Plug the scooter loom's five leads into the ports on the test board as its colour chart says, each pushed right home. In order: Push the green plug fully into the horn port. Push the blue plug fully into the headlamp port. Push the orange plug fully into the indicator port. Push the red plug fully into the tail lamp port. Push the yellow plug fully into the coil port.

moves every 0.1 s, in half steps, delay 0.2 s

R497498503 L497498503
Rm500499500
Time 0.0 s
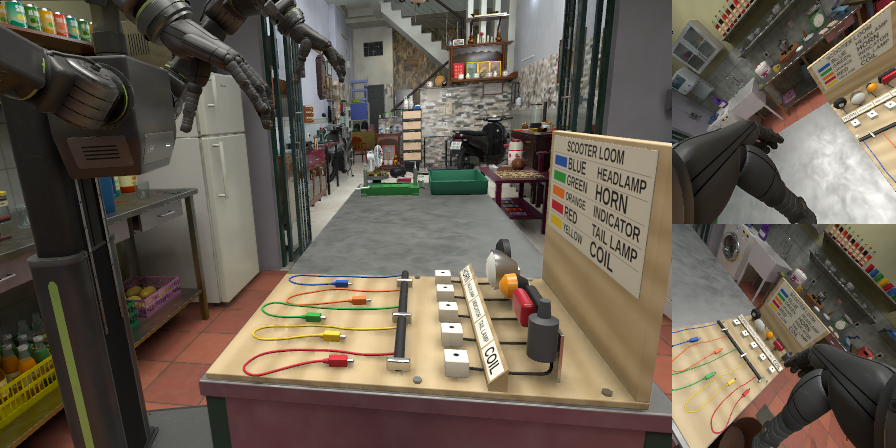C514 R466499383500600500600500507081t513490603i518589604m503590605r489590602l476588586e369457371 L492477493500600500400500493081t513510603i518411604m503410605r489410602l476412586e430425558

Ri498500500m500484499r500491501l500498501
Ri496500500m500463488r500464495l502480506
Ri496500500m501452468r502446473l505455497
Ri497500500m502463463r502455456l506448474
Rm502483472l504465460
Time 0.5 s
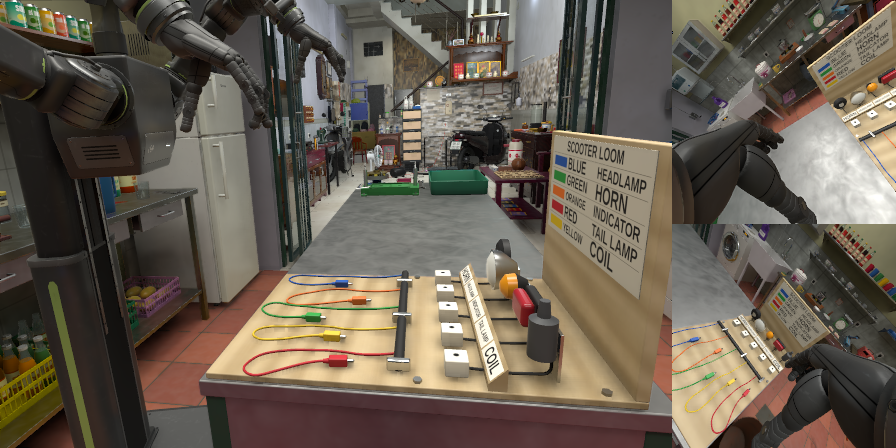C514 R466499383500600500600500507074t513490603i515589604m503564600r489568602l477577590e369457371 L492477493500600500400500493081t513510603i518411604m503410605r489410602l476412586e430425558

hold
Rm500498494l500499486
Rm500499496r500500498l501500498
Rr500500498l501500498 B503496494
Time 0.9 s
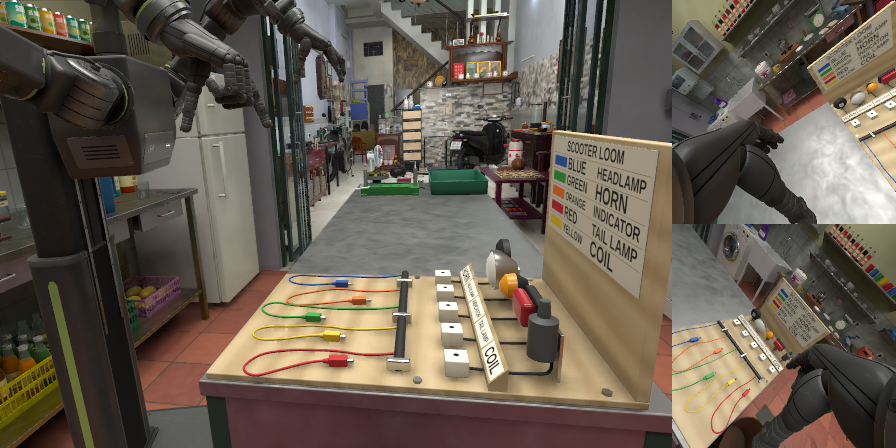C514 R466499383500600500600500507061t513489603i513589604m505537566r491533560l482532553e369457371 L492477493500600500400500493081t513510603i518411604m503410605r489410602l476412586e430425558

B509488480
Rr500500498 B516477462
Rl500500499 B521467448
B524462442
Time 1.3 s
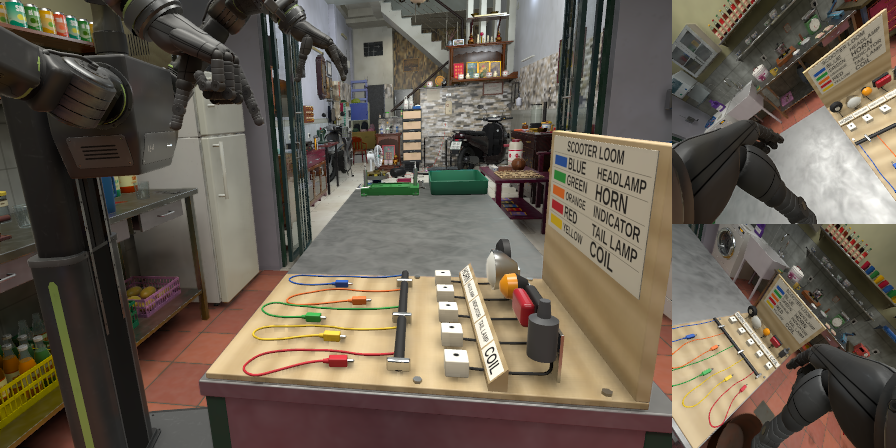C514 R464498377500600500600500503061t513489603i513589604m505536563r491533558l483532551e368457369 L494477487500600499400500497081t513510603i518411604m503410605r489410602l476412586e434426554

Rr500500499 B524464443
B520470452
Rr500501499 B513480468
B505492487
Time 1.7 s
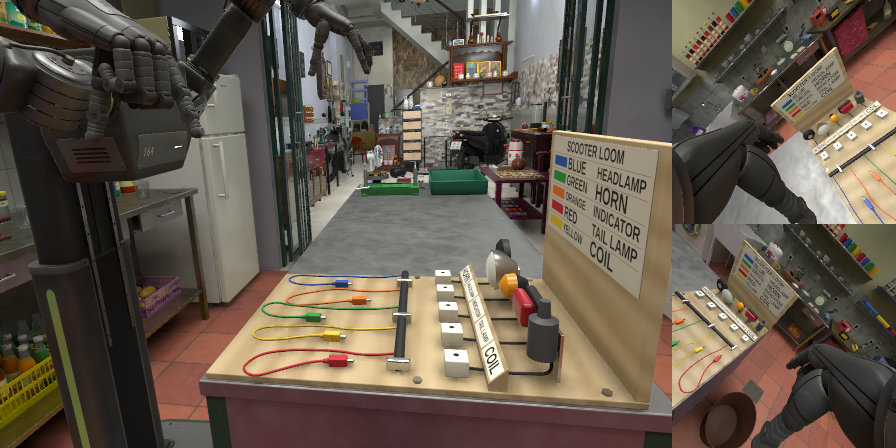C514 R455500344500600501599501486061t513489603i513589604m505536563r491533556l482532550e358457355 L504478446499600501401499514081t513510603i518411604m503410605r489410602l476412586e454426527

hold
hold
hold
hold
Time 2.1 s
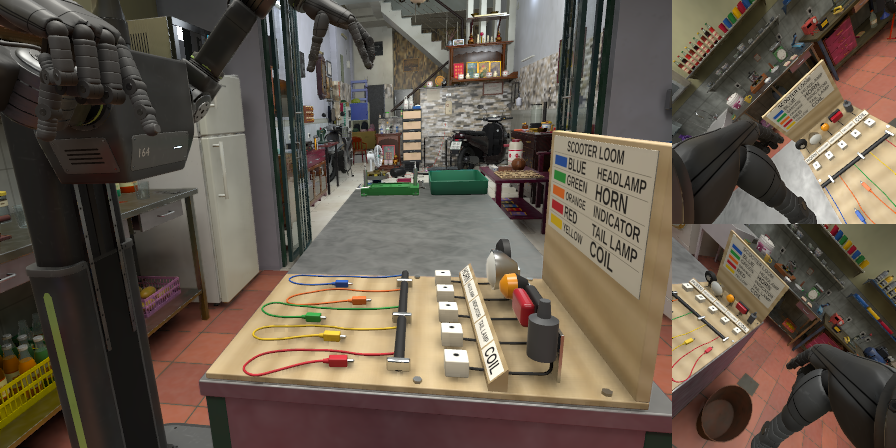C514 R450498340500600500598500482061t513489603i513589604m505536563r492534556l482532550e353457352 L503477441500600500402500518081t513510603i518411604m503410605r489410602l476412586e459425518

hold
hold
L496498507
hold
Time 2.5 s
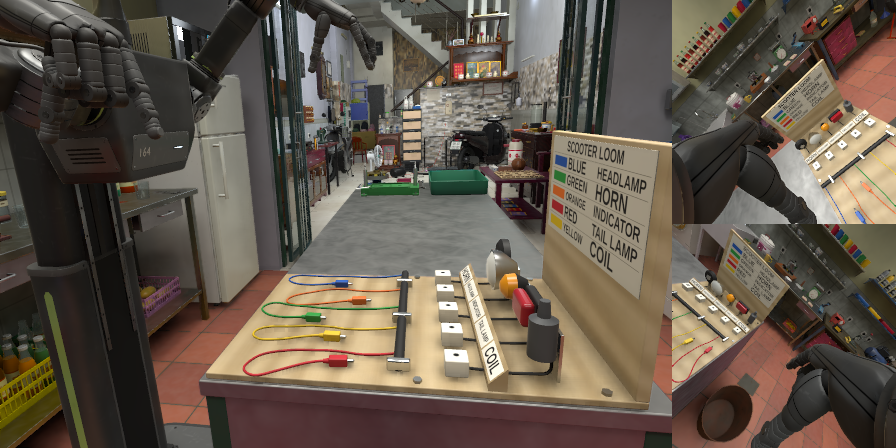C514 R451499338500600501598500482061t513489603i513589604m505536563r492534556l482532550e354457351 L504477439500600500402500518081t513510603i518411604m503410605r489410602l476412586e459426517

hold
hold
hold
hold
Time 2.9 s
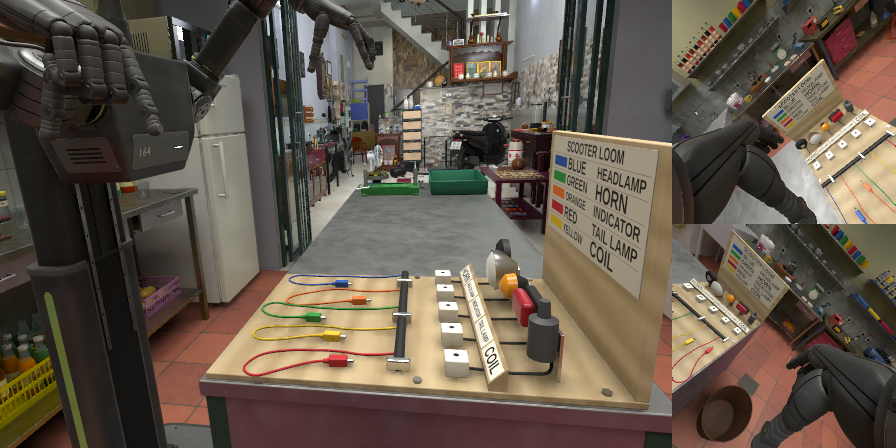C514 R451499339500600500598500482061t513489603i513589604m505536563r492534556l482532550e354457352 L503477440500600500402500518081t513510603i518411604m503410605r489410602l476412586e459425517

hold
R503504506496496501500
R515526505489488503500
R537556507479472506500
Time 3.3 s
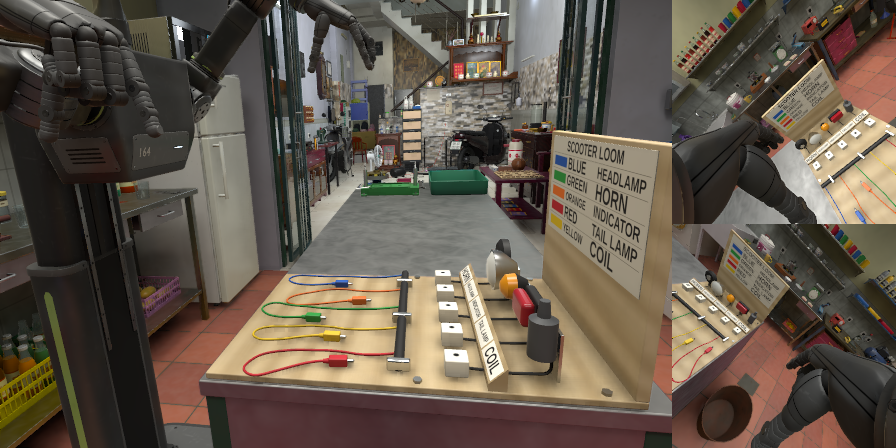C514 R451499339500600500598500482061t513489603i513589604m505536563r492534556l482532550e354457351 L503477440500600500402500518081t513510603i518411604m503410605r489410602l476412586e459426517

R558590514466456508500
R577622529456438506500
R591648552449420504500
R597668582445406497500
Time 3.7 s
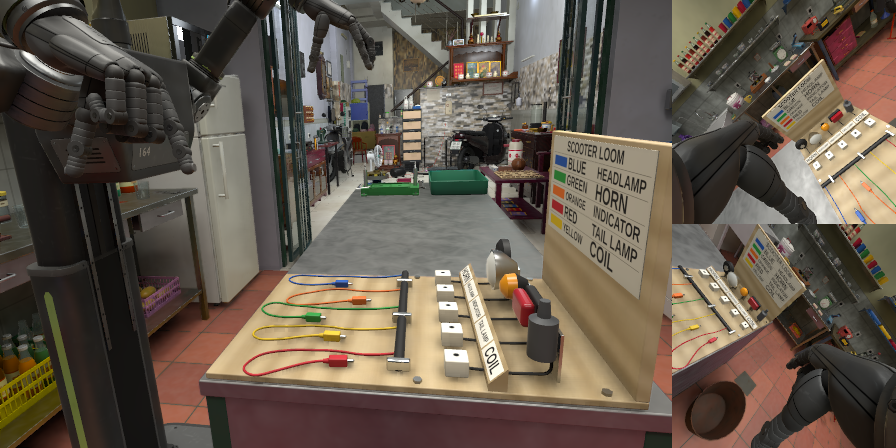C514 R458509339497599486600503500061t513489603i513589604m505536563r492534556l482532550e360460348 L503477440500600500402500518081t513510603i518411604m503410605r489410602l476412586e459426517

R597676617445394489500
R588672657448388477500
R573658690454388466500
R554634714462394457500e575666515
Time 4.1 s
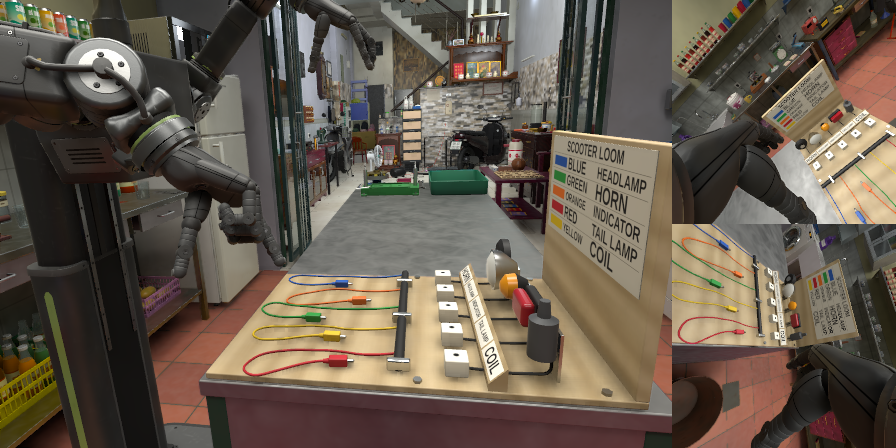C514 R475537352514590459586509550061t513489603i513589604m505536563r492534556l482532550e377475339 L503477440500600500402500518081t513510603i518411604m503410605r489410602l476412586e459425517

R531604722470404451500e553664533
R513570711477418450500e533650543
R498542687484434451500
R492522651491450459500
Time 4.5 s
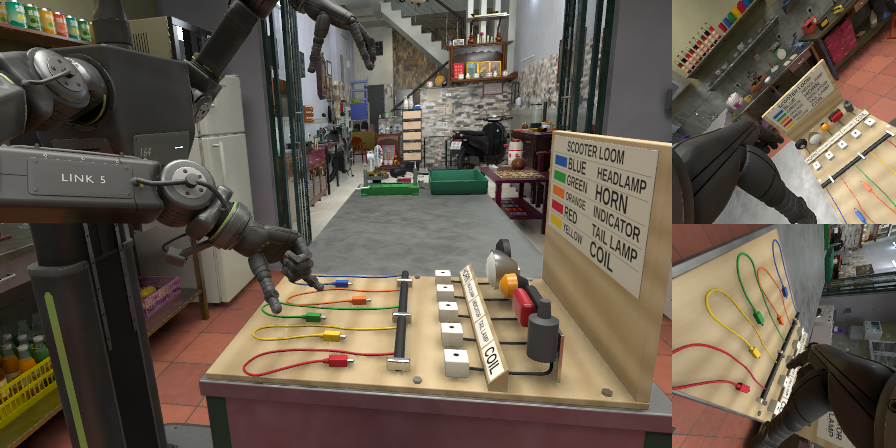C514 R485558386558572462546509588061t513489603i513589604m505536563r492534556l482532550e390502340 L503477440500600500402500518081t513510603i518411604m503410605r489410602l476412586e459425517

R490508609495466469500
R493502565
R496500531499492490500
hold
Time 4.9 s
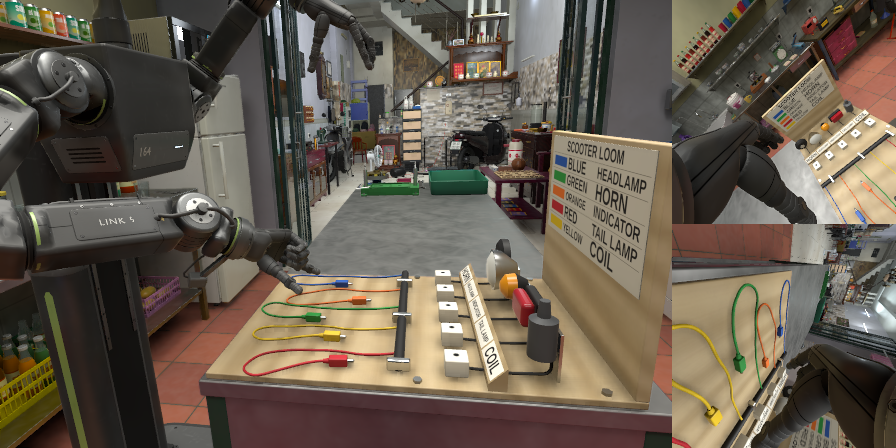C514 R485562410581555478522507597061t513489603i513589604m505536563r492534556l482532550e393520347 L503477440500600500402500518081t513510603i518411604m503410605r489410602l476412586e459425517

R498498504
hold
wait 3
R497498503
hold
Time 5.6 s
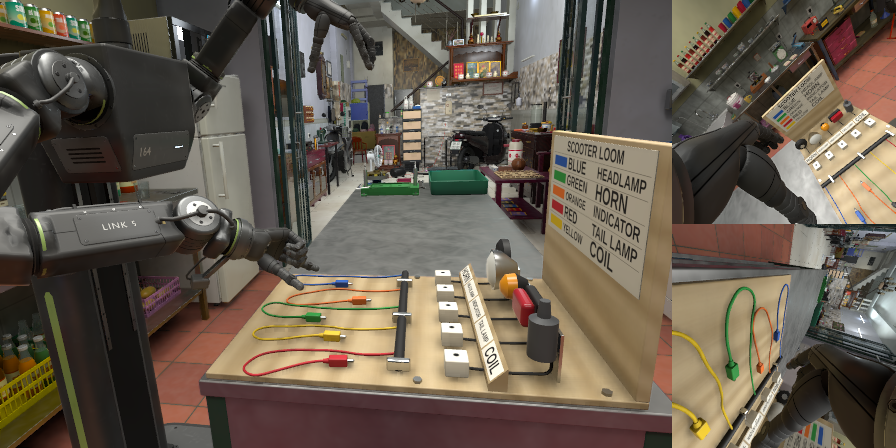C514 R485562412582553479520507598061t513489603i513589604m505536563r492534556l482532550e392523348 L503477440500600500402500518081t513510603i518411604m503410605r489410602l476412586e459425517

hold
R497514503t500505501i500495501
R497530503t500511501i500490501
R497548503t500511501i500488501
R497556503499498501500t500513500i500487500
R497552503t500512500i500487500
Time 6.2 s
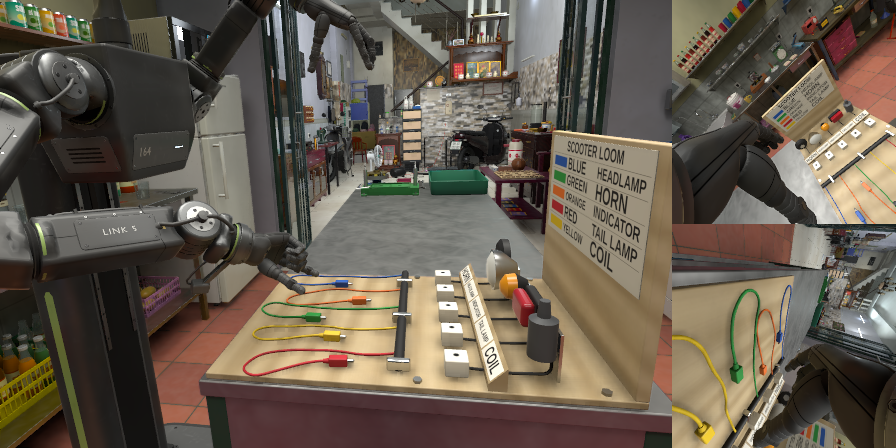C514 R485565412582553479520507598050t513497604i513581605m505536563r492534556l482532550e392524349 L503477440500600500402500518081t513510603i518411604m503410605r489410602l476412586e459425517

R498540504t500512500i500487500
R497524503t500513500i500489500
Rt500509499m500500499r500500499l500501499
Rt500499500i500499500r500500499l500501500
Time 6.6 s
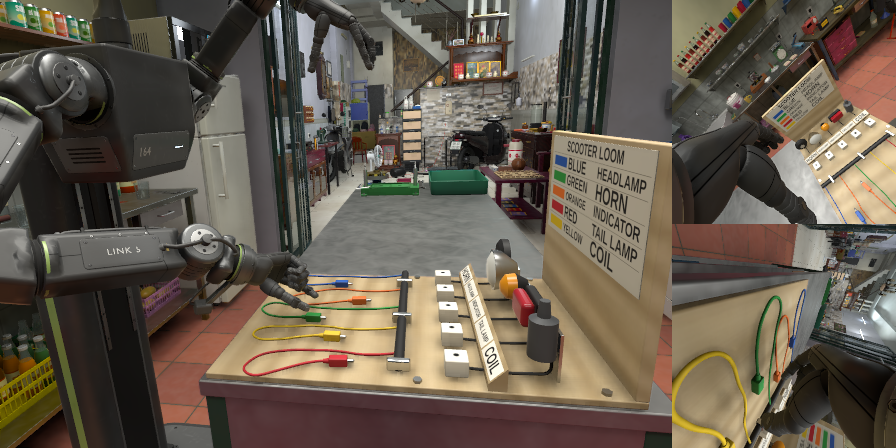C514 R485573412582553480519507598028t513511605i513566605m505536563r492534556l482532550e391527351 L503477440500600500402500518081t513510603i518411604m503410605r489410602l476412586e459425517

Rt500501500i500499500r501500500
Rt500506500i500492499r500500499
Rt501519496i502480495m500500498r500500498l500500498
Rt500502500i499500500m500501500r499500500l500499500
Rr500500501
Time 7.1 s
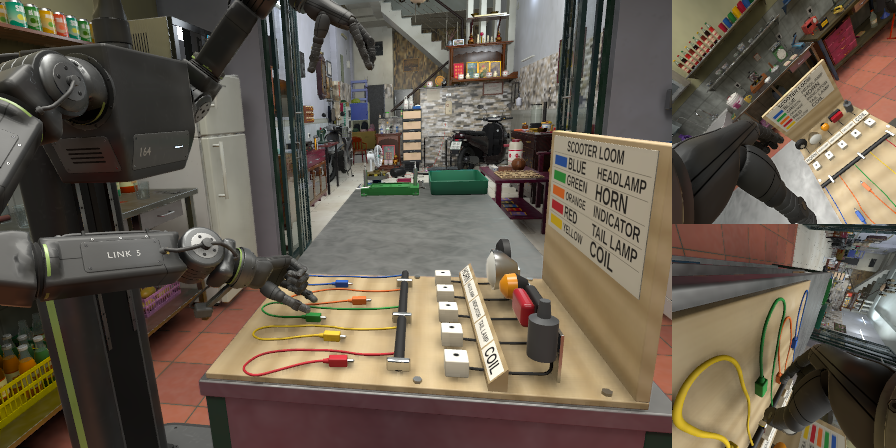C514 R485574412582553480519507598019t513516604i513560605m505536562r492534555l482533550e391528352 L503477440500600500402500518081t513510603i518411604m503410605r489410602l476412586e459425517

Rl500500501
Rm500500501
hold
hold
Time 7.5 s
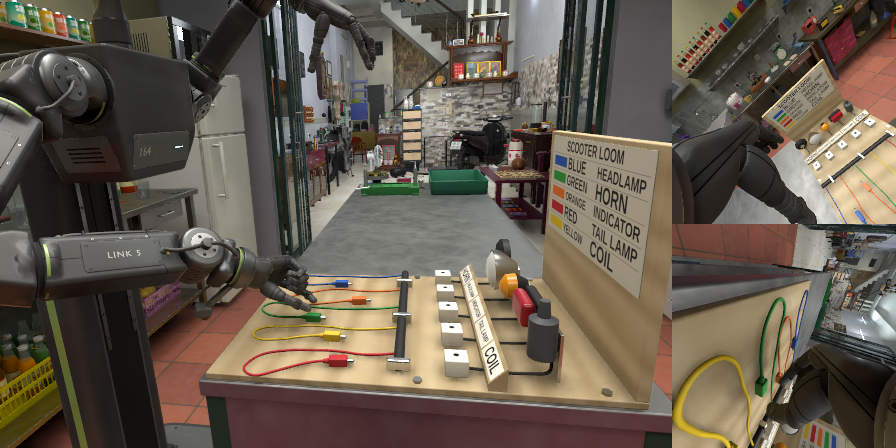C514 R485574412582553480519507598016t513520604i513559605m505537562r492534555l482532550e391528352 L503477440500600500402500518081t513510603i518411604m503410605r489410602l476412586e459425517

R500510503500502500500t500506500i500496500
R500520503t500506500
R500526503i500495500
R499524501
R500518500501500499500t500507498i501493498m500500498r500500499l501500499
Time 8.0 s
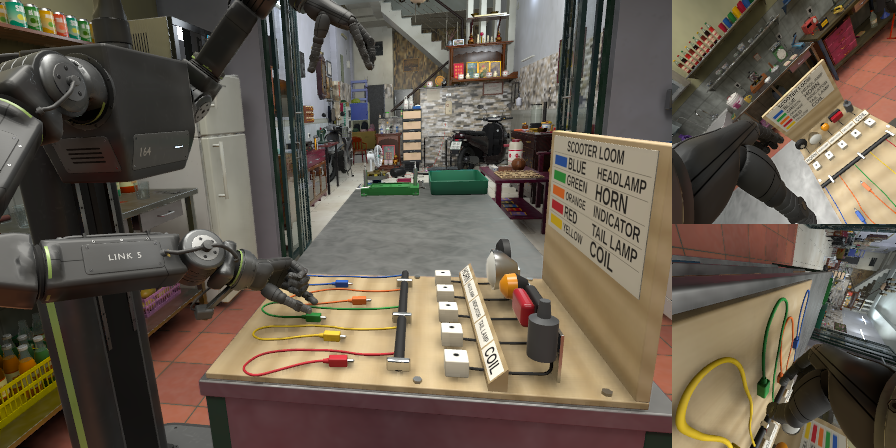C514 R485576412582553479520507598013t513522604i512558605m505537562r492534555l482533550e391529353 L503477440500600500402500518081t513510603i518411604m503410605r489410602l476412586e459425517

R499512501t500501500i500498500m500499500r499500500l501500500
R499506501t500505499i501494499m500500499r500500499l500500499
Rt500498501i500501501m500500501r500500501l500500501
Rt500497501i500502501
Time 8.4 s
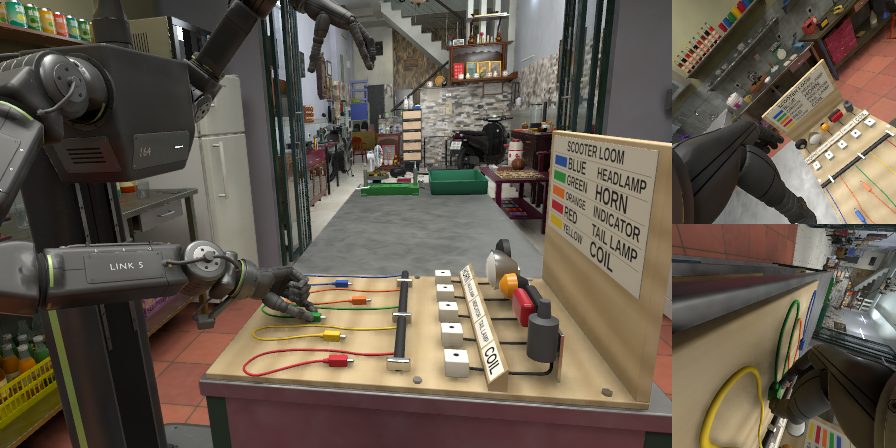C514 R485579412582553479520507598005t513527604i513552604m505537561r492534555l482533550e390531354 L503477440500600500402500518081t513510603i518411604m503410605r489410602l476412586e459425517

hold
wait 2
Rt500506500i500494500
hold
Rt500506500i501493500
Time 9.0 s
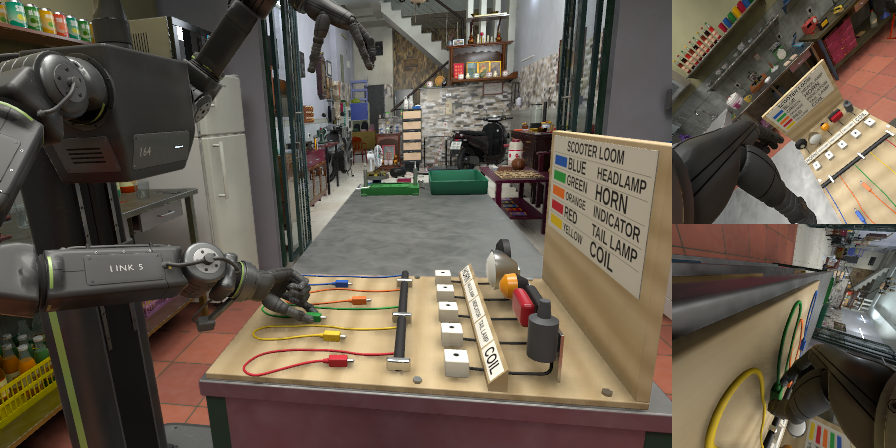C514 R485580412582553479520506598009t513524605i513554606m505537562r492534556l482533550e390531354 L503477440500600500402500518081t513510603i518411604m503410605r489410602l476412586e459425517

Rt500502499i501496499
Rt501507497i502492497m500500499r500500499l500500499
Rt501512496i502487495m500500497r500500497l500500498
Rt502515495i502486495l501500498
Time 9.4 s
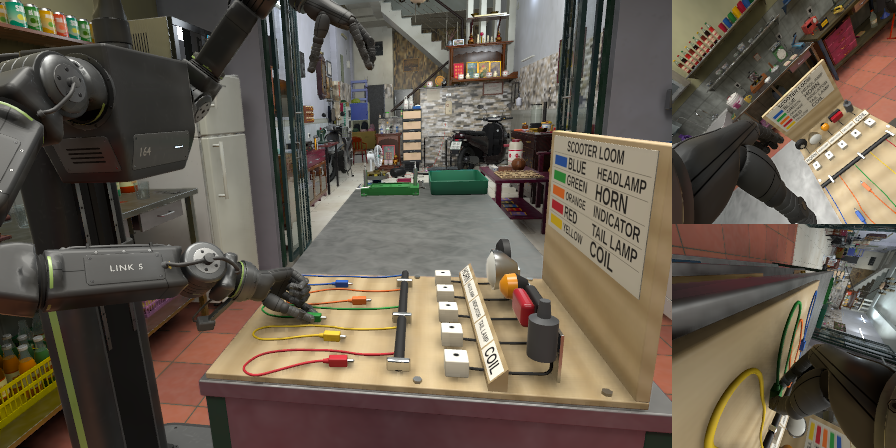C514 R485580412582553480520506598003t512527605i513550606m505537562r492534556l482533550e390531354 L503477440500600500402500518081t513510603i518411604m503410605r489410602l476412586e459425517

Ri502486495m500500497l501500498
Rm500500497r500500498l501500498
Rr500500498
R499488501m500500497r500500498l500500498
R499468501
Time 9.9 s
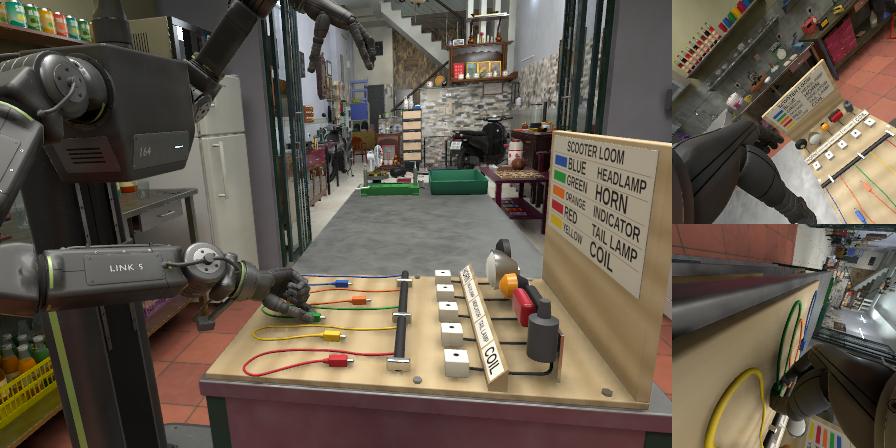C514 R485580412582553480520506598002t513529604i514549606m506537558r492534552l483533547e390531354 L503477440500600500402500518081t513510603i518411604m503410605r489410602l476412586e459425517

R500438503507506504500m500500497r500500498l500500498
R504410504518518510500
R515392510532530519500
R533388518545538527500m500501498r500501498l500501498
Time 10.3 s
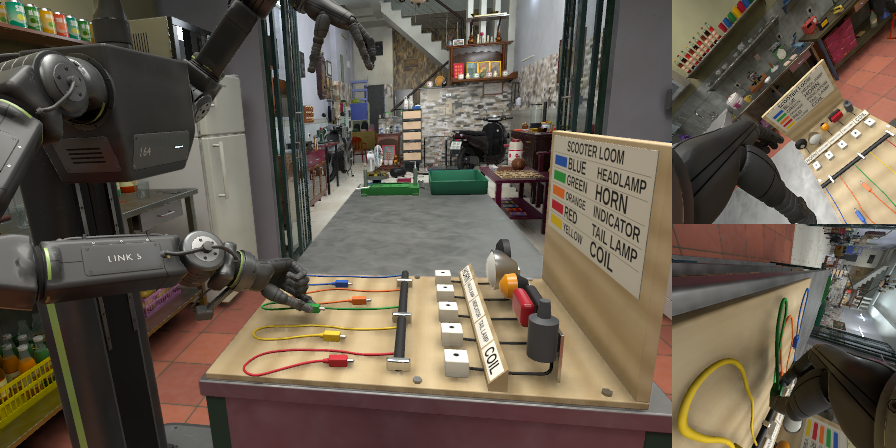C514 R485573412581555479522505597002t513529604i514549606m506537555r492534550l482533545e391529353 L503477440500600500402500518081t513510603i518411604m503410605r489410602l476412586e459425517

R554402528553544530500
R574430537554546531500
R587458542556548533500
R592476545556548533500r499501499l500501499
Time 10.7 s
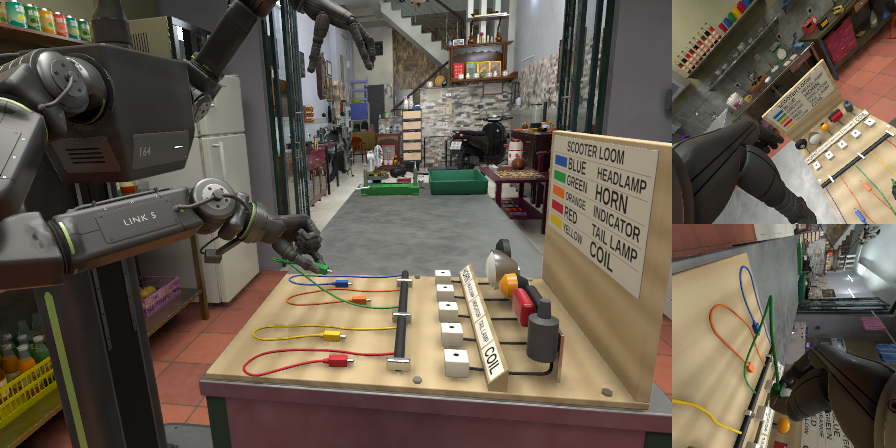C514 R491557415567571479544486589002t513529604i514549606m506538553r492534548l482534544e397528352 L503477440500600500402500518081t513510603i518411604m503410605r489410602l476412586e459425517

R591486544557550531500
R589492542557550531500
R589496542557550531500
R591498541557550531500
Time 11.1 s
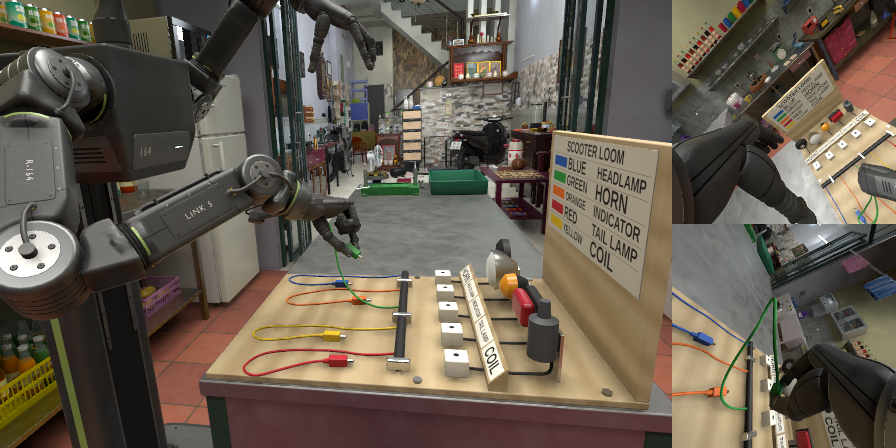C514 R506553422546588489570471565002t513529604i514549606m506538553r491535547l482535543e411538365 L503477440500600500402500518081t513510603i518411604m503410605r489410602l476412586e459425517

R591500541556550533500
R591500541556550533500
R594500541556550533500
R595500542554550531500t503514495r500501500e581474577
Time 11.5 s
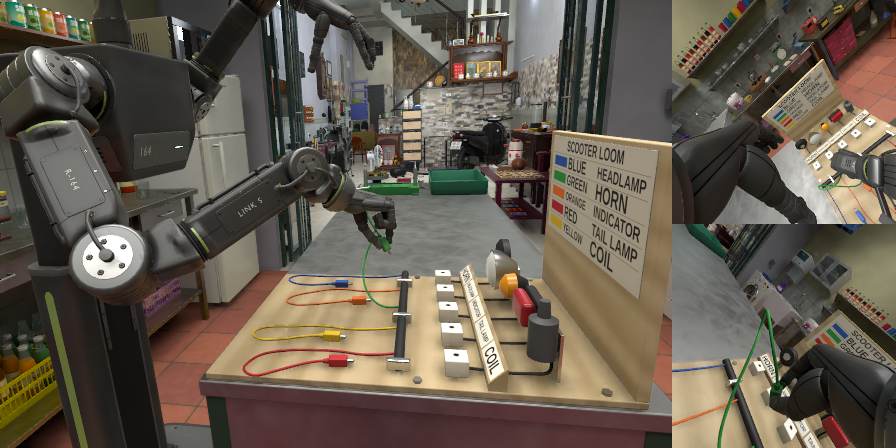C514 R521553429527596510590471531002t513529604i514549606m506538553r491535547l482535543e425543381 L503477440500600500402500518081t513510603i518411604m503410605r489410602l476412586e459425517

R601504545554550531500e588450558
R609508545554550531500e593432549
R599524541547544527500e578438553
R574548529536534518500e552458555
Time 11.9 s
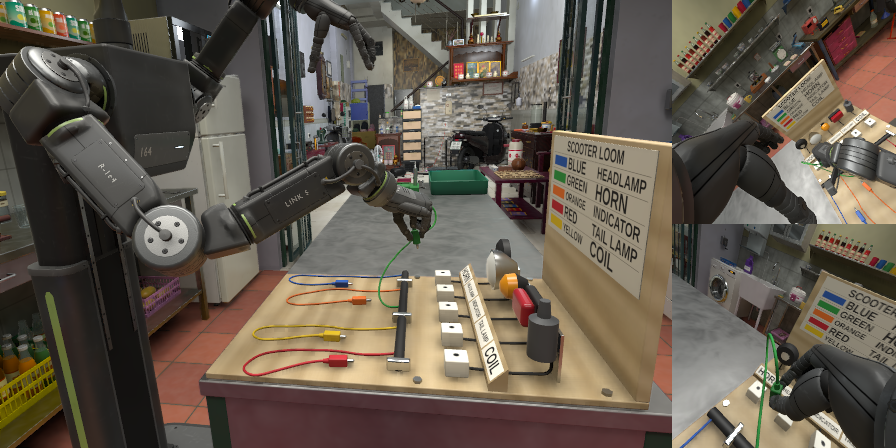C514 R537554438515593535599486497002t513529604i514549606m506538553r491536547l482535543e438540395 L503477440500600500402500518081t513510603i518411604m503410605r489410602l476412586e459425517

R545564518521522510500e526480545
R520562506510512505500
R506546500
R499526499
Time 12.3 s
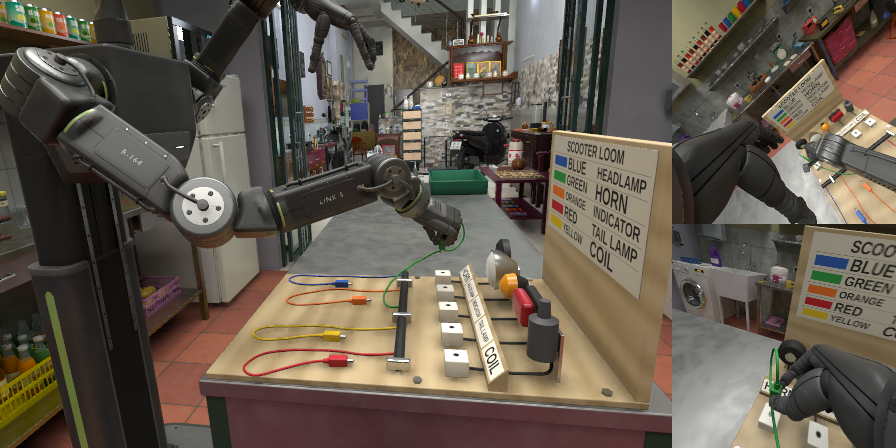C514 R549561443512585551597500478002t513529604i514549606m506538553r491536547l482535543e449532403 L503477440500600500402500518081t513510603i518411604m503410605r489410602l476412586e459425517

hold
hold
hold
hold
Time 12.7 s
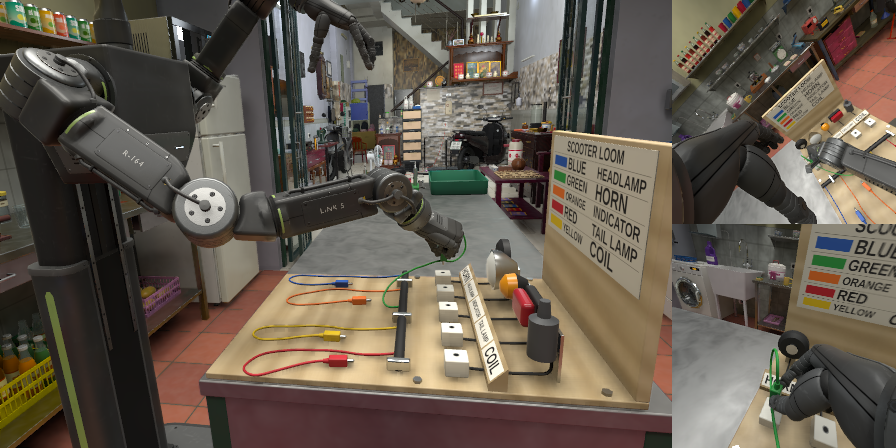C514 R550566443512585551597500476002t513529604i514549606m506538553r491536547l482535543e449532405 L503477440500600500402500518081t513510603i518411604m503410605r489410602l476412586e459425517

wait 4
R499498499
hold
hold
R497498500
hold
hold
R496484501501506499500
R494468500501510499500
R493454501501516499500
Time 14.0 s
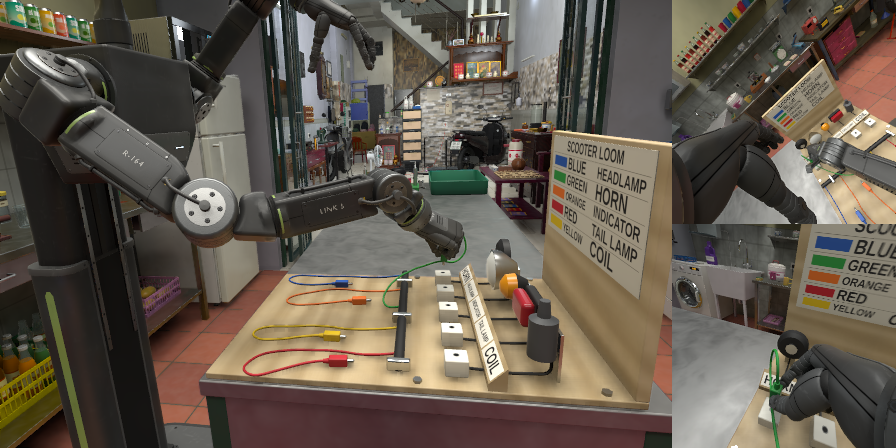C514 R550566443512585551597500476002t513529604i514549606m506538553r491536547l482535543e449532405 L503477440500600500402500518081t513510603i518411604m503410605r489410602l476412586e459425517

R493448501501520499500
R494452503501518499500
R496464501500514500500
R497488503
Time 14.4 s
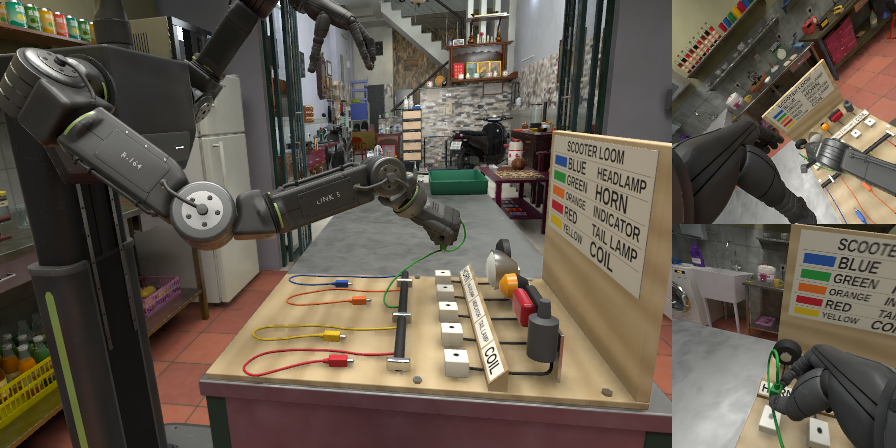C514 R549558443518584550594500467002t513529604i514549606m506538553r491536547l482535543e448533405 L503477440500600500402500518081t513510603i518411604m503410605r489410602l476412586e459425517

R499512501
R499536501
R497550500
R496550501
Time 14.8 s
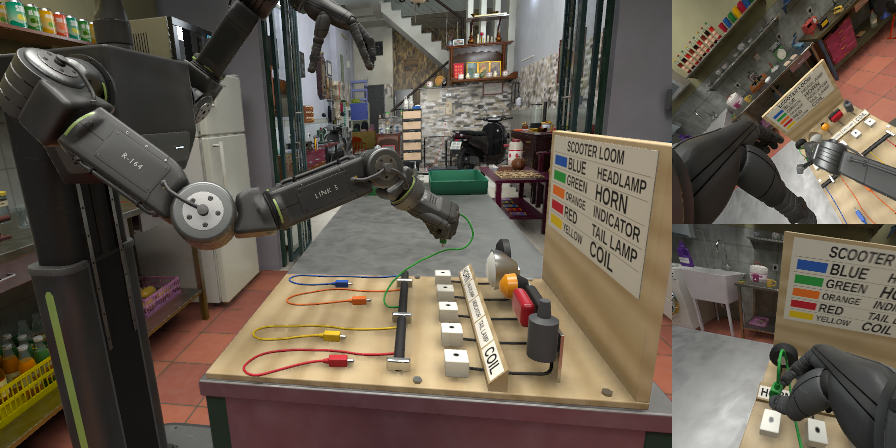C514 R549557443520585549593500463002t513529604i514549606m506538553r491536547l482535543e448533405 L503477440500600500402500518081t513510603i518411604m503410605r489410602l476412586e459425517

R497540500
R497524500
Rt503513496
hold
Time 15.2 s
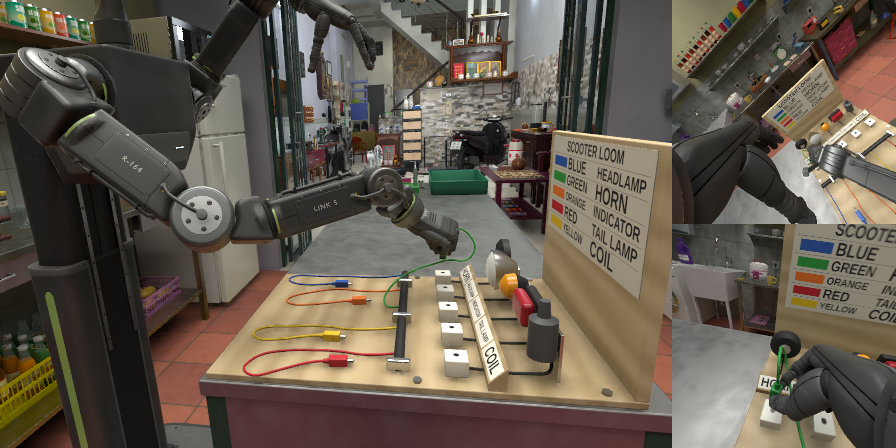C514 R549565443520585549593500463002t513529604i514549606m506538553r491536547l482535543e447535407 L503477440500600500402500518081t513510603i518411604m503410605r489410602l476412586e459425517

hold
hold
hold
R499498501
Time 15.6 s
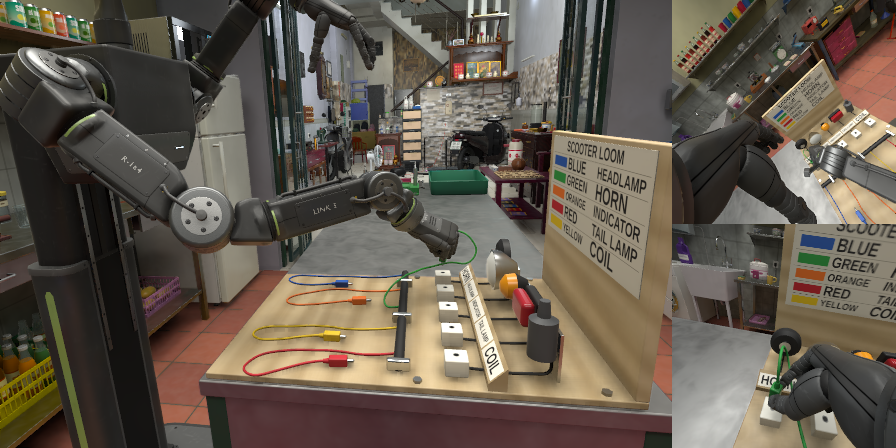C514 R549566443520585549593500463002t515529604i514549606m506538553r491536547l482535543e446535407 L503477440500600500402500518081t513510603i518411604m503410605r489410602l476412586e459425517

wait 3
R496504501495500491500
R494508503491500484500
R493514501491500484500
R496514501
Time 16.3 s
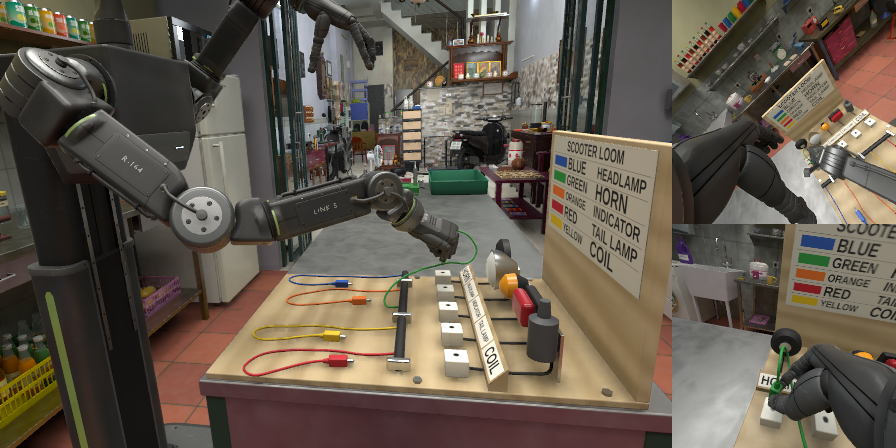C514 R549566443521585549593499463002t515529605i514549606m506538553r491536547l482535543e446535407 L503477440500600500402500518081t513510603i518411604m503410605r489410602l476412586e459425517

R497516500
R499516501
hold
Rt501513495i502486494
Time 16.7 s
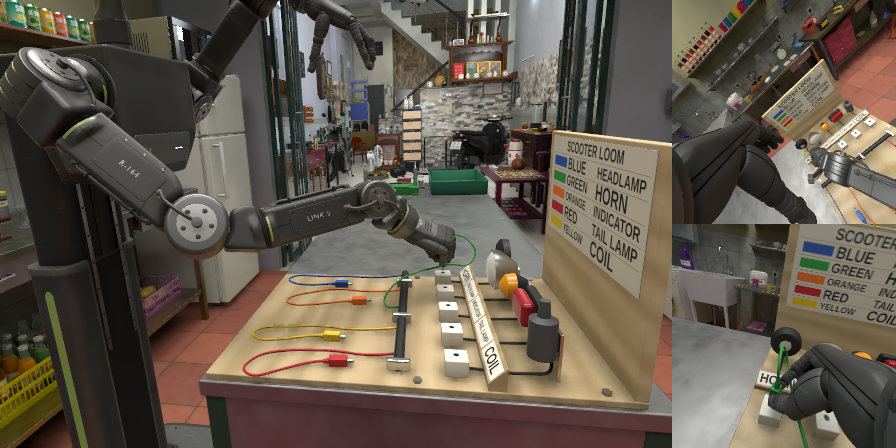C514 R549569443526585545592491463002t515529605i514549606m506538553r491536547l482535543e444538407 L503477440500600500402500518081t513510603i518411604m503410605r489410602l476412586e459425517

hold
hold
hold
hold
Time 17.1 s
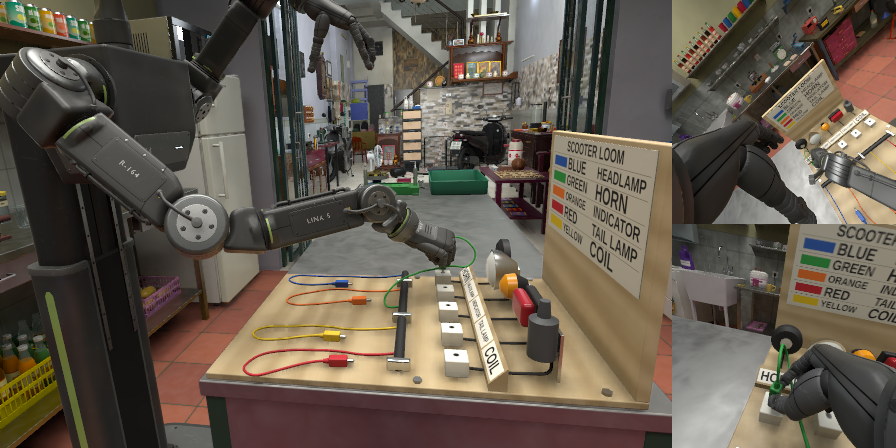C514 R549570444527585545592491463002t515529604i514549605m506538553r491536547l482535543e444538407 L503477440500600500402500518081t513510603i518411604m503410605r489410602l476412586e459425517

R497502500t501521492i503479491m500500501l500500501
R497506500t502529486i505472484
R497510500t502530486i505471484
R497514500t502529486
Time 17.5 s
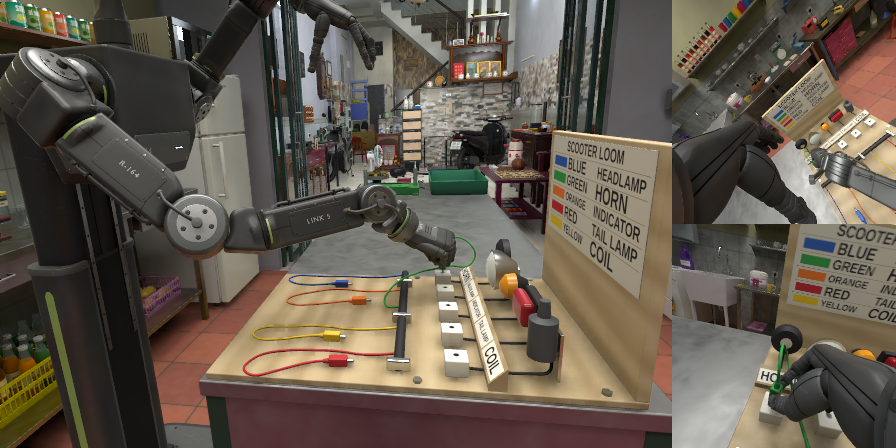C514 R549570444527585545592491463002t515529604i513549605m506538553r491536547l482535543e444538407 L503477440500600500402500518081t513510603i518411604m503410605r489410602l476412586e459425517

R497516500m500500499l500500499
R497520500
R499522501
R499524501
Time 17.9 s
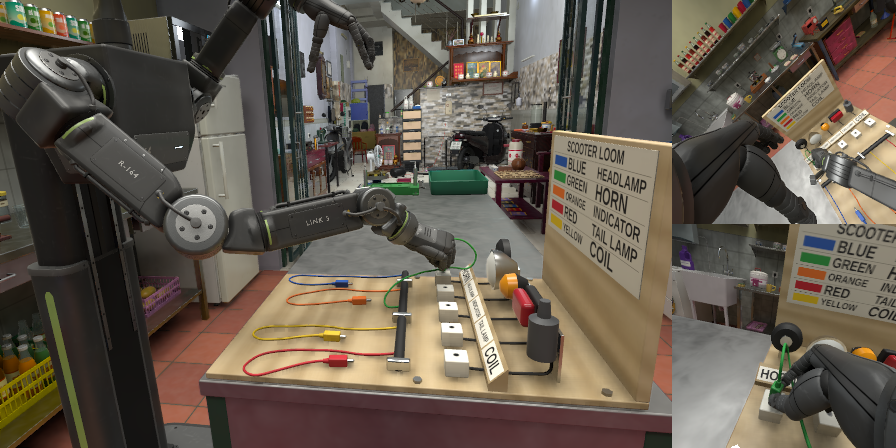C514 R549571443527585546592490463001t515530604i514549605m506538553r491536547l481535543e444538408 L503477440500600500402500518081t513510603i518411604m503410605r489410602l476412586e459425517

R499522501
R496526498
R497528500t500528486i506470483
hold
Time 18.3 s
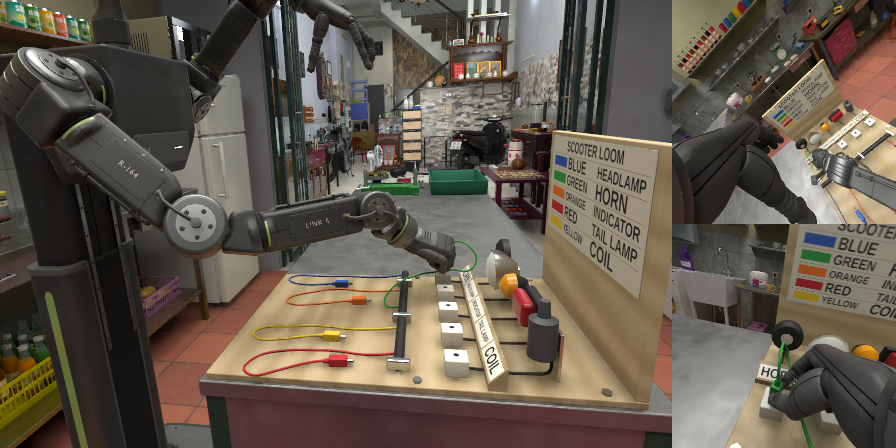C514 R549573443527585546592490463001t516530604i514549605m506538553r491536547l481535542e444538408 L503477440500600500402500518081t513510603i518411604m503410605r489410602l476412586e459426517

hold
hold
R497506500t499526488i506473486
R497494500t498522490i505476488
R499492501t498519492i504479490
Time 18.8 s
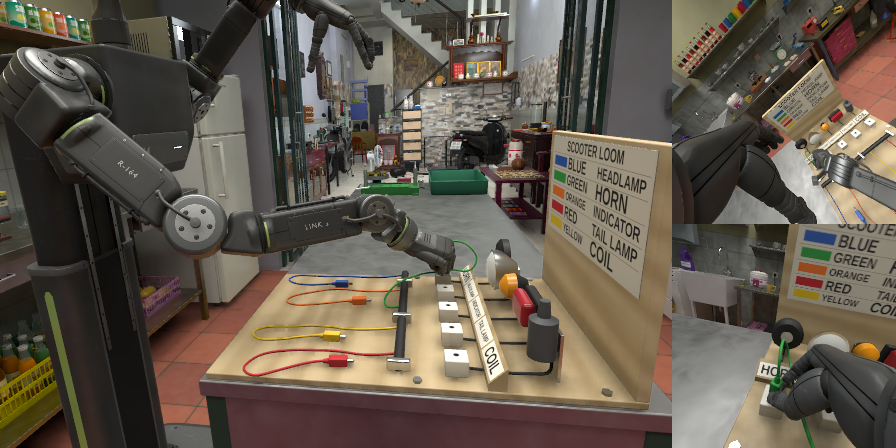C514 R549574443528584546592490463000t518530604i513549605m506538553r491536547l481535542e444538408 L503477440500600500402500518081t513510603i518411604m503410605r489410602l476412586e459426517

Rt498518493i504481492
Rt498517494i503483493
Rt498516494i503484493
Rt499515495i503484494
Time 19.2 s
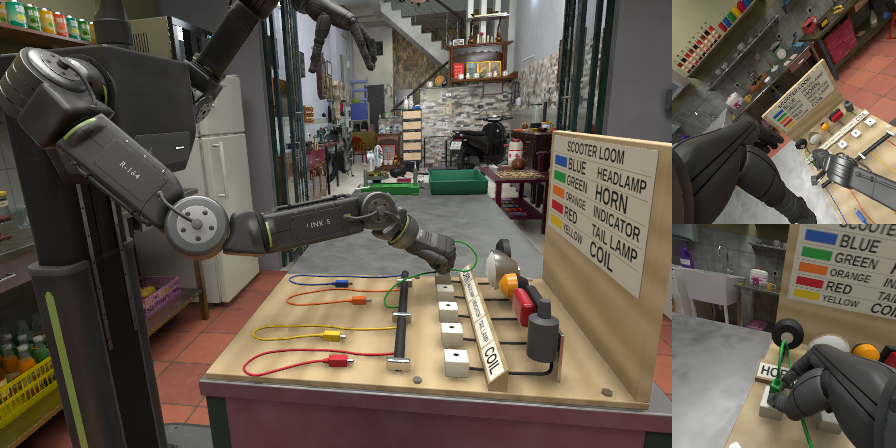C514 R549573443526585546592491463001t517529604i513549605m506538553r491536547l481535542e443539408 L504478440500600500402500518081t513510603i518411604m503410605r489410602l476412586e459426517

Ri503485494
Rt499507498i501492498
R496498498t500500499i500499500
R496498496t500499500i499501500
R496498496t500498500i500501500
R490492487t500498500i500502499
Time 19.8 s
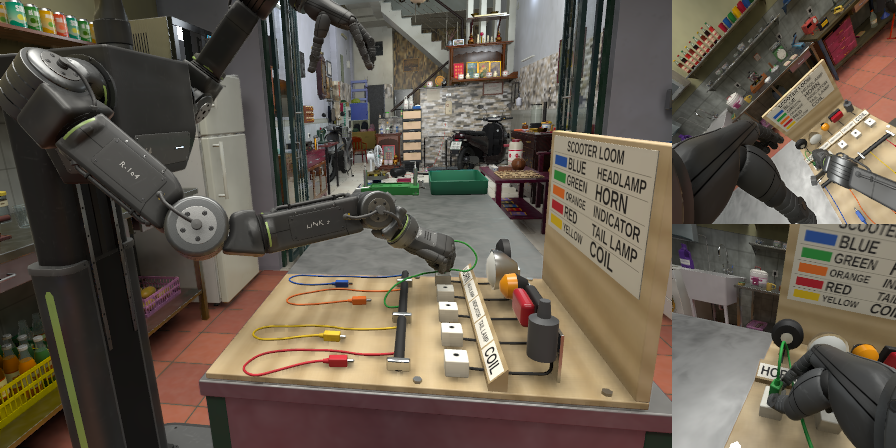C514 R549573443527585545592491463003t516528604i513551606m506538553r491536547l481535542e443539408 L503477440500600500402500518081t513510603i518411604m503410605r489410602l476412586e459425517

R481482474t500498500i500502499
R476464463496496498500t499492500i500508499m500499504r500498502l501499503
R471438461487488493500t497492500i499509500r500499503l500499502e486498442
R463426469473476487500t497493500i500507500m500499507r500498506l501498505e485494432
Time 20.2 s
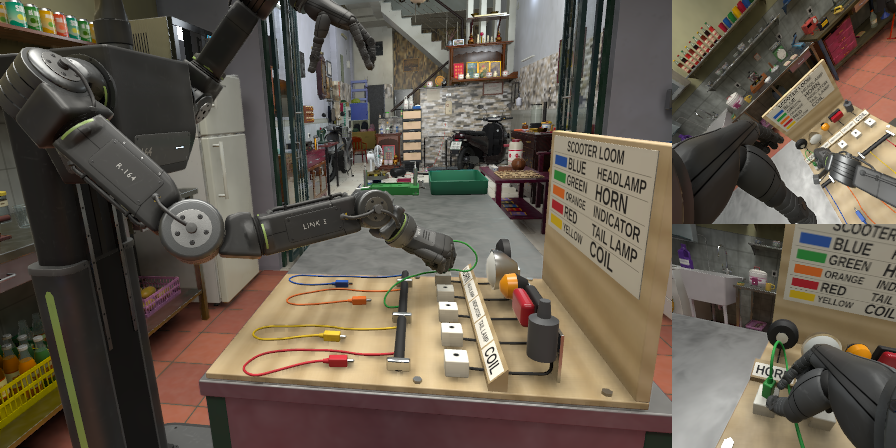C514 R547571440527585545592491463007t516526604i513553605m506538553r491536547l481535542e442540406 L503477440500600500402500518081t513510603i518411604m503410605r489410602l476412586e459425517

R449428484460464481500m500500506l500499503e479496429
R435446501448454477500r500500503
R426468515443450474500t499499500m500500503r500500502l500500501
R423486523440448474500r500500502l501500501
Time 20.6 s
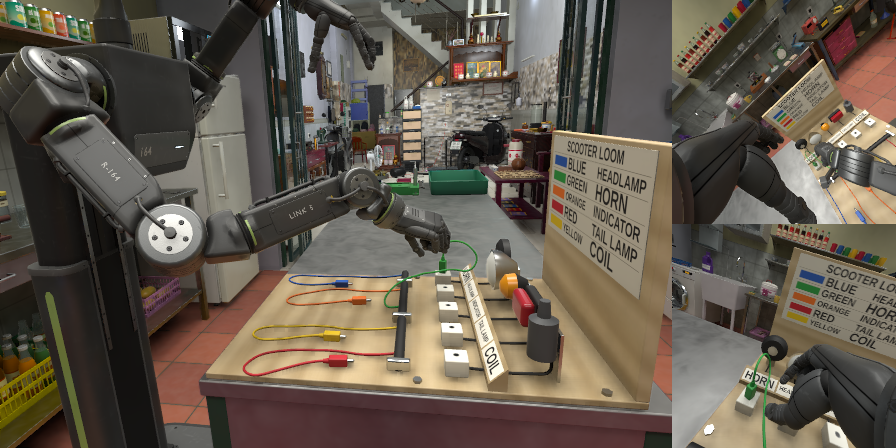C514 R541560435528589535595478479018t514518604i513561605m506537560r491534553l482533547e439540396 L503477440500600500402500518081t513510603i518411604m503410605r489410602l476412586e459425517

R424496528440448474500t499500500l501500501
R426500529440448474500l501500501
R427502528441446473500l500500501
R429502526440446471500l500500502
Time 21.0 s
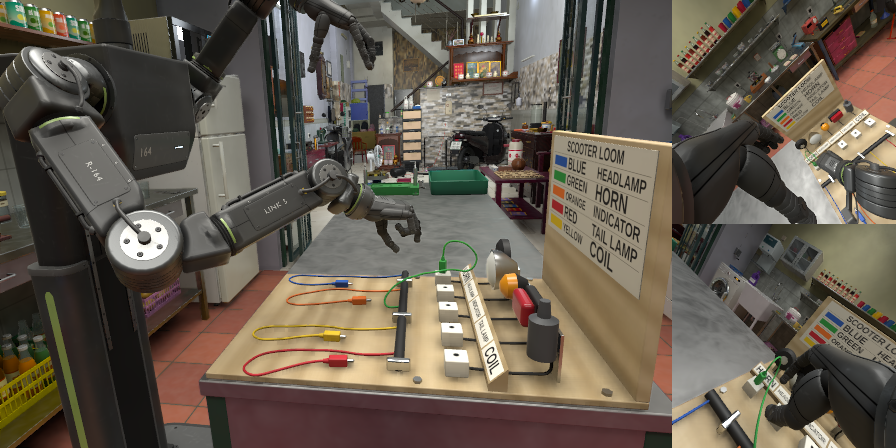C514 R529558438535593512591463517018t513518604i513561605m506536562r491534555l482533548e433540386 L503477440500600500402500518081t513510603i518411604m503410605r489410602l476412586e459425517

R430502525440446471500
R429502524440448471500
R427502525441448473500
R427506525440448474500
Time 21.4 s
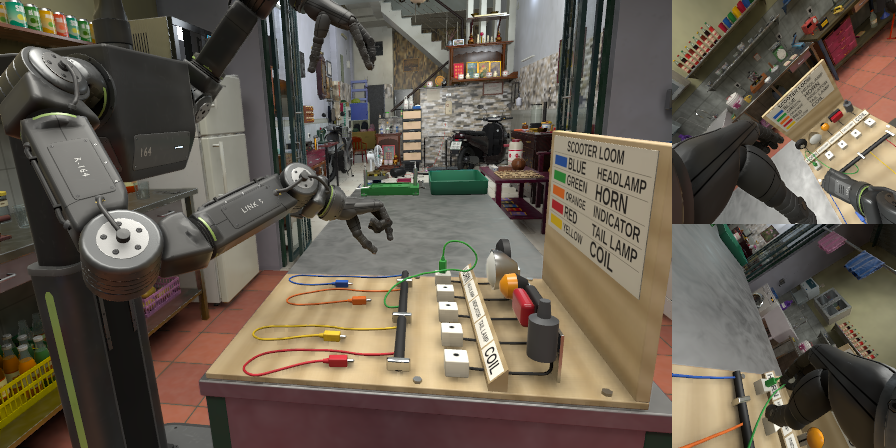C514 R518558441550586493574462556018t513518604i513561605m506536562r491534555l482533550e429539377 L503477440500600500402500518081t513510603i518411604m503410605r489410602l476412586e459425517

R426510523440448474500
R429522524438448473500e495474466
R432540521441448473500e494480473
R444556517446452474500e493486481
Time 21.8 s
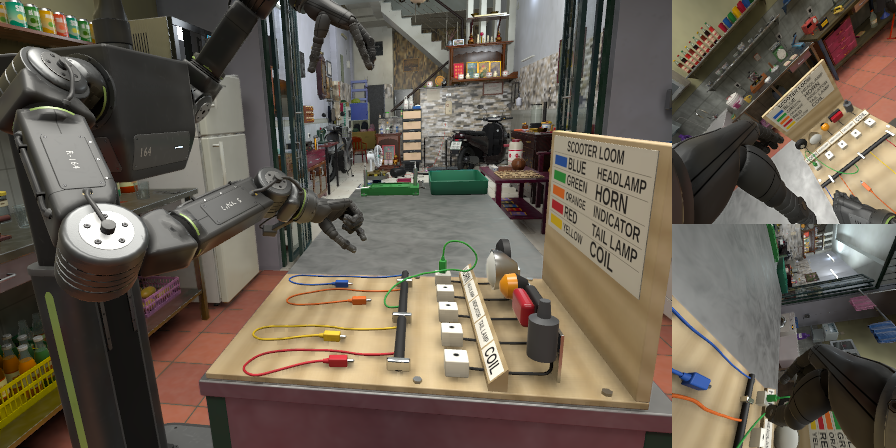C514 R506558445566573482548477585018t513518604i513561605m506536562r491534555l482533550e426535371 L503477440500600500402500518081t513510603i518411604m503410605r489410602l476412586e459425517

R461568512452458479500
R479568506464468485500
R489560503
R494542503490492495500
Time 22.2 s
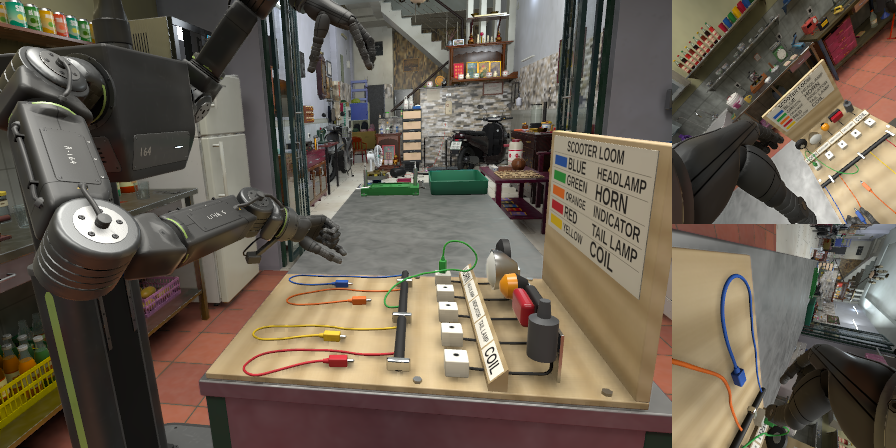C514 R498567447581556482521501598018t513518604i513561605m506536562r491534555l482533550e425533367 L503477440500600500402500518081t513510603i518411604m503410605r489410602l476412586e459425517

R496522501
hold
hold
R499500501
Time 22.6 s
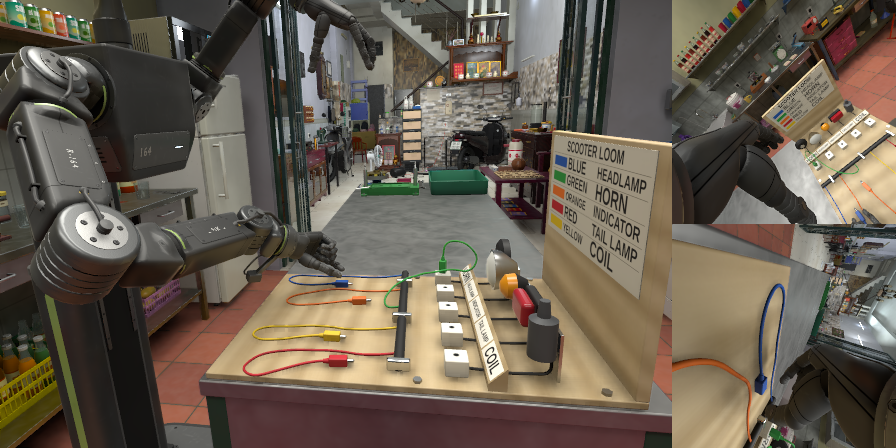C514 R497574447583553483516507599018t513518604i513561605m506536562r491534555l482533550e424534368 L503477440500600500402500518081t513510603i518411604m503410605r489410602l476412586e459425517

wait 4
R497510503t500503500i500498500
R498520504t500505500i500496500
R498526504
R500524503t500504500i500496500
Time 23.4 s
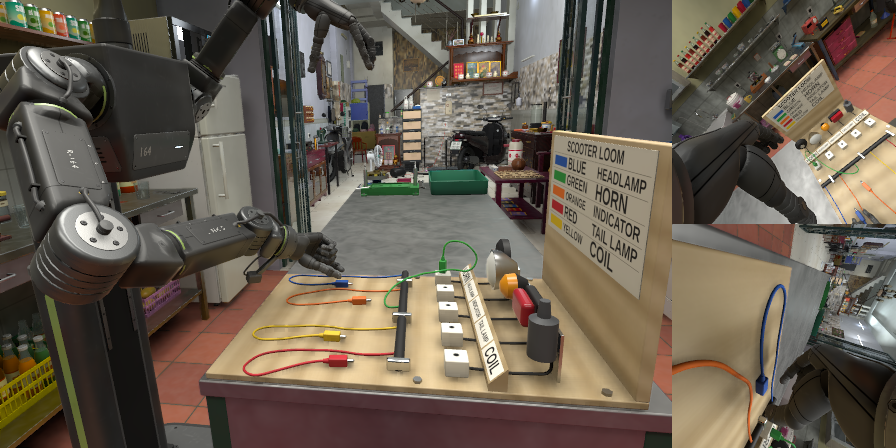C514 R497574447583553483516507599017t513518604i513561605m506536562r491534555l482533550e424535368 L503477440500600500402500518081t513510603i518411604m503410605r489410602l476412586e459425517

R500518503t500501500i500499500
R499514501t500506499i500494499m500500499r500500499l500500499
Rt500499500i499500500m499500500r500500501l501500500
Rt500505499i500495499r500500499l501500499
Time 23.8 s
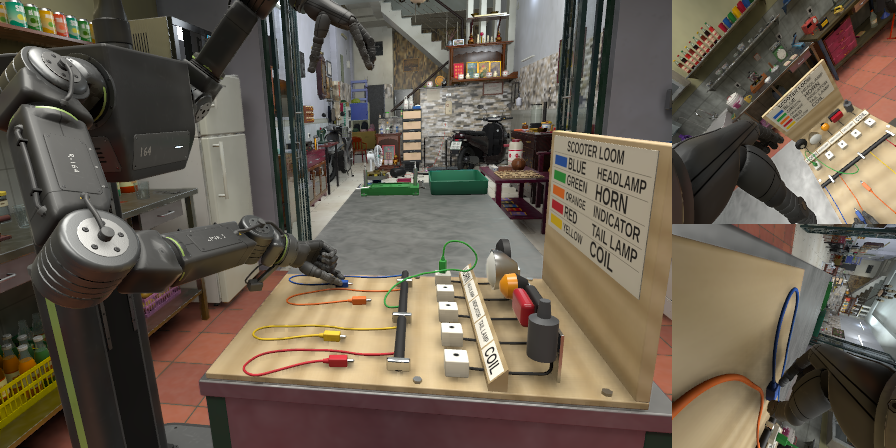C514 R498579448583553483516507599011t513523604i513556605m506536562r491534555l482533550e423537369 L503477440500600500402500518081t513510603i518411604m503410605r489410602l476412586e459425517

Rt500499501i500501501r500500501l501500500
Rt500503500i500497500
Rt500498501i500501501
Rt500498500
Rt500505500i501496500
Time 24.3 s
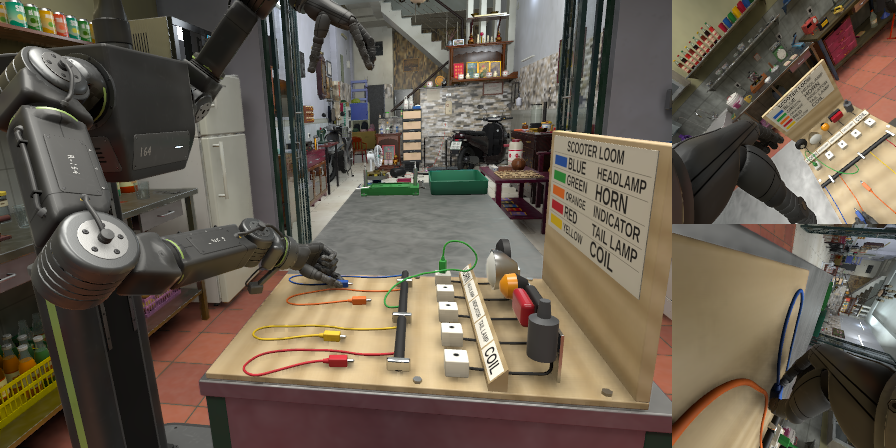C514 R497580448583553483516507599006t513526604i513553605m505536562r491534556l483533550e422537370 L503477440500600500402500518081t513510603i518411604m503410605r489410602l476412586e459425517

Ri500494500
Ri500494500
Rt500502499i500497499
Rt500507498i501492497m500500499r500500499
Rt501512496i502488495m501500497r500500497l500500498
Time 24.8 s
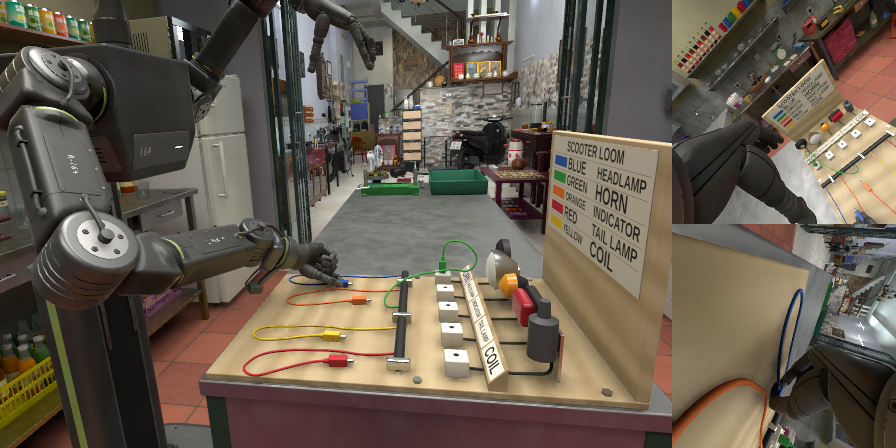C514 R497580448583553483516507599003t513528605i513551606m505536562r491534556l483533550e422537370 L503477440500600500402500518081t513510603i518411604m503410605r489410602l476412586e459425517

Rt501514495i502487495
Rt502515494i502487495
R499486501t502515495m500500497r500500498l501500498
R499466501r500500498
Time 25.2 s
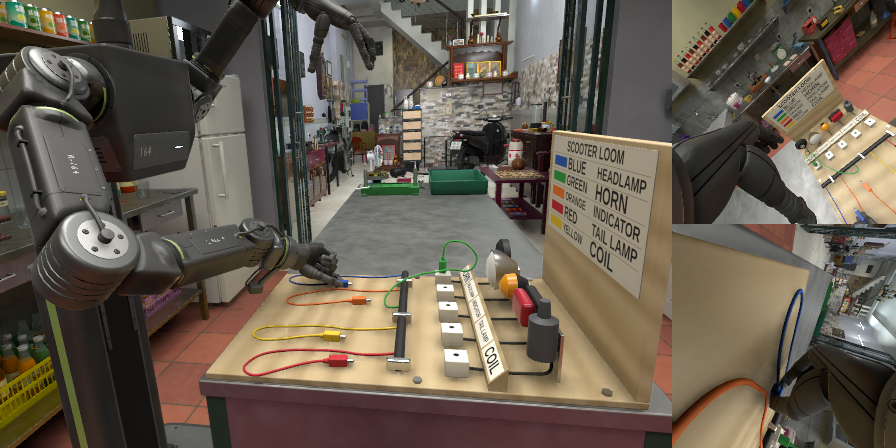C514 R498580448583553483516507599002t512529605i513549605m505537560r492534553l482533548e422537370 L503477440500600500402500518081t513510603i518411604m503410605r489410602l476412586e459425517

R503442500508506506500m500500497r500500498l500500498
R510420499521518516500
R524412491535530525500m500500497r500500498l500500498
R540418484546540534500
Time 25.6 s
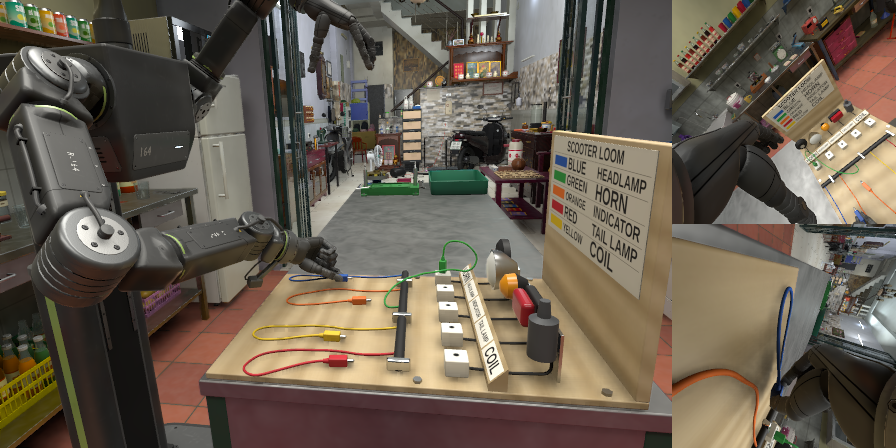C514 R498575448583554483517506598001t512529604i513549605m506537557r492534551l483533546e423535368 L503477440500600500402500518081t513510603i518411604m503410605r489410602l476412586e459425517

R556434477551546537500
R566452471554548540500m500501498r500501498l500501499e531482507
R572470468554548540500
R573482467555548541500
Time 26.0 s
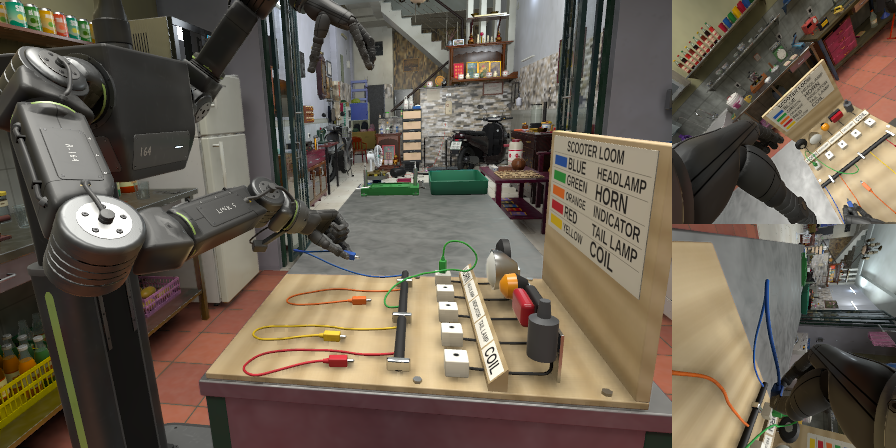C514 R503563445568571482537488592001t512529604i513549605m506537554r492533550l482533545e428532368 L503477440500600500402500518081t513510603i518411604m503410605r489410602l476412586e459425517

R572490465557550540500
R570494467556550538500r500501499l500501499
R569496465554550540500
R569496465554548540500
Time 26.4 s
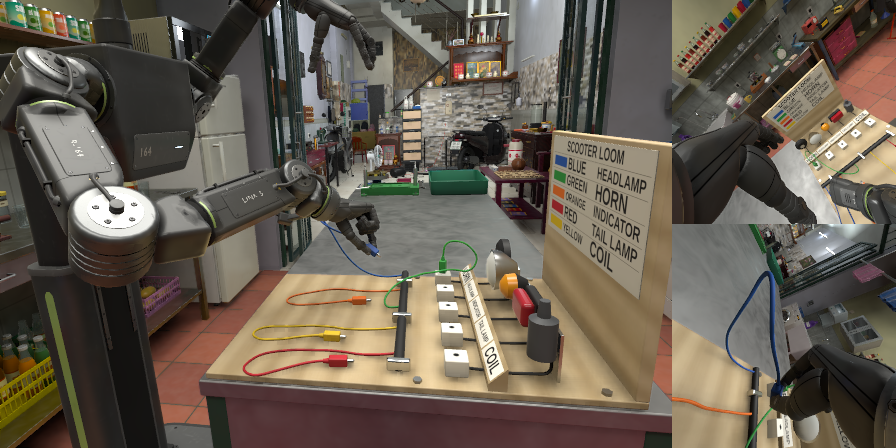C514 R515560440544589492565474571002t512529604i513549605m506538553r492534548l482534544e432530370 L503477440500600500402500518081t513510603i518411604m503410605r489410602l476412586e459425517

R572496462556548538500
R573498461556550538500
R576500461554550540500
R577500460554548540500
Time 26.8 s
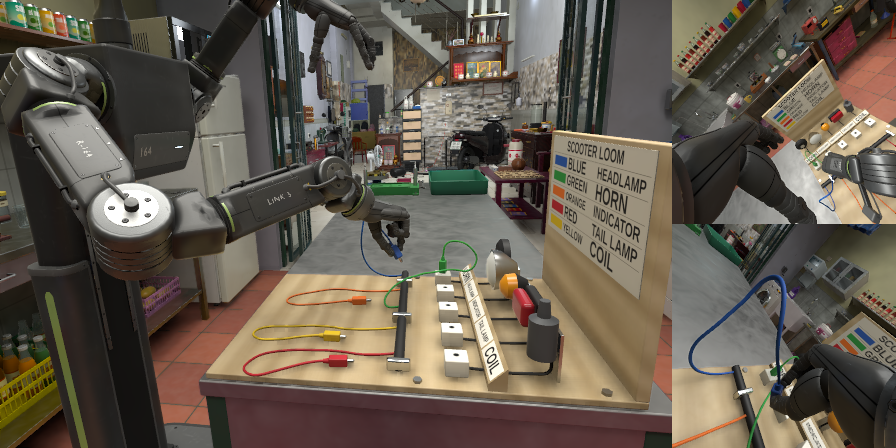C514 R526559434522597513588474540002t512529604i513549605m506538553r492535547l482535543e436530374 L503477440500600500402500518081t513510603i518411604m503410605r489410602l476412586e459425517

R575506460550546535500
R569516462543540531500
R553528472533532524500
R533534483519520515500
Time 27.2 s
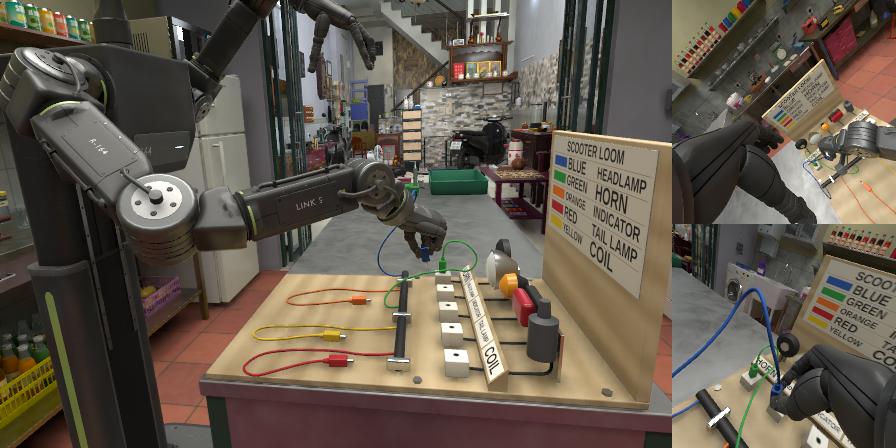C514 R539560428507592540599489508002t512529604i513549605m506538553r492535547l482535543e443528381 L503477440500600500402500518081t513510603i518411604m503410605r489410602l476412586e459425517

R514532492510512507500
hold
hold
hold
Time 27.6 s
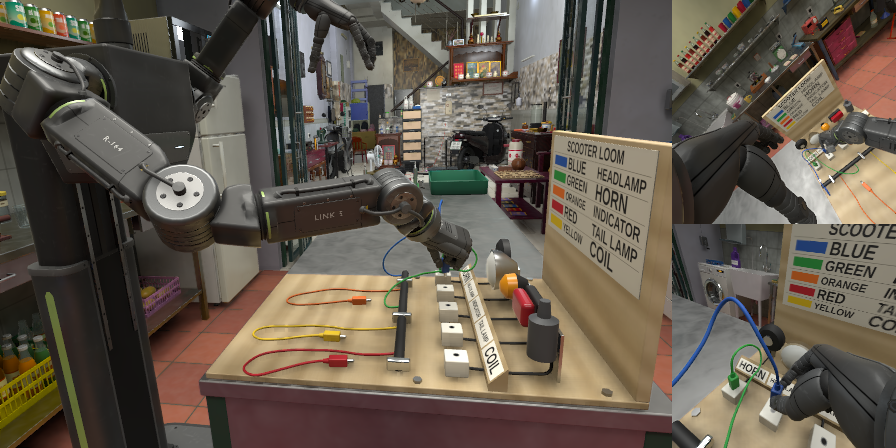C514 R546565425503585553600501492002t512529604i513549605m506538553r492535547l482535543e448526387 L503477440500600500402500518081t513510603i518411604m503410605r489410602l476412586e459425517

hold
hold
hold
hold
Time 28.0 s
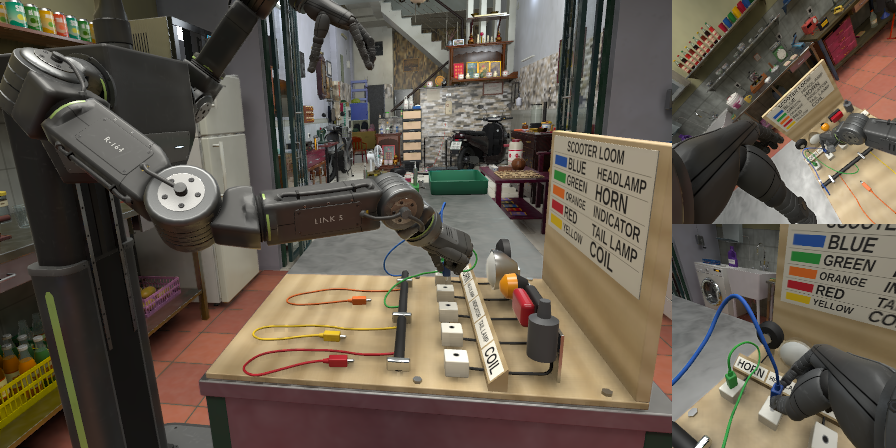C514 R546566425504585553600501491002t512529604i513549605m506538553r492535547l482535543e448526388 L503477440500600500402500518081t513510603i518411604m503410605r489410602l476412586e459425517

hold
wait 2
R497504503501500499500
R494510503503500497500
R494514503
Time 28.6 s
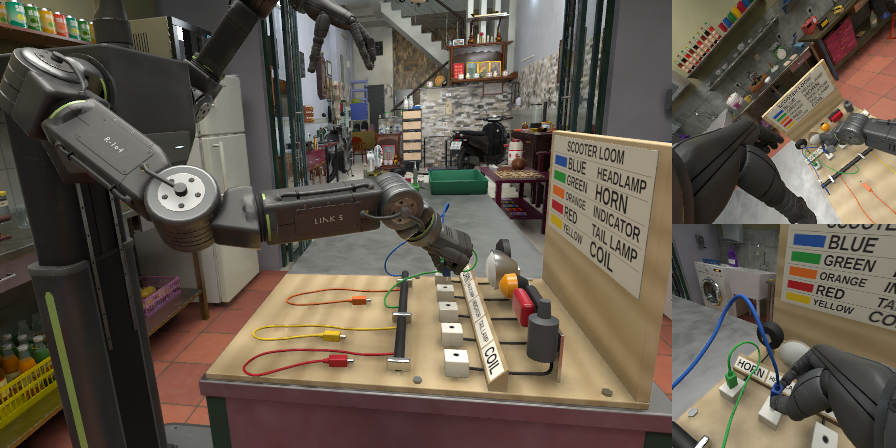C514 R546566425504585553600501491002t512529604i513549605m506538553r492535547l482535543e448526388 L503477440500600500402500518081t513510603i518411604m503410605r489410602l476412586e459425517

R496516501
R497516503
R499514501
R499510501
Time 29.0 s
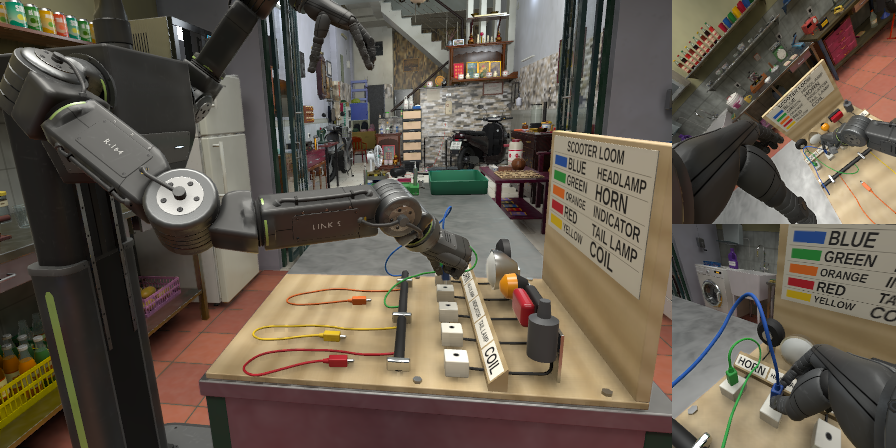C514 R546568425505584554600500491002t512529604i513549605m506538553r492535547l482535543e447528388 L503477440500600500402500518081t513510603i518411604m503410605r489410602l476412586e459425517

hold
hold
hold
Rt502518494i503484494r500501500
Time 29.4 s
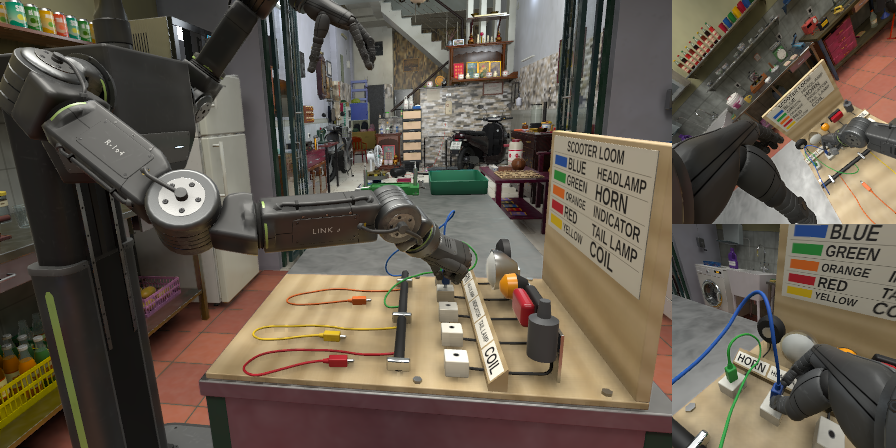C514 R546570425505584554600500491002t513529604i513549605m506538553r492535547l482535543e447528389 L503477440500600500402500518081t513510603i518411604m503410605r489410602l476412586e459425517

R497504503t504527488i505476488m500500501
R497508503t504530485i506472485
R497512503
R499516501i506471484m500500499
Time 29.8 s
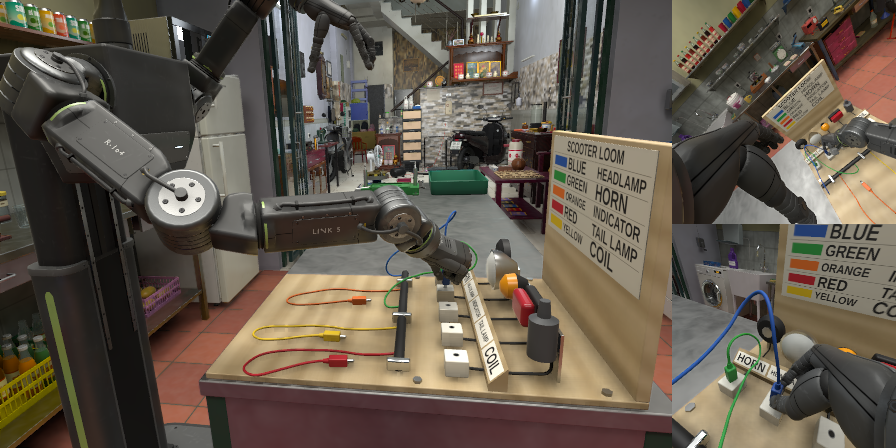C514 R546570425505584554600500491001t513530604i514549605m506538553r492536547l482535543e447528389 L503477440500600500402500518081t513510603i518411604m503410605r489410602l476412586e459425517

R497518500
R497522500
R497522503
R497522503
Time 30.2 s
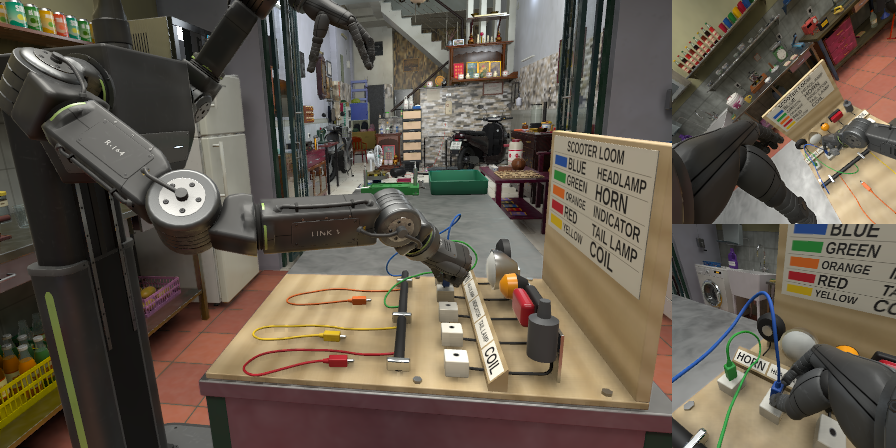C514 R546572425505584554600499491001t514530604i513549605m506538553r492536547l482535543e447528390 L503477440500600500402500518081t513510603i518411604m503410605r489410602l476412586e459425517

R496526501
R497530500
hold
hold
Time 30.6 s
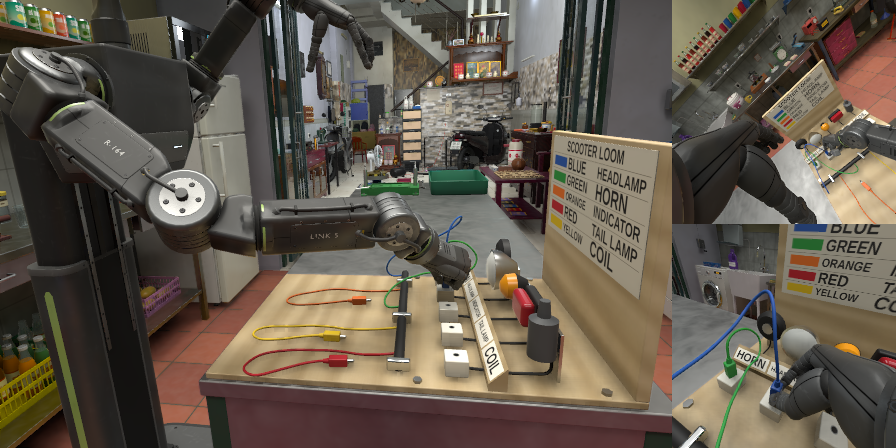C514 R546573425506584554600499491000t515530604i514549605m506538552r492536547l482535543e447528390 L503477440500600500402500518081t513510603i518411604m503410605r489410602l476412586e459425517

R497520503
R497520503499500501500
hold
hold
R497506503t499525488i504476488r499500499
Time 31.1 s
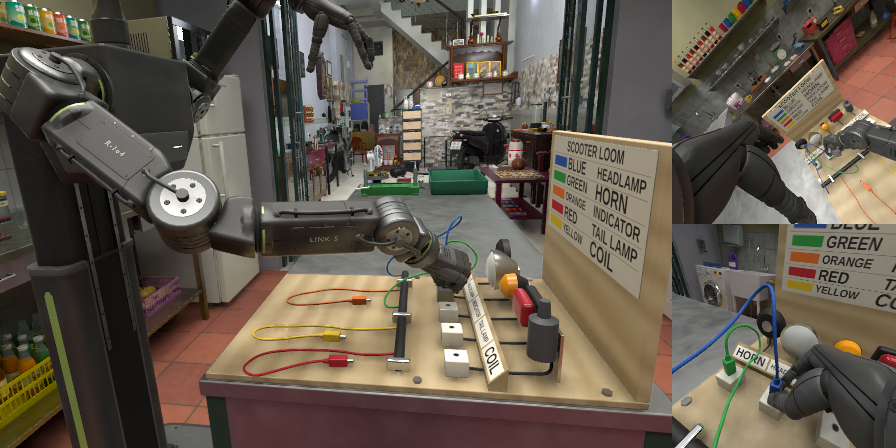C514 R546574425506584555600498492001t517530604i514549605m506538552r492536547l482535543e448529391 L503477440500600500402500518081t513510603i518411604m503410605r489410602l476412586e459425517

R497494503t499522490i504479490
R497492503t498520492i503481492
Rt499518493i503482493
Rt500518494i503484494
Rt500517494i503485494
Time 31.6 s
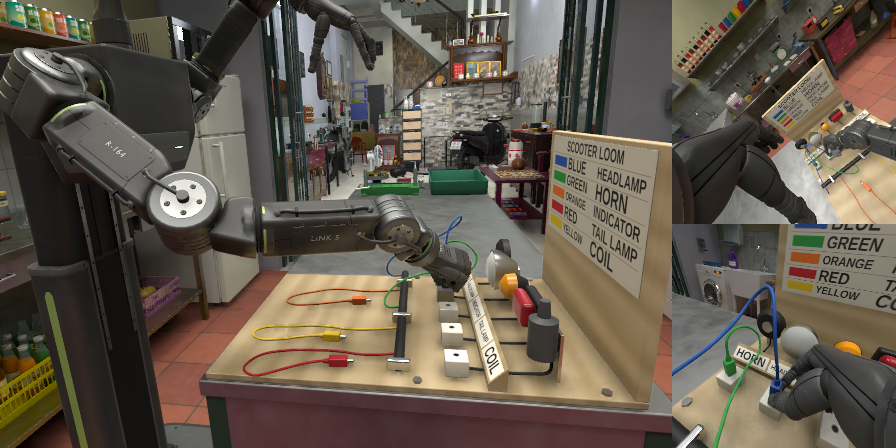C514 R546573425505584554600499492001t516529604i513549605m506538552r491536547l482535543e447529390 L504478440500600500402500518081t513510603i518411604m503410605r489410602l476412586e459426517

Rt500516494
Ri502485494
hold
Rt500515495i501486494
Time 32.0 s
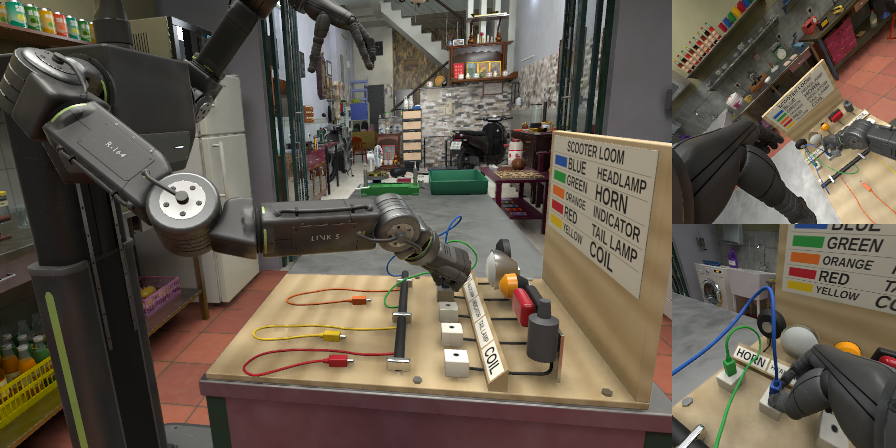C514 R546573425505584554600499491002t515529605i515549606m506538552r491536547l482535543e447529390 L503477440500600500402500518081t513510603i518411604m503410605r489410602l476412586e459425517

R497496503
Rt501514495
R497496503i502486495
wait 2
Rt501507498i501493498
R497498500t500499500i500499500
R497498497i500501500
R497496494t500498500i500501500
R495488480t500498500i500502500
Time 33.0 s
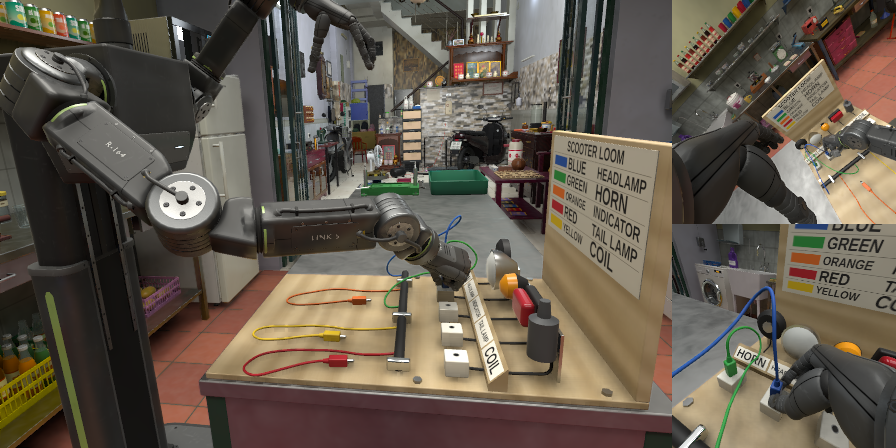C514 R546573425505584554600499491003t515529605i513550606m506538552r491536547l482535543e447529390 L503477440500600500402500518081t513510603i518411604m503410605r489410602l476412586e459425517

R494476464499498499500t500497500i500503500
R493452455492492494500t499492500i499508500m500499504r500499503l500499503e494482459
R488432456485486487500t499492500m500499505
R474426470471474478500m499500506r500499506l501498505
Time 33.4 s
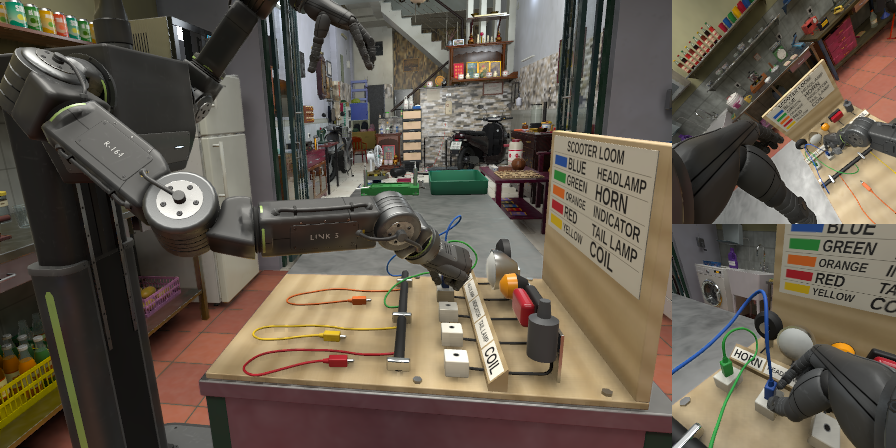C514 R546571422505584554600499492007t515526605i513553606m506538552r491536547l482535543e446529388 L503477440500600500402500518081t513510603i518411604m503410605r489410602l476412586e459425517

R458432488461462468500t499497500m499500505r500499504l500500503
R442454505453454462500m500500502r500500503
R434474518449452460500m500500502r500500502l500500501
R430490525449452460500i500500499m500500502l501500501
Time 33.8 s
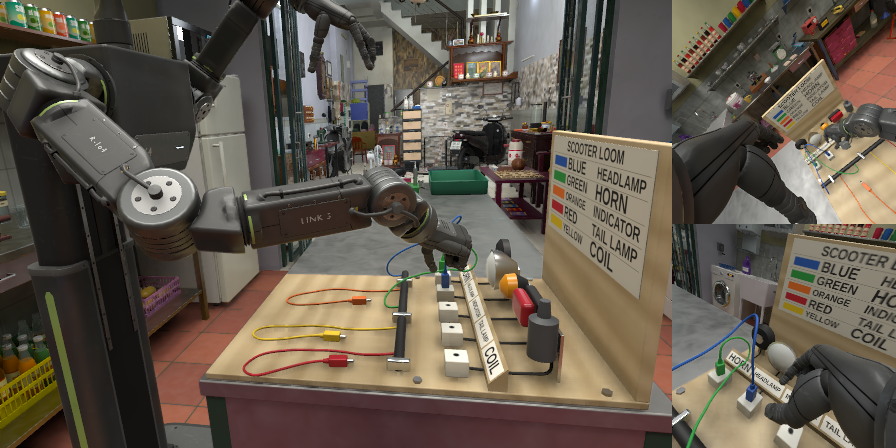C514 R543561416509590542599488505017t514518605i513560606m505537558r491534552l482533547e443526378 L503477440500600500402500518081t513510603i518411604m503410605r489410602l476412586e459425517

R431496526449452460500r500500502
R431500526450450459500m500500502l501500501
R434500527449450458500
R434502527449450460500m500500501r500499501
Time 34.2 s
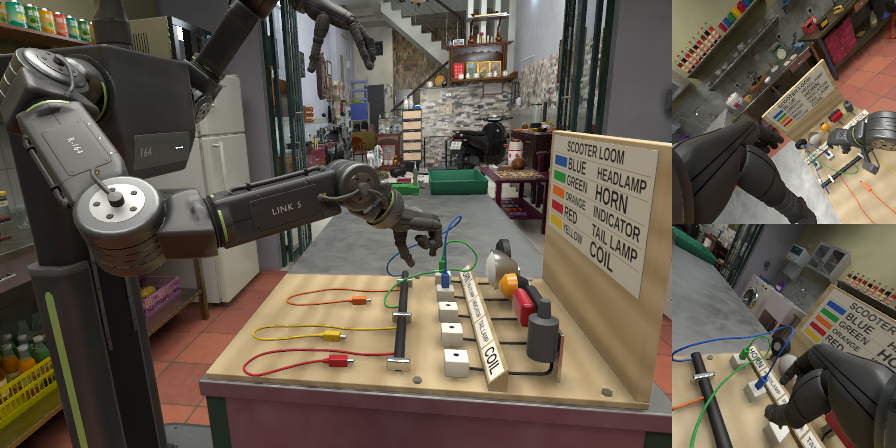C514 R532558418523596518588472538018t513518605i513560605m505537561r491534554l482534549e435528370 L503477440500600500402500518081t513510603i518411604m503410605r489410602l476412586e459425517

R434502527449452460500l500499501
R433504525449452460500
R433506522449452458500
R433512522450450459500
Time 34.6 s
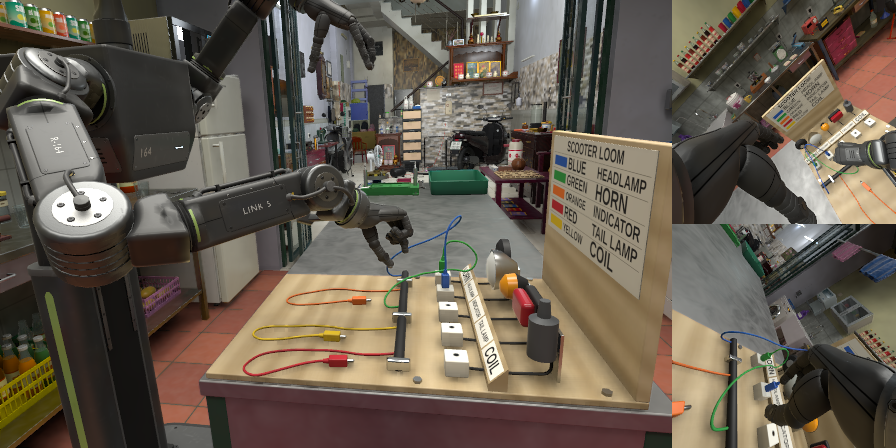C514 R522558421543590499566469569018t513518605i513560605m505536562r491534555l482533549e427527363 L503477440500600500402500518081t513510603i518411604m503410605r489410602l476412586e459425517

R433520522449450460500
R440536521449452460500
R447550517450454462500
R461562512456460465500
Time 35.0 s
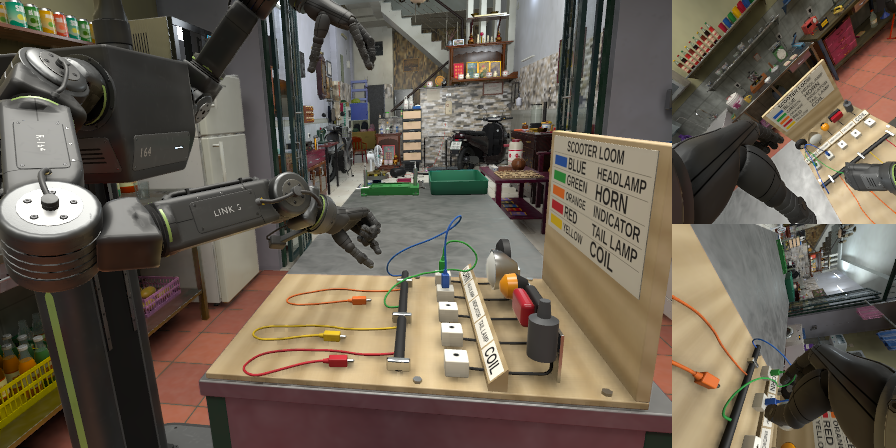C514 R512559424565575489536481591018t513518605i513560605m505536562r491533556l482533550e421526358 L503477440500600500402500518081t513510603i518411604m503410605r489410602l476412586e459426517

R474564508464466471500
R486560505476478481500
R493548504
R497530503
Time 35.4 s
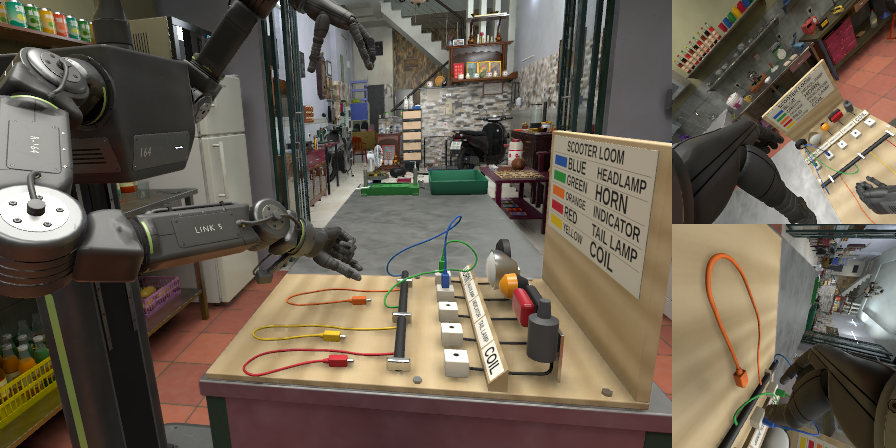C514 R506568426582557490511502599018t513518605i513560605m505536562r491533556l482533550e417527357 L503477440500600500402500518081t513510603i518411604m503410605r489410602l476412586e459426517

R497514503
hold
hold
hold
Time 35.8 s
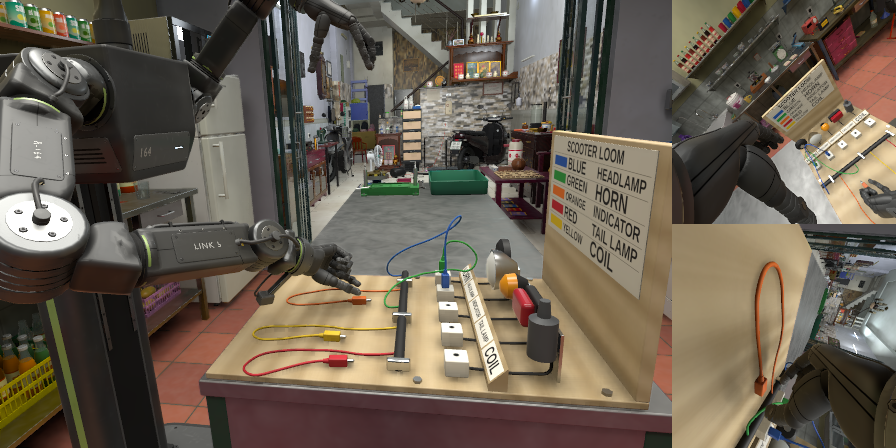C514 R505574427585553491506507600018t513518605i513560605m505536562r491533556l482533550e416529358 L503477440500600500402500518081t513510603i518411604m503410605r489410602l476412586e459426517

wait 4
R499500501
hold
hold
R501510501t500506499i500496500
R501520501
R500526503499498501500
R499524501t499500500i500500501
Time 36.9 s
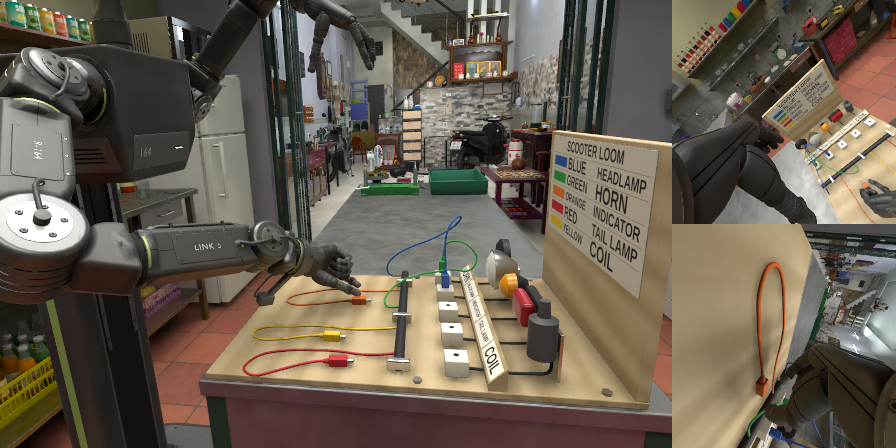C514 R505575427585553491507507600017t513519605i513560605m505536562r491533556l482533550e416529358 L503477440500600500402500518081t513510603i518411604m503410605r489410602l476412586e459426517

R499518501t500504499i501496499r500500499l500500499
R499512501t500500501i500498500r501500500l501500500
Rt500502500i500496499
Rt500505499i500493499m500500499r500501499l500501499
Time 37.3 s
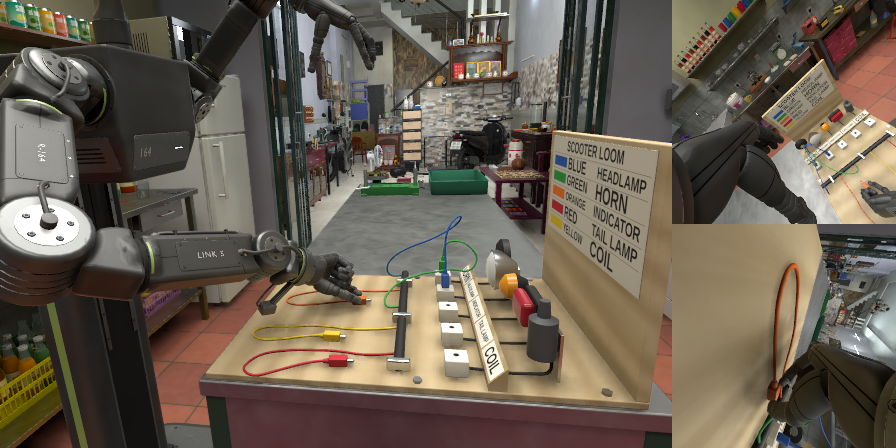C514 R505579427584553491506507600011t513523604i513557606m505536562r491533556l482533550e416530359 L503477440500600500402500518081t513510603i518411604m503410605r489410602l476412586e459426517

Rt500501500i499500500m500500501r499500500l500501500
Rt500505499i500496499m500500499r499500499
Rt500497501i500503501m500500501r500500501l500500501
hold
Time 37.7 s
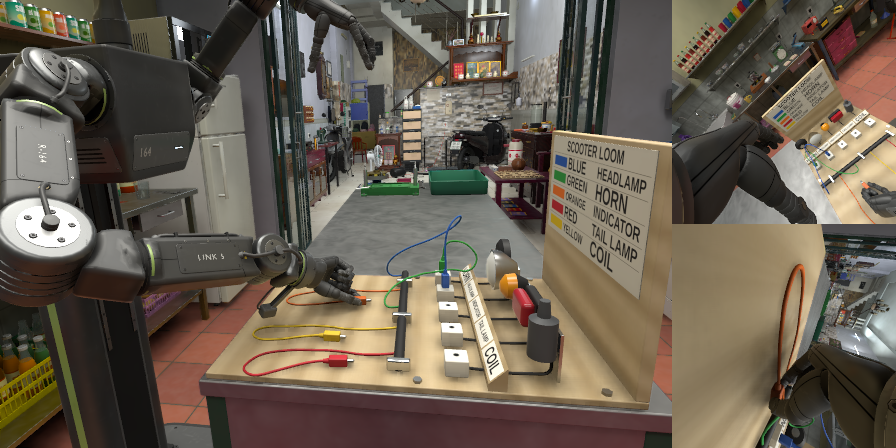C514 R505580427584553491506507600005t513527604i513551605m505536562r492534555l482533549e416531360 L503477440500600500402500518081t513510603i518411604m503410605r489410602l476412586e459426517

hold
Rt500504500i500496500
hold
Rt500506500i500495500
Rt500501500
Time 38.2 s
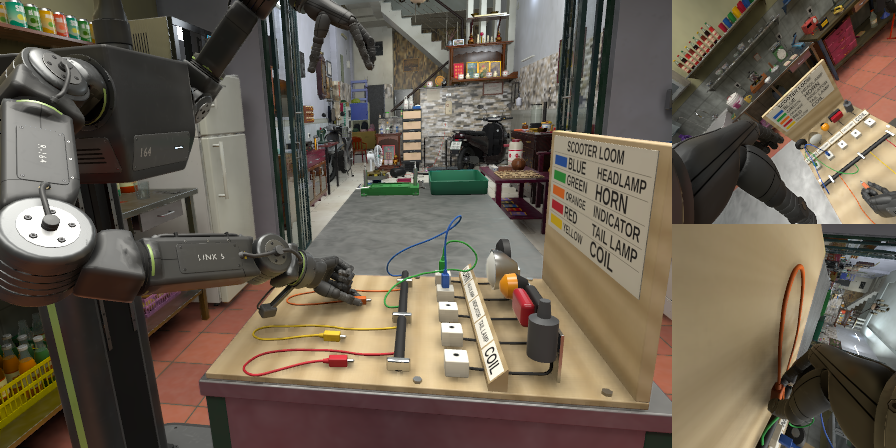C514 R505580427584553491506507600006t513526605i513552605m505536563r492534556l482533550e416531360 L503477440500600500402500518081t513510603i518411604m503410605r489410602l476412586e459426517

Rt500505498i501494498m500500499r500500499
Rt501510496i502489496m500500497r500500497l500500498
Rt501514495i502487495l501500498
Rm500500497
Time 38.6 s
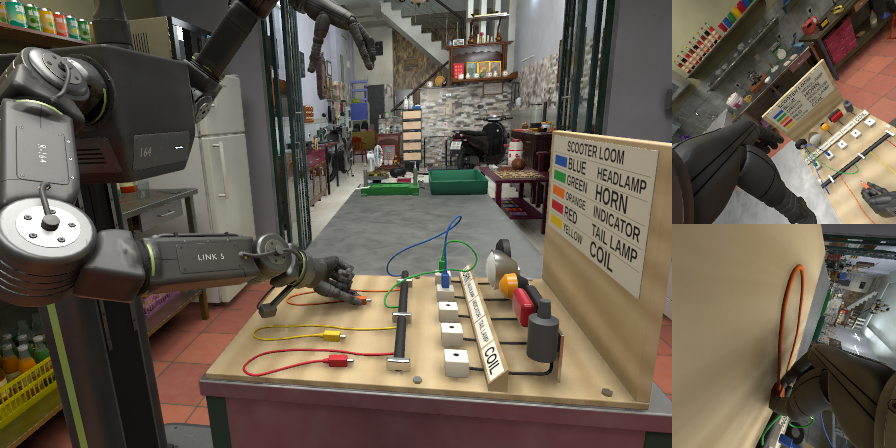C514 R505580427584553491506507600003t513528604i513550605m505536562r492534555l482533550e416531360 L503477440500600500402500518081t513510603i518411604m503410605r489410602l476412586e459426517

Rm500500497r500500498l501500498
Rr500500498
R499488501m500500497r500500498l500500498
R499468501
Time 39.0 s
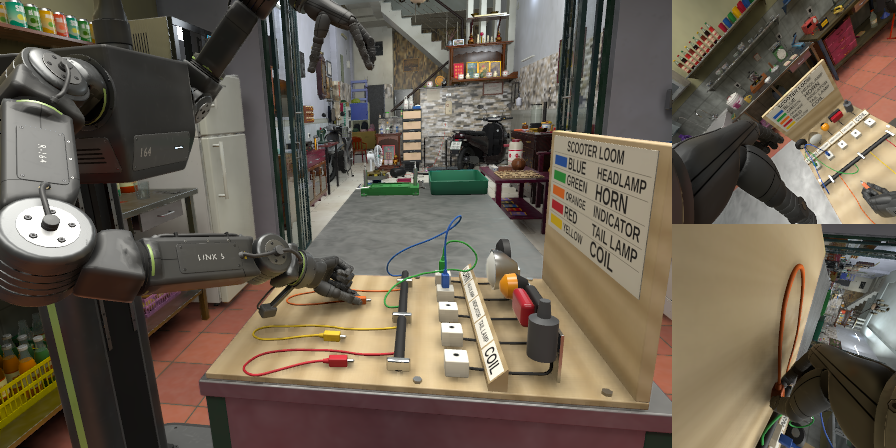C514 R505580427584553491506507600002t512529604i513549605m505537558r492534552l483533547e416531360 L503477440500600500402500518081t513510603i518411604m503410605r489410602l476412586e459426517

R500448500506506503500t502513496m500500497r500500498l500500498
R503432500517516512500
R510428496529528522500
R520428492539536532500m500501498r500501498l500501498
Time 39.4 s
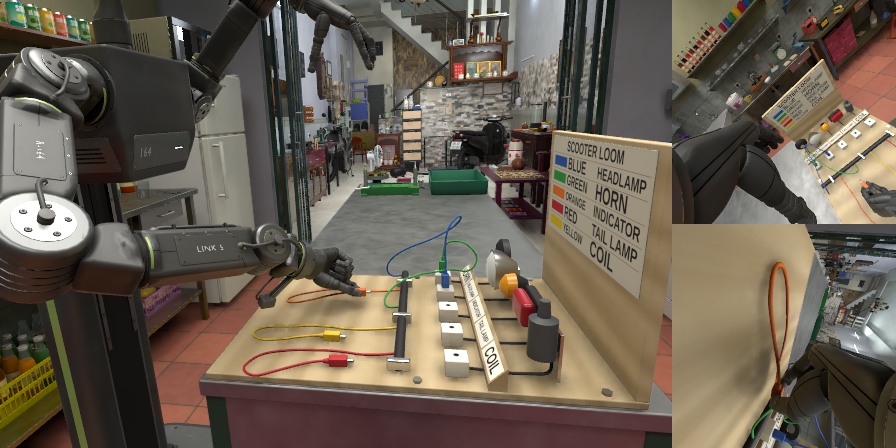C514 R506574426583554491507506600002t513529604i513549605m505537555r492534550l482533545e417529358 L503477440500600500402500518081t513510603i518411604m503410605r489410602l476412586e459426517

R530436488544542535500
R540446484547546538500
R546458479548548540500
R549470476548548540500r499501499l500501499
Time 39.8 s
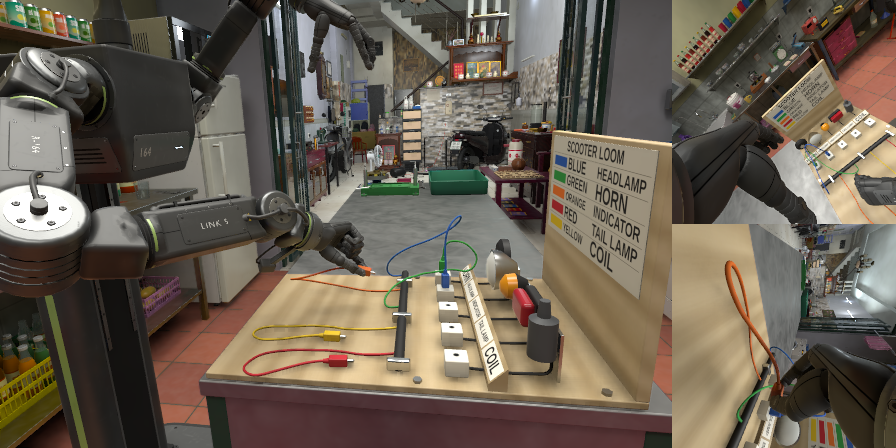C514 R509564425570571489529487595002t513529604i513549605m505538553r492534548l482534543e418527357 L503477440500600500402500518081t513510603i518411604m503410605r489410602l476412586e459426517

R550478474550548538500
R552486473550546538500
R552492473550546538500
R550496472548548540500
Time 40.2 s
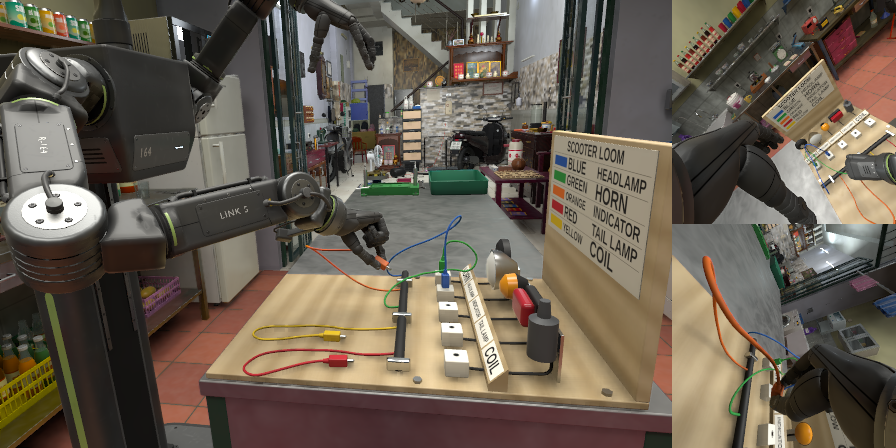C514 R517560421549587495558472577002t513529604i513549605m506538553r491535547l482535543e422527360 L503477440500600500402500518081t513510603i518411604m503410605r489410602l476412586e459426517

R550496472548548540500
R552496470550548538500
R553496469550548538500
R555498468547548538500
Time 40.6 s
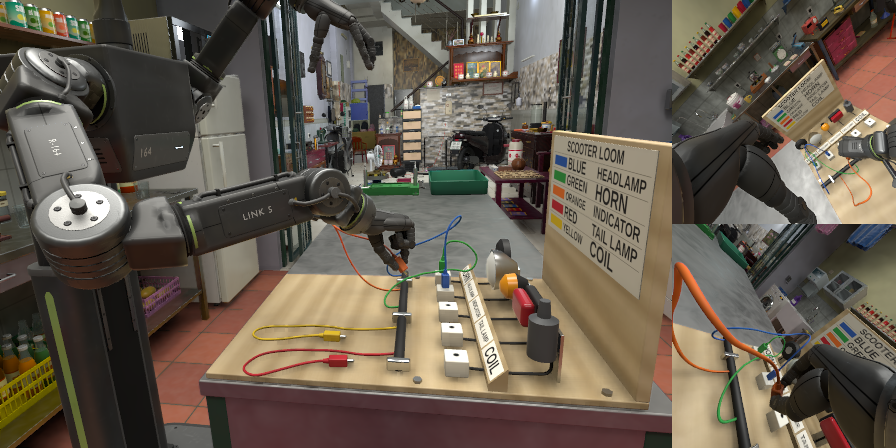C514 R525559416528595511582471548002t513529604i513549605m506538553r491535547l482535543e428528364 L503477440500600500402500518081t513510603i518411604m503410605r489410602l476412586e459425517

R555500468547546538500
R556502466547546538500
R555508468544542535500
R547518472537538531500
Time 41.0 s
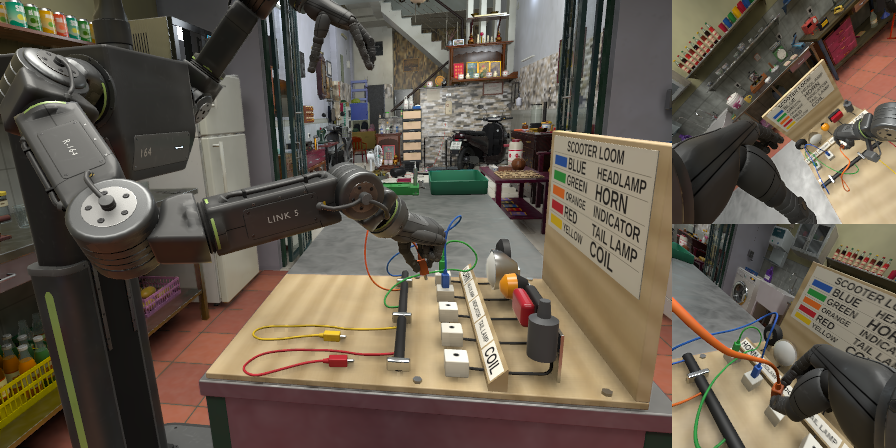C514 R534559411512594533597482517002t513529604i513549605m506538553r491535547l482535543e434528370 L503477440500600500402500518081t513510603i518411604m503410605r489410602l476412586e459425517

R536528480526528522500
R522532488515518513500
R509528495508510506500
hold
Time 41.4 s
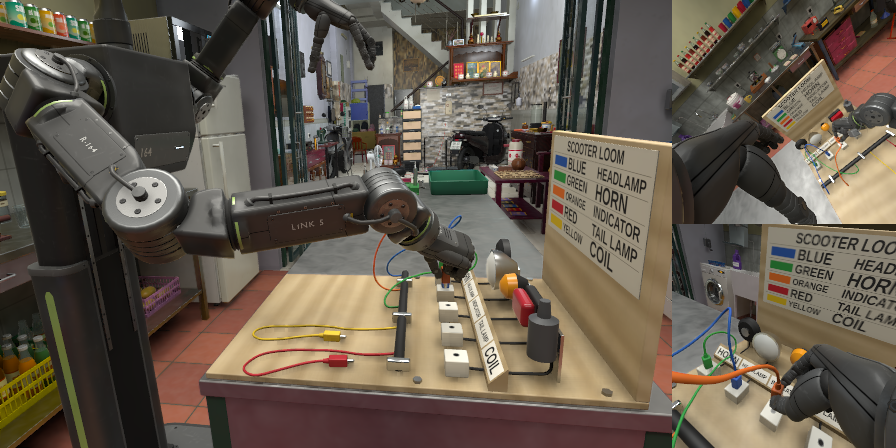C514 R542563407504586551600498494002t513529604i513549605m506538553r491535547l482535543e442526376 L503477440500600500402500518081t513510603i518411604m503410605r489410602l476412586e459425517

hold
hold
hold
hold
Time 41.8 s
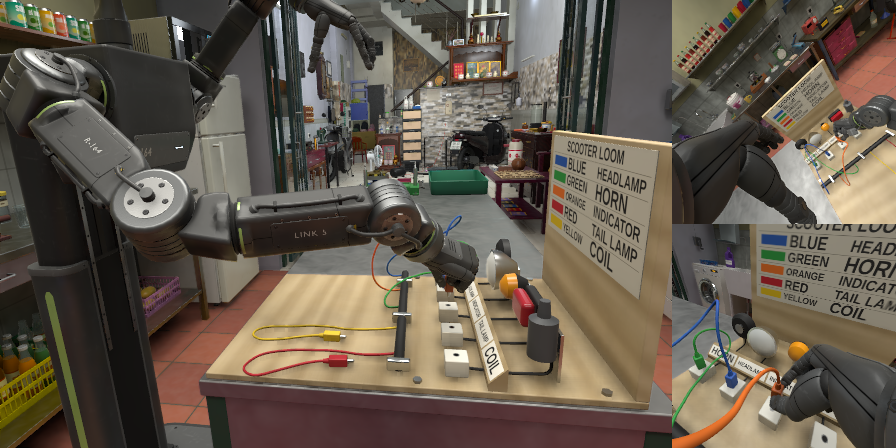C514 R543565406504585553600500491002t513529604i513549605m506538553r491535547l482535543e443526378 L503477440500600500402500518081t513510603i518411604m503410605r489410602l476412586e459425517

hold
hold
R497504506500500497500
R497508506502500496500
R497512506502500496500
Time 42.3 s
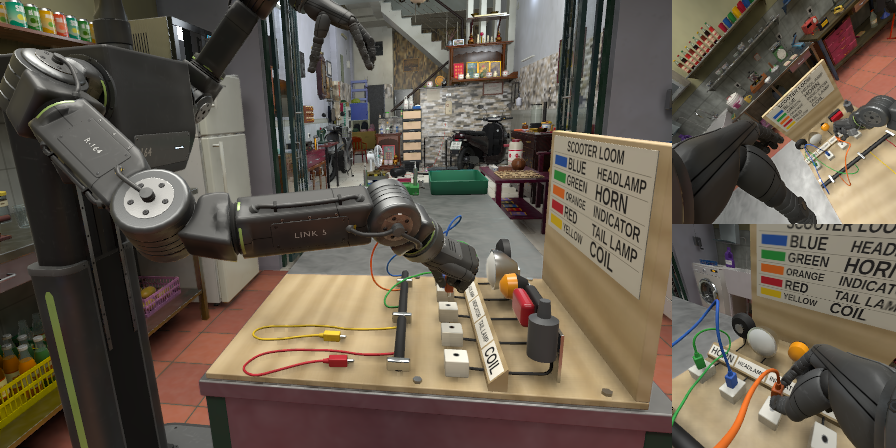C514 R543566406505585553600500491002t513529604i513549605m506538553r491535547l482535543e443526378 L503477440500600500402500518081t513510603i518411604m503410605r489410602l476412586e459425517

R497514506
R497514503
R497514503
R499514501
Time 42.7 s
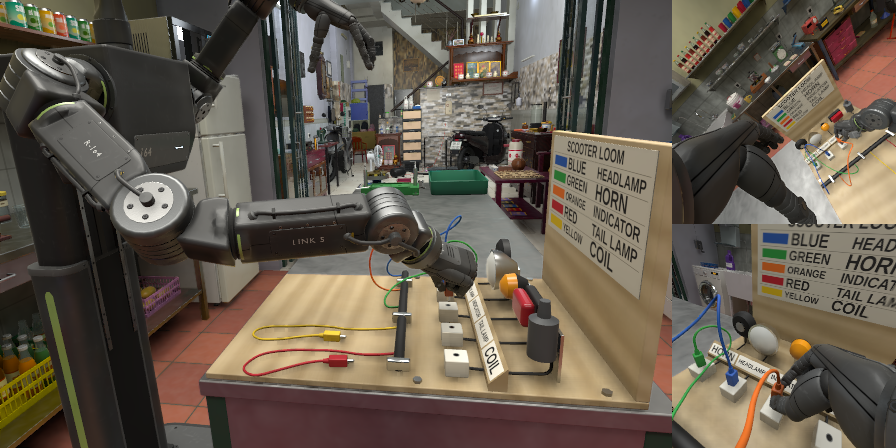C514 R543568407506584554600498491002t513529604i513549605m506538553r491535547l482535543e442528379 L503477440500600500402500518081t513510603i518411604m503410605r489410602l476412586e459425517

R499512501
R499508501
hold
hold
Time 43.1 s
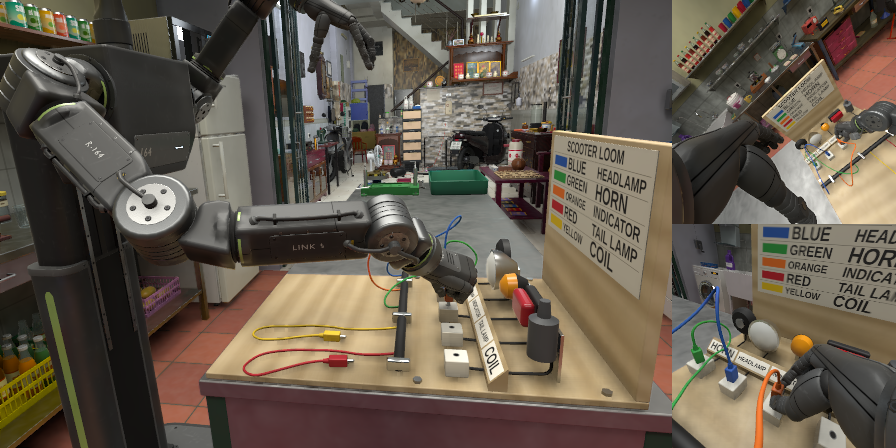C514 R543570407506584554600498491002t513529604i513549605m506538553r491535547l482535543e442528380 L503477440500600500402500518081t513510603i518411604m503410605r489410602l476412586e459425517

hold
hold
R497502503t502518493i503483493r500501500l500500501
R497506503t503527488i505474487
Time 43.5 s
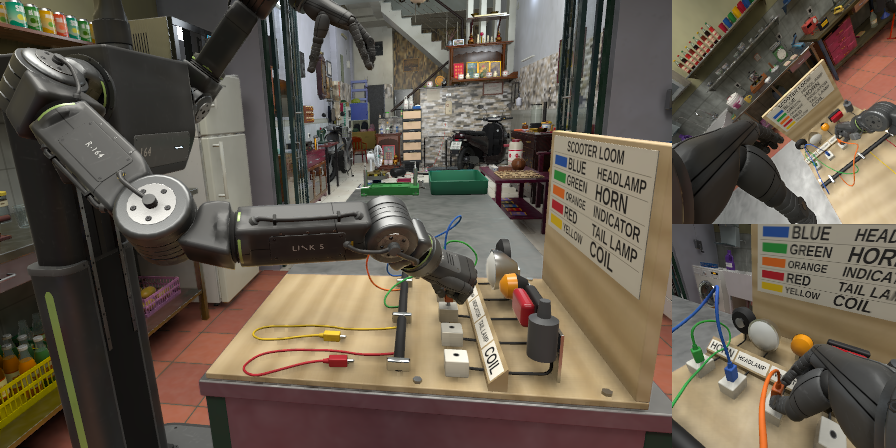C514 R543570407507584554600498491002t513529604i513549605m506538553r491535547l482535543e442528380 L503477440500600500402500518081t513510603i518411604m503410605r489410602l476412586e459425517

R496510501t504529486i506473485
R496514501i506472485
R497518500l501500499
R499520501t503528486
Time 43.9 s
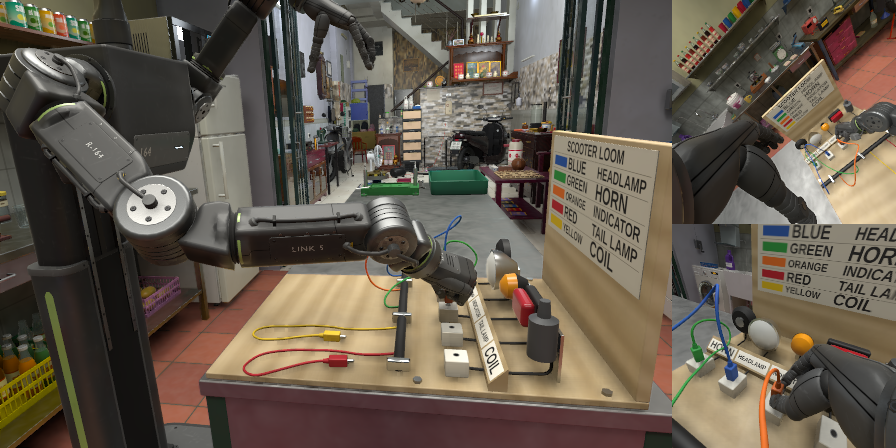C514 R543571407507584554600498491001t514530604i513549605m506538553r491536547l481535543e442529380 L503477440500600500402500518081t513510603i518411604m503410605r489410602l476412586e459425517

R497522503t502528486
R497522503
R496524501
R497528503
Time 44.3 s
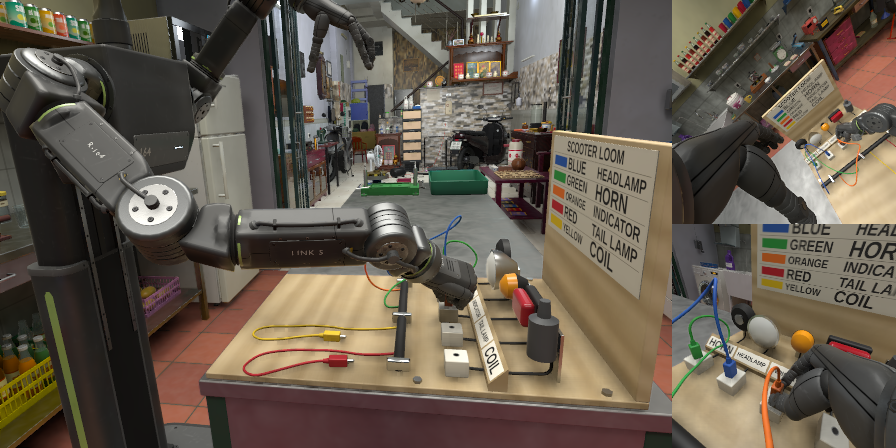C514 R543573407507584554600497491001t515530604i513549605m506538553r491536547l482535543e443529381 L503477440500600500402500518081t513510603i518411604m503410605r489410602l476412586e459426517

R497530503
hold
hold
hold
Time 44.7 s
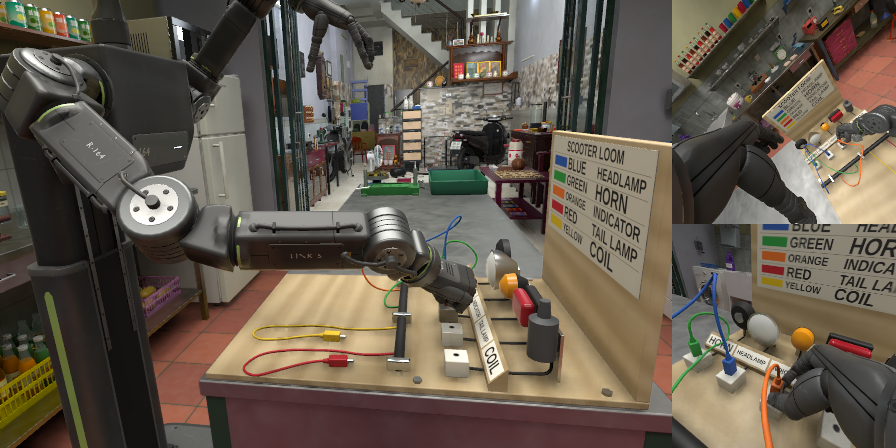C514 R543574407507584554600497491001t517530604i513548605m506538553r491536547l482535542e443529382 L503477440500600500402500518081t513510603i518411604m503410605r489410602l476412586e459426517

hold
R497506503
R497494503t499524489i505477488
R497492503t498521491i504479490
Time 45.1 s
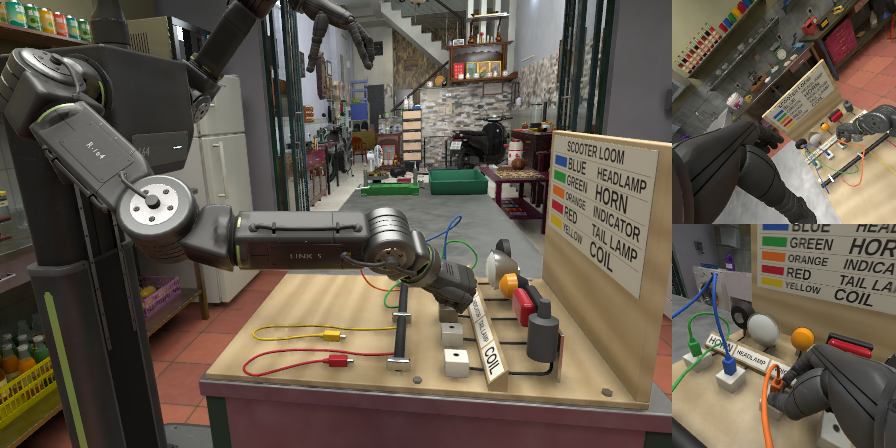C514 R543574407507584554600497491001t517530604i513548605m506538553r491536547l482535542e443529382 L503477440500600500402500518081t513510603i518411604m503410605r489410602l476412586e459426517

Rt498519492i503482492
Rt498518493i503484493
Rt499517494i502485494
Rt500516495i499485494
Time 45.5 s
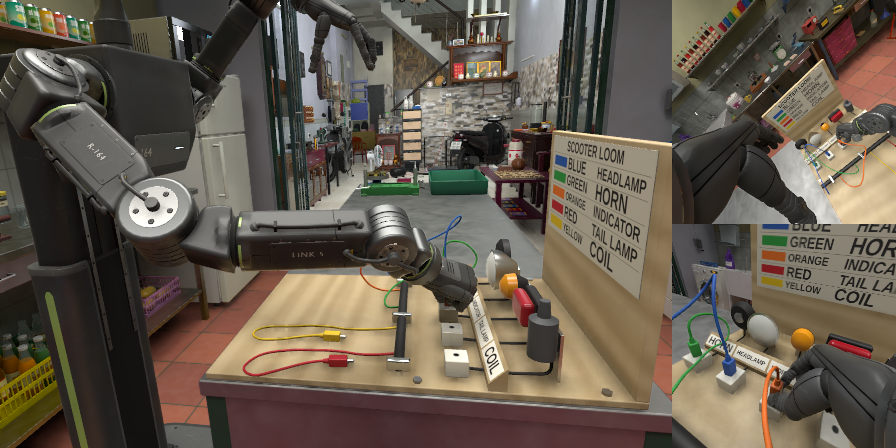C514 R543573407506584554600498491002t516529604i517549605m505538553r491536547l482535542e442529381 L504477440500600500402500518081t513510603i518411604m503410605r489410602l476412586e459426517

Ri501486494
Rt502515495i500486494
Rt502511496i501489496
Rt500504499i500496499
R499498499t500499500i501500500
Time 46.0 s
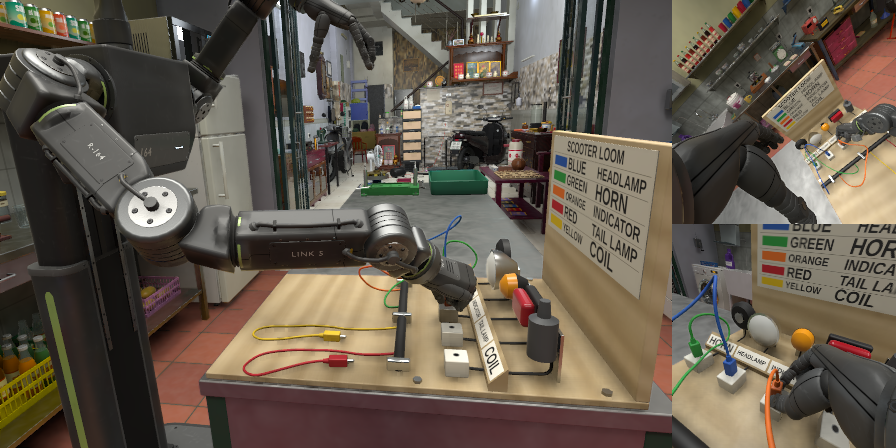C514 R543573407506584554600498491002t514529605i515549605m505538553r491536547l482535542e442529381 L503477440500600500402500518081t513510603i518411604m503410605r489410602l476412586e459425517

Rt500499500i501501500
R497496494t500498500i501502500
R495488480t499498500i500502500
R494476464499498499500t499494500i499505500m500500501r500499501l500499501e498482477
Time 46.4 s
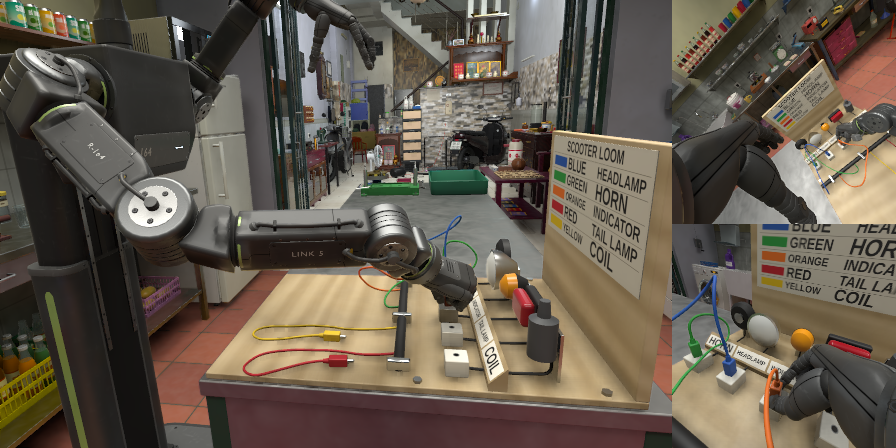C514 R543573406506584554600498491005t515527605i515551606m505538553r491536547l482535542e442529381 L503477440500600500402500518081t513510603i518411604m503410605r489410602l476412586e459425517

R491450456492494494500t499491500i499508500m500499505r500500503
R486430453483486488500t499493500i499507500m500500505r500498505l500499503
R470424457471474478500i499505500m500500505r500499503l501498504
R452434460460464469500t499499500i498502500m500500505r500498504l501499505
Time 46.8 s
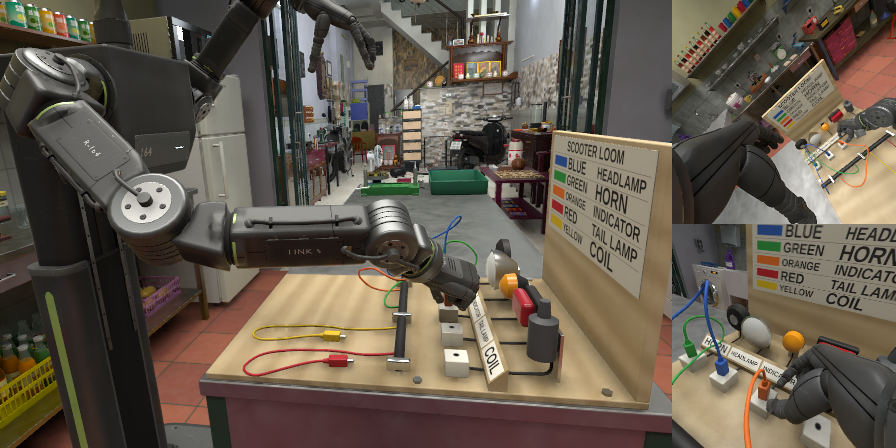C514 R542570402507585553600497493012t514522605i515556606m505537554r491536548l482535543e441527377 L503477440500600500402500518081t513510603i518411604m503410605r489410602l476412586e459425517

R436456467451456463500
R426474474449454460500r500499503l500500503
R423490480449452460500
R424496481449452460500m500500501
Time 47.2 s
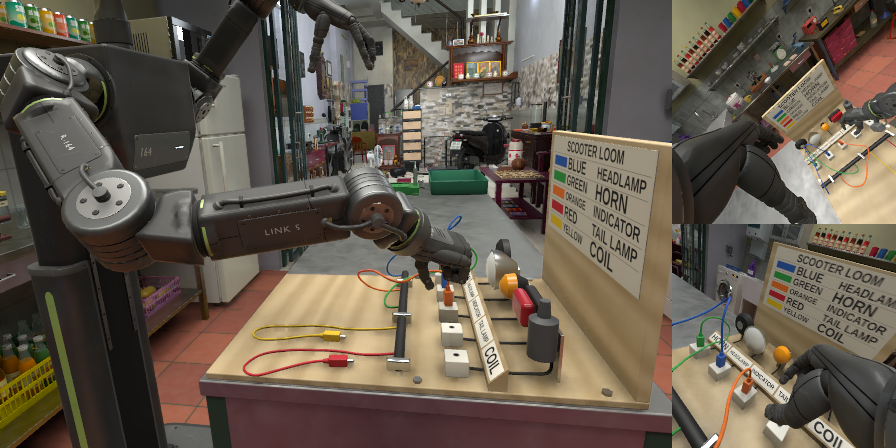C514 R536559394513592536598482512018t513518605i513560606m506537561r491534553l482533548e434525367 L503477440500600500402500518081t513510603i518411604m503410605r489410602l476412586e459425517

R425500482447452462500
R427500481447452462500
R427500481447452462500
R427502481449452460500
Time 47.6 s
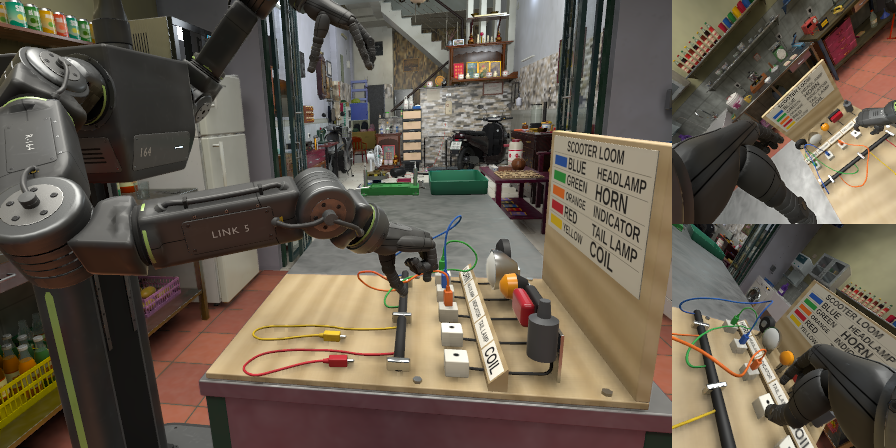C514 R524558389528595512584469545018t513518605i512560606m506537562r491533555l482533550e420525357 L503477440500600500402500518081t513510603i518411604m503410605r489410602l476412586e459425517

R427502481449452460500
R426504480447452459500
R424508478446452460500
R424516478447452462500
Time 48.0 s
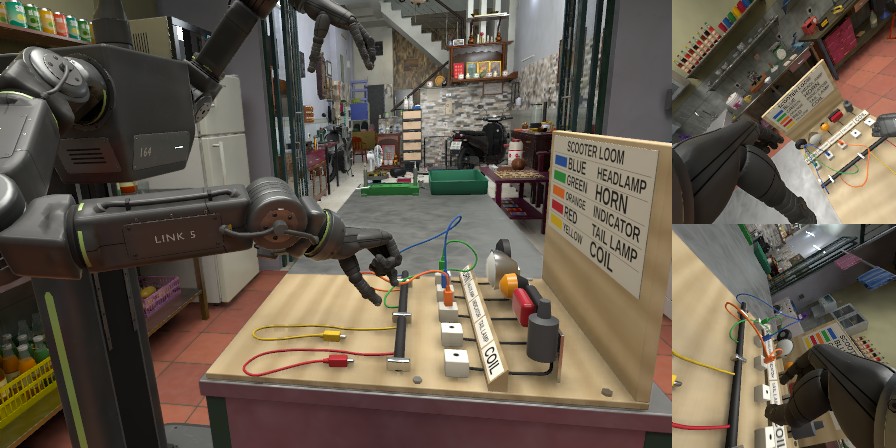C514 R513558385549587495560471575018t513518605i512560606m506537562r491533555l482533550e407521349 L503477440500600500402500518081t513510603i518411604m503410605r489410602l476412586e459425517

R430532478447454462500
R437548480450456462500
R454564483456460465500
R471570489463466472500
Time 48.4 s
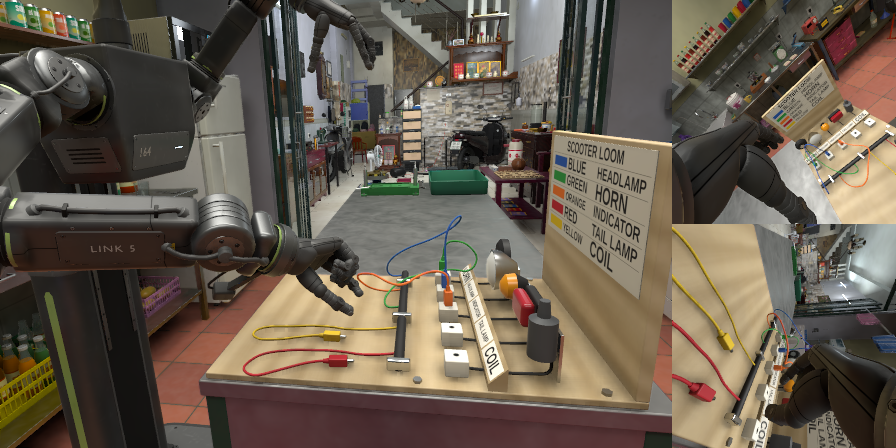C514 R501560381570570487531487594018t513518605i512560606m506537562r491533555l482533550e395514344 L503477440500600500402500518081t513510603i518411604m503410605r489410602l476412586e459425517

R485564495475478482500
R492550500
R496530501493496496500
hold
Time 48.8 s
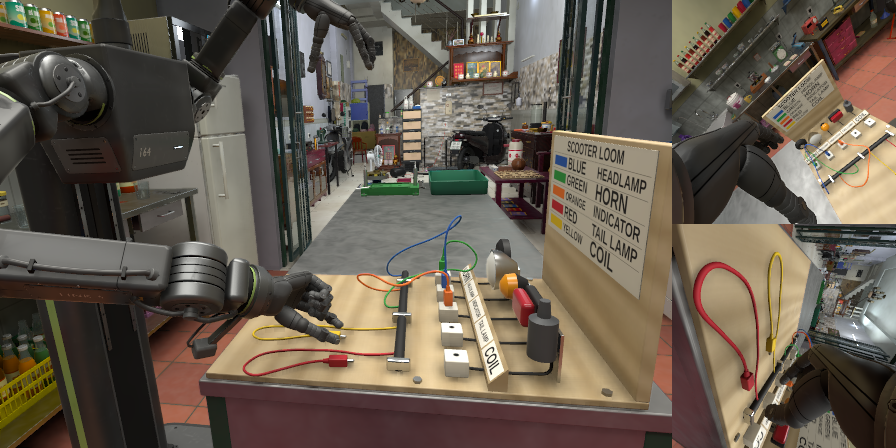C514 R496570378583554489510505599018t513518605i512560606m506537562r491533555l482533550e389520347 L503477440500600500402500518081t513510603i518411604m503410605r489410602l476412586e459425517

hold
hold
hold
hold
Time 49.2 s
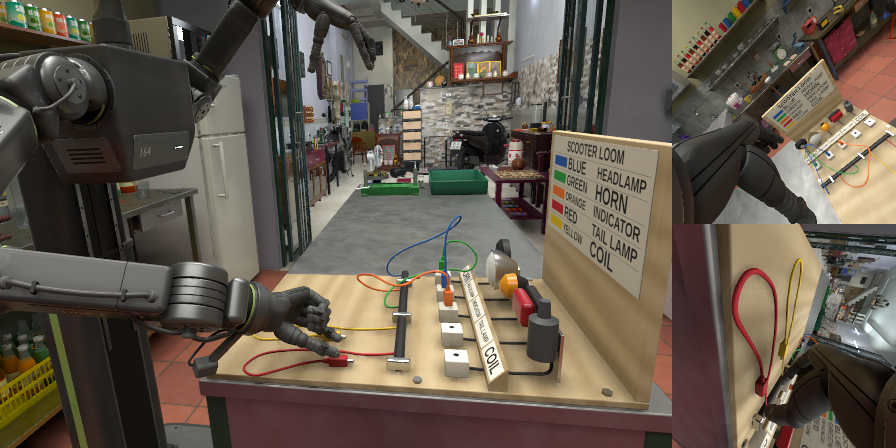C514 R495574378584552489509507599018t513518605i512560606m506537562r491533555l482533550e389524349 L503477440500600500402500518081t513510603i518411604m503410605r489410602l476412586e459425517

hold
R499508501t500504500i500496500
R499518501501500501500t500507499i501493499m500500499
R499524501t500503500i500497500m499500500
R500522503t500503499i500497499
R500518503t500507498i500493498m500500499r500501499l500500499
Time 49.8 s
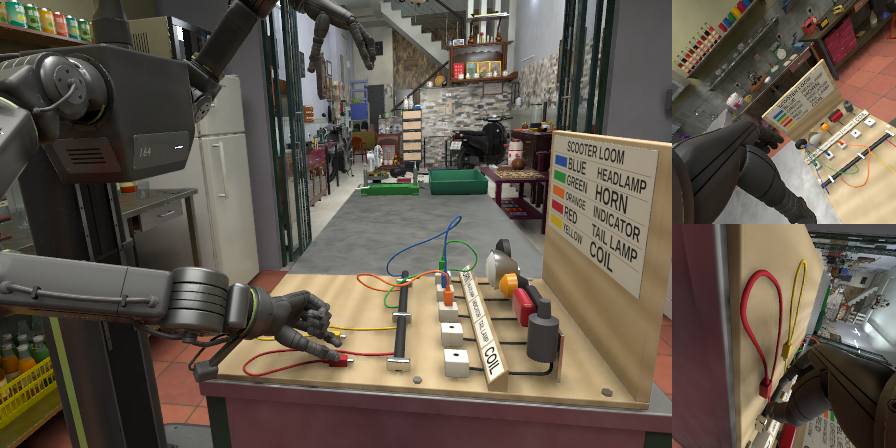C514 R495576378584553489509507599012t513522605i513556605m506537562r491533555l482533550e389525349 L503477440500600500402500518081t513510603i518411604m503410605r489410602l476412586e459425517

R499512501t500501500i500498500m500500501r500500501l500500501
R499506501t500505499i501495499m500500499r500501500l500500499
Rt500508498i501492498m500500497r500500498l501500498
Rt500498501i500502501m500500501r500500501l501500500
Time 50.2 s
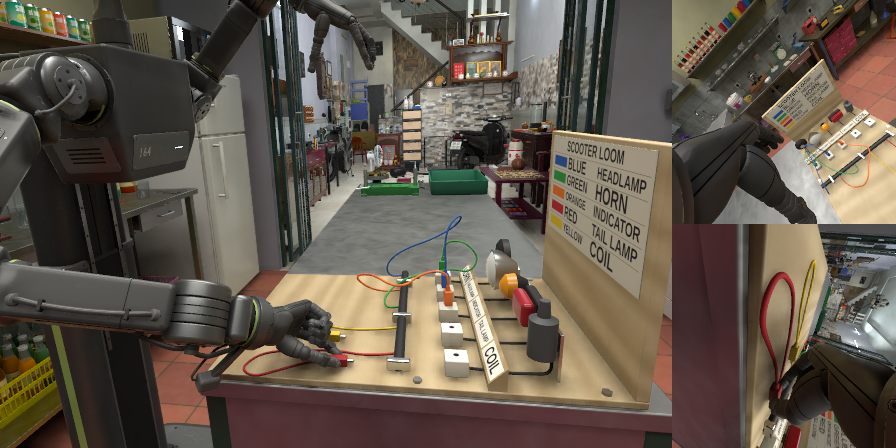C514 R495579378584553489509507599006t513526604i513552605m505537562r492534555l482533550e389527351 L503477440500600500402500518081t513510603i518411604m503410605r489410602l476412586e459425517

Ri499504501r500500501l500500501
Rt500495501i499505501m500500502
Rt500498500i499502500l500500501
Rt500506500i500495500
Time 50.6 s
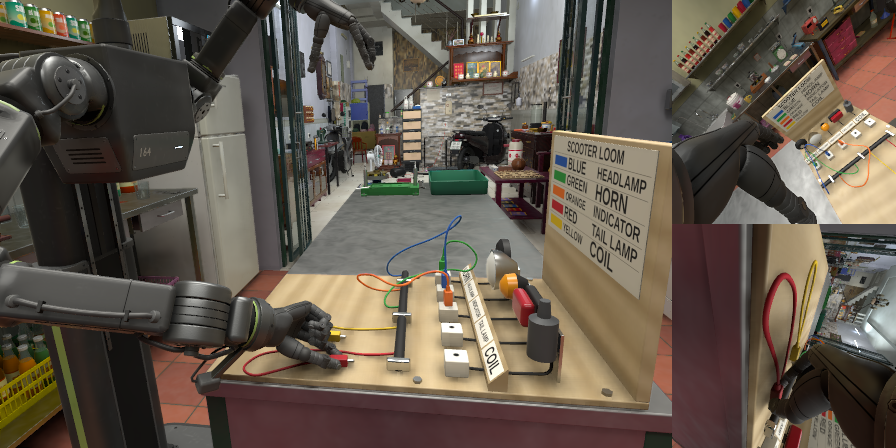C514 R495580378584553489509507599007t513525605i513554605m505536562r492534555l482533550e389528351 L503477440500600500402500518081t513510603i518411604m503410605r489410602l476412586e459425517

Rt500506500i501495500
Ri501495500
hold
Rt501506498i501494498l500500499
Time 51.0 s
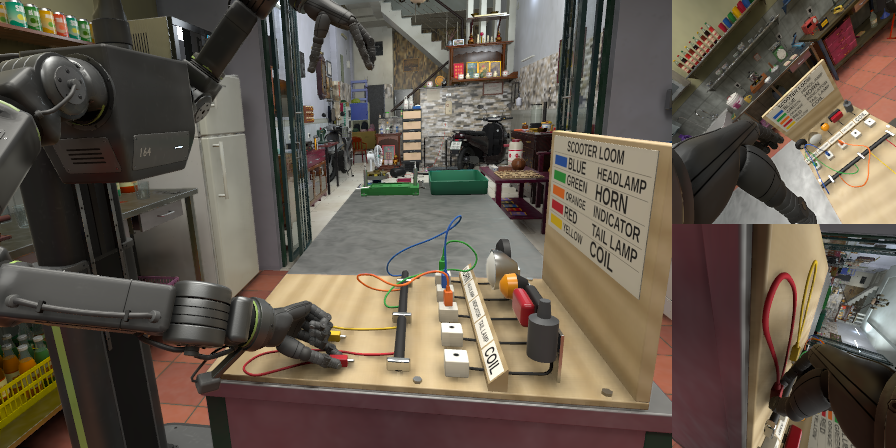C514 R495580378584553489509507599004t513528605i513551606m505537562r492534555l482533550e389528351 L503477440500600500402500518081t513510603i518411604m503410605r489410602l476412586e459425517

Rt501511496i501489496m500500497r500500497l500500498
Rt501514495i502486495
Ri502487495l501500498
Rm500500497r500500498l501501498
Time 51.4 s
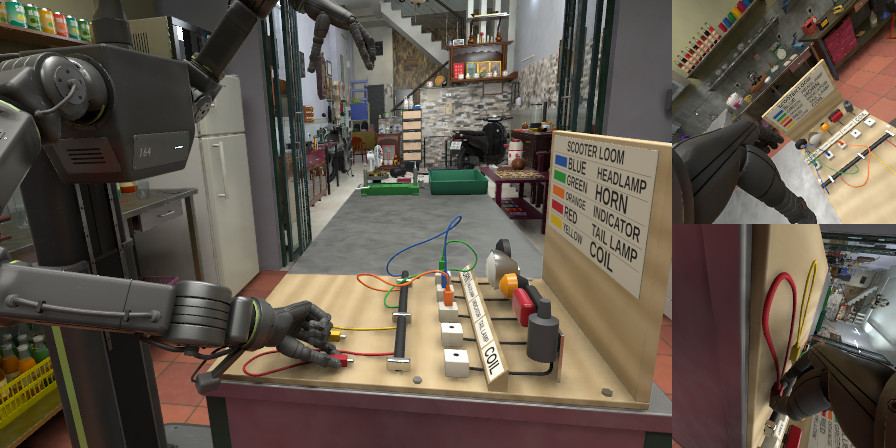C514 R495580378584553489509507599002t513529604i513550605m505537561r492534554l482533549e389528351 L503477440500600500402500518081t513510603i518411604m503410605r489410602l476412586e459425517

Rr500500498
R497486503m500500497r500500498l500500498
R497466503
R501442504507508504500m500500497r500500498l500500498
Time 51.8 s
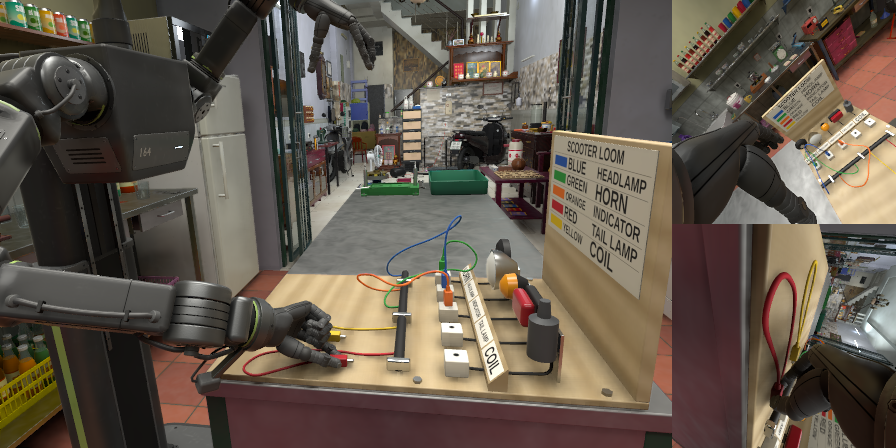C514 R495580378584553489509507599002t513529604i513550605m505537558r492534552l483534547e389528351 L503477440500600500402500518081t513510603i518411604m503410605r489410602l476412586e459425517

R507424504519520515500e517434462
R520418506533532526500e532426461
R534422509544542535500m500501498r500501498l500501498
R546434511551548540500
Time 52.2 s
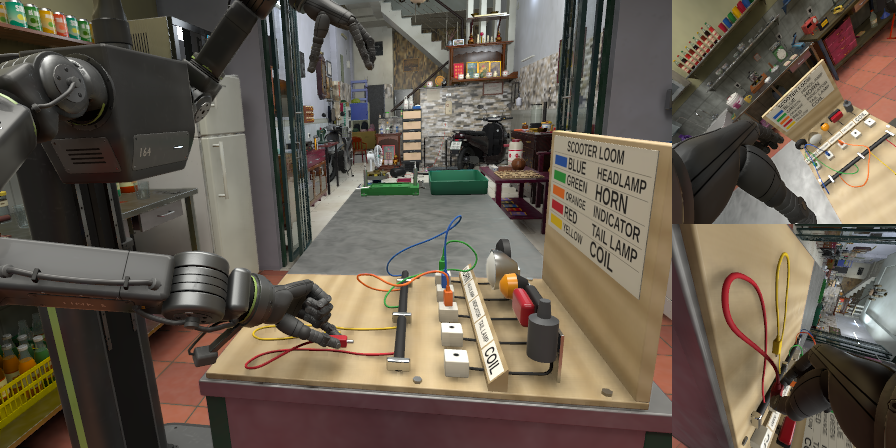C514 R496570378580558487515501599002t513529604i513550605m505537555r492534550l482534545e390521347 L503477440500600500402500518081t513510603i518411604m503410605r489410602l476412586e459425517

R556448513555550541500
R562462516557550543500
R565476516557552543500
R565486516557552543500t502513496r500501499l500501500
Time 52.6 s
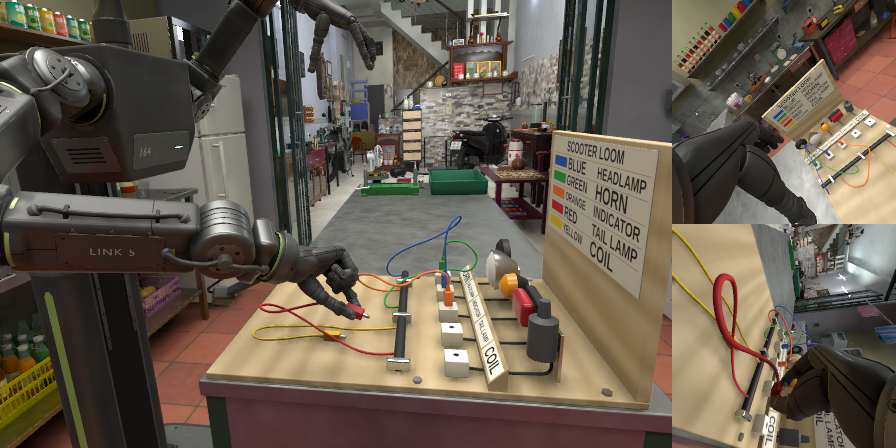C514 R504561380561578488543480588002t512529604i513550605m505538553r492535548l482534543e397514344 L503477440500600500402500518081t513510603i518411604m503410605r489410602l476412586e459425517

R566490515555552541500
R565492513555552541500
R566494512554552542500
R566496512554552542500
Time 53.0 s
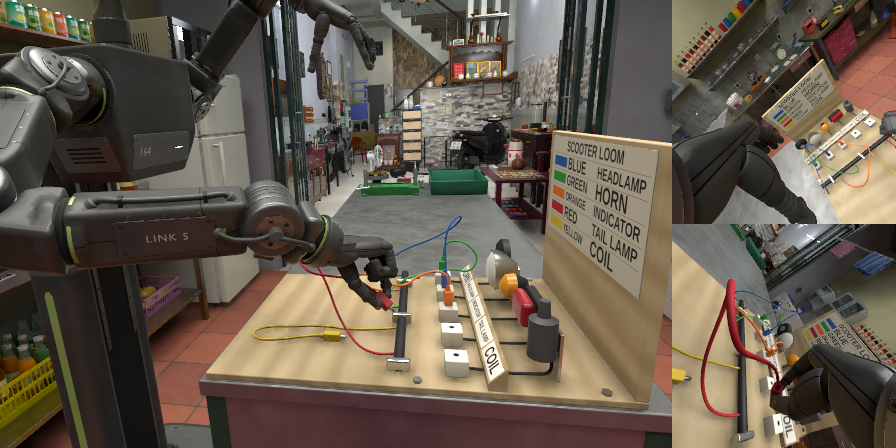C514 R514559382538593501572470563002t513529604i513550605m505538553r492535547l482535543e409518348 L503477440500600500402500518081t513510603i518411604m503410605r489410602l476412586e459425517

R568498513554552542500
R569498515553550541500
R572500515553550541500
R570506513550548538500
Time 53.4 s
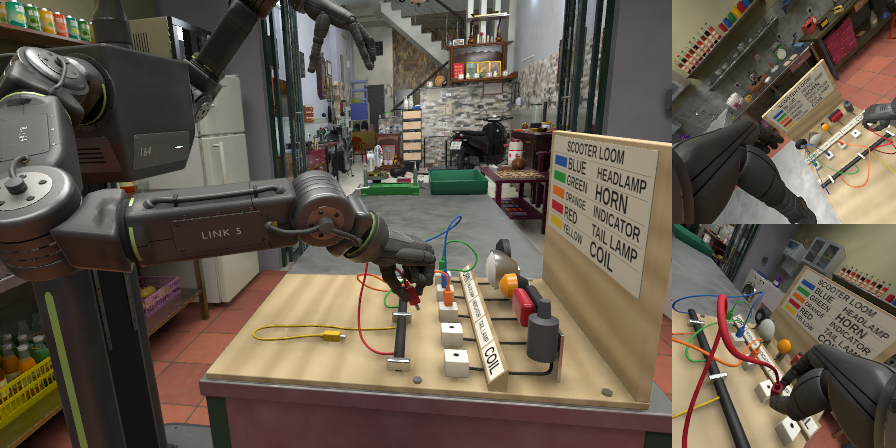C514 R525559385517596523593476529002t513529604i513550605m505538553r492536547l482535543e421521355 L503477440500600500402500518081t513510603i518411604m503410605r489410602l476412586e459425517

R565516513544542535500
R549526511533534526500
R529534508521522516500
R513530505
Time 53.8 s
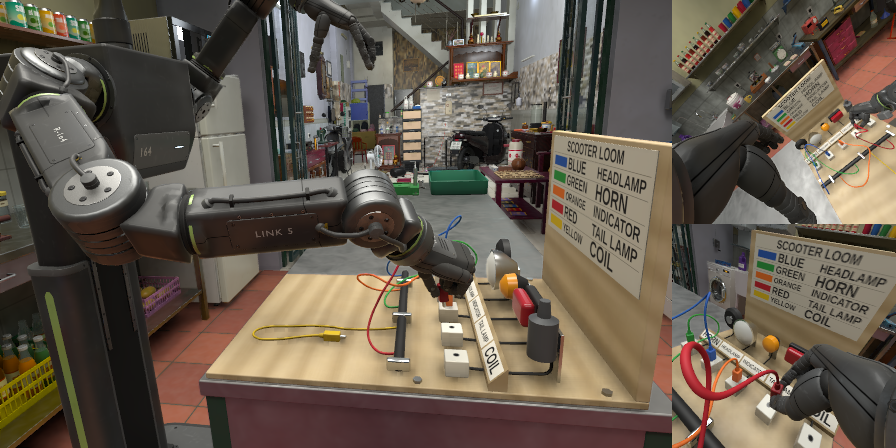C514 R536561387505588547600494499002t513529604i513550605m505538553r492536547l482535543e435521365 L503477440500600500402500518081t513510603i518411604m503410605r489410602l476412586e459425517

R503518503
R500506500500502500500
hold
hold
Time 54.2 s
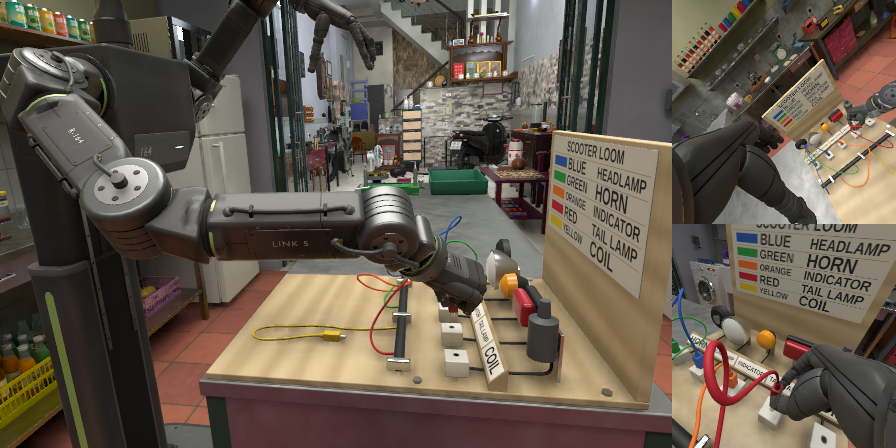C514 R539565388504585553600500492002t513529604i513550605m505538553r492536547l482535543e440522370 L503477440500600500402500518081t513510603i518411604m503410605r489410602l476412586e459425517

hold
R497498503
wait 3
R497504506501500499500
R496508507
R496512507
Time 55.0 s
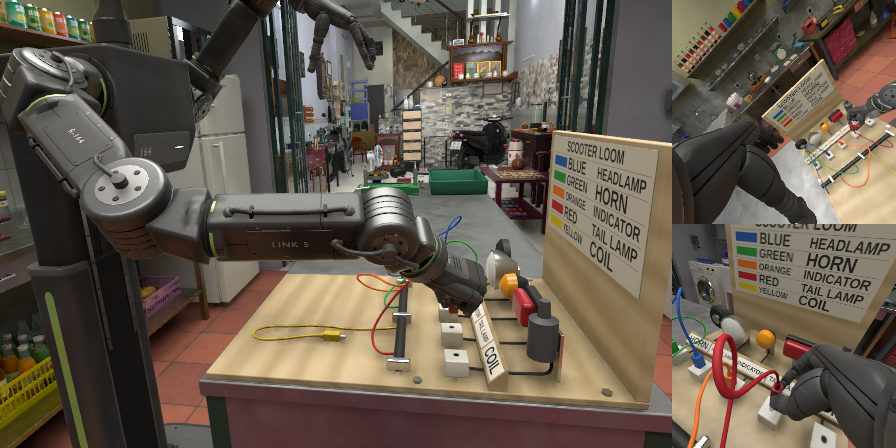C514 R539566388505585552600500492002t513529604i513550605m505538553r492536547l482535543e440522370 L503477440500600500402500518081t513510603i518411604m503410605r489410602l476412586e459425517

R496514504
R497514503
R497514503
R497512503t503514495i502488496
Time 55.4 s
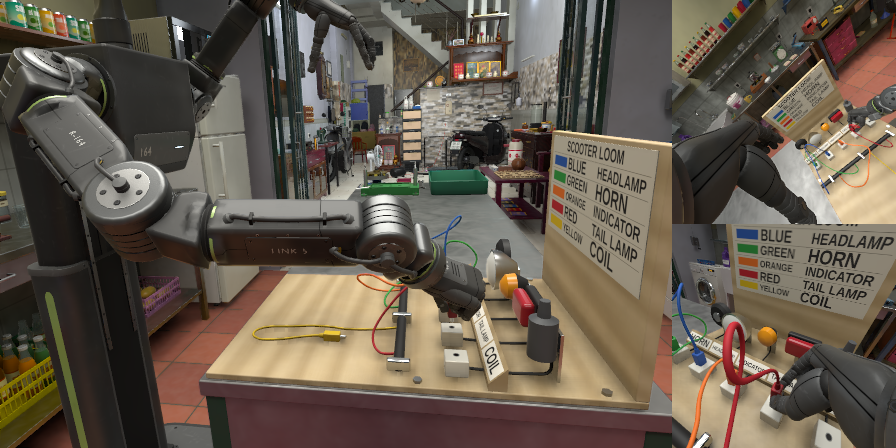C514 R539568388505585553600499492002t513529604i513550605m505538553r492536547l482535543e439523371 L503477440500600500402500518081t513510603i518411604m503410605r489410602l476412586e459425517

R497512503
hold
hold
hold
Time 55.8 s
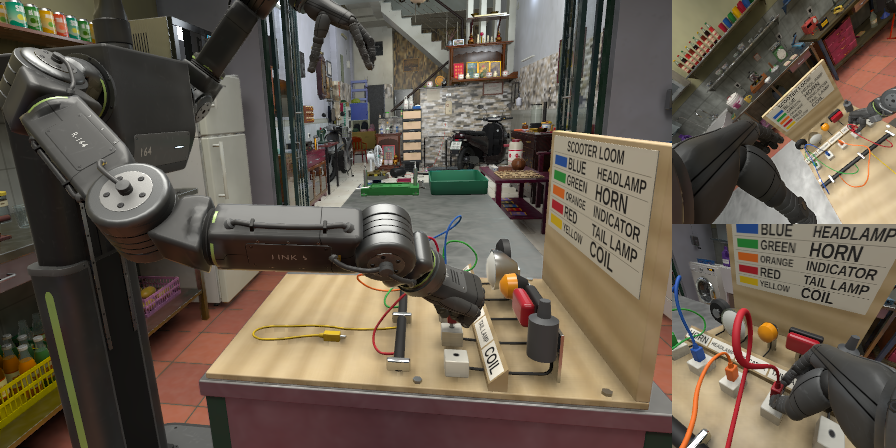C514 R539570388505585553600499492002t514530604i513550605m505538553r492536547l482535543e440524372 L503477440500600500402500518081t513510603i518411604m503410605r489410602l476412586e459425517

Rt501512496
R498502504t501515494i503484493
R497506503t502524489i505475488
R497510503t503528486i506472485
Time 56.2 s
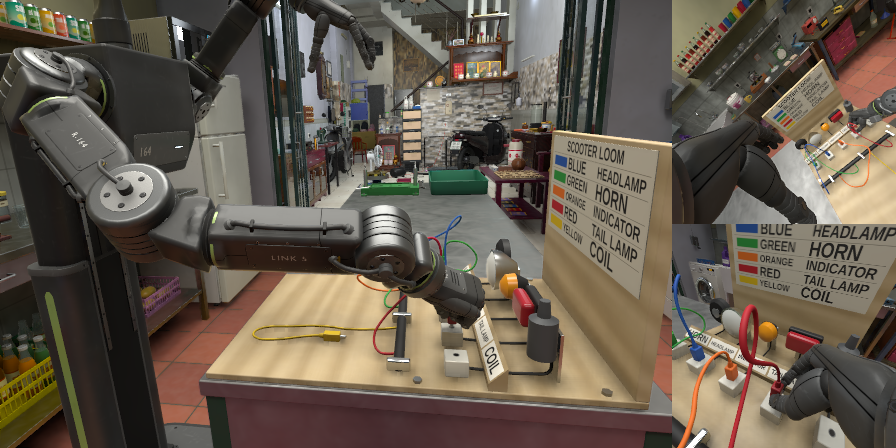C514 R539570388505585553600499491002t514530604i513550605m505538553r492536547l482535543e440524372 L503477440500600500402500518081t513510603i518411604m503410605r489410602l476412586e459425517

R497512503
R497516503500500500500
R497518503t502528486
R497520503
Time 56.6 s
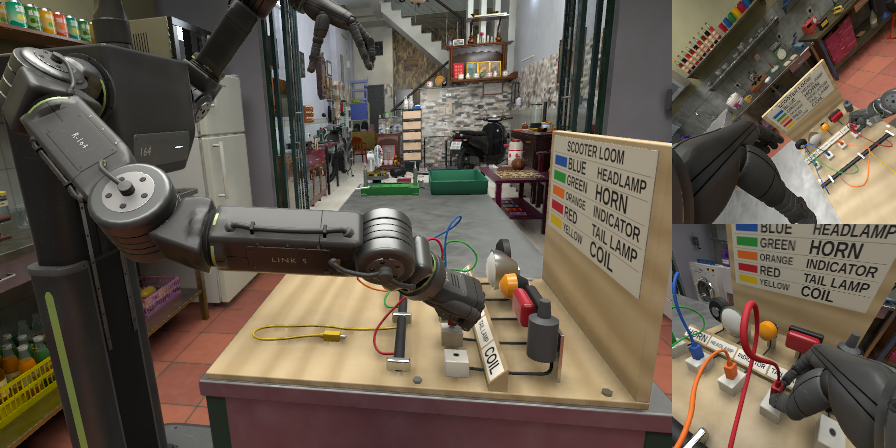C514 R539571388506585553600499491001t515530604i513549605m505538553r492536547l482535543e440524373 L503477440500600500402500518081t513510603i518411604m503410605r489410602l476412586e459425517

R497522503
R497522503
R497526503
R497528503
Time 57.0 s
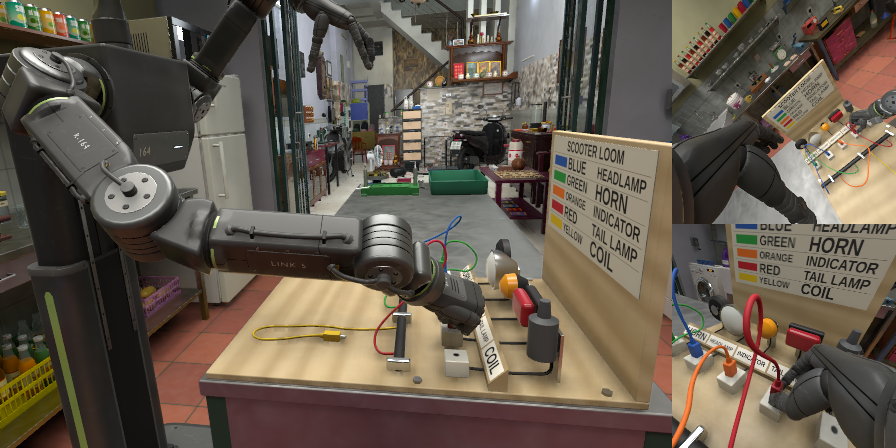C514 R539573388506584554600498491001t515530604i513549605m505538553r492536547l482535543e441525374 L503477440500600500402500518081t513510603i518411604m503410605r489410602l476412586e459425517

R498528504
hold
hold
hold
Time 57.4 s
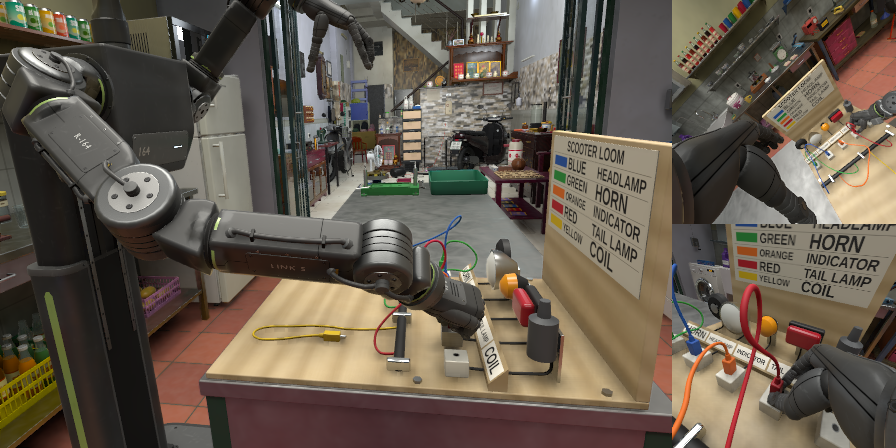C514 R539574388506584553600498491001t517530604i513549605m505538553r492536547l482535543e441525375 L503477440500600500402500518081t513510603i518411604m503410605r489410602l476412586e459425517

hold
R498504504t499524489i505477489
R497490506t499521491i504480491
R498488504t498519492i503482492
Rt498517493i503484493
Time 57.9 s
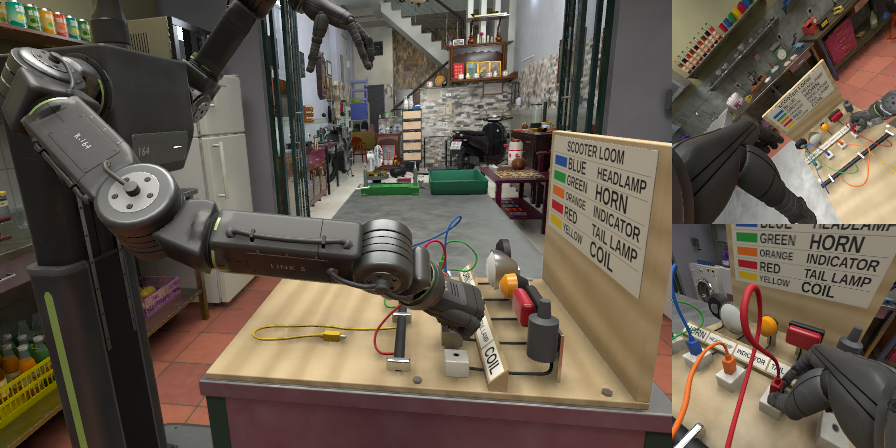C514 R539574388506584553600498491001t517530604i513549605m505538553r492536547l482535543e441525375 L503477440500600500402500518081t513510603i518411604m503410605r489410602l476412586e459426517

Rt499516494i502485494
hold
Rt502515495i500486495
R497494503
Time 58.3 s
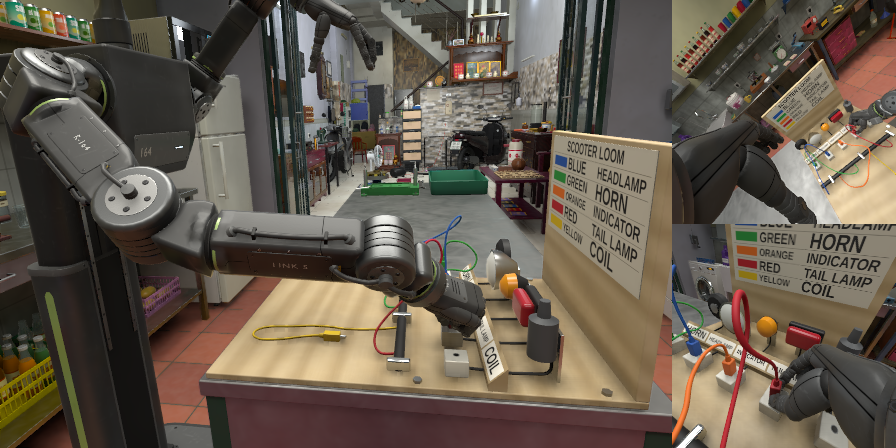C514 R539573388505585553600499491002t514529604i515549605m505538553r492536547l482535543e440525373 L503477439500600500402500518081t513510603i518411604m503410605r489410602l476412586e459425517

Rt503514495i501487495
Rt504514495
hold
Rt502507498i501493498
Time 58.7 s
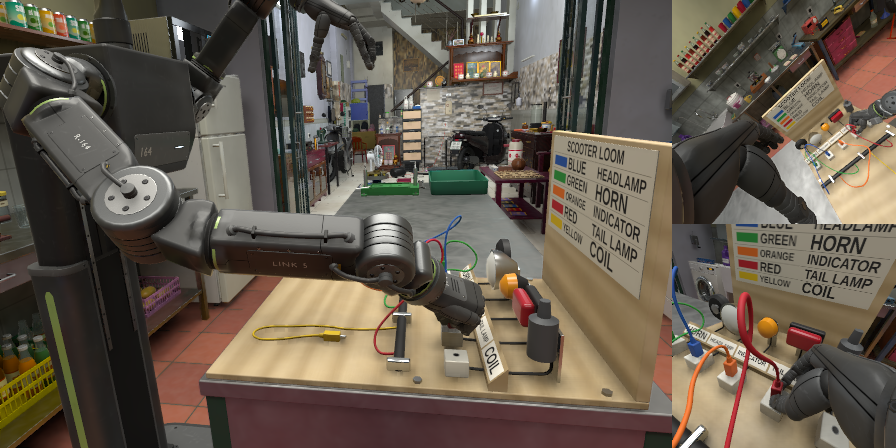C514 R539573388505585553600499492002t514529604i513550605m505538553r492536547l482535543e440525373 L503477440500600500402500518081t513510603i518411604m503410605r489410602l476412586e459425517

R497496500t499500500i500500501
R497496497t499499500i500501500
Rt500498500i500501500
R497492489t500498500i500502499
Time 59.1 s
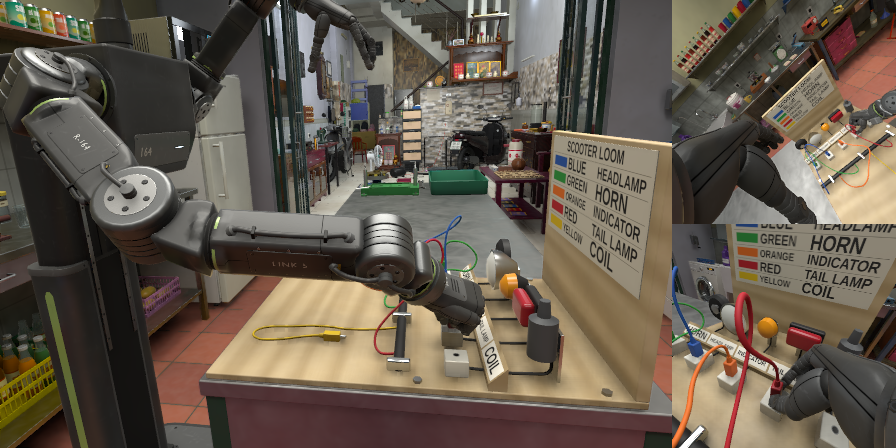C514 R539573388505585553600499492003t514529604i513551606m505538553r492536547l482535543e440525373 L503477440500600500402500518081t513510603i518411604m503410605r489410602l476412586e459425517

R495484474t500497500i500503500
R493466460497498497500t499492500i499508500m500499503r500500502l500498502
R491440456490492493500t499492500r500499503l500499502e491472464
R480426464478482485500m500499506r500498504l501498505e474474450
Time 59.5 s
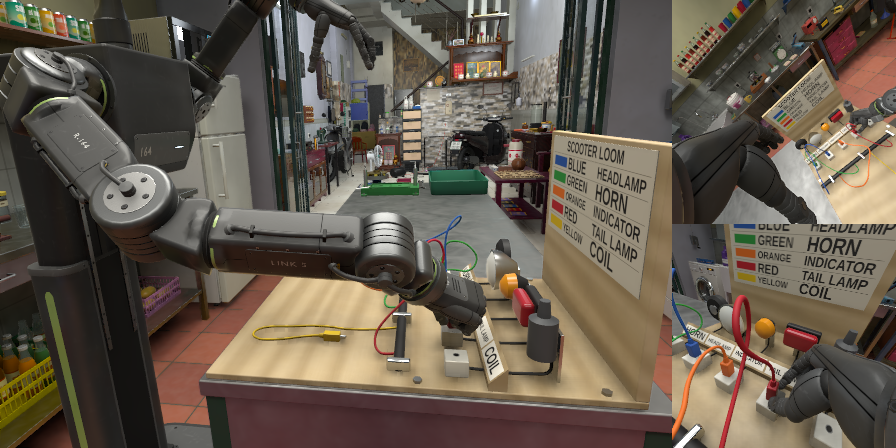C514 R539572386505584553600499492007t514526605i513553606m505538553r492536547l482535543e440524373 L503477440500600500402500518081t513510603i518411604m503410605r489410602l476412586e459425517

R459426483464470476500m500500503r500499505l501499503
R440442504453462468500m500500502r500499503l500500502
R429464524449456463500m500500502l500500501
R424484533447454465500r500500502l500500501
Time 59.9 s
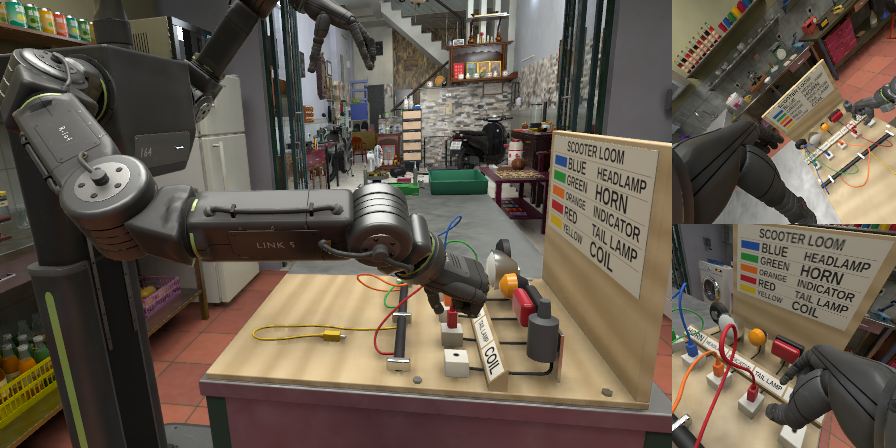C514 R536562379508589544600491500017t513519605i512560606m505537558r492534551l482533547e436520365 L503477440500600500402500518081t513510603i518411604m503410605r489410602l476412586e459425517

R424494539447454465500
R425498538447454465500m500500502l500500501
R427500536446454463500r500500501l500500501
R427502536446454463500m500500502r500500501l500500501
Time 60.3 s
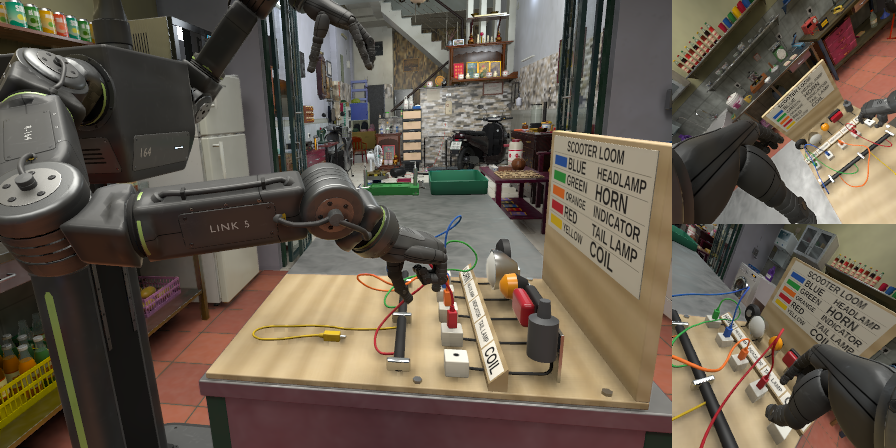C514 R525557382519596518592476530018t513518605i512560606m505537560r492534554l482533548e422521355 L503477440500600500402500518081t513510603i518411604m503410605r489410602l476412586e459425517

R428502535446454463500m500500502
R428502535447454465500l500500501
R428504535447454465500
R425508535447454465500
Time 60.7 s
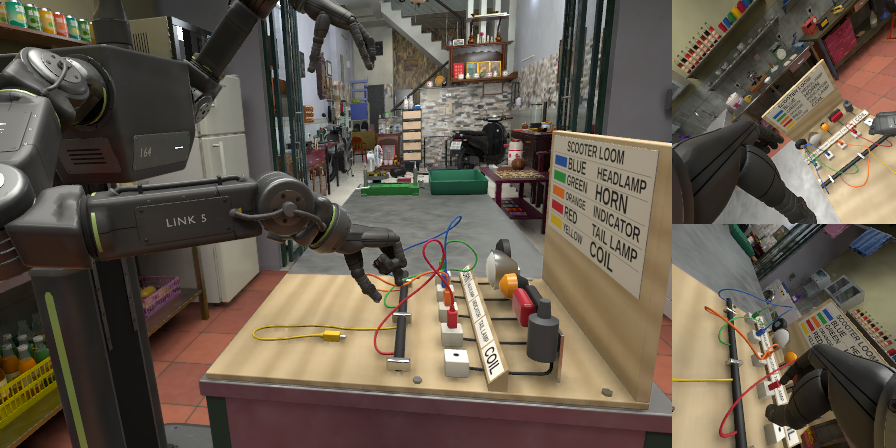C514 R514557387538592495574472561018t513518605i512560606m506536562r492534555l482533549e411519349 L503477440500600500402500518081t513510603i518411604m503410605r489410602l476412586e459426517

R424512533446454463500
R428524532447454465500l501500500
R434542529447456465500
R447558523453460468500
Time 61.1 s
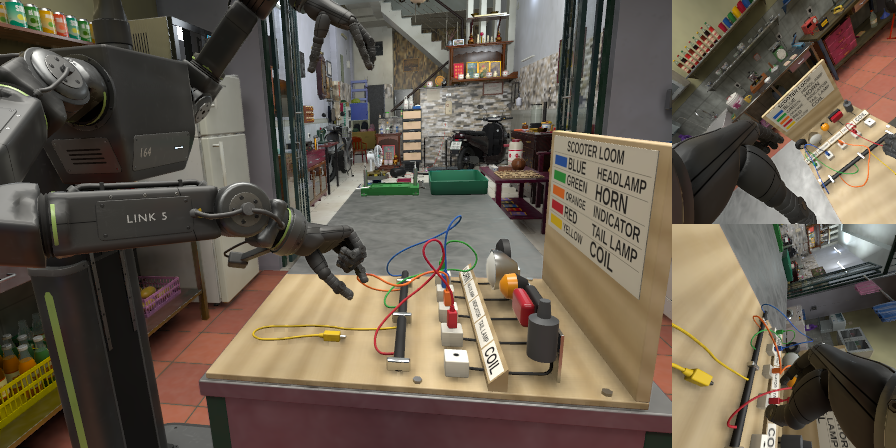C514 R503558391560578481550482585018t513518605i512560606m506536562r492534555l482533550e401516345 L503477440500600500402500518081t513510603i518411604m503410605r489410602l476412586e459426517

R463568516460464472500
R479566509469474479500
R489556505
R494540506
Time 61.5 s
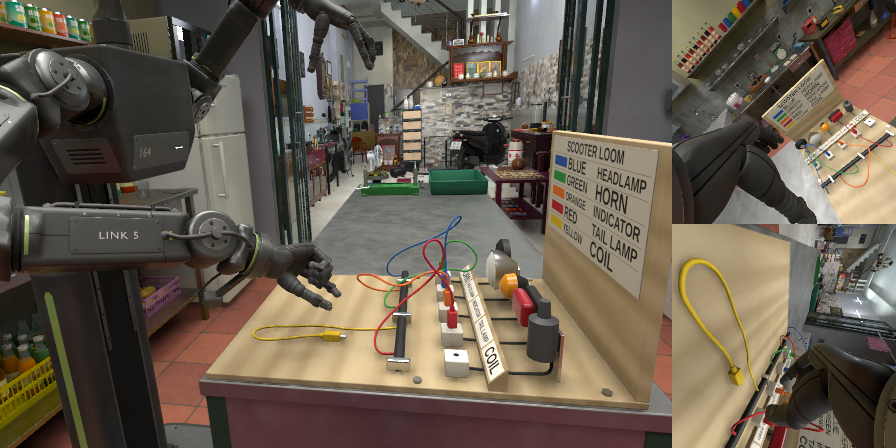C514 R494566395578558478526501597018t513518605i512560606m506536562r492534555l482533550e394517345 L503477440500600500402500518081t513510603i518411604m503410605r489410602l476412586e459426517

R497522503
hold
hold
hold
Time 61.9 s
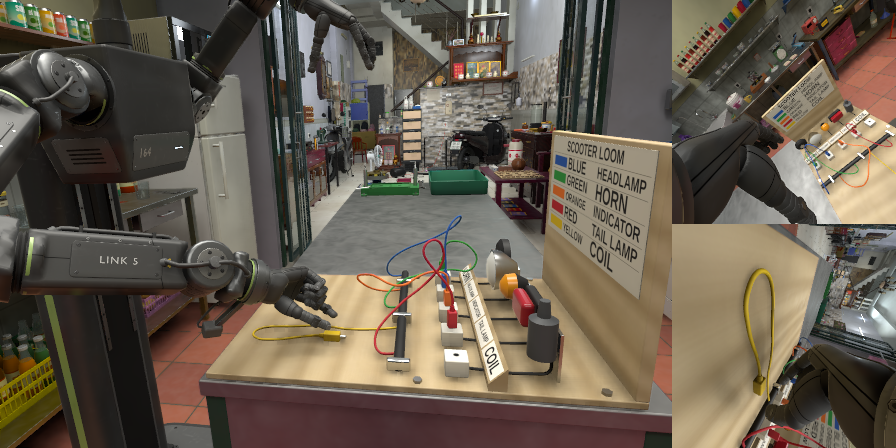C514 R493574396583553479520507598018t513518605i512560606m506536562r492534555l482533550e394521347 L503477440500600500402500518081t513510603i518411604m503410605r489410602l476412586e459426517

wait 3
R499508501t500505500i501494500
R499518501500498500500
R499524501t500505500
R499522501t500504499i500494498
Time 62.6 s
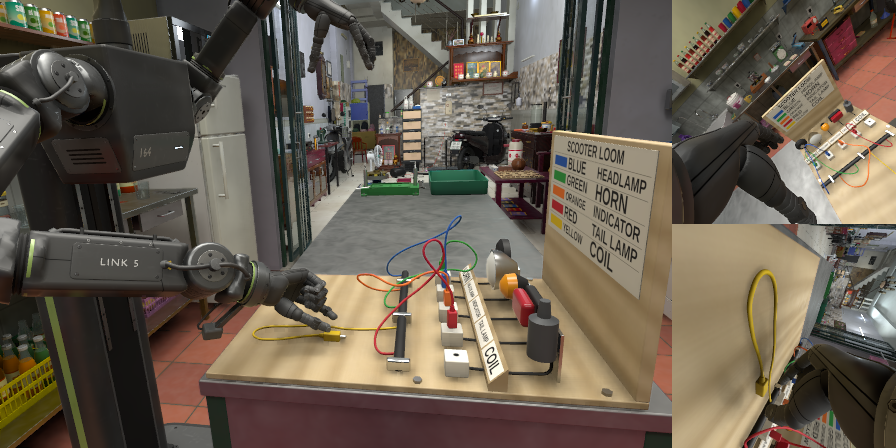C514 R493575396582553479520507598016t513519605i512560606m506536562r492534555l482533550e394521347 L503477440500600500402500518081t513510603i518411604m503410605r489410602l476412586e459426517

R499518501t500502500i500499499
R499512501
hold
hold
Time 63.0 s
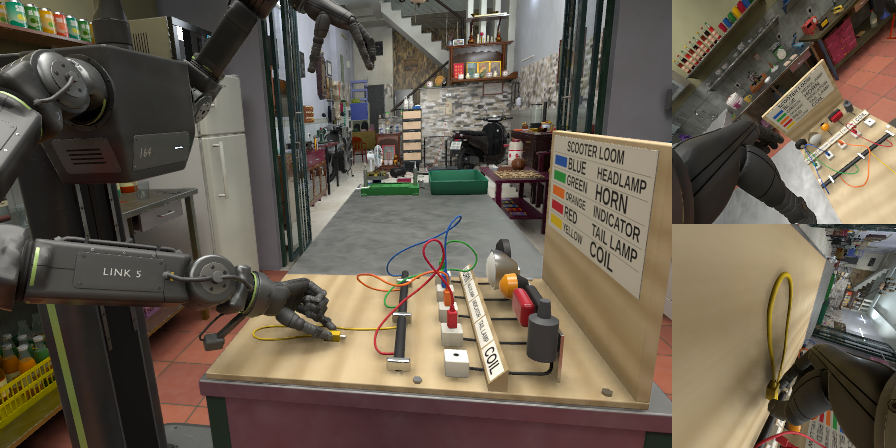C514 R493579395583553480519507598007t513525604i513552605m506536562r492534555l482533550e394522348 L503477440500600500402500518081t513510603i518411604m503410605r489410602l476412586e459426517

R498500504
hold
hold
hold
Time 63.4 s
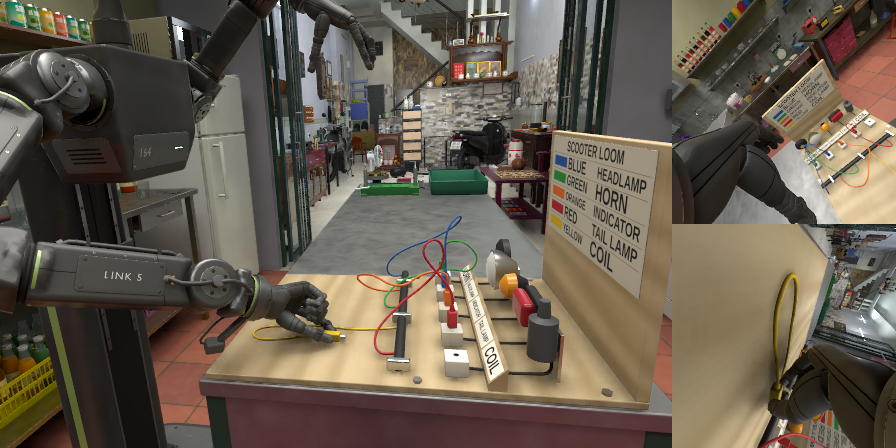C514 R493580395582553480519507598008t513525604i513554605m506536563r492534555l482533550e394523348 L503477440500600500402500518081t513510603i518411604m503410605r489410602l476412586e459426517

Rt500505500i500497501
hold
Rt500505500i500496500
Rt500505500i501493500
Rt500503499i501495499
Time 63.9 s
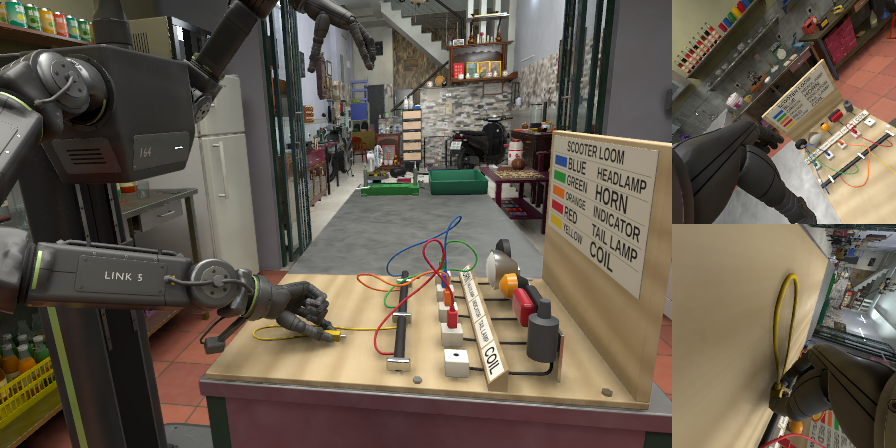C514 R493580396582553480519507598004t513528605i513552606m506536563r492534555l482533550e394523348 L503477440500600500402500518081t513510603i518411604m503410605r489410602l476412586e459426517

Rt501508497i502490497m500500498r500500499l500500499
Rt501514495i502486494m500500497r500500497l500500498
hold
Rt502515495i502486495m500500497l500500498
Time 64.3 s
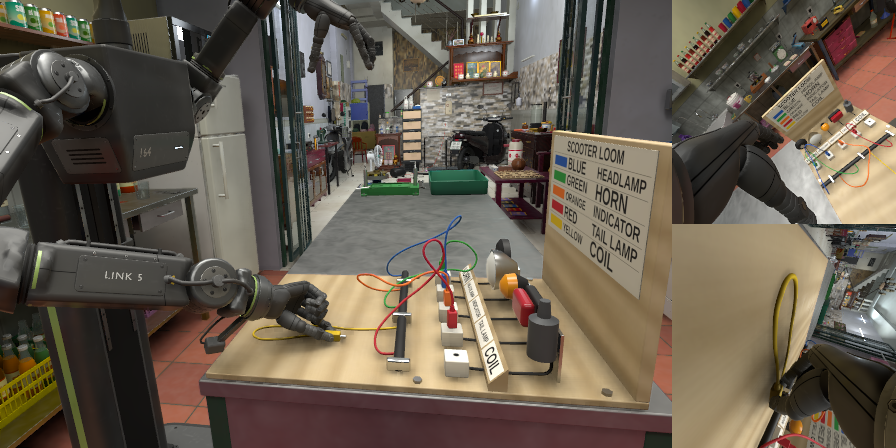C514 R493580396583553480519507598002t513528605i514550606m506536562r492534555l482533549e394523348 L503477440500600500402500518081t513510603i518411604m503410605r489410602l476412586e459426517

Rm500500497r500500498l500500498
R499488501r500500498
R499468501m500500497r500500498l501500498
R500446500506506503500
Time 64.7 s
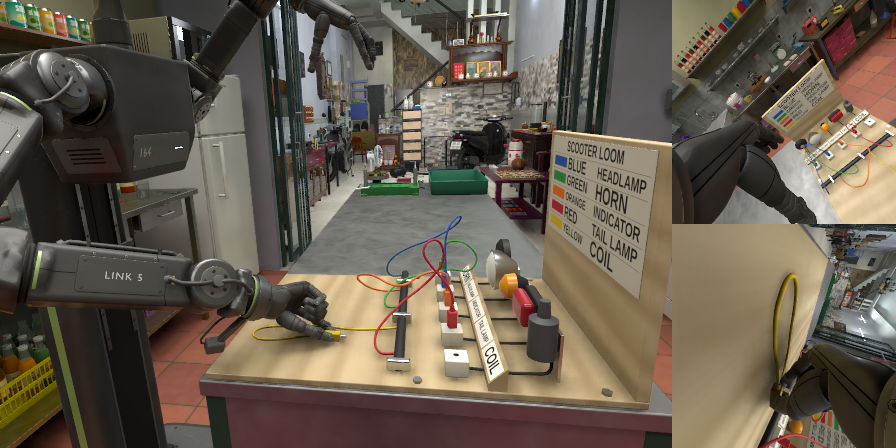C514 R493580396582553480519507598001t513529604i514550606m506537558r492534552l482533547e394523348 L503477440500600500402500518081t513510603i518411604m503410605r489410602l476412586e459426517

R504430499515516510500m500500497r500500498l500501498
R514422495529526519500
R527422488543536525500
R539432480550542530500m500501498r499501498l500501498
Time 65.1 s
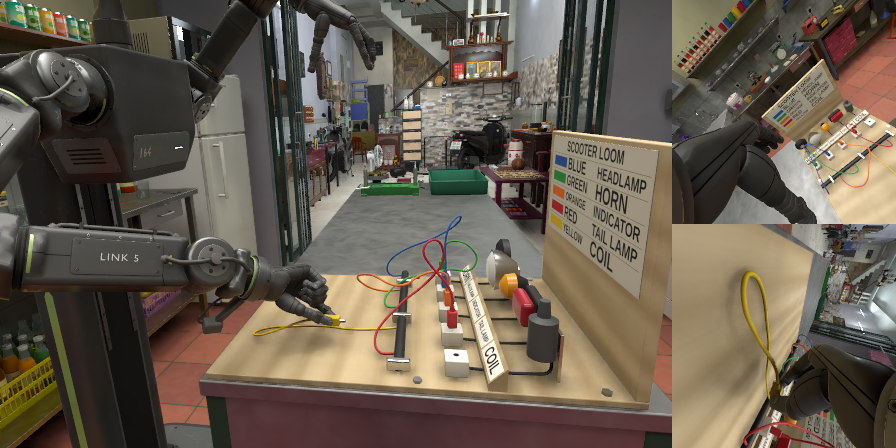C514 R494571395579557479524502597001t513529604i514550606m506537555r492534550l482534545e394520347 L503477440500600500402500518081t513510603i518411604m503410605r489410602l476412586e459426517

R549446476553546530500
R555462470554546531500
R556474469554548531500
R557484468553548533500r500501499
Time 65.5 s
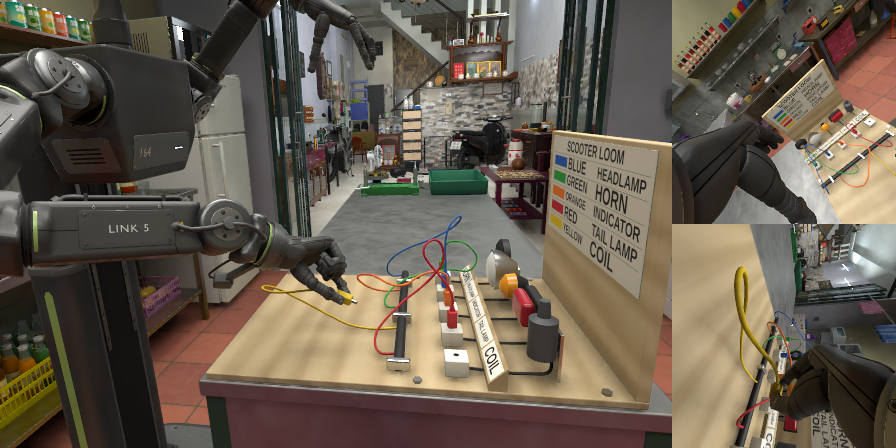C514 R500561392563575480548482586002t513529604i514550606m506538553r491534548l482535543e397517345 L503477440500600500402500518081t513510603i518411604m503410605r489410602l476412586e459426517

R557490468553548533500
R556494466554546531500
R556494466554546531500
R555496465554548531500
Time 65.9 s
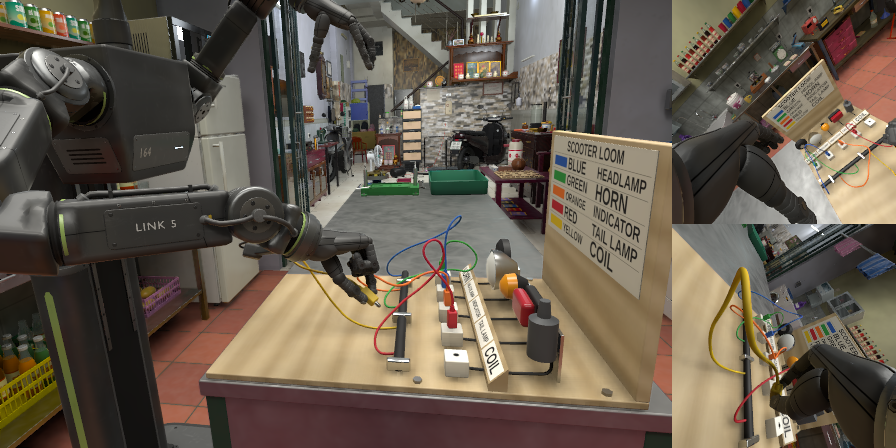C514 R509559386543590492574471561002t513529604i514550606m506538553r491535547l482535543e404519348 L503477440500600500402500518081t513510603i518411604m503410605r489410602l476412586e459426517

R556496463553548533500
R558496462553548533500
R560496462551548531500
R562498461551546531500
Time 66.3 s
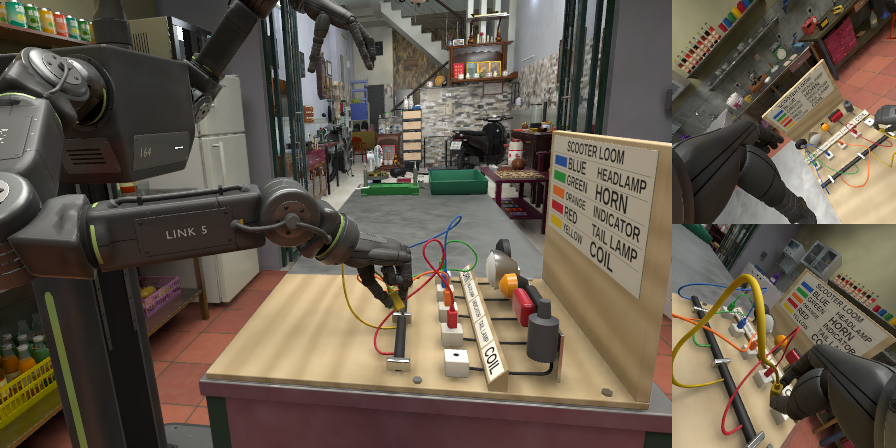C514 R518559380525596513592472528002t513529604i514550606m506538553r492535547l482535543e412522352 L503477440500600500402500518081t513510603i518411604m503410605r489410602l476412586e459426517

R563500459551546531500
R559506461547542527500
R552518465540538525500
R539528474529530519500
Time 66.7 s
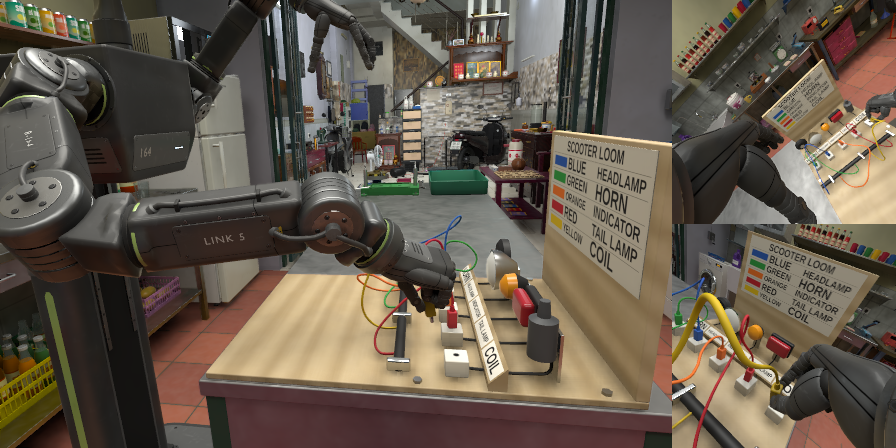C514 R529559374514592538599487496002t513529604i514550606m506538553r492535547l482535543e424523357 L503477440500600500402500518081t513510603i518411604m503410605r489410602l476412586e459425517

R524532485518518510500
R510528493507510504500
R501516499501504501500
hold
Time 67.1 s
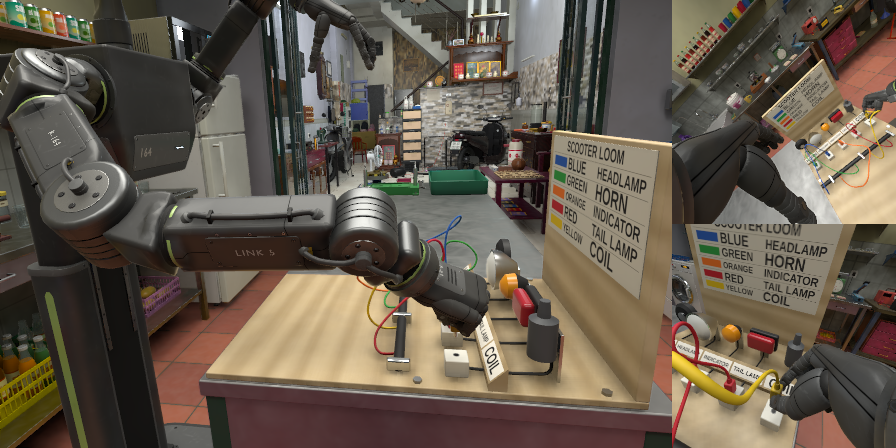C514 R535564370511585551598499479002t513529604i514550606m506538553r492535547l482535543e433522364 L503477440500600500402500518081t513510603i518411604m503410605r489410602l476412586e459425517

hold
R499500501
Rt504515495r500501500
hold
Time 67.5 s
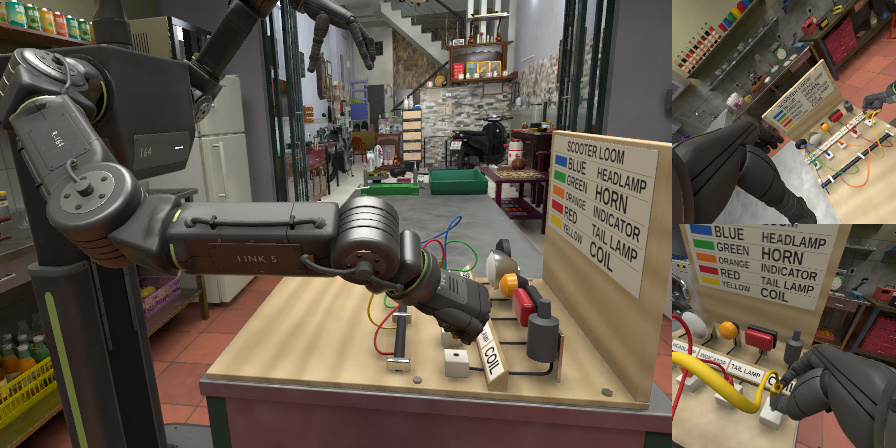C514 R536565370511585551598500478002t513529604i514550606m506538553r492535547l482535543e434523365 L503477440500600500402500518081t513510603i518411604m503410605r489410602l476412586e459425517

hold
hold
hold
hold
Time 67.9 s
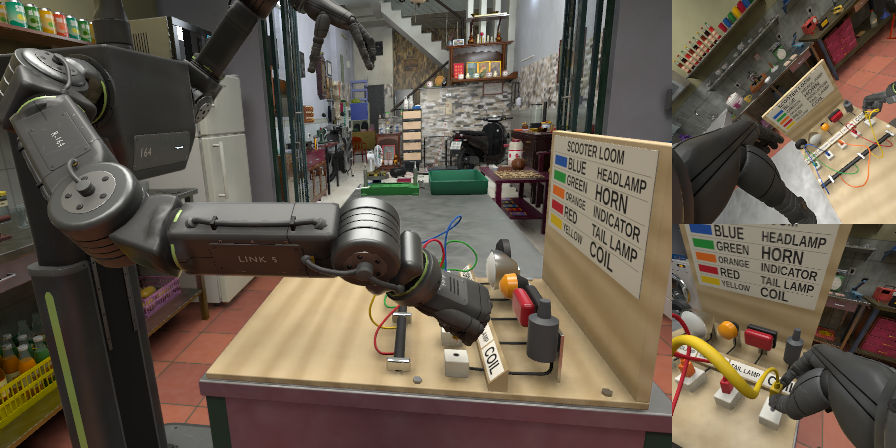C514 R536566370511585551598500478002t514529605i514550606m506538553r492536547l482535543e434523365 L503477440500600500402500518081t513510603i518411604m503410605r489410602l476412586e459425517

R496502501501500499500
R496508501503500497500t501514495
R496512501
R497512503502500496500
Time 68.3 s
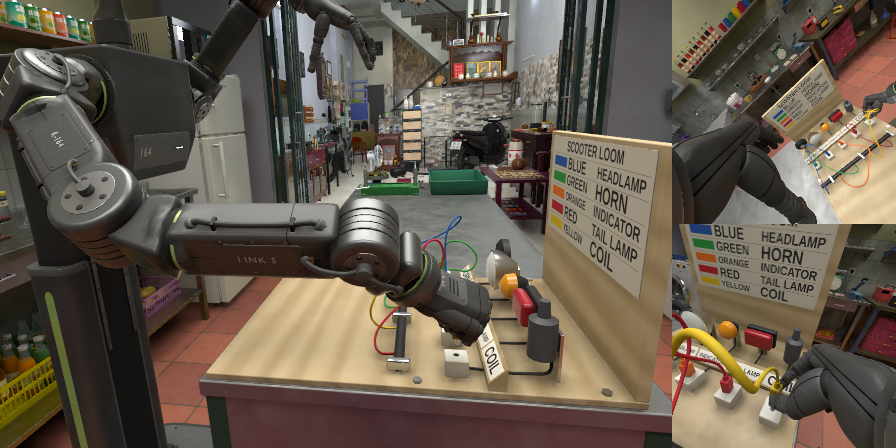C514 R536566370512585552598500478002t514529605i514550606m506538553r492536547l482535543e434523365 L503477440500600500402500518081t513510603i518411604m503410605r489410602l476412586e459425517

R497512503
R497512503
R497512503500500500500
R497512503
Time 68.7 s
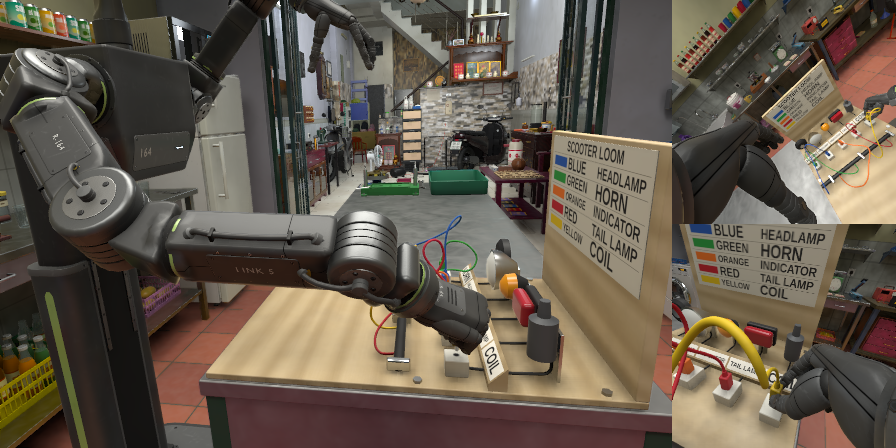C514 R535568370513584552598498478002t514529605i514550606m506538553r492536547l482535543e434524366 L503477440500600500402500518081t513510603i518411604m503410605r489410602l476412586e459425517

R498508504
hold
hold
hold
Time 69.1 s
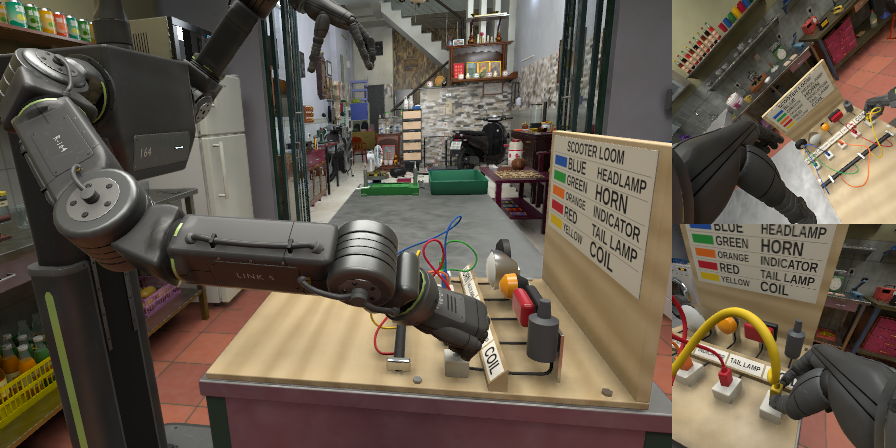C514 R535570370513584553598498478002t514530604i514550606m506538553r492536547l482535543e434525367 L503477440500600500402500518081t513510603i518411604m503410605r489410602l476412586e459425517

hold
R497502503t503522491i504478490
R497506503t504529485i506471484
R497510503t504530485
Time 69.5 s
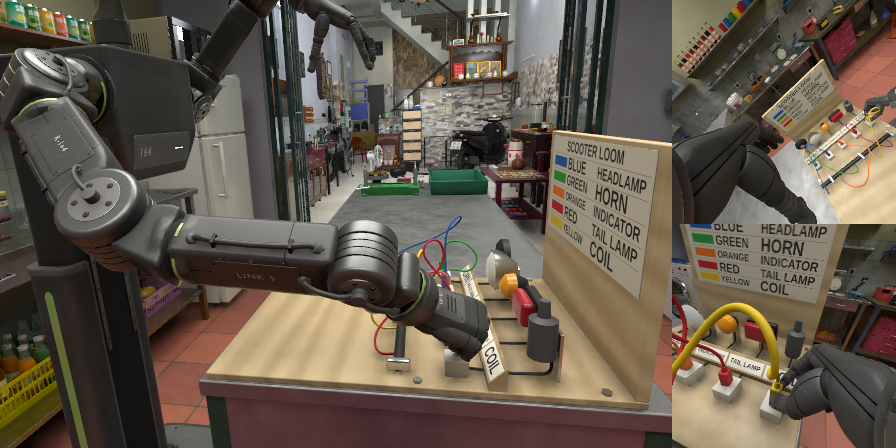C514 R535570370513584553598498478002t514530604i514550606m506538553r492536547l482535543e435525367 L503477440500600500402500518081t513510603i518411604m503410605r489410602l476412586e459425517

R497512503i506470484
R496516501t503529485
R497518503
R497520503
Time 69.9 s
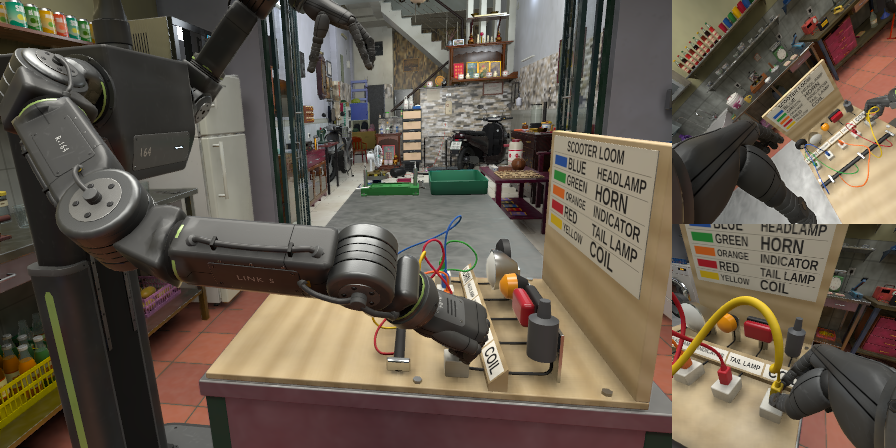C514 R535571370513584553598498478000t515530604i513549606m506538553r492536547l482535543e435525367 L503477440500600500402500518081t513510603i518411604m503410605r489410602l476412586e459425517

R497520503
R497524503
R497528503
R497528503
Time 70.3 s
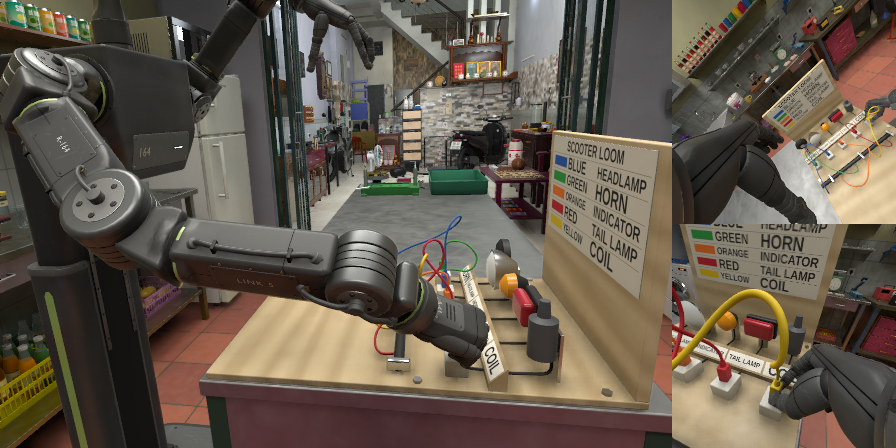C514 R535573370514584553598497478000t516531604i514550606m506538553r492536547l482535543e435525368 L503477440500600500402500518081t513510603i518411604m503410605r489410602l476412586e459426517

hold
hold
hold
R498506504t498525489i504474487
R498494504t498522491i504477489
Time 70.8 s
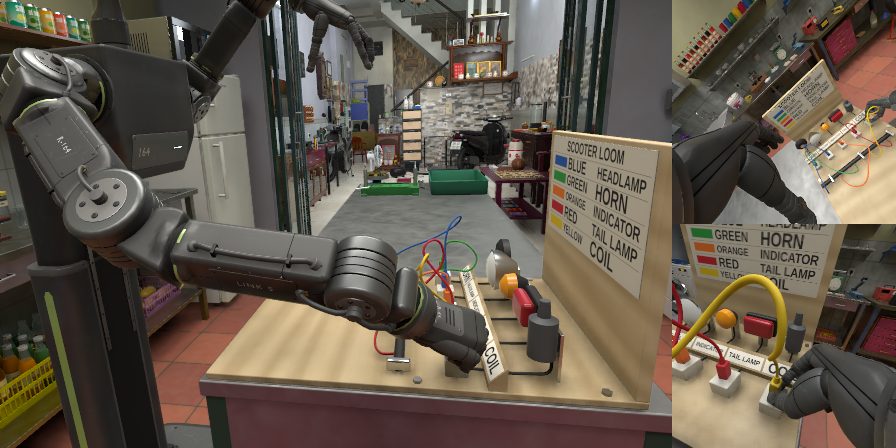C514 R535574369514584553598497478000t518531604i514549606m506538553r492536547l482535543e436525369 L503477440500600500402500518081t513510603i518411604m503410605r489410602l476412586e459426517

R498492504t497519492i503479490
Rt498518493i503481492
Rt499517493i503483493
Ri502484494
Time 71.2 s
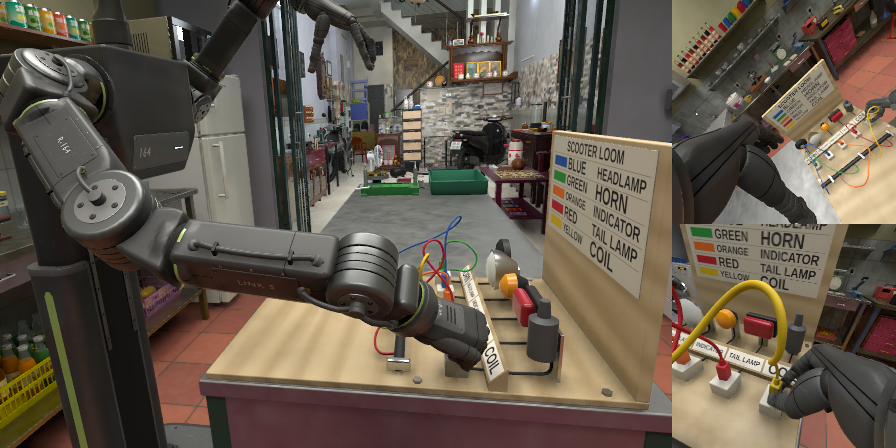C514 R535573369513584553598498478001t517530604i514549606m506538553r492536547l482535543e435525368 L504478440500600500402500518081t513510603i518411604m503410605r489410602l476412586e459426517

R497496503t499516494
Rt499515495i502484494
Ri503484494
hold
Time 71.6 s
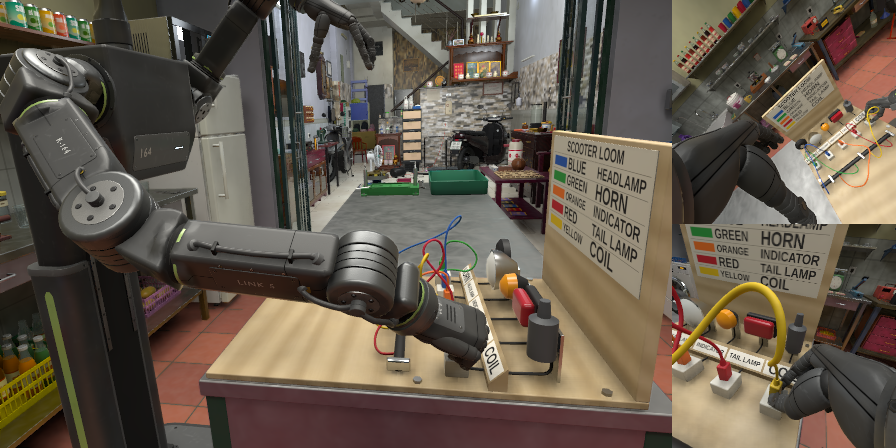C514 R535573370513584553598498478001t516530604i513550606m506538553r492536547l482535543e435525368 L503477440500600500402500518081t513510603i518411604m503410605r489410602l476412586e459426517

R497494503t500515495
Ri502485494
hold
hold
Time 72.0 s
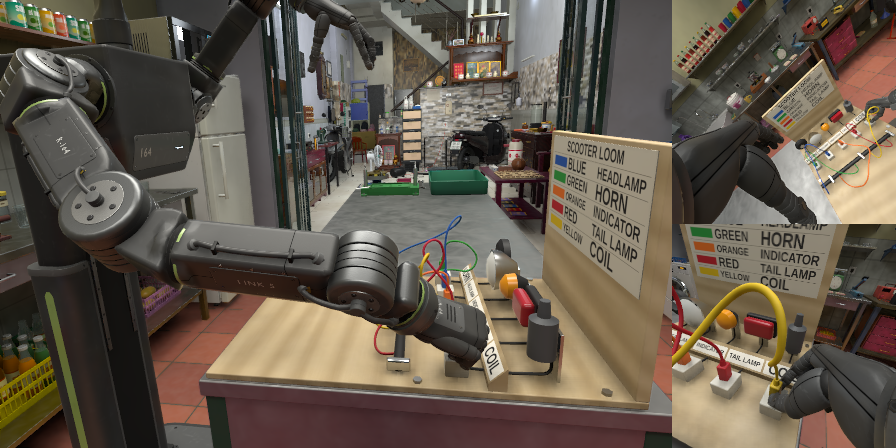C514 R535573370513584553598498478001t516530605i514550606m506538553r492536547l482535543e435525368 L503477440500600500402500518081t513510603i518411604m503410605r489410602l476412586e459425517

R497496500t501511496i502489496
R496496498t500504499i500496499
R497496497t500499500i500501500
R494494494t500499500i500501500
R493488481t500498500i500502500
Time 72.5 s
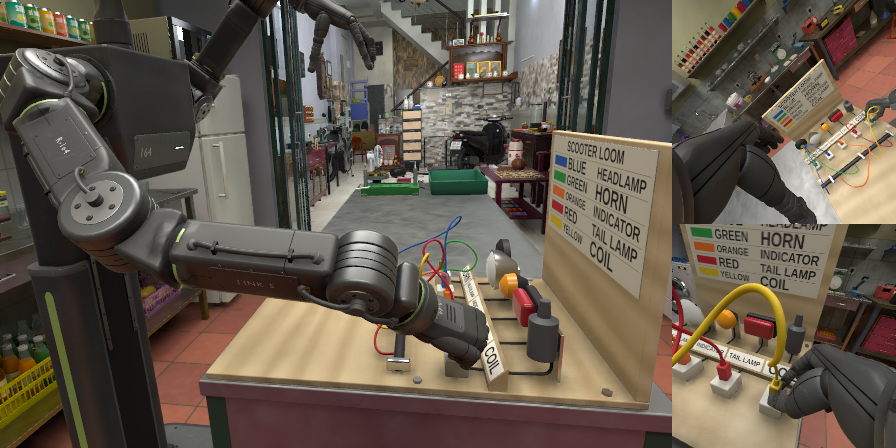C514 R535573369513584553598498478002t516529605i513551606m506538553r492536547l482535543e435525368 L503477440500600500402500518081t513510603i518411604m503410605r489410602l476412586e459425517

R488476467t500498500i500502500
R484448457t499495500i499505500m500500501r500499501l500499501
R477422456t498491499i499509499m500500502
R450404465i500507499m500499506r500498505l500499503
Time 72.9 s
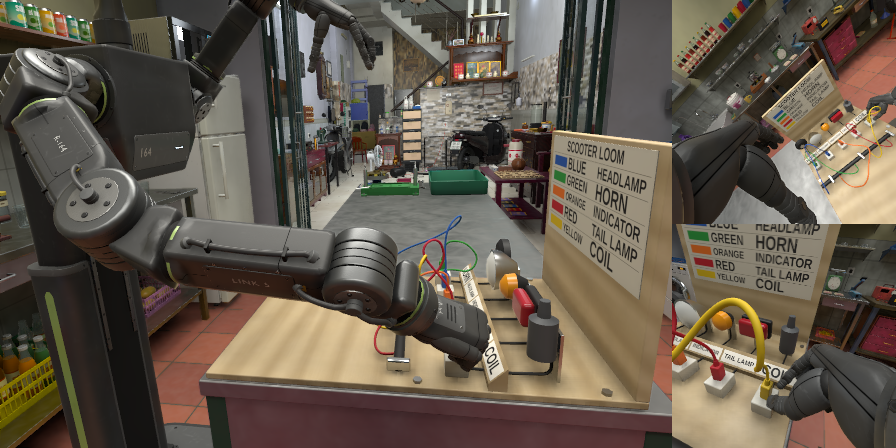C514 R534571365513584553598498478006t516527605i513553606m506538553r492536547l482535543e435524367 L503477440500600500402500518081t513510603i518411604m503410605r489410602l476412586e459425517

R420400477t498494500m500499507r500499504l500499503
R391410493i500501500m500499506l501499505e382476419
R377422504m500500504r500501503
R382438512t499500500r500501503l500500503
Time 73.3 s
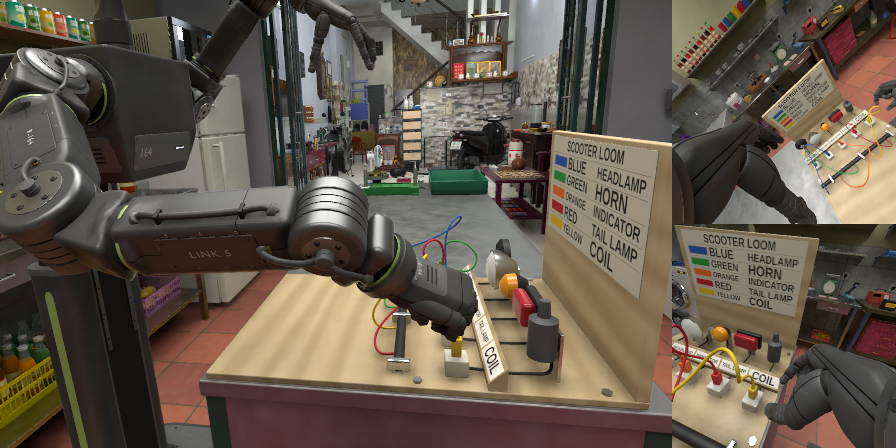C514 R526555359514584552597498478018t514518604i513561605m506537559r492534551l482533546e426521358 L503477440500600500402500518081t513510603i518411604m503410605r489410602l476412586e459425517

R398448514
R423462512r500500502l500500501
R446472510
R467484506r500499501
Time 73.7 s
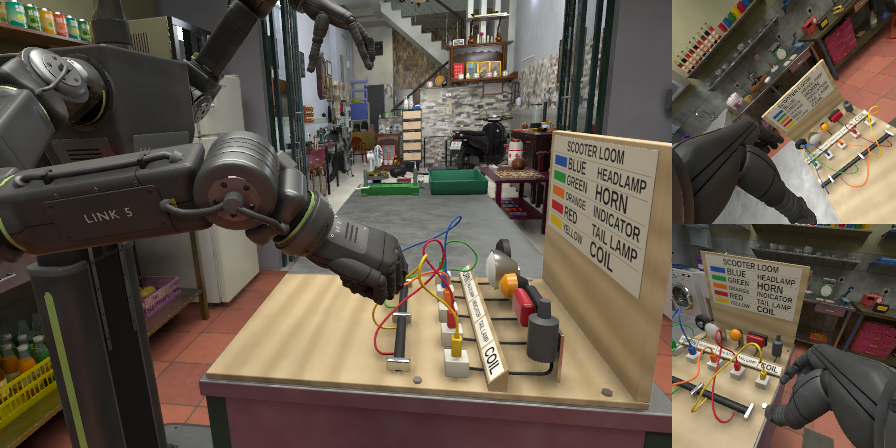C514 R507545360514585552597498478018t513518605i513561605m506537562r492535554l482533549e405515346 L503477440500600500402500518081t513510603i518411604m503410605r489410602l476412586e459425517

hold
Rm499500501
hold
hold
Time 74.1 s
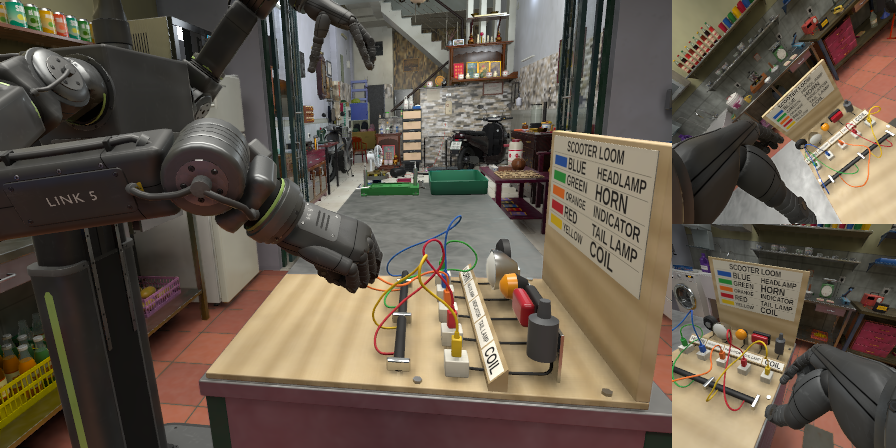C514 R502543361513584552598498478018t513518605i513561605m506537562r492534555l482533550e399511343 L503477440500600500402500518081t513510603i518411604m503410605r489410602l476412586e459426517

hold
hold
hold
hold
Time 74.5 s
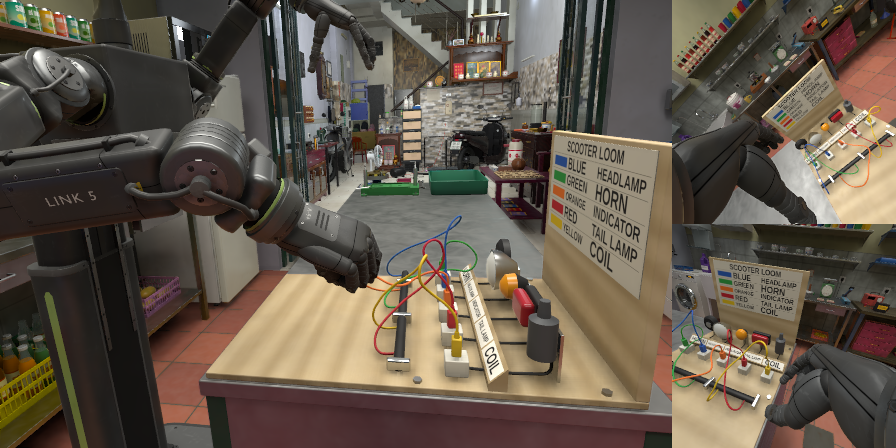C514 R502543361513584552598498478018t513518605i513561605m505536562r492534555l482533550e398511343 L503477440500600500402500518081t513510603i518411604m503410605r489410602l476412586e459425517

hold
hold
hold
hold
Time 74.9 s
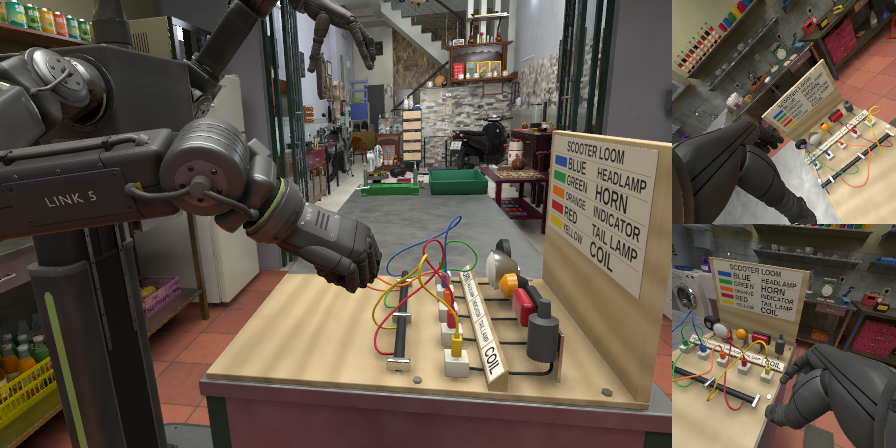C514 R502543361513584552598498478018t513518605i513561605m505536562r492534555l482533550e398511343 L503477440500600500402500518081t513510603i518411604m503410605r489410602l476412586e459425517

done
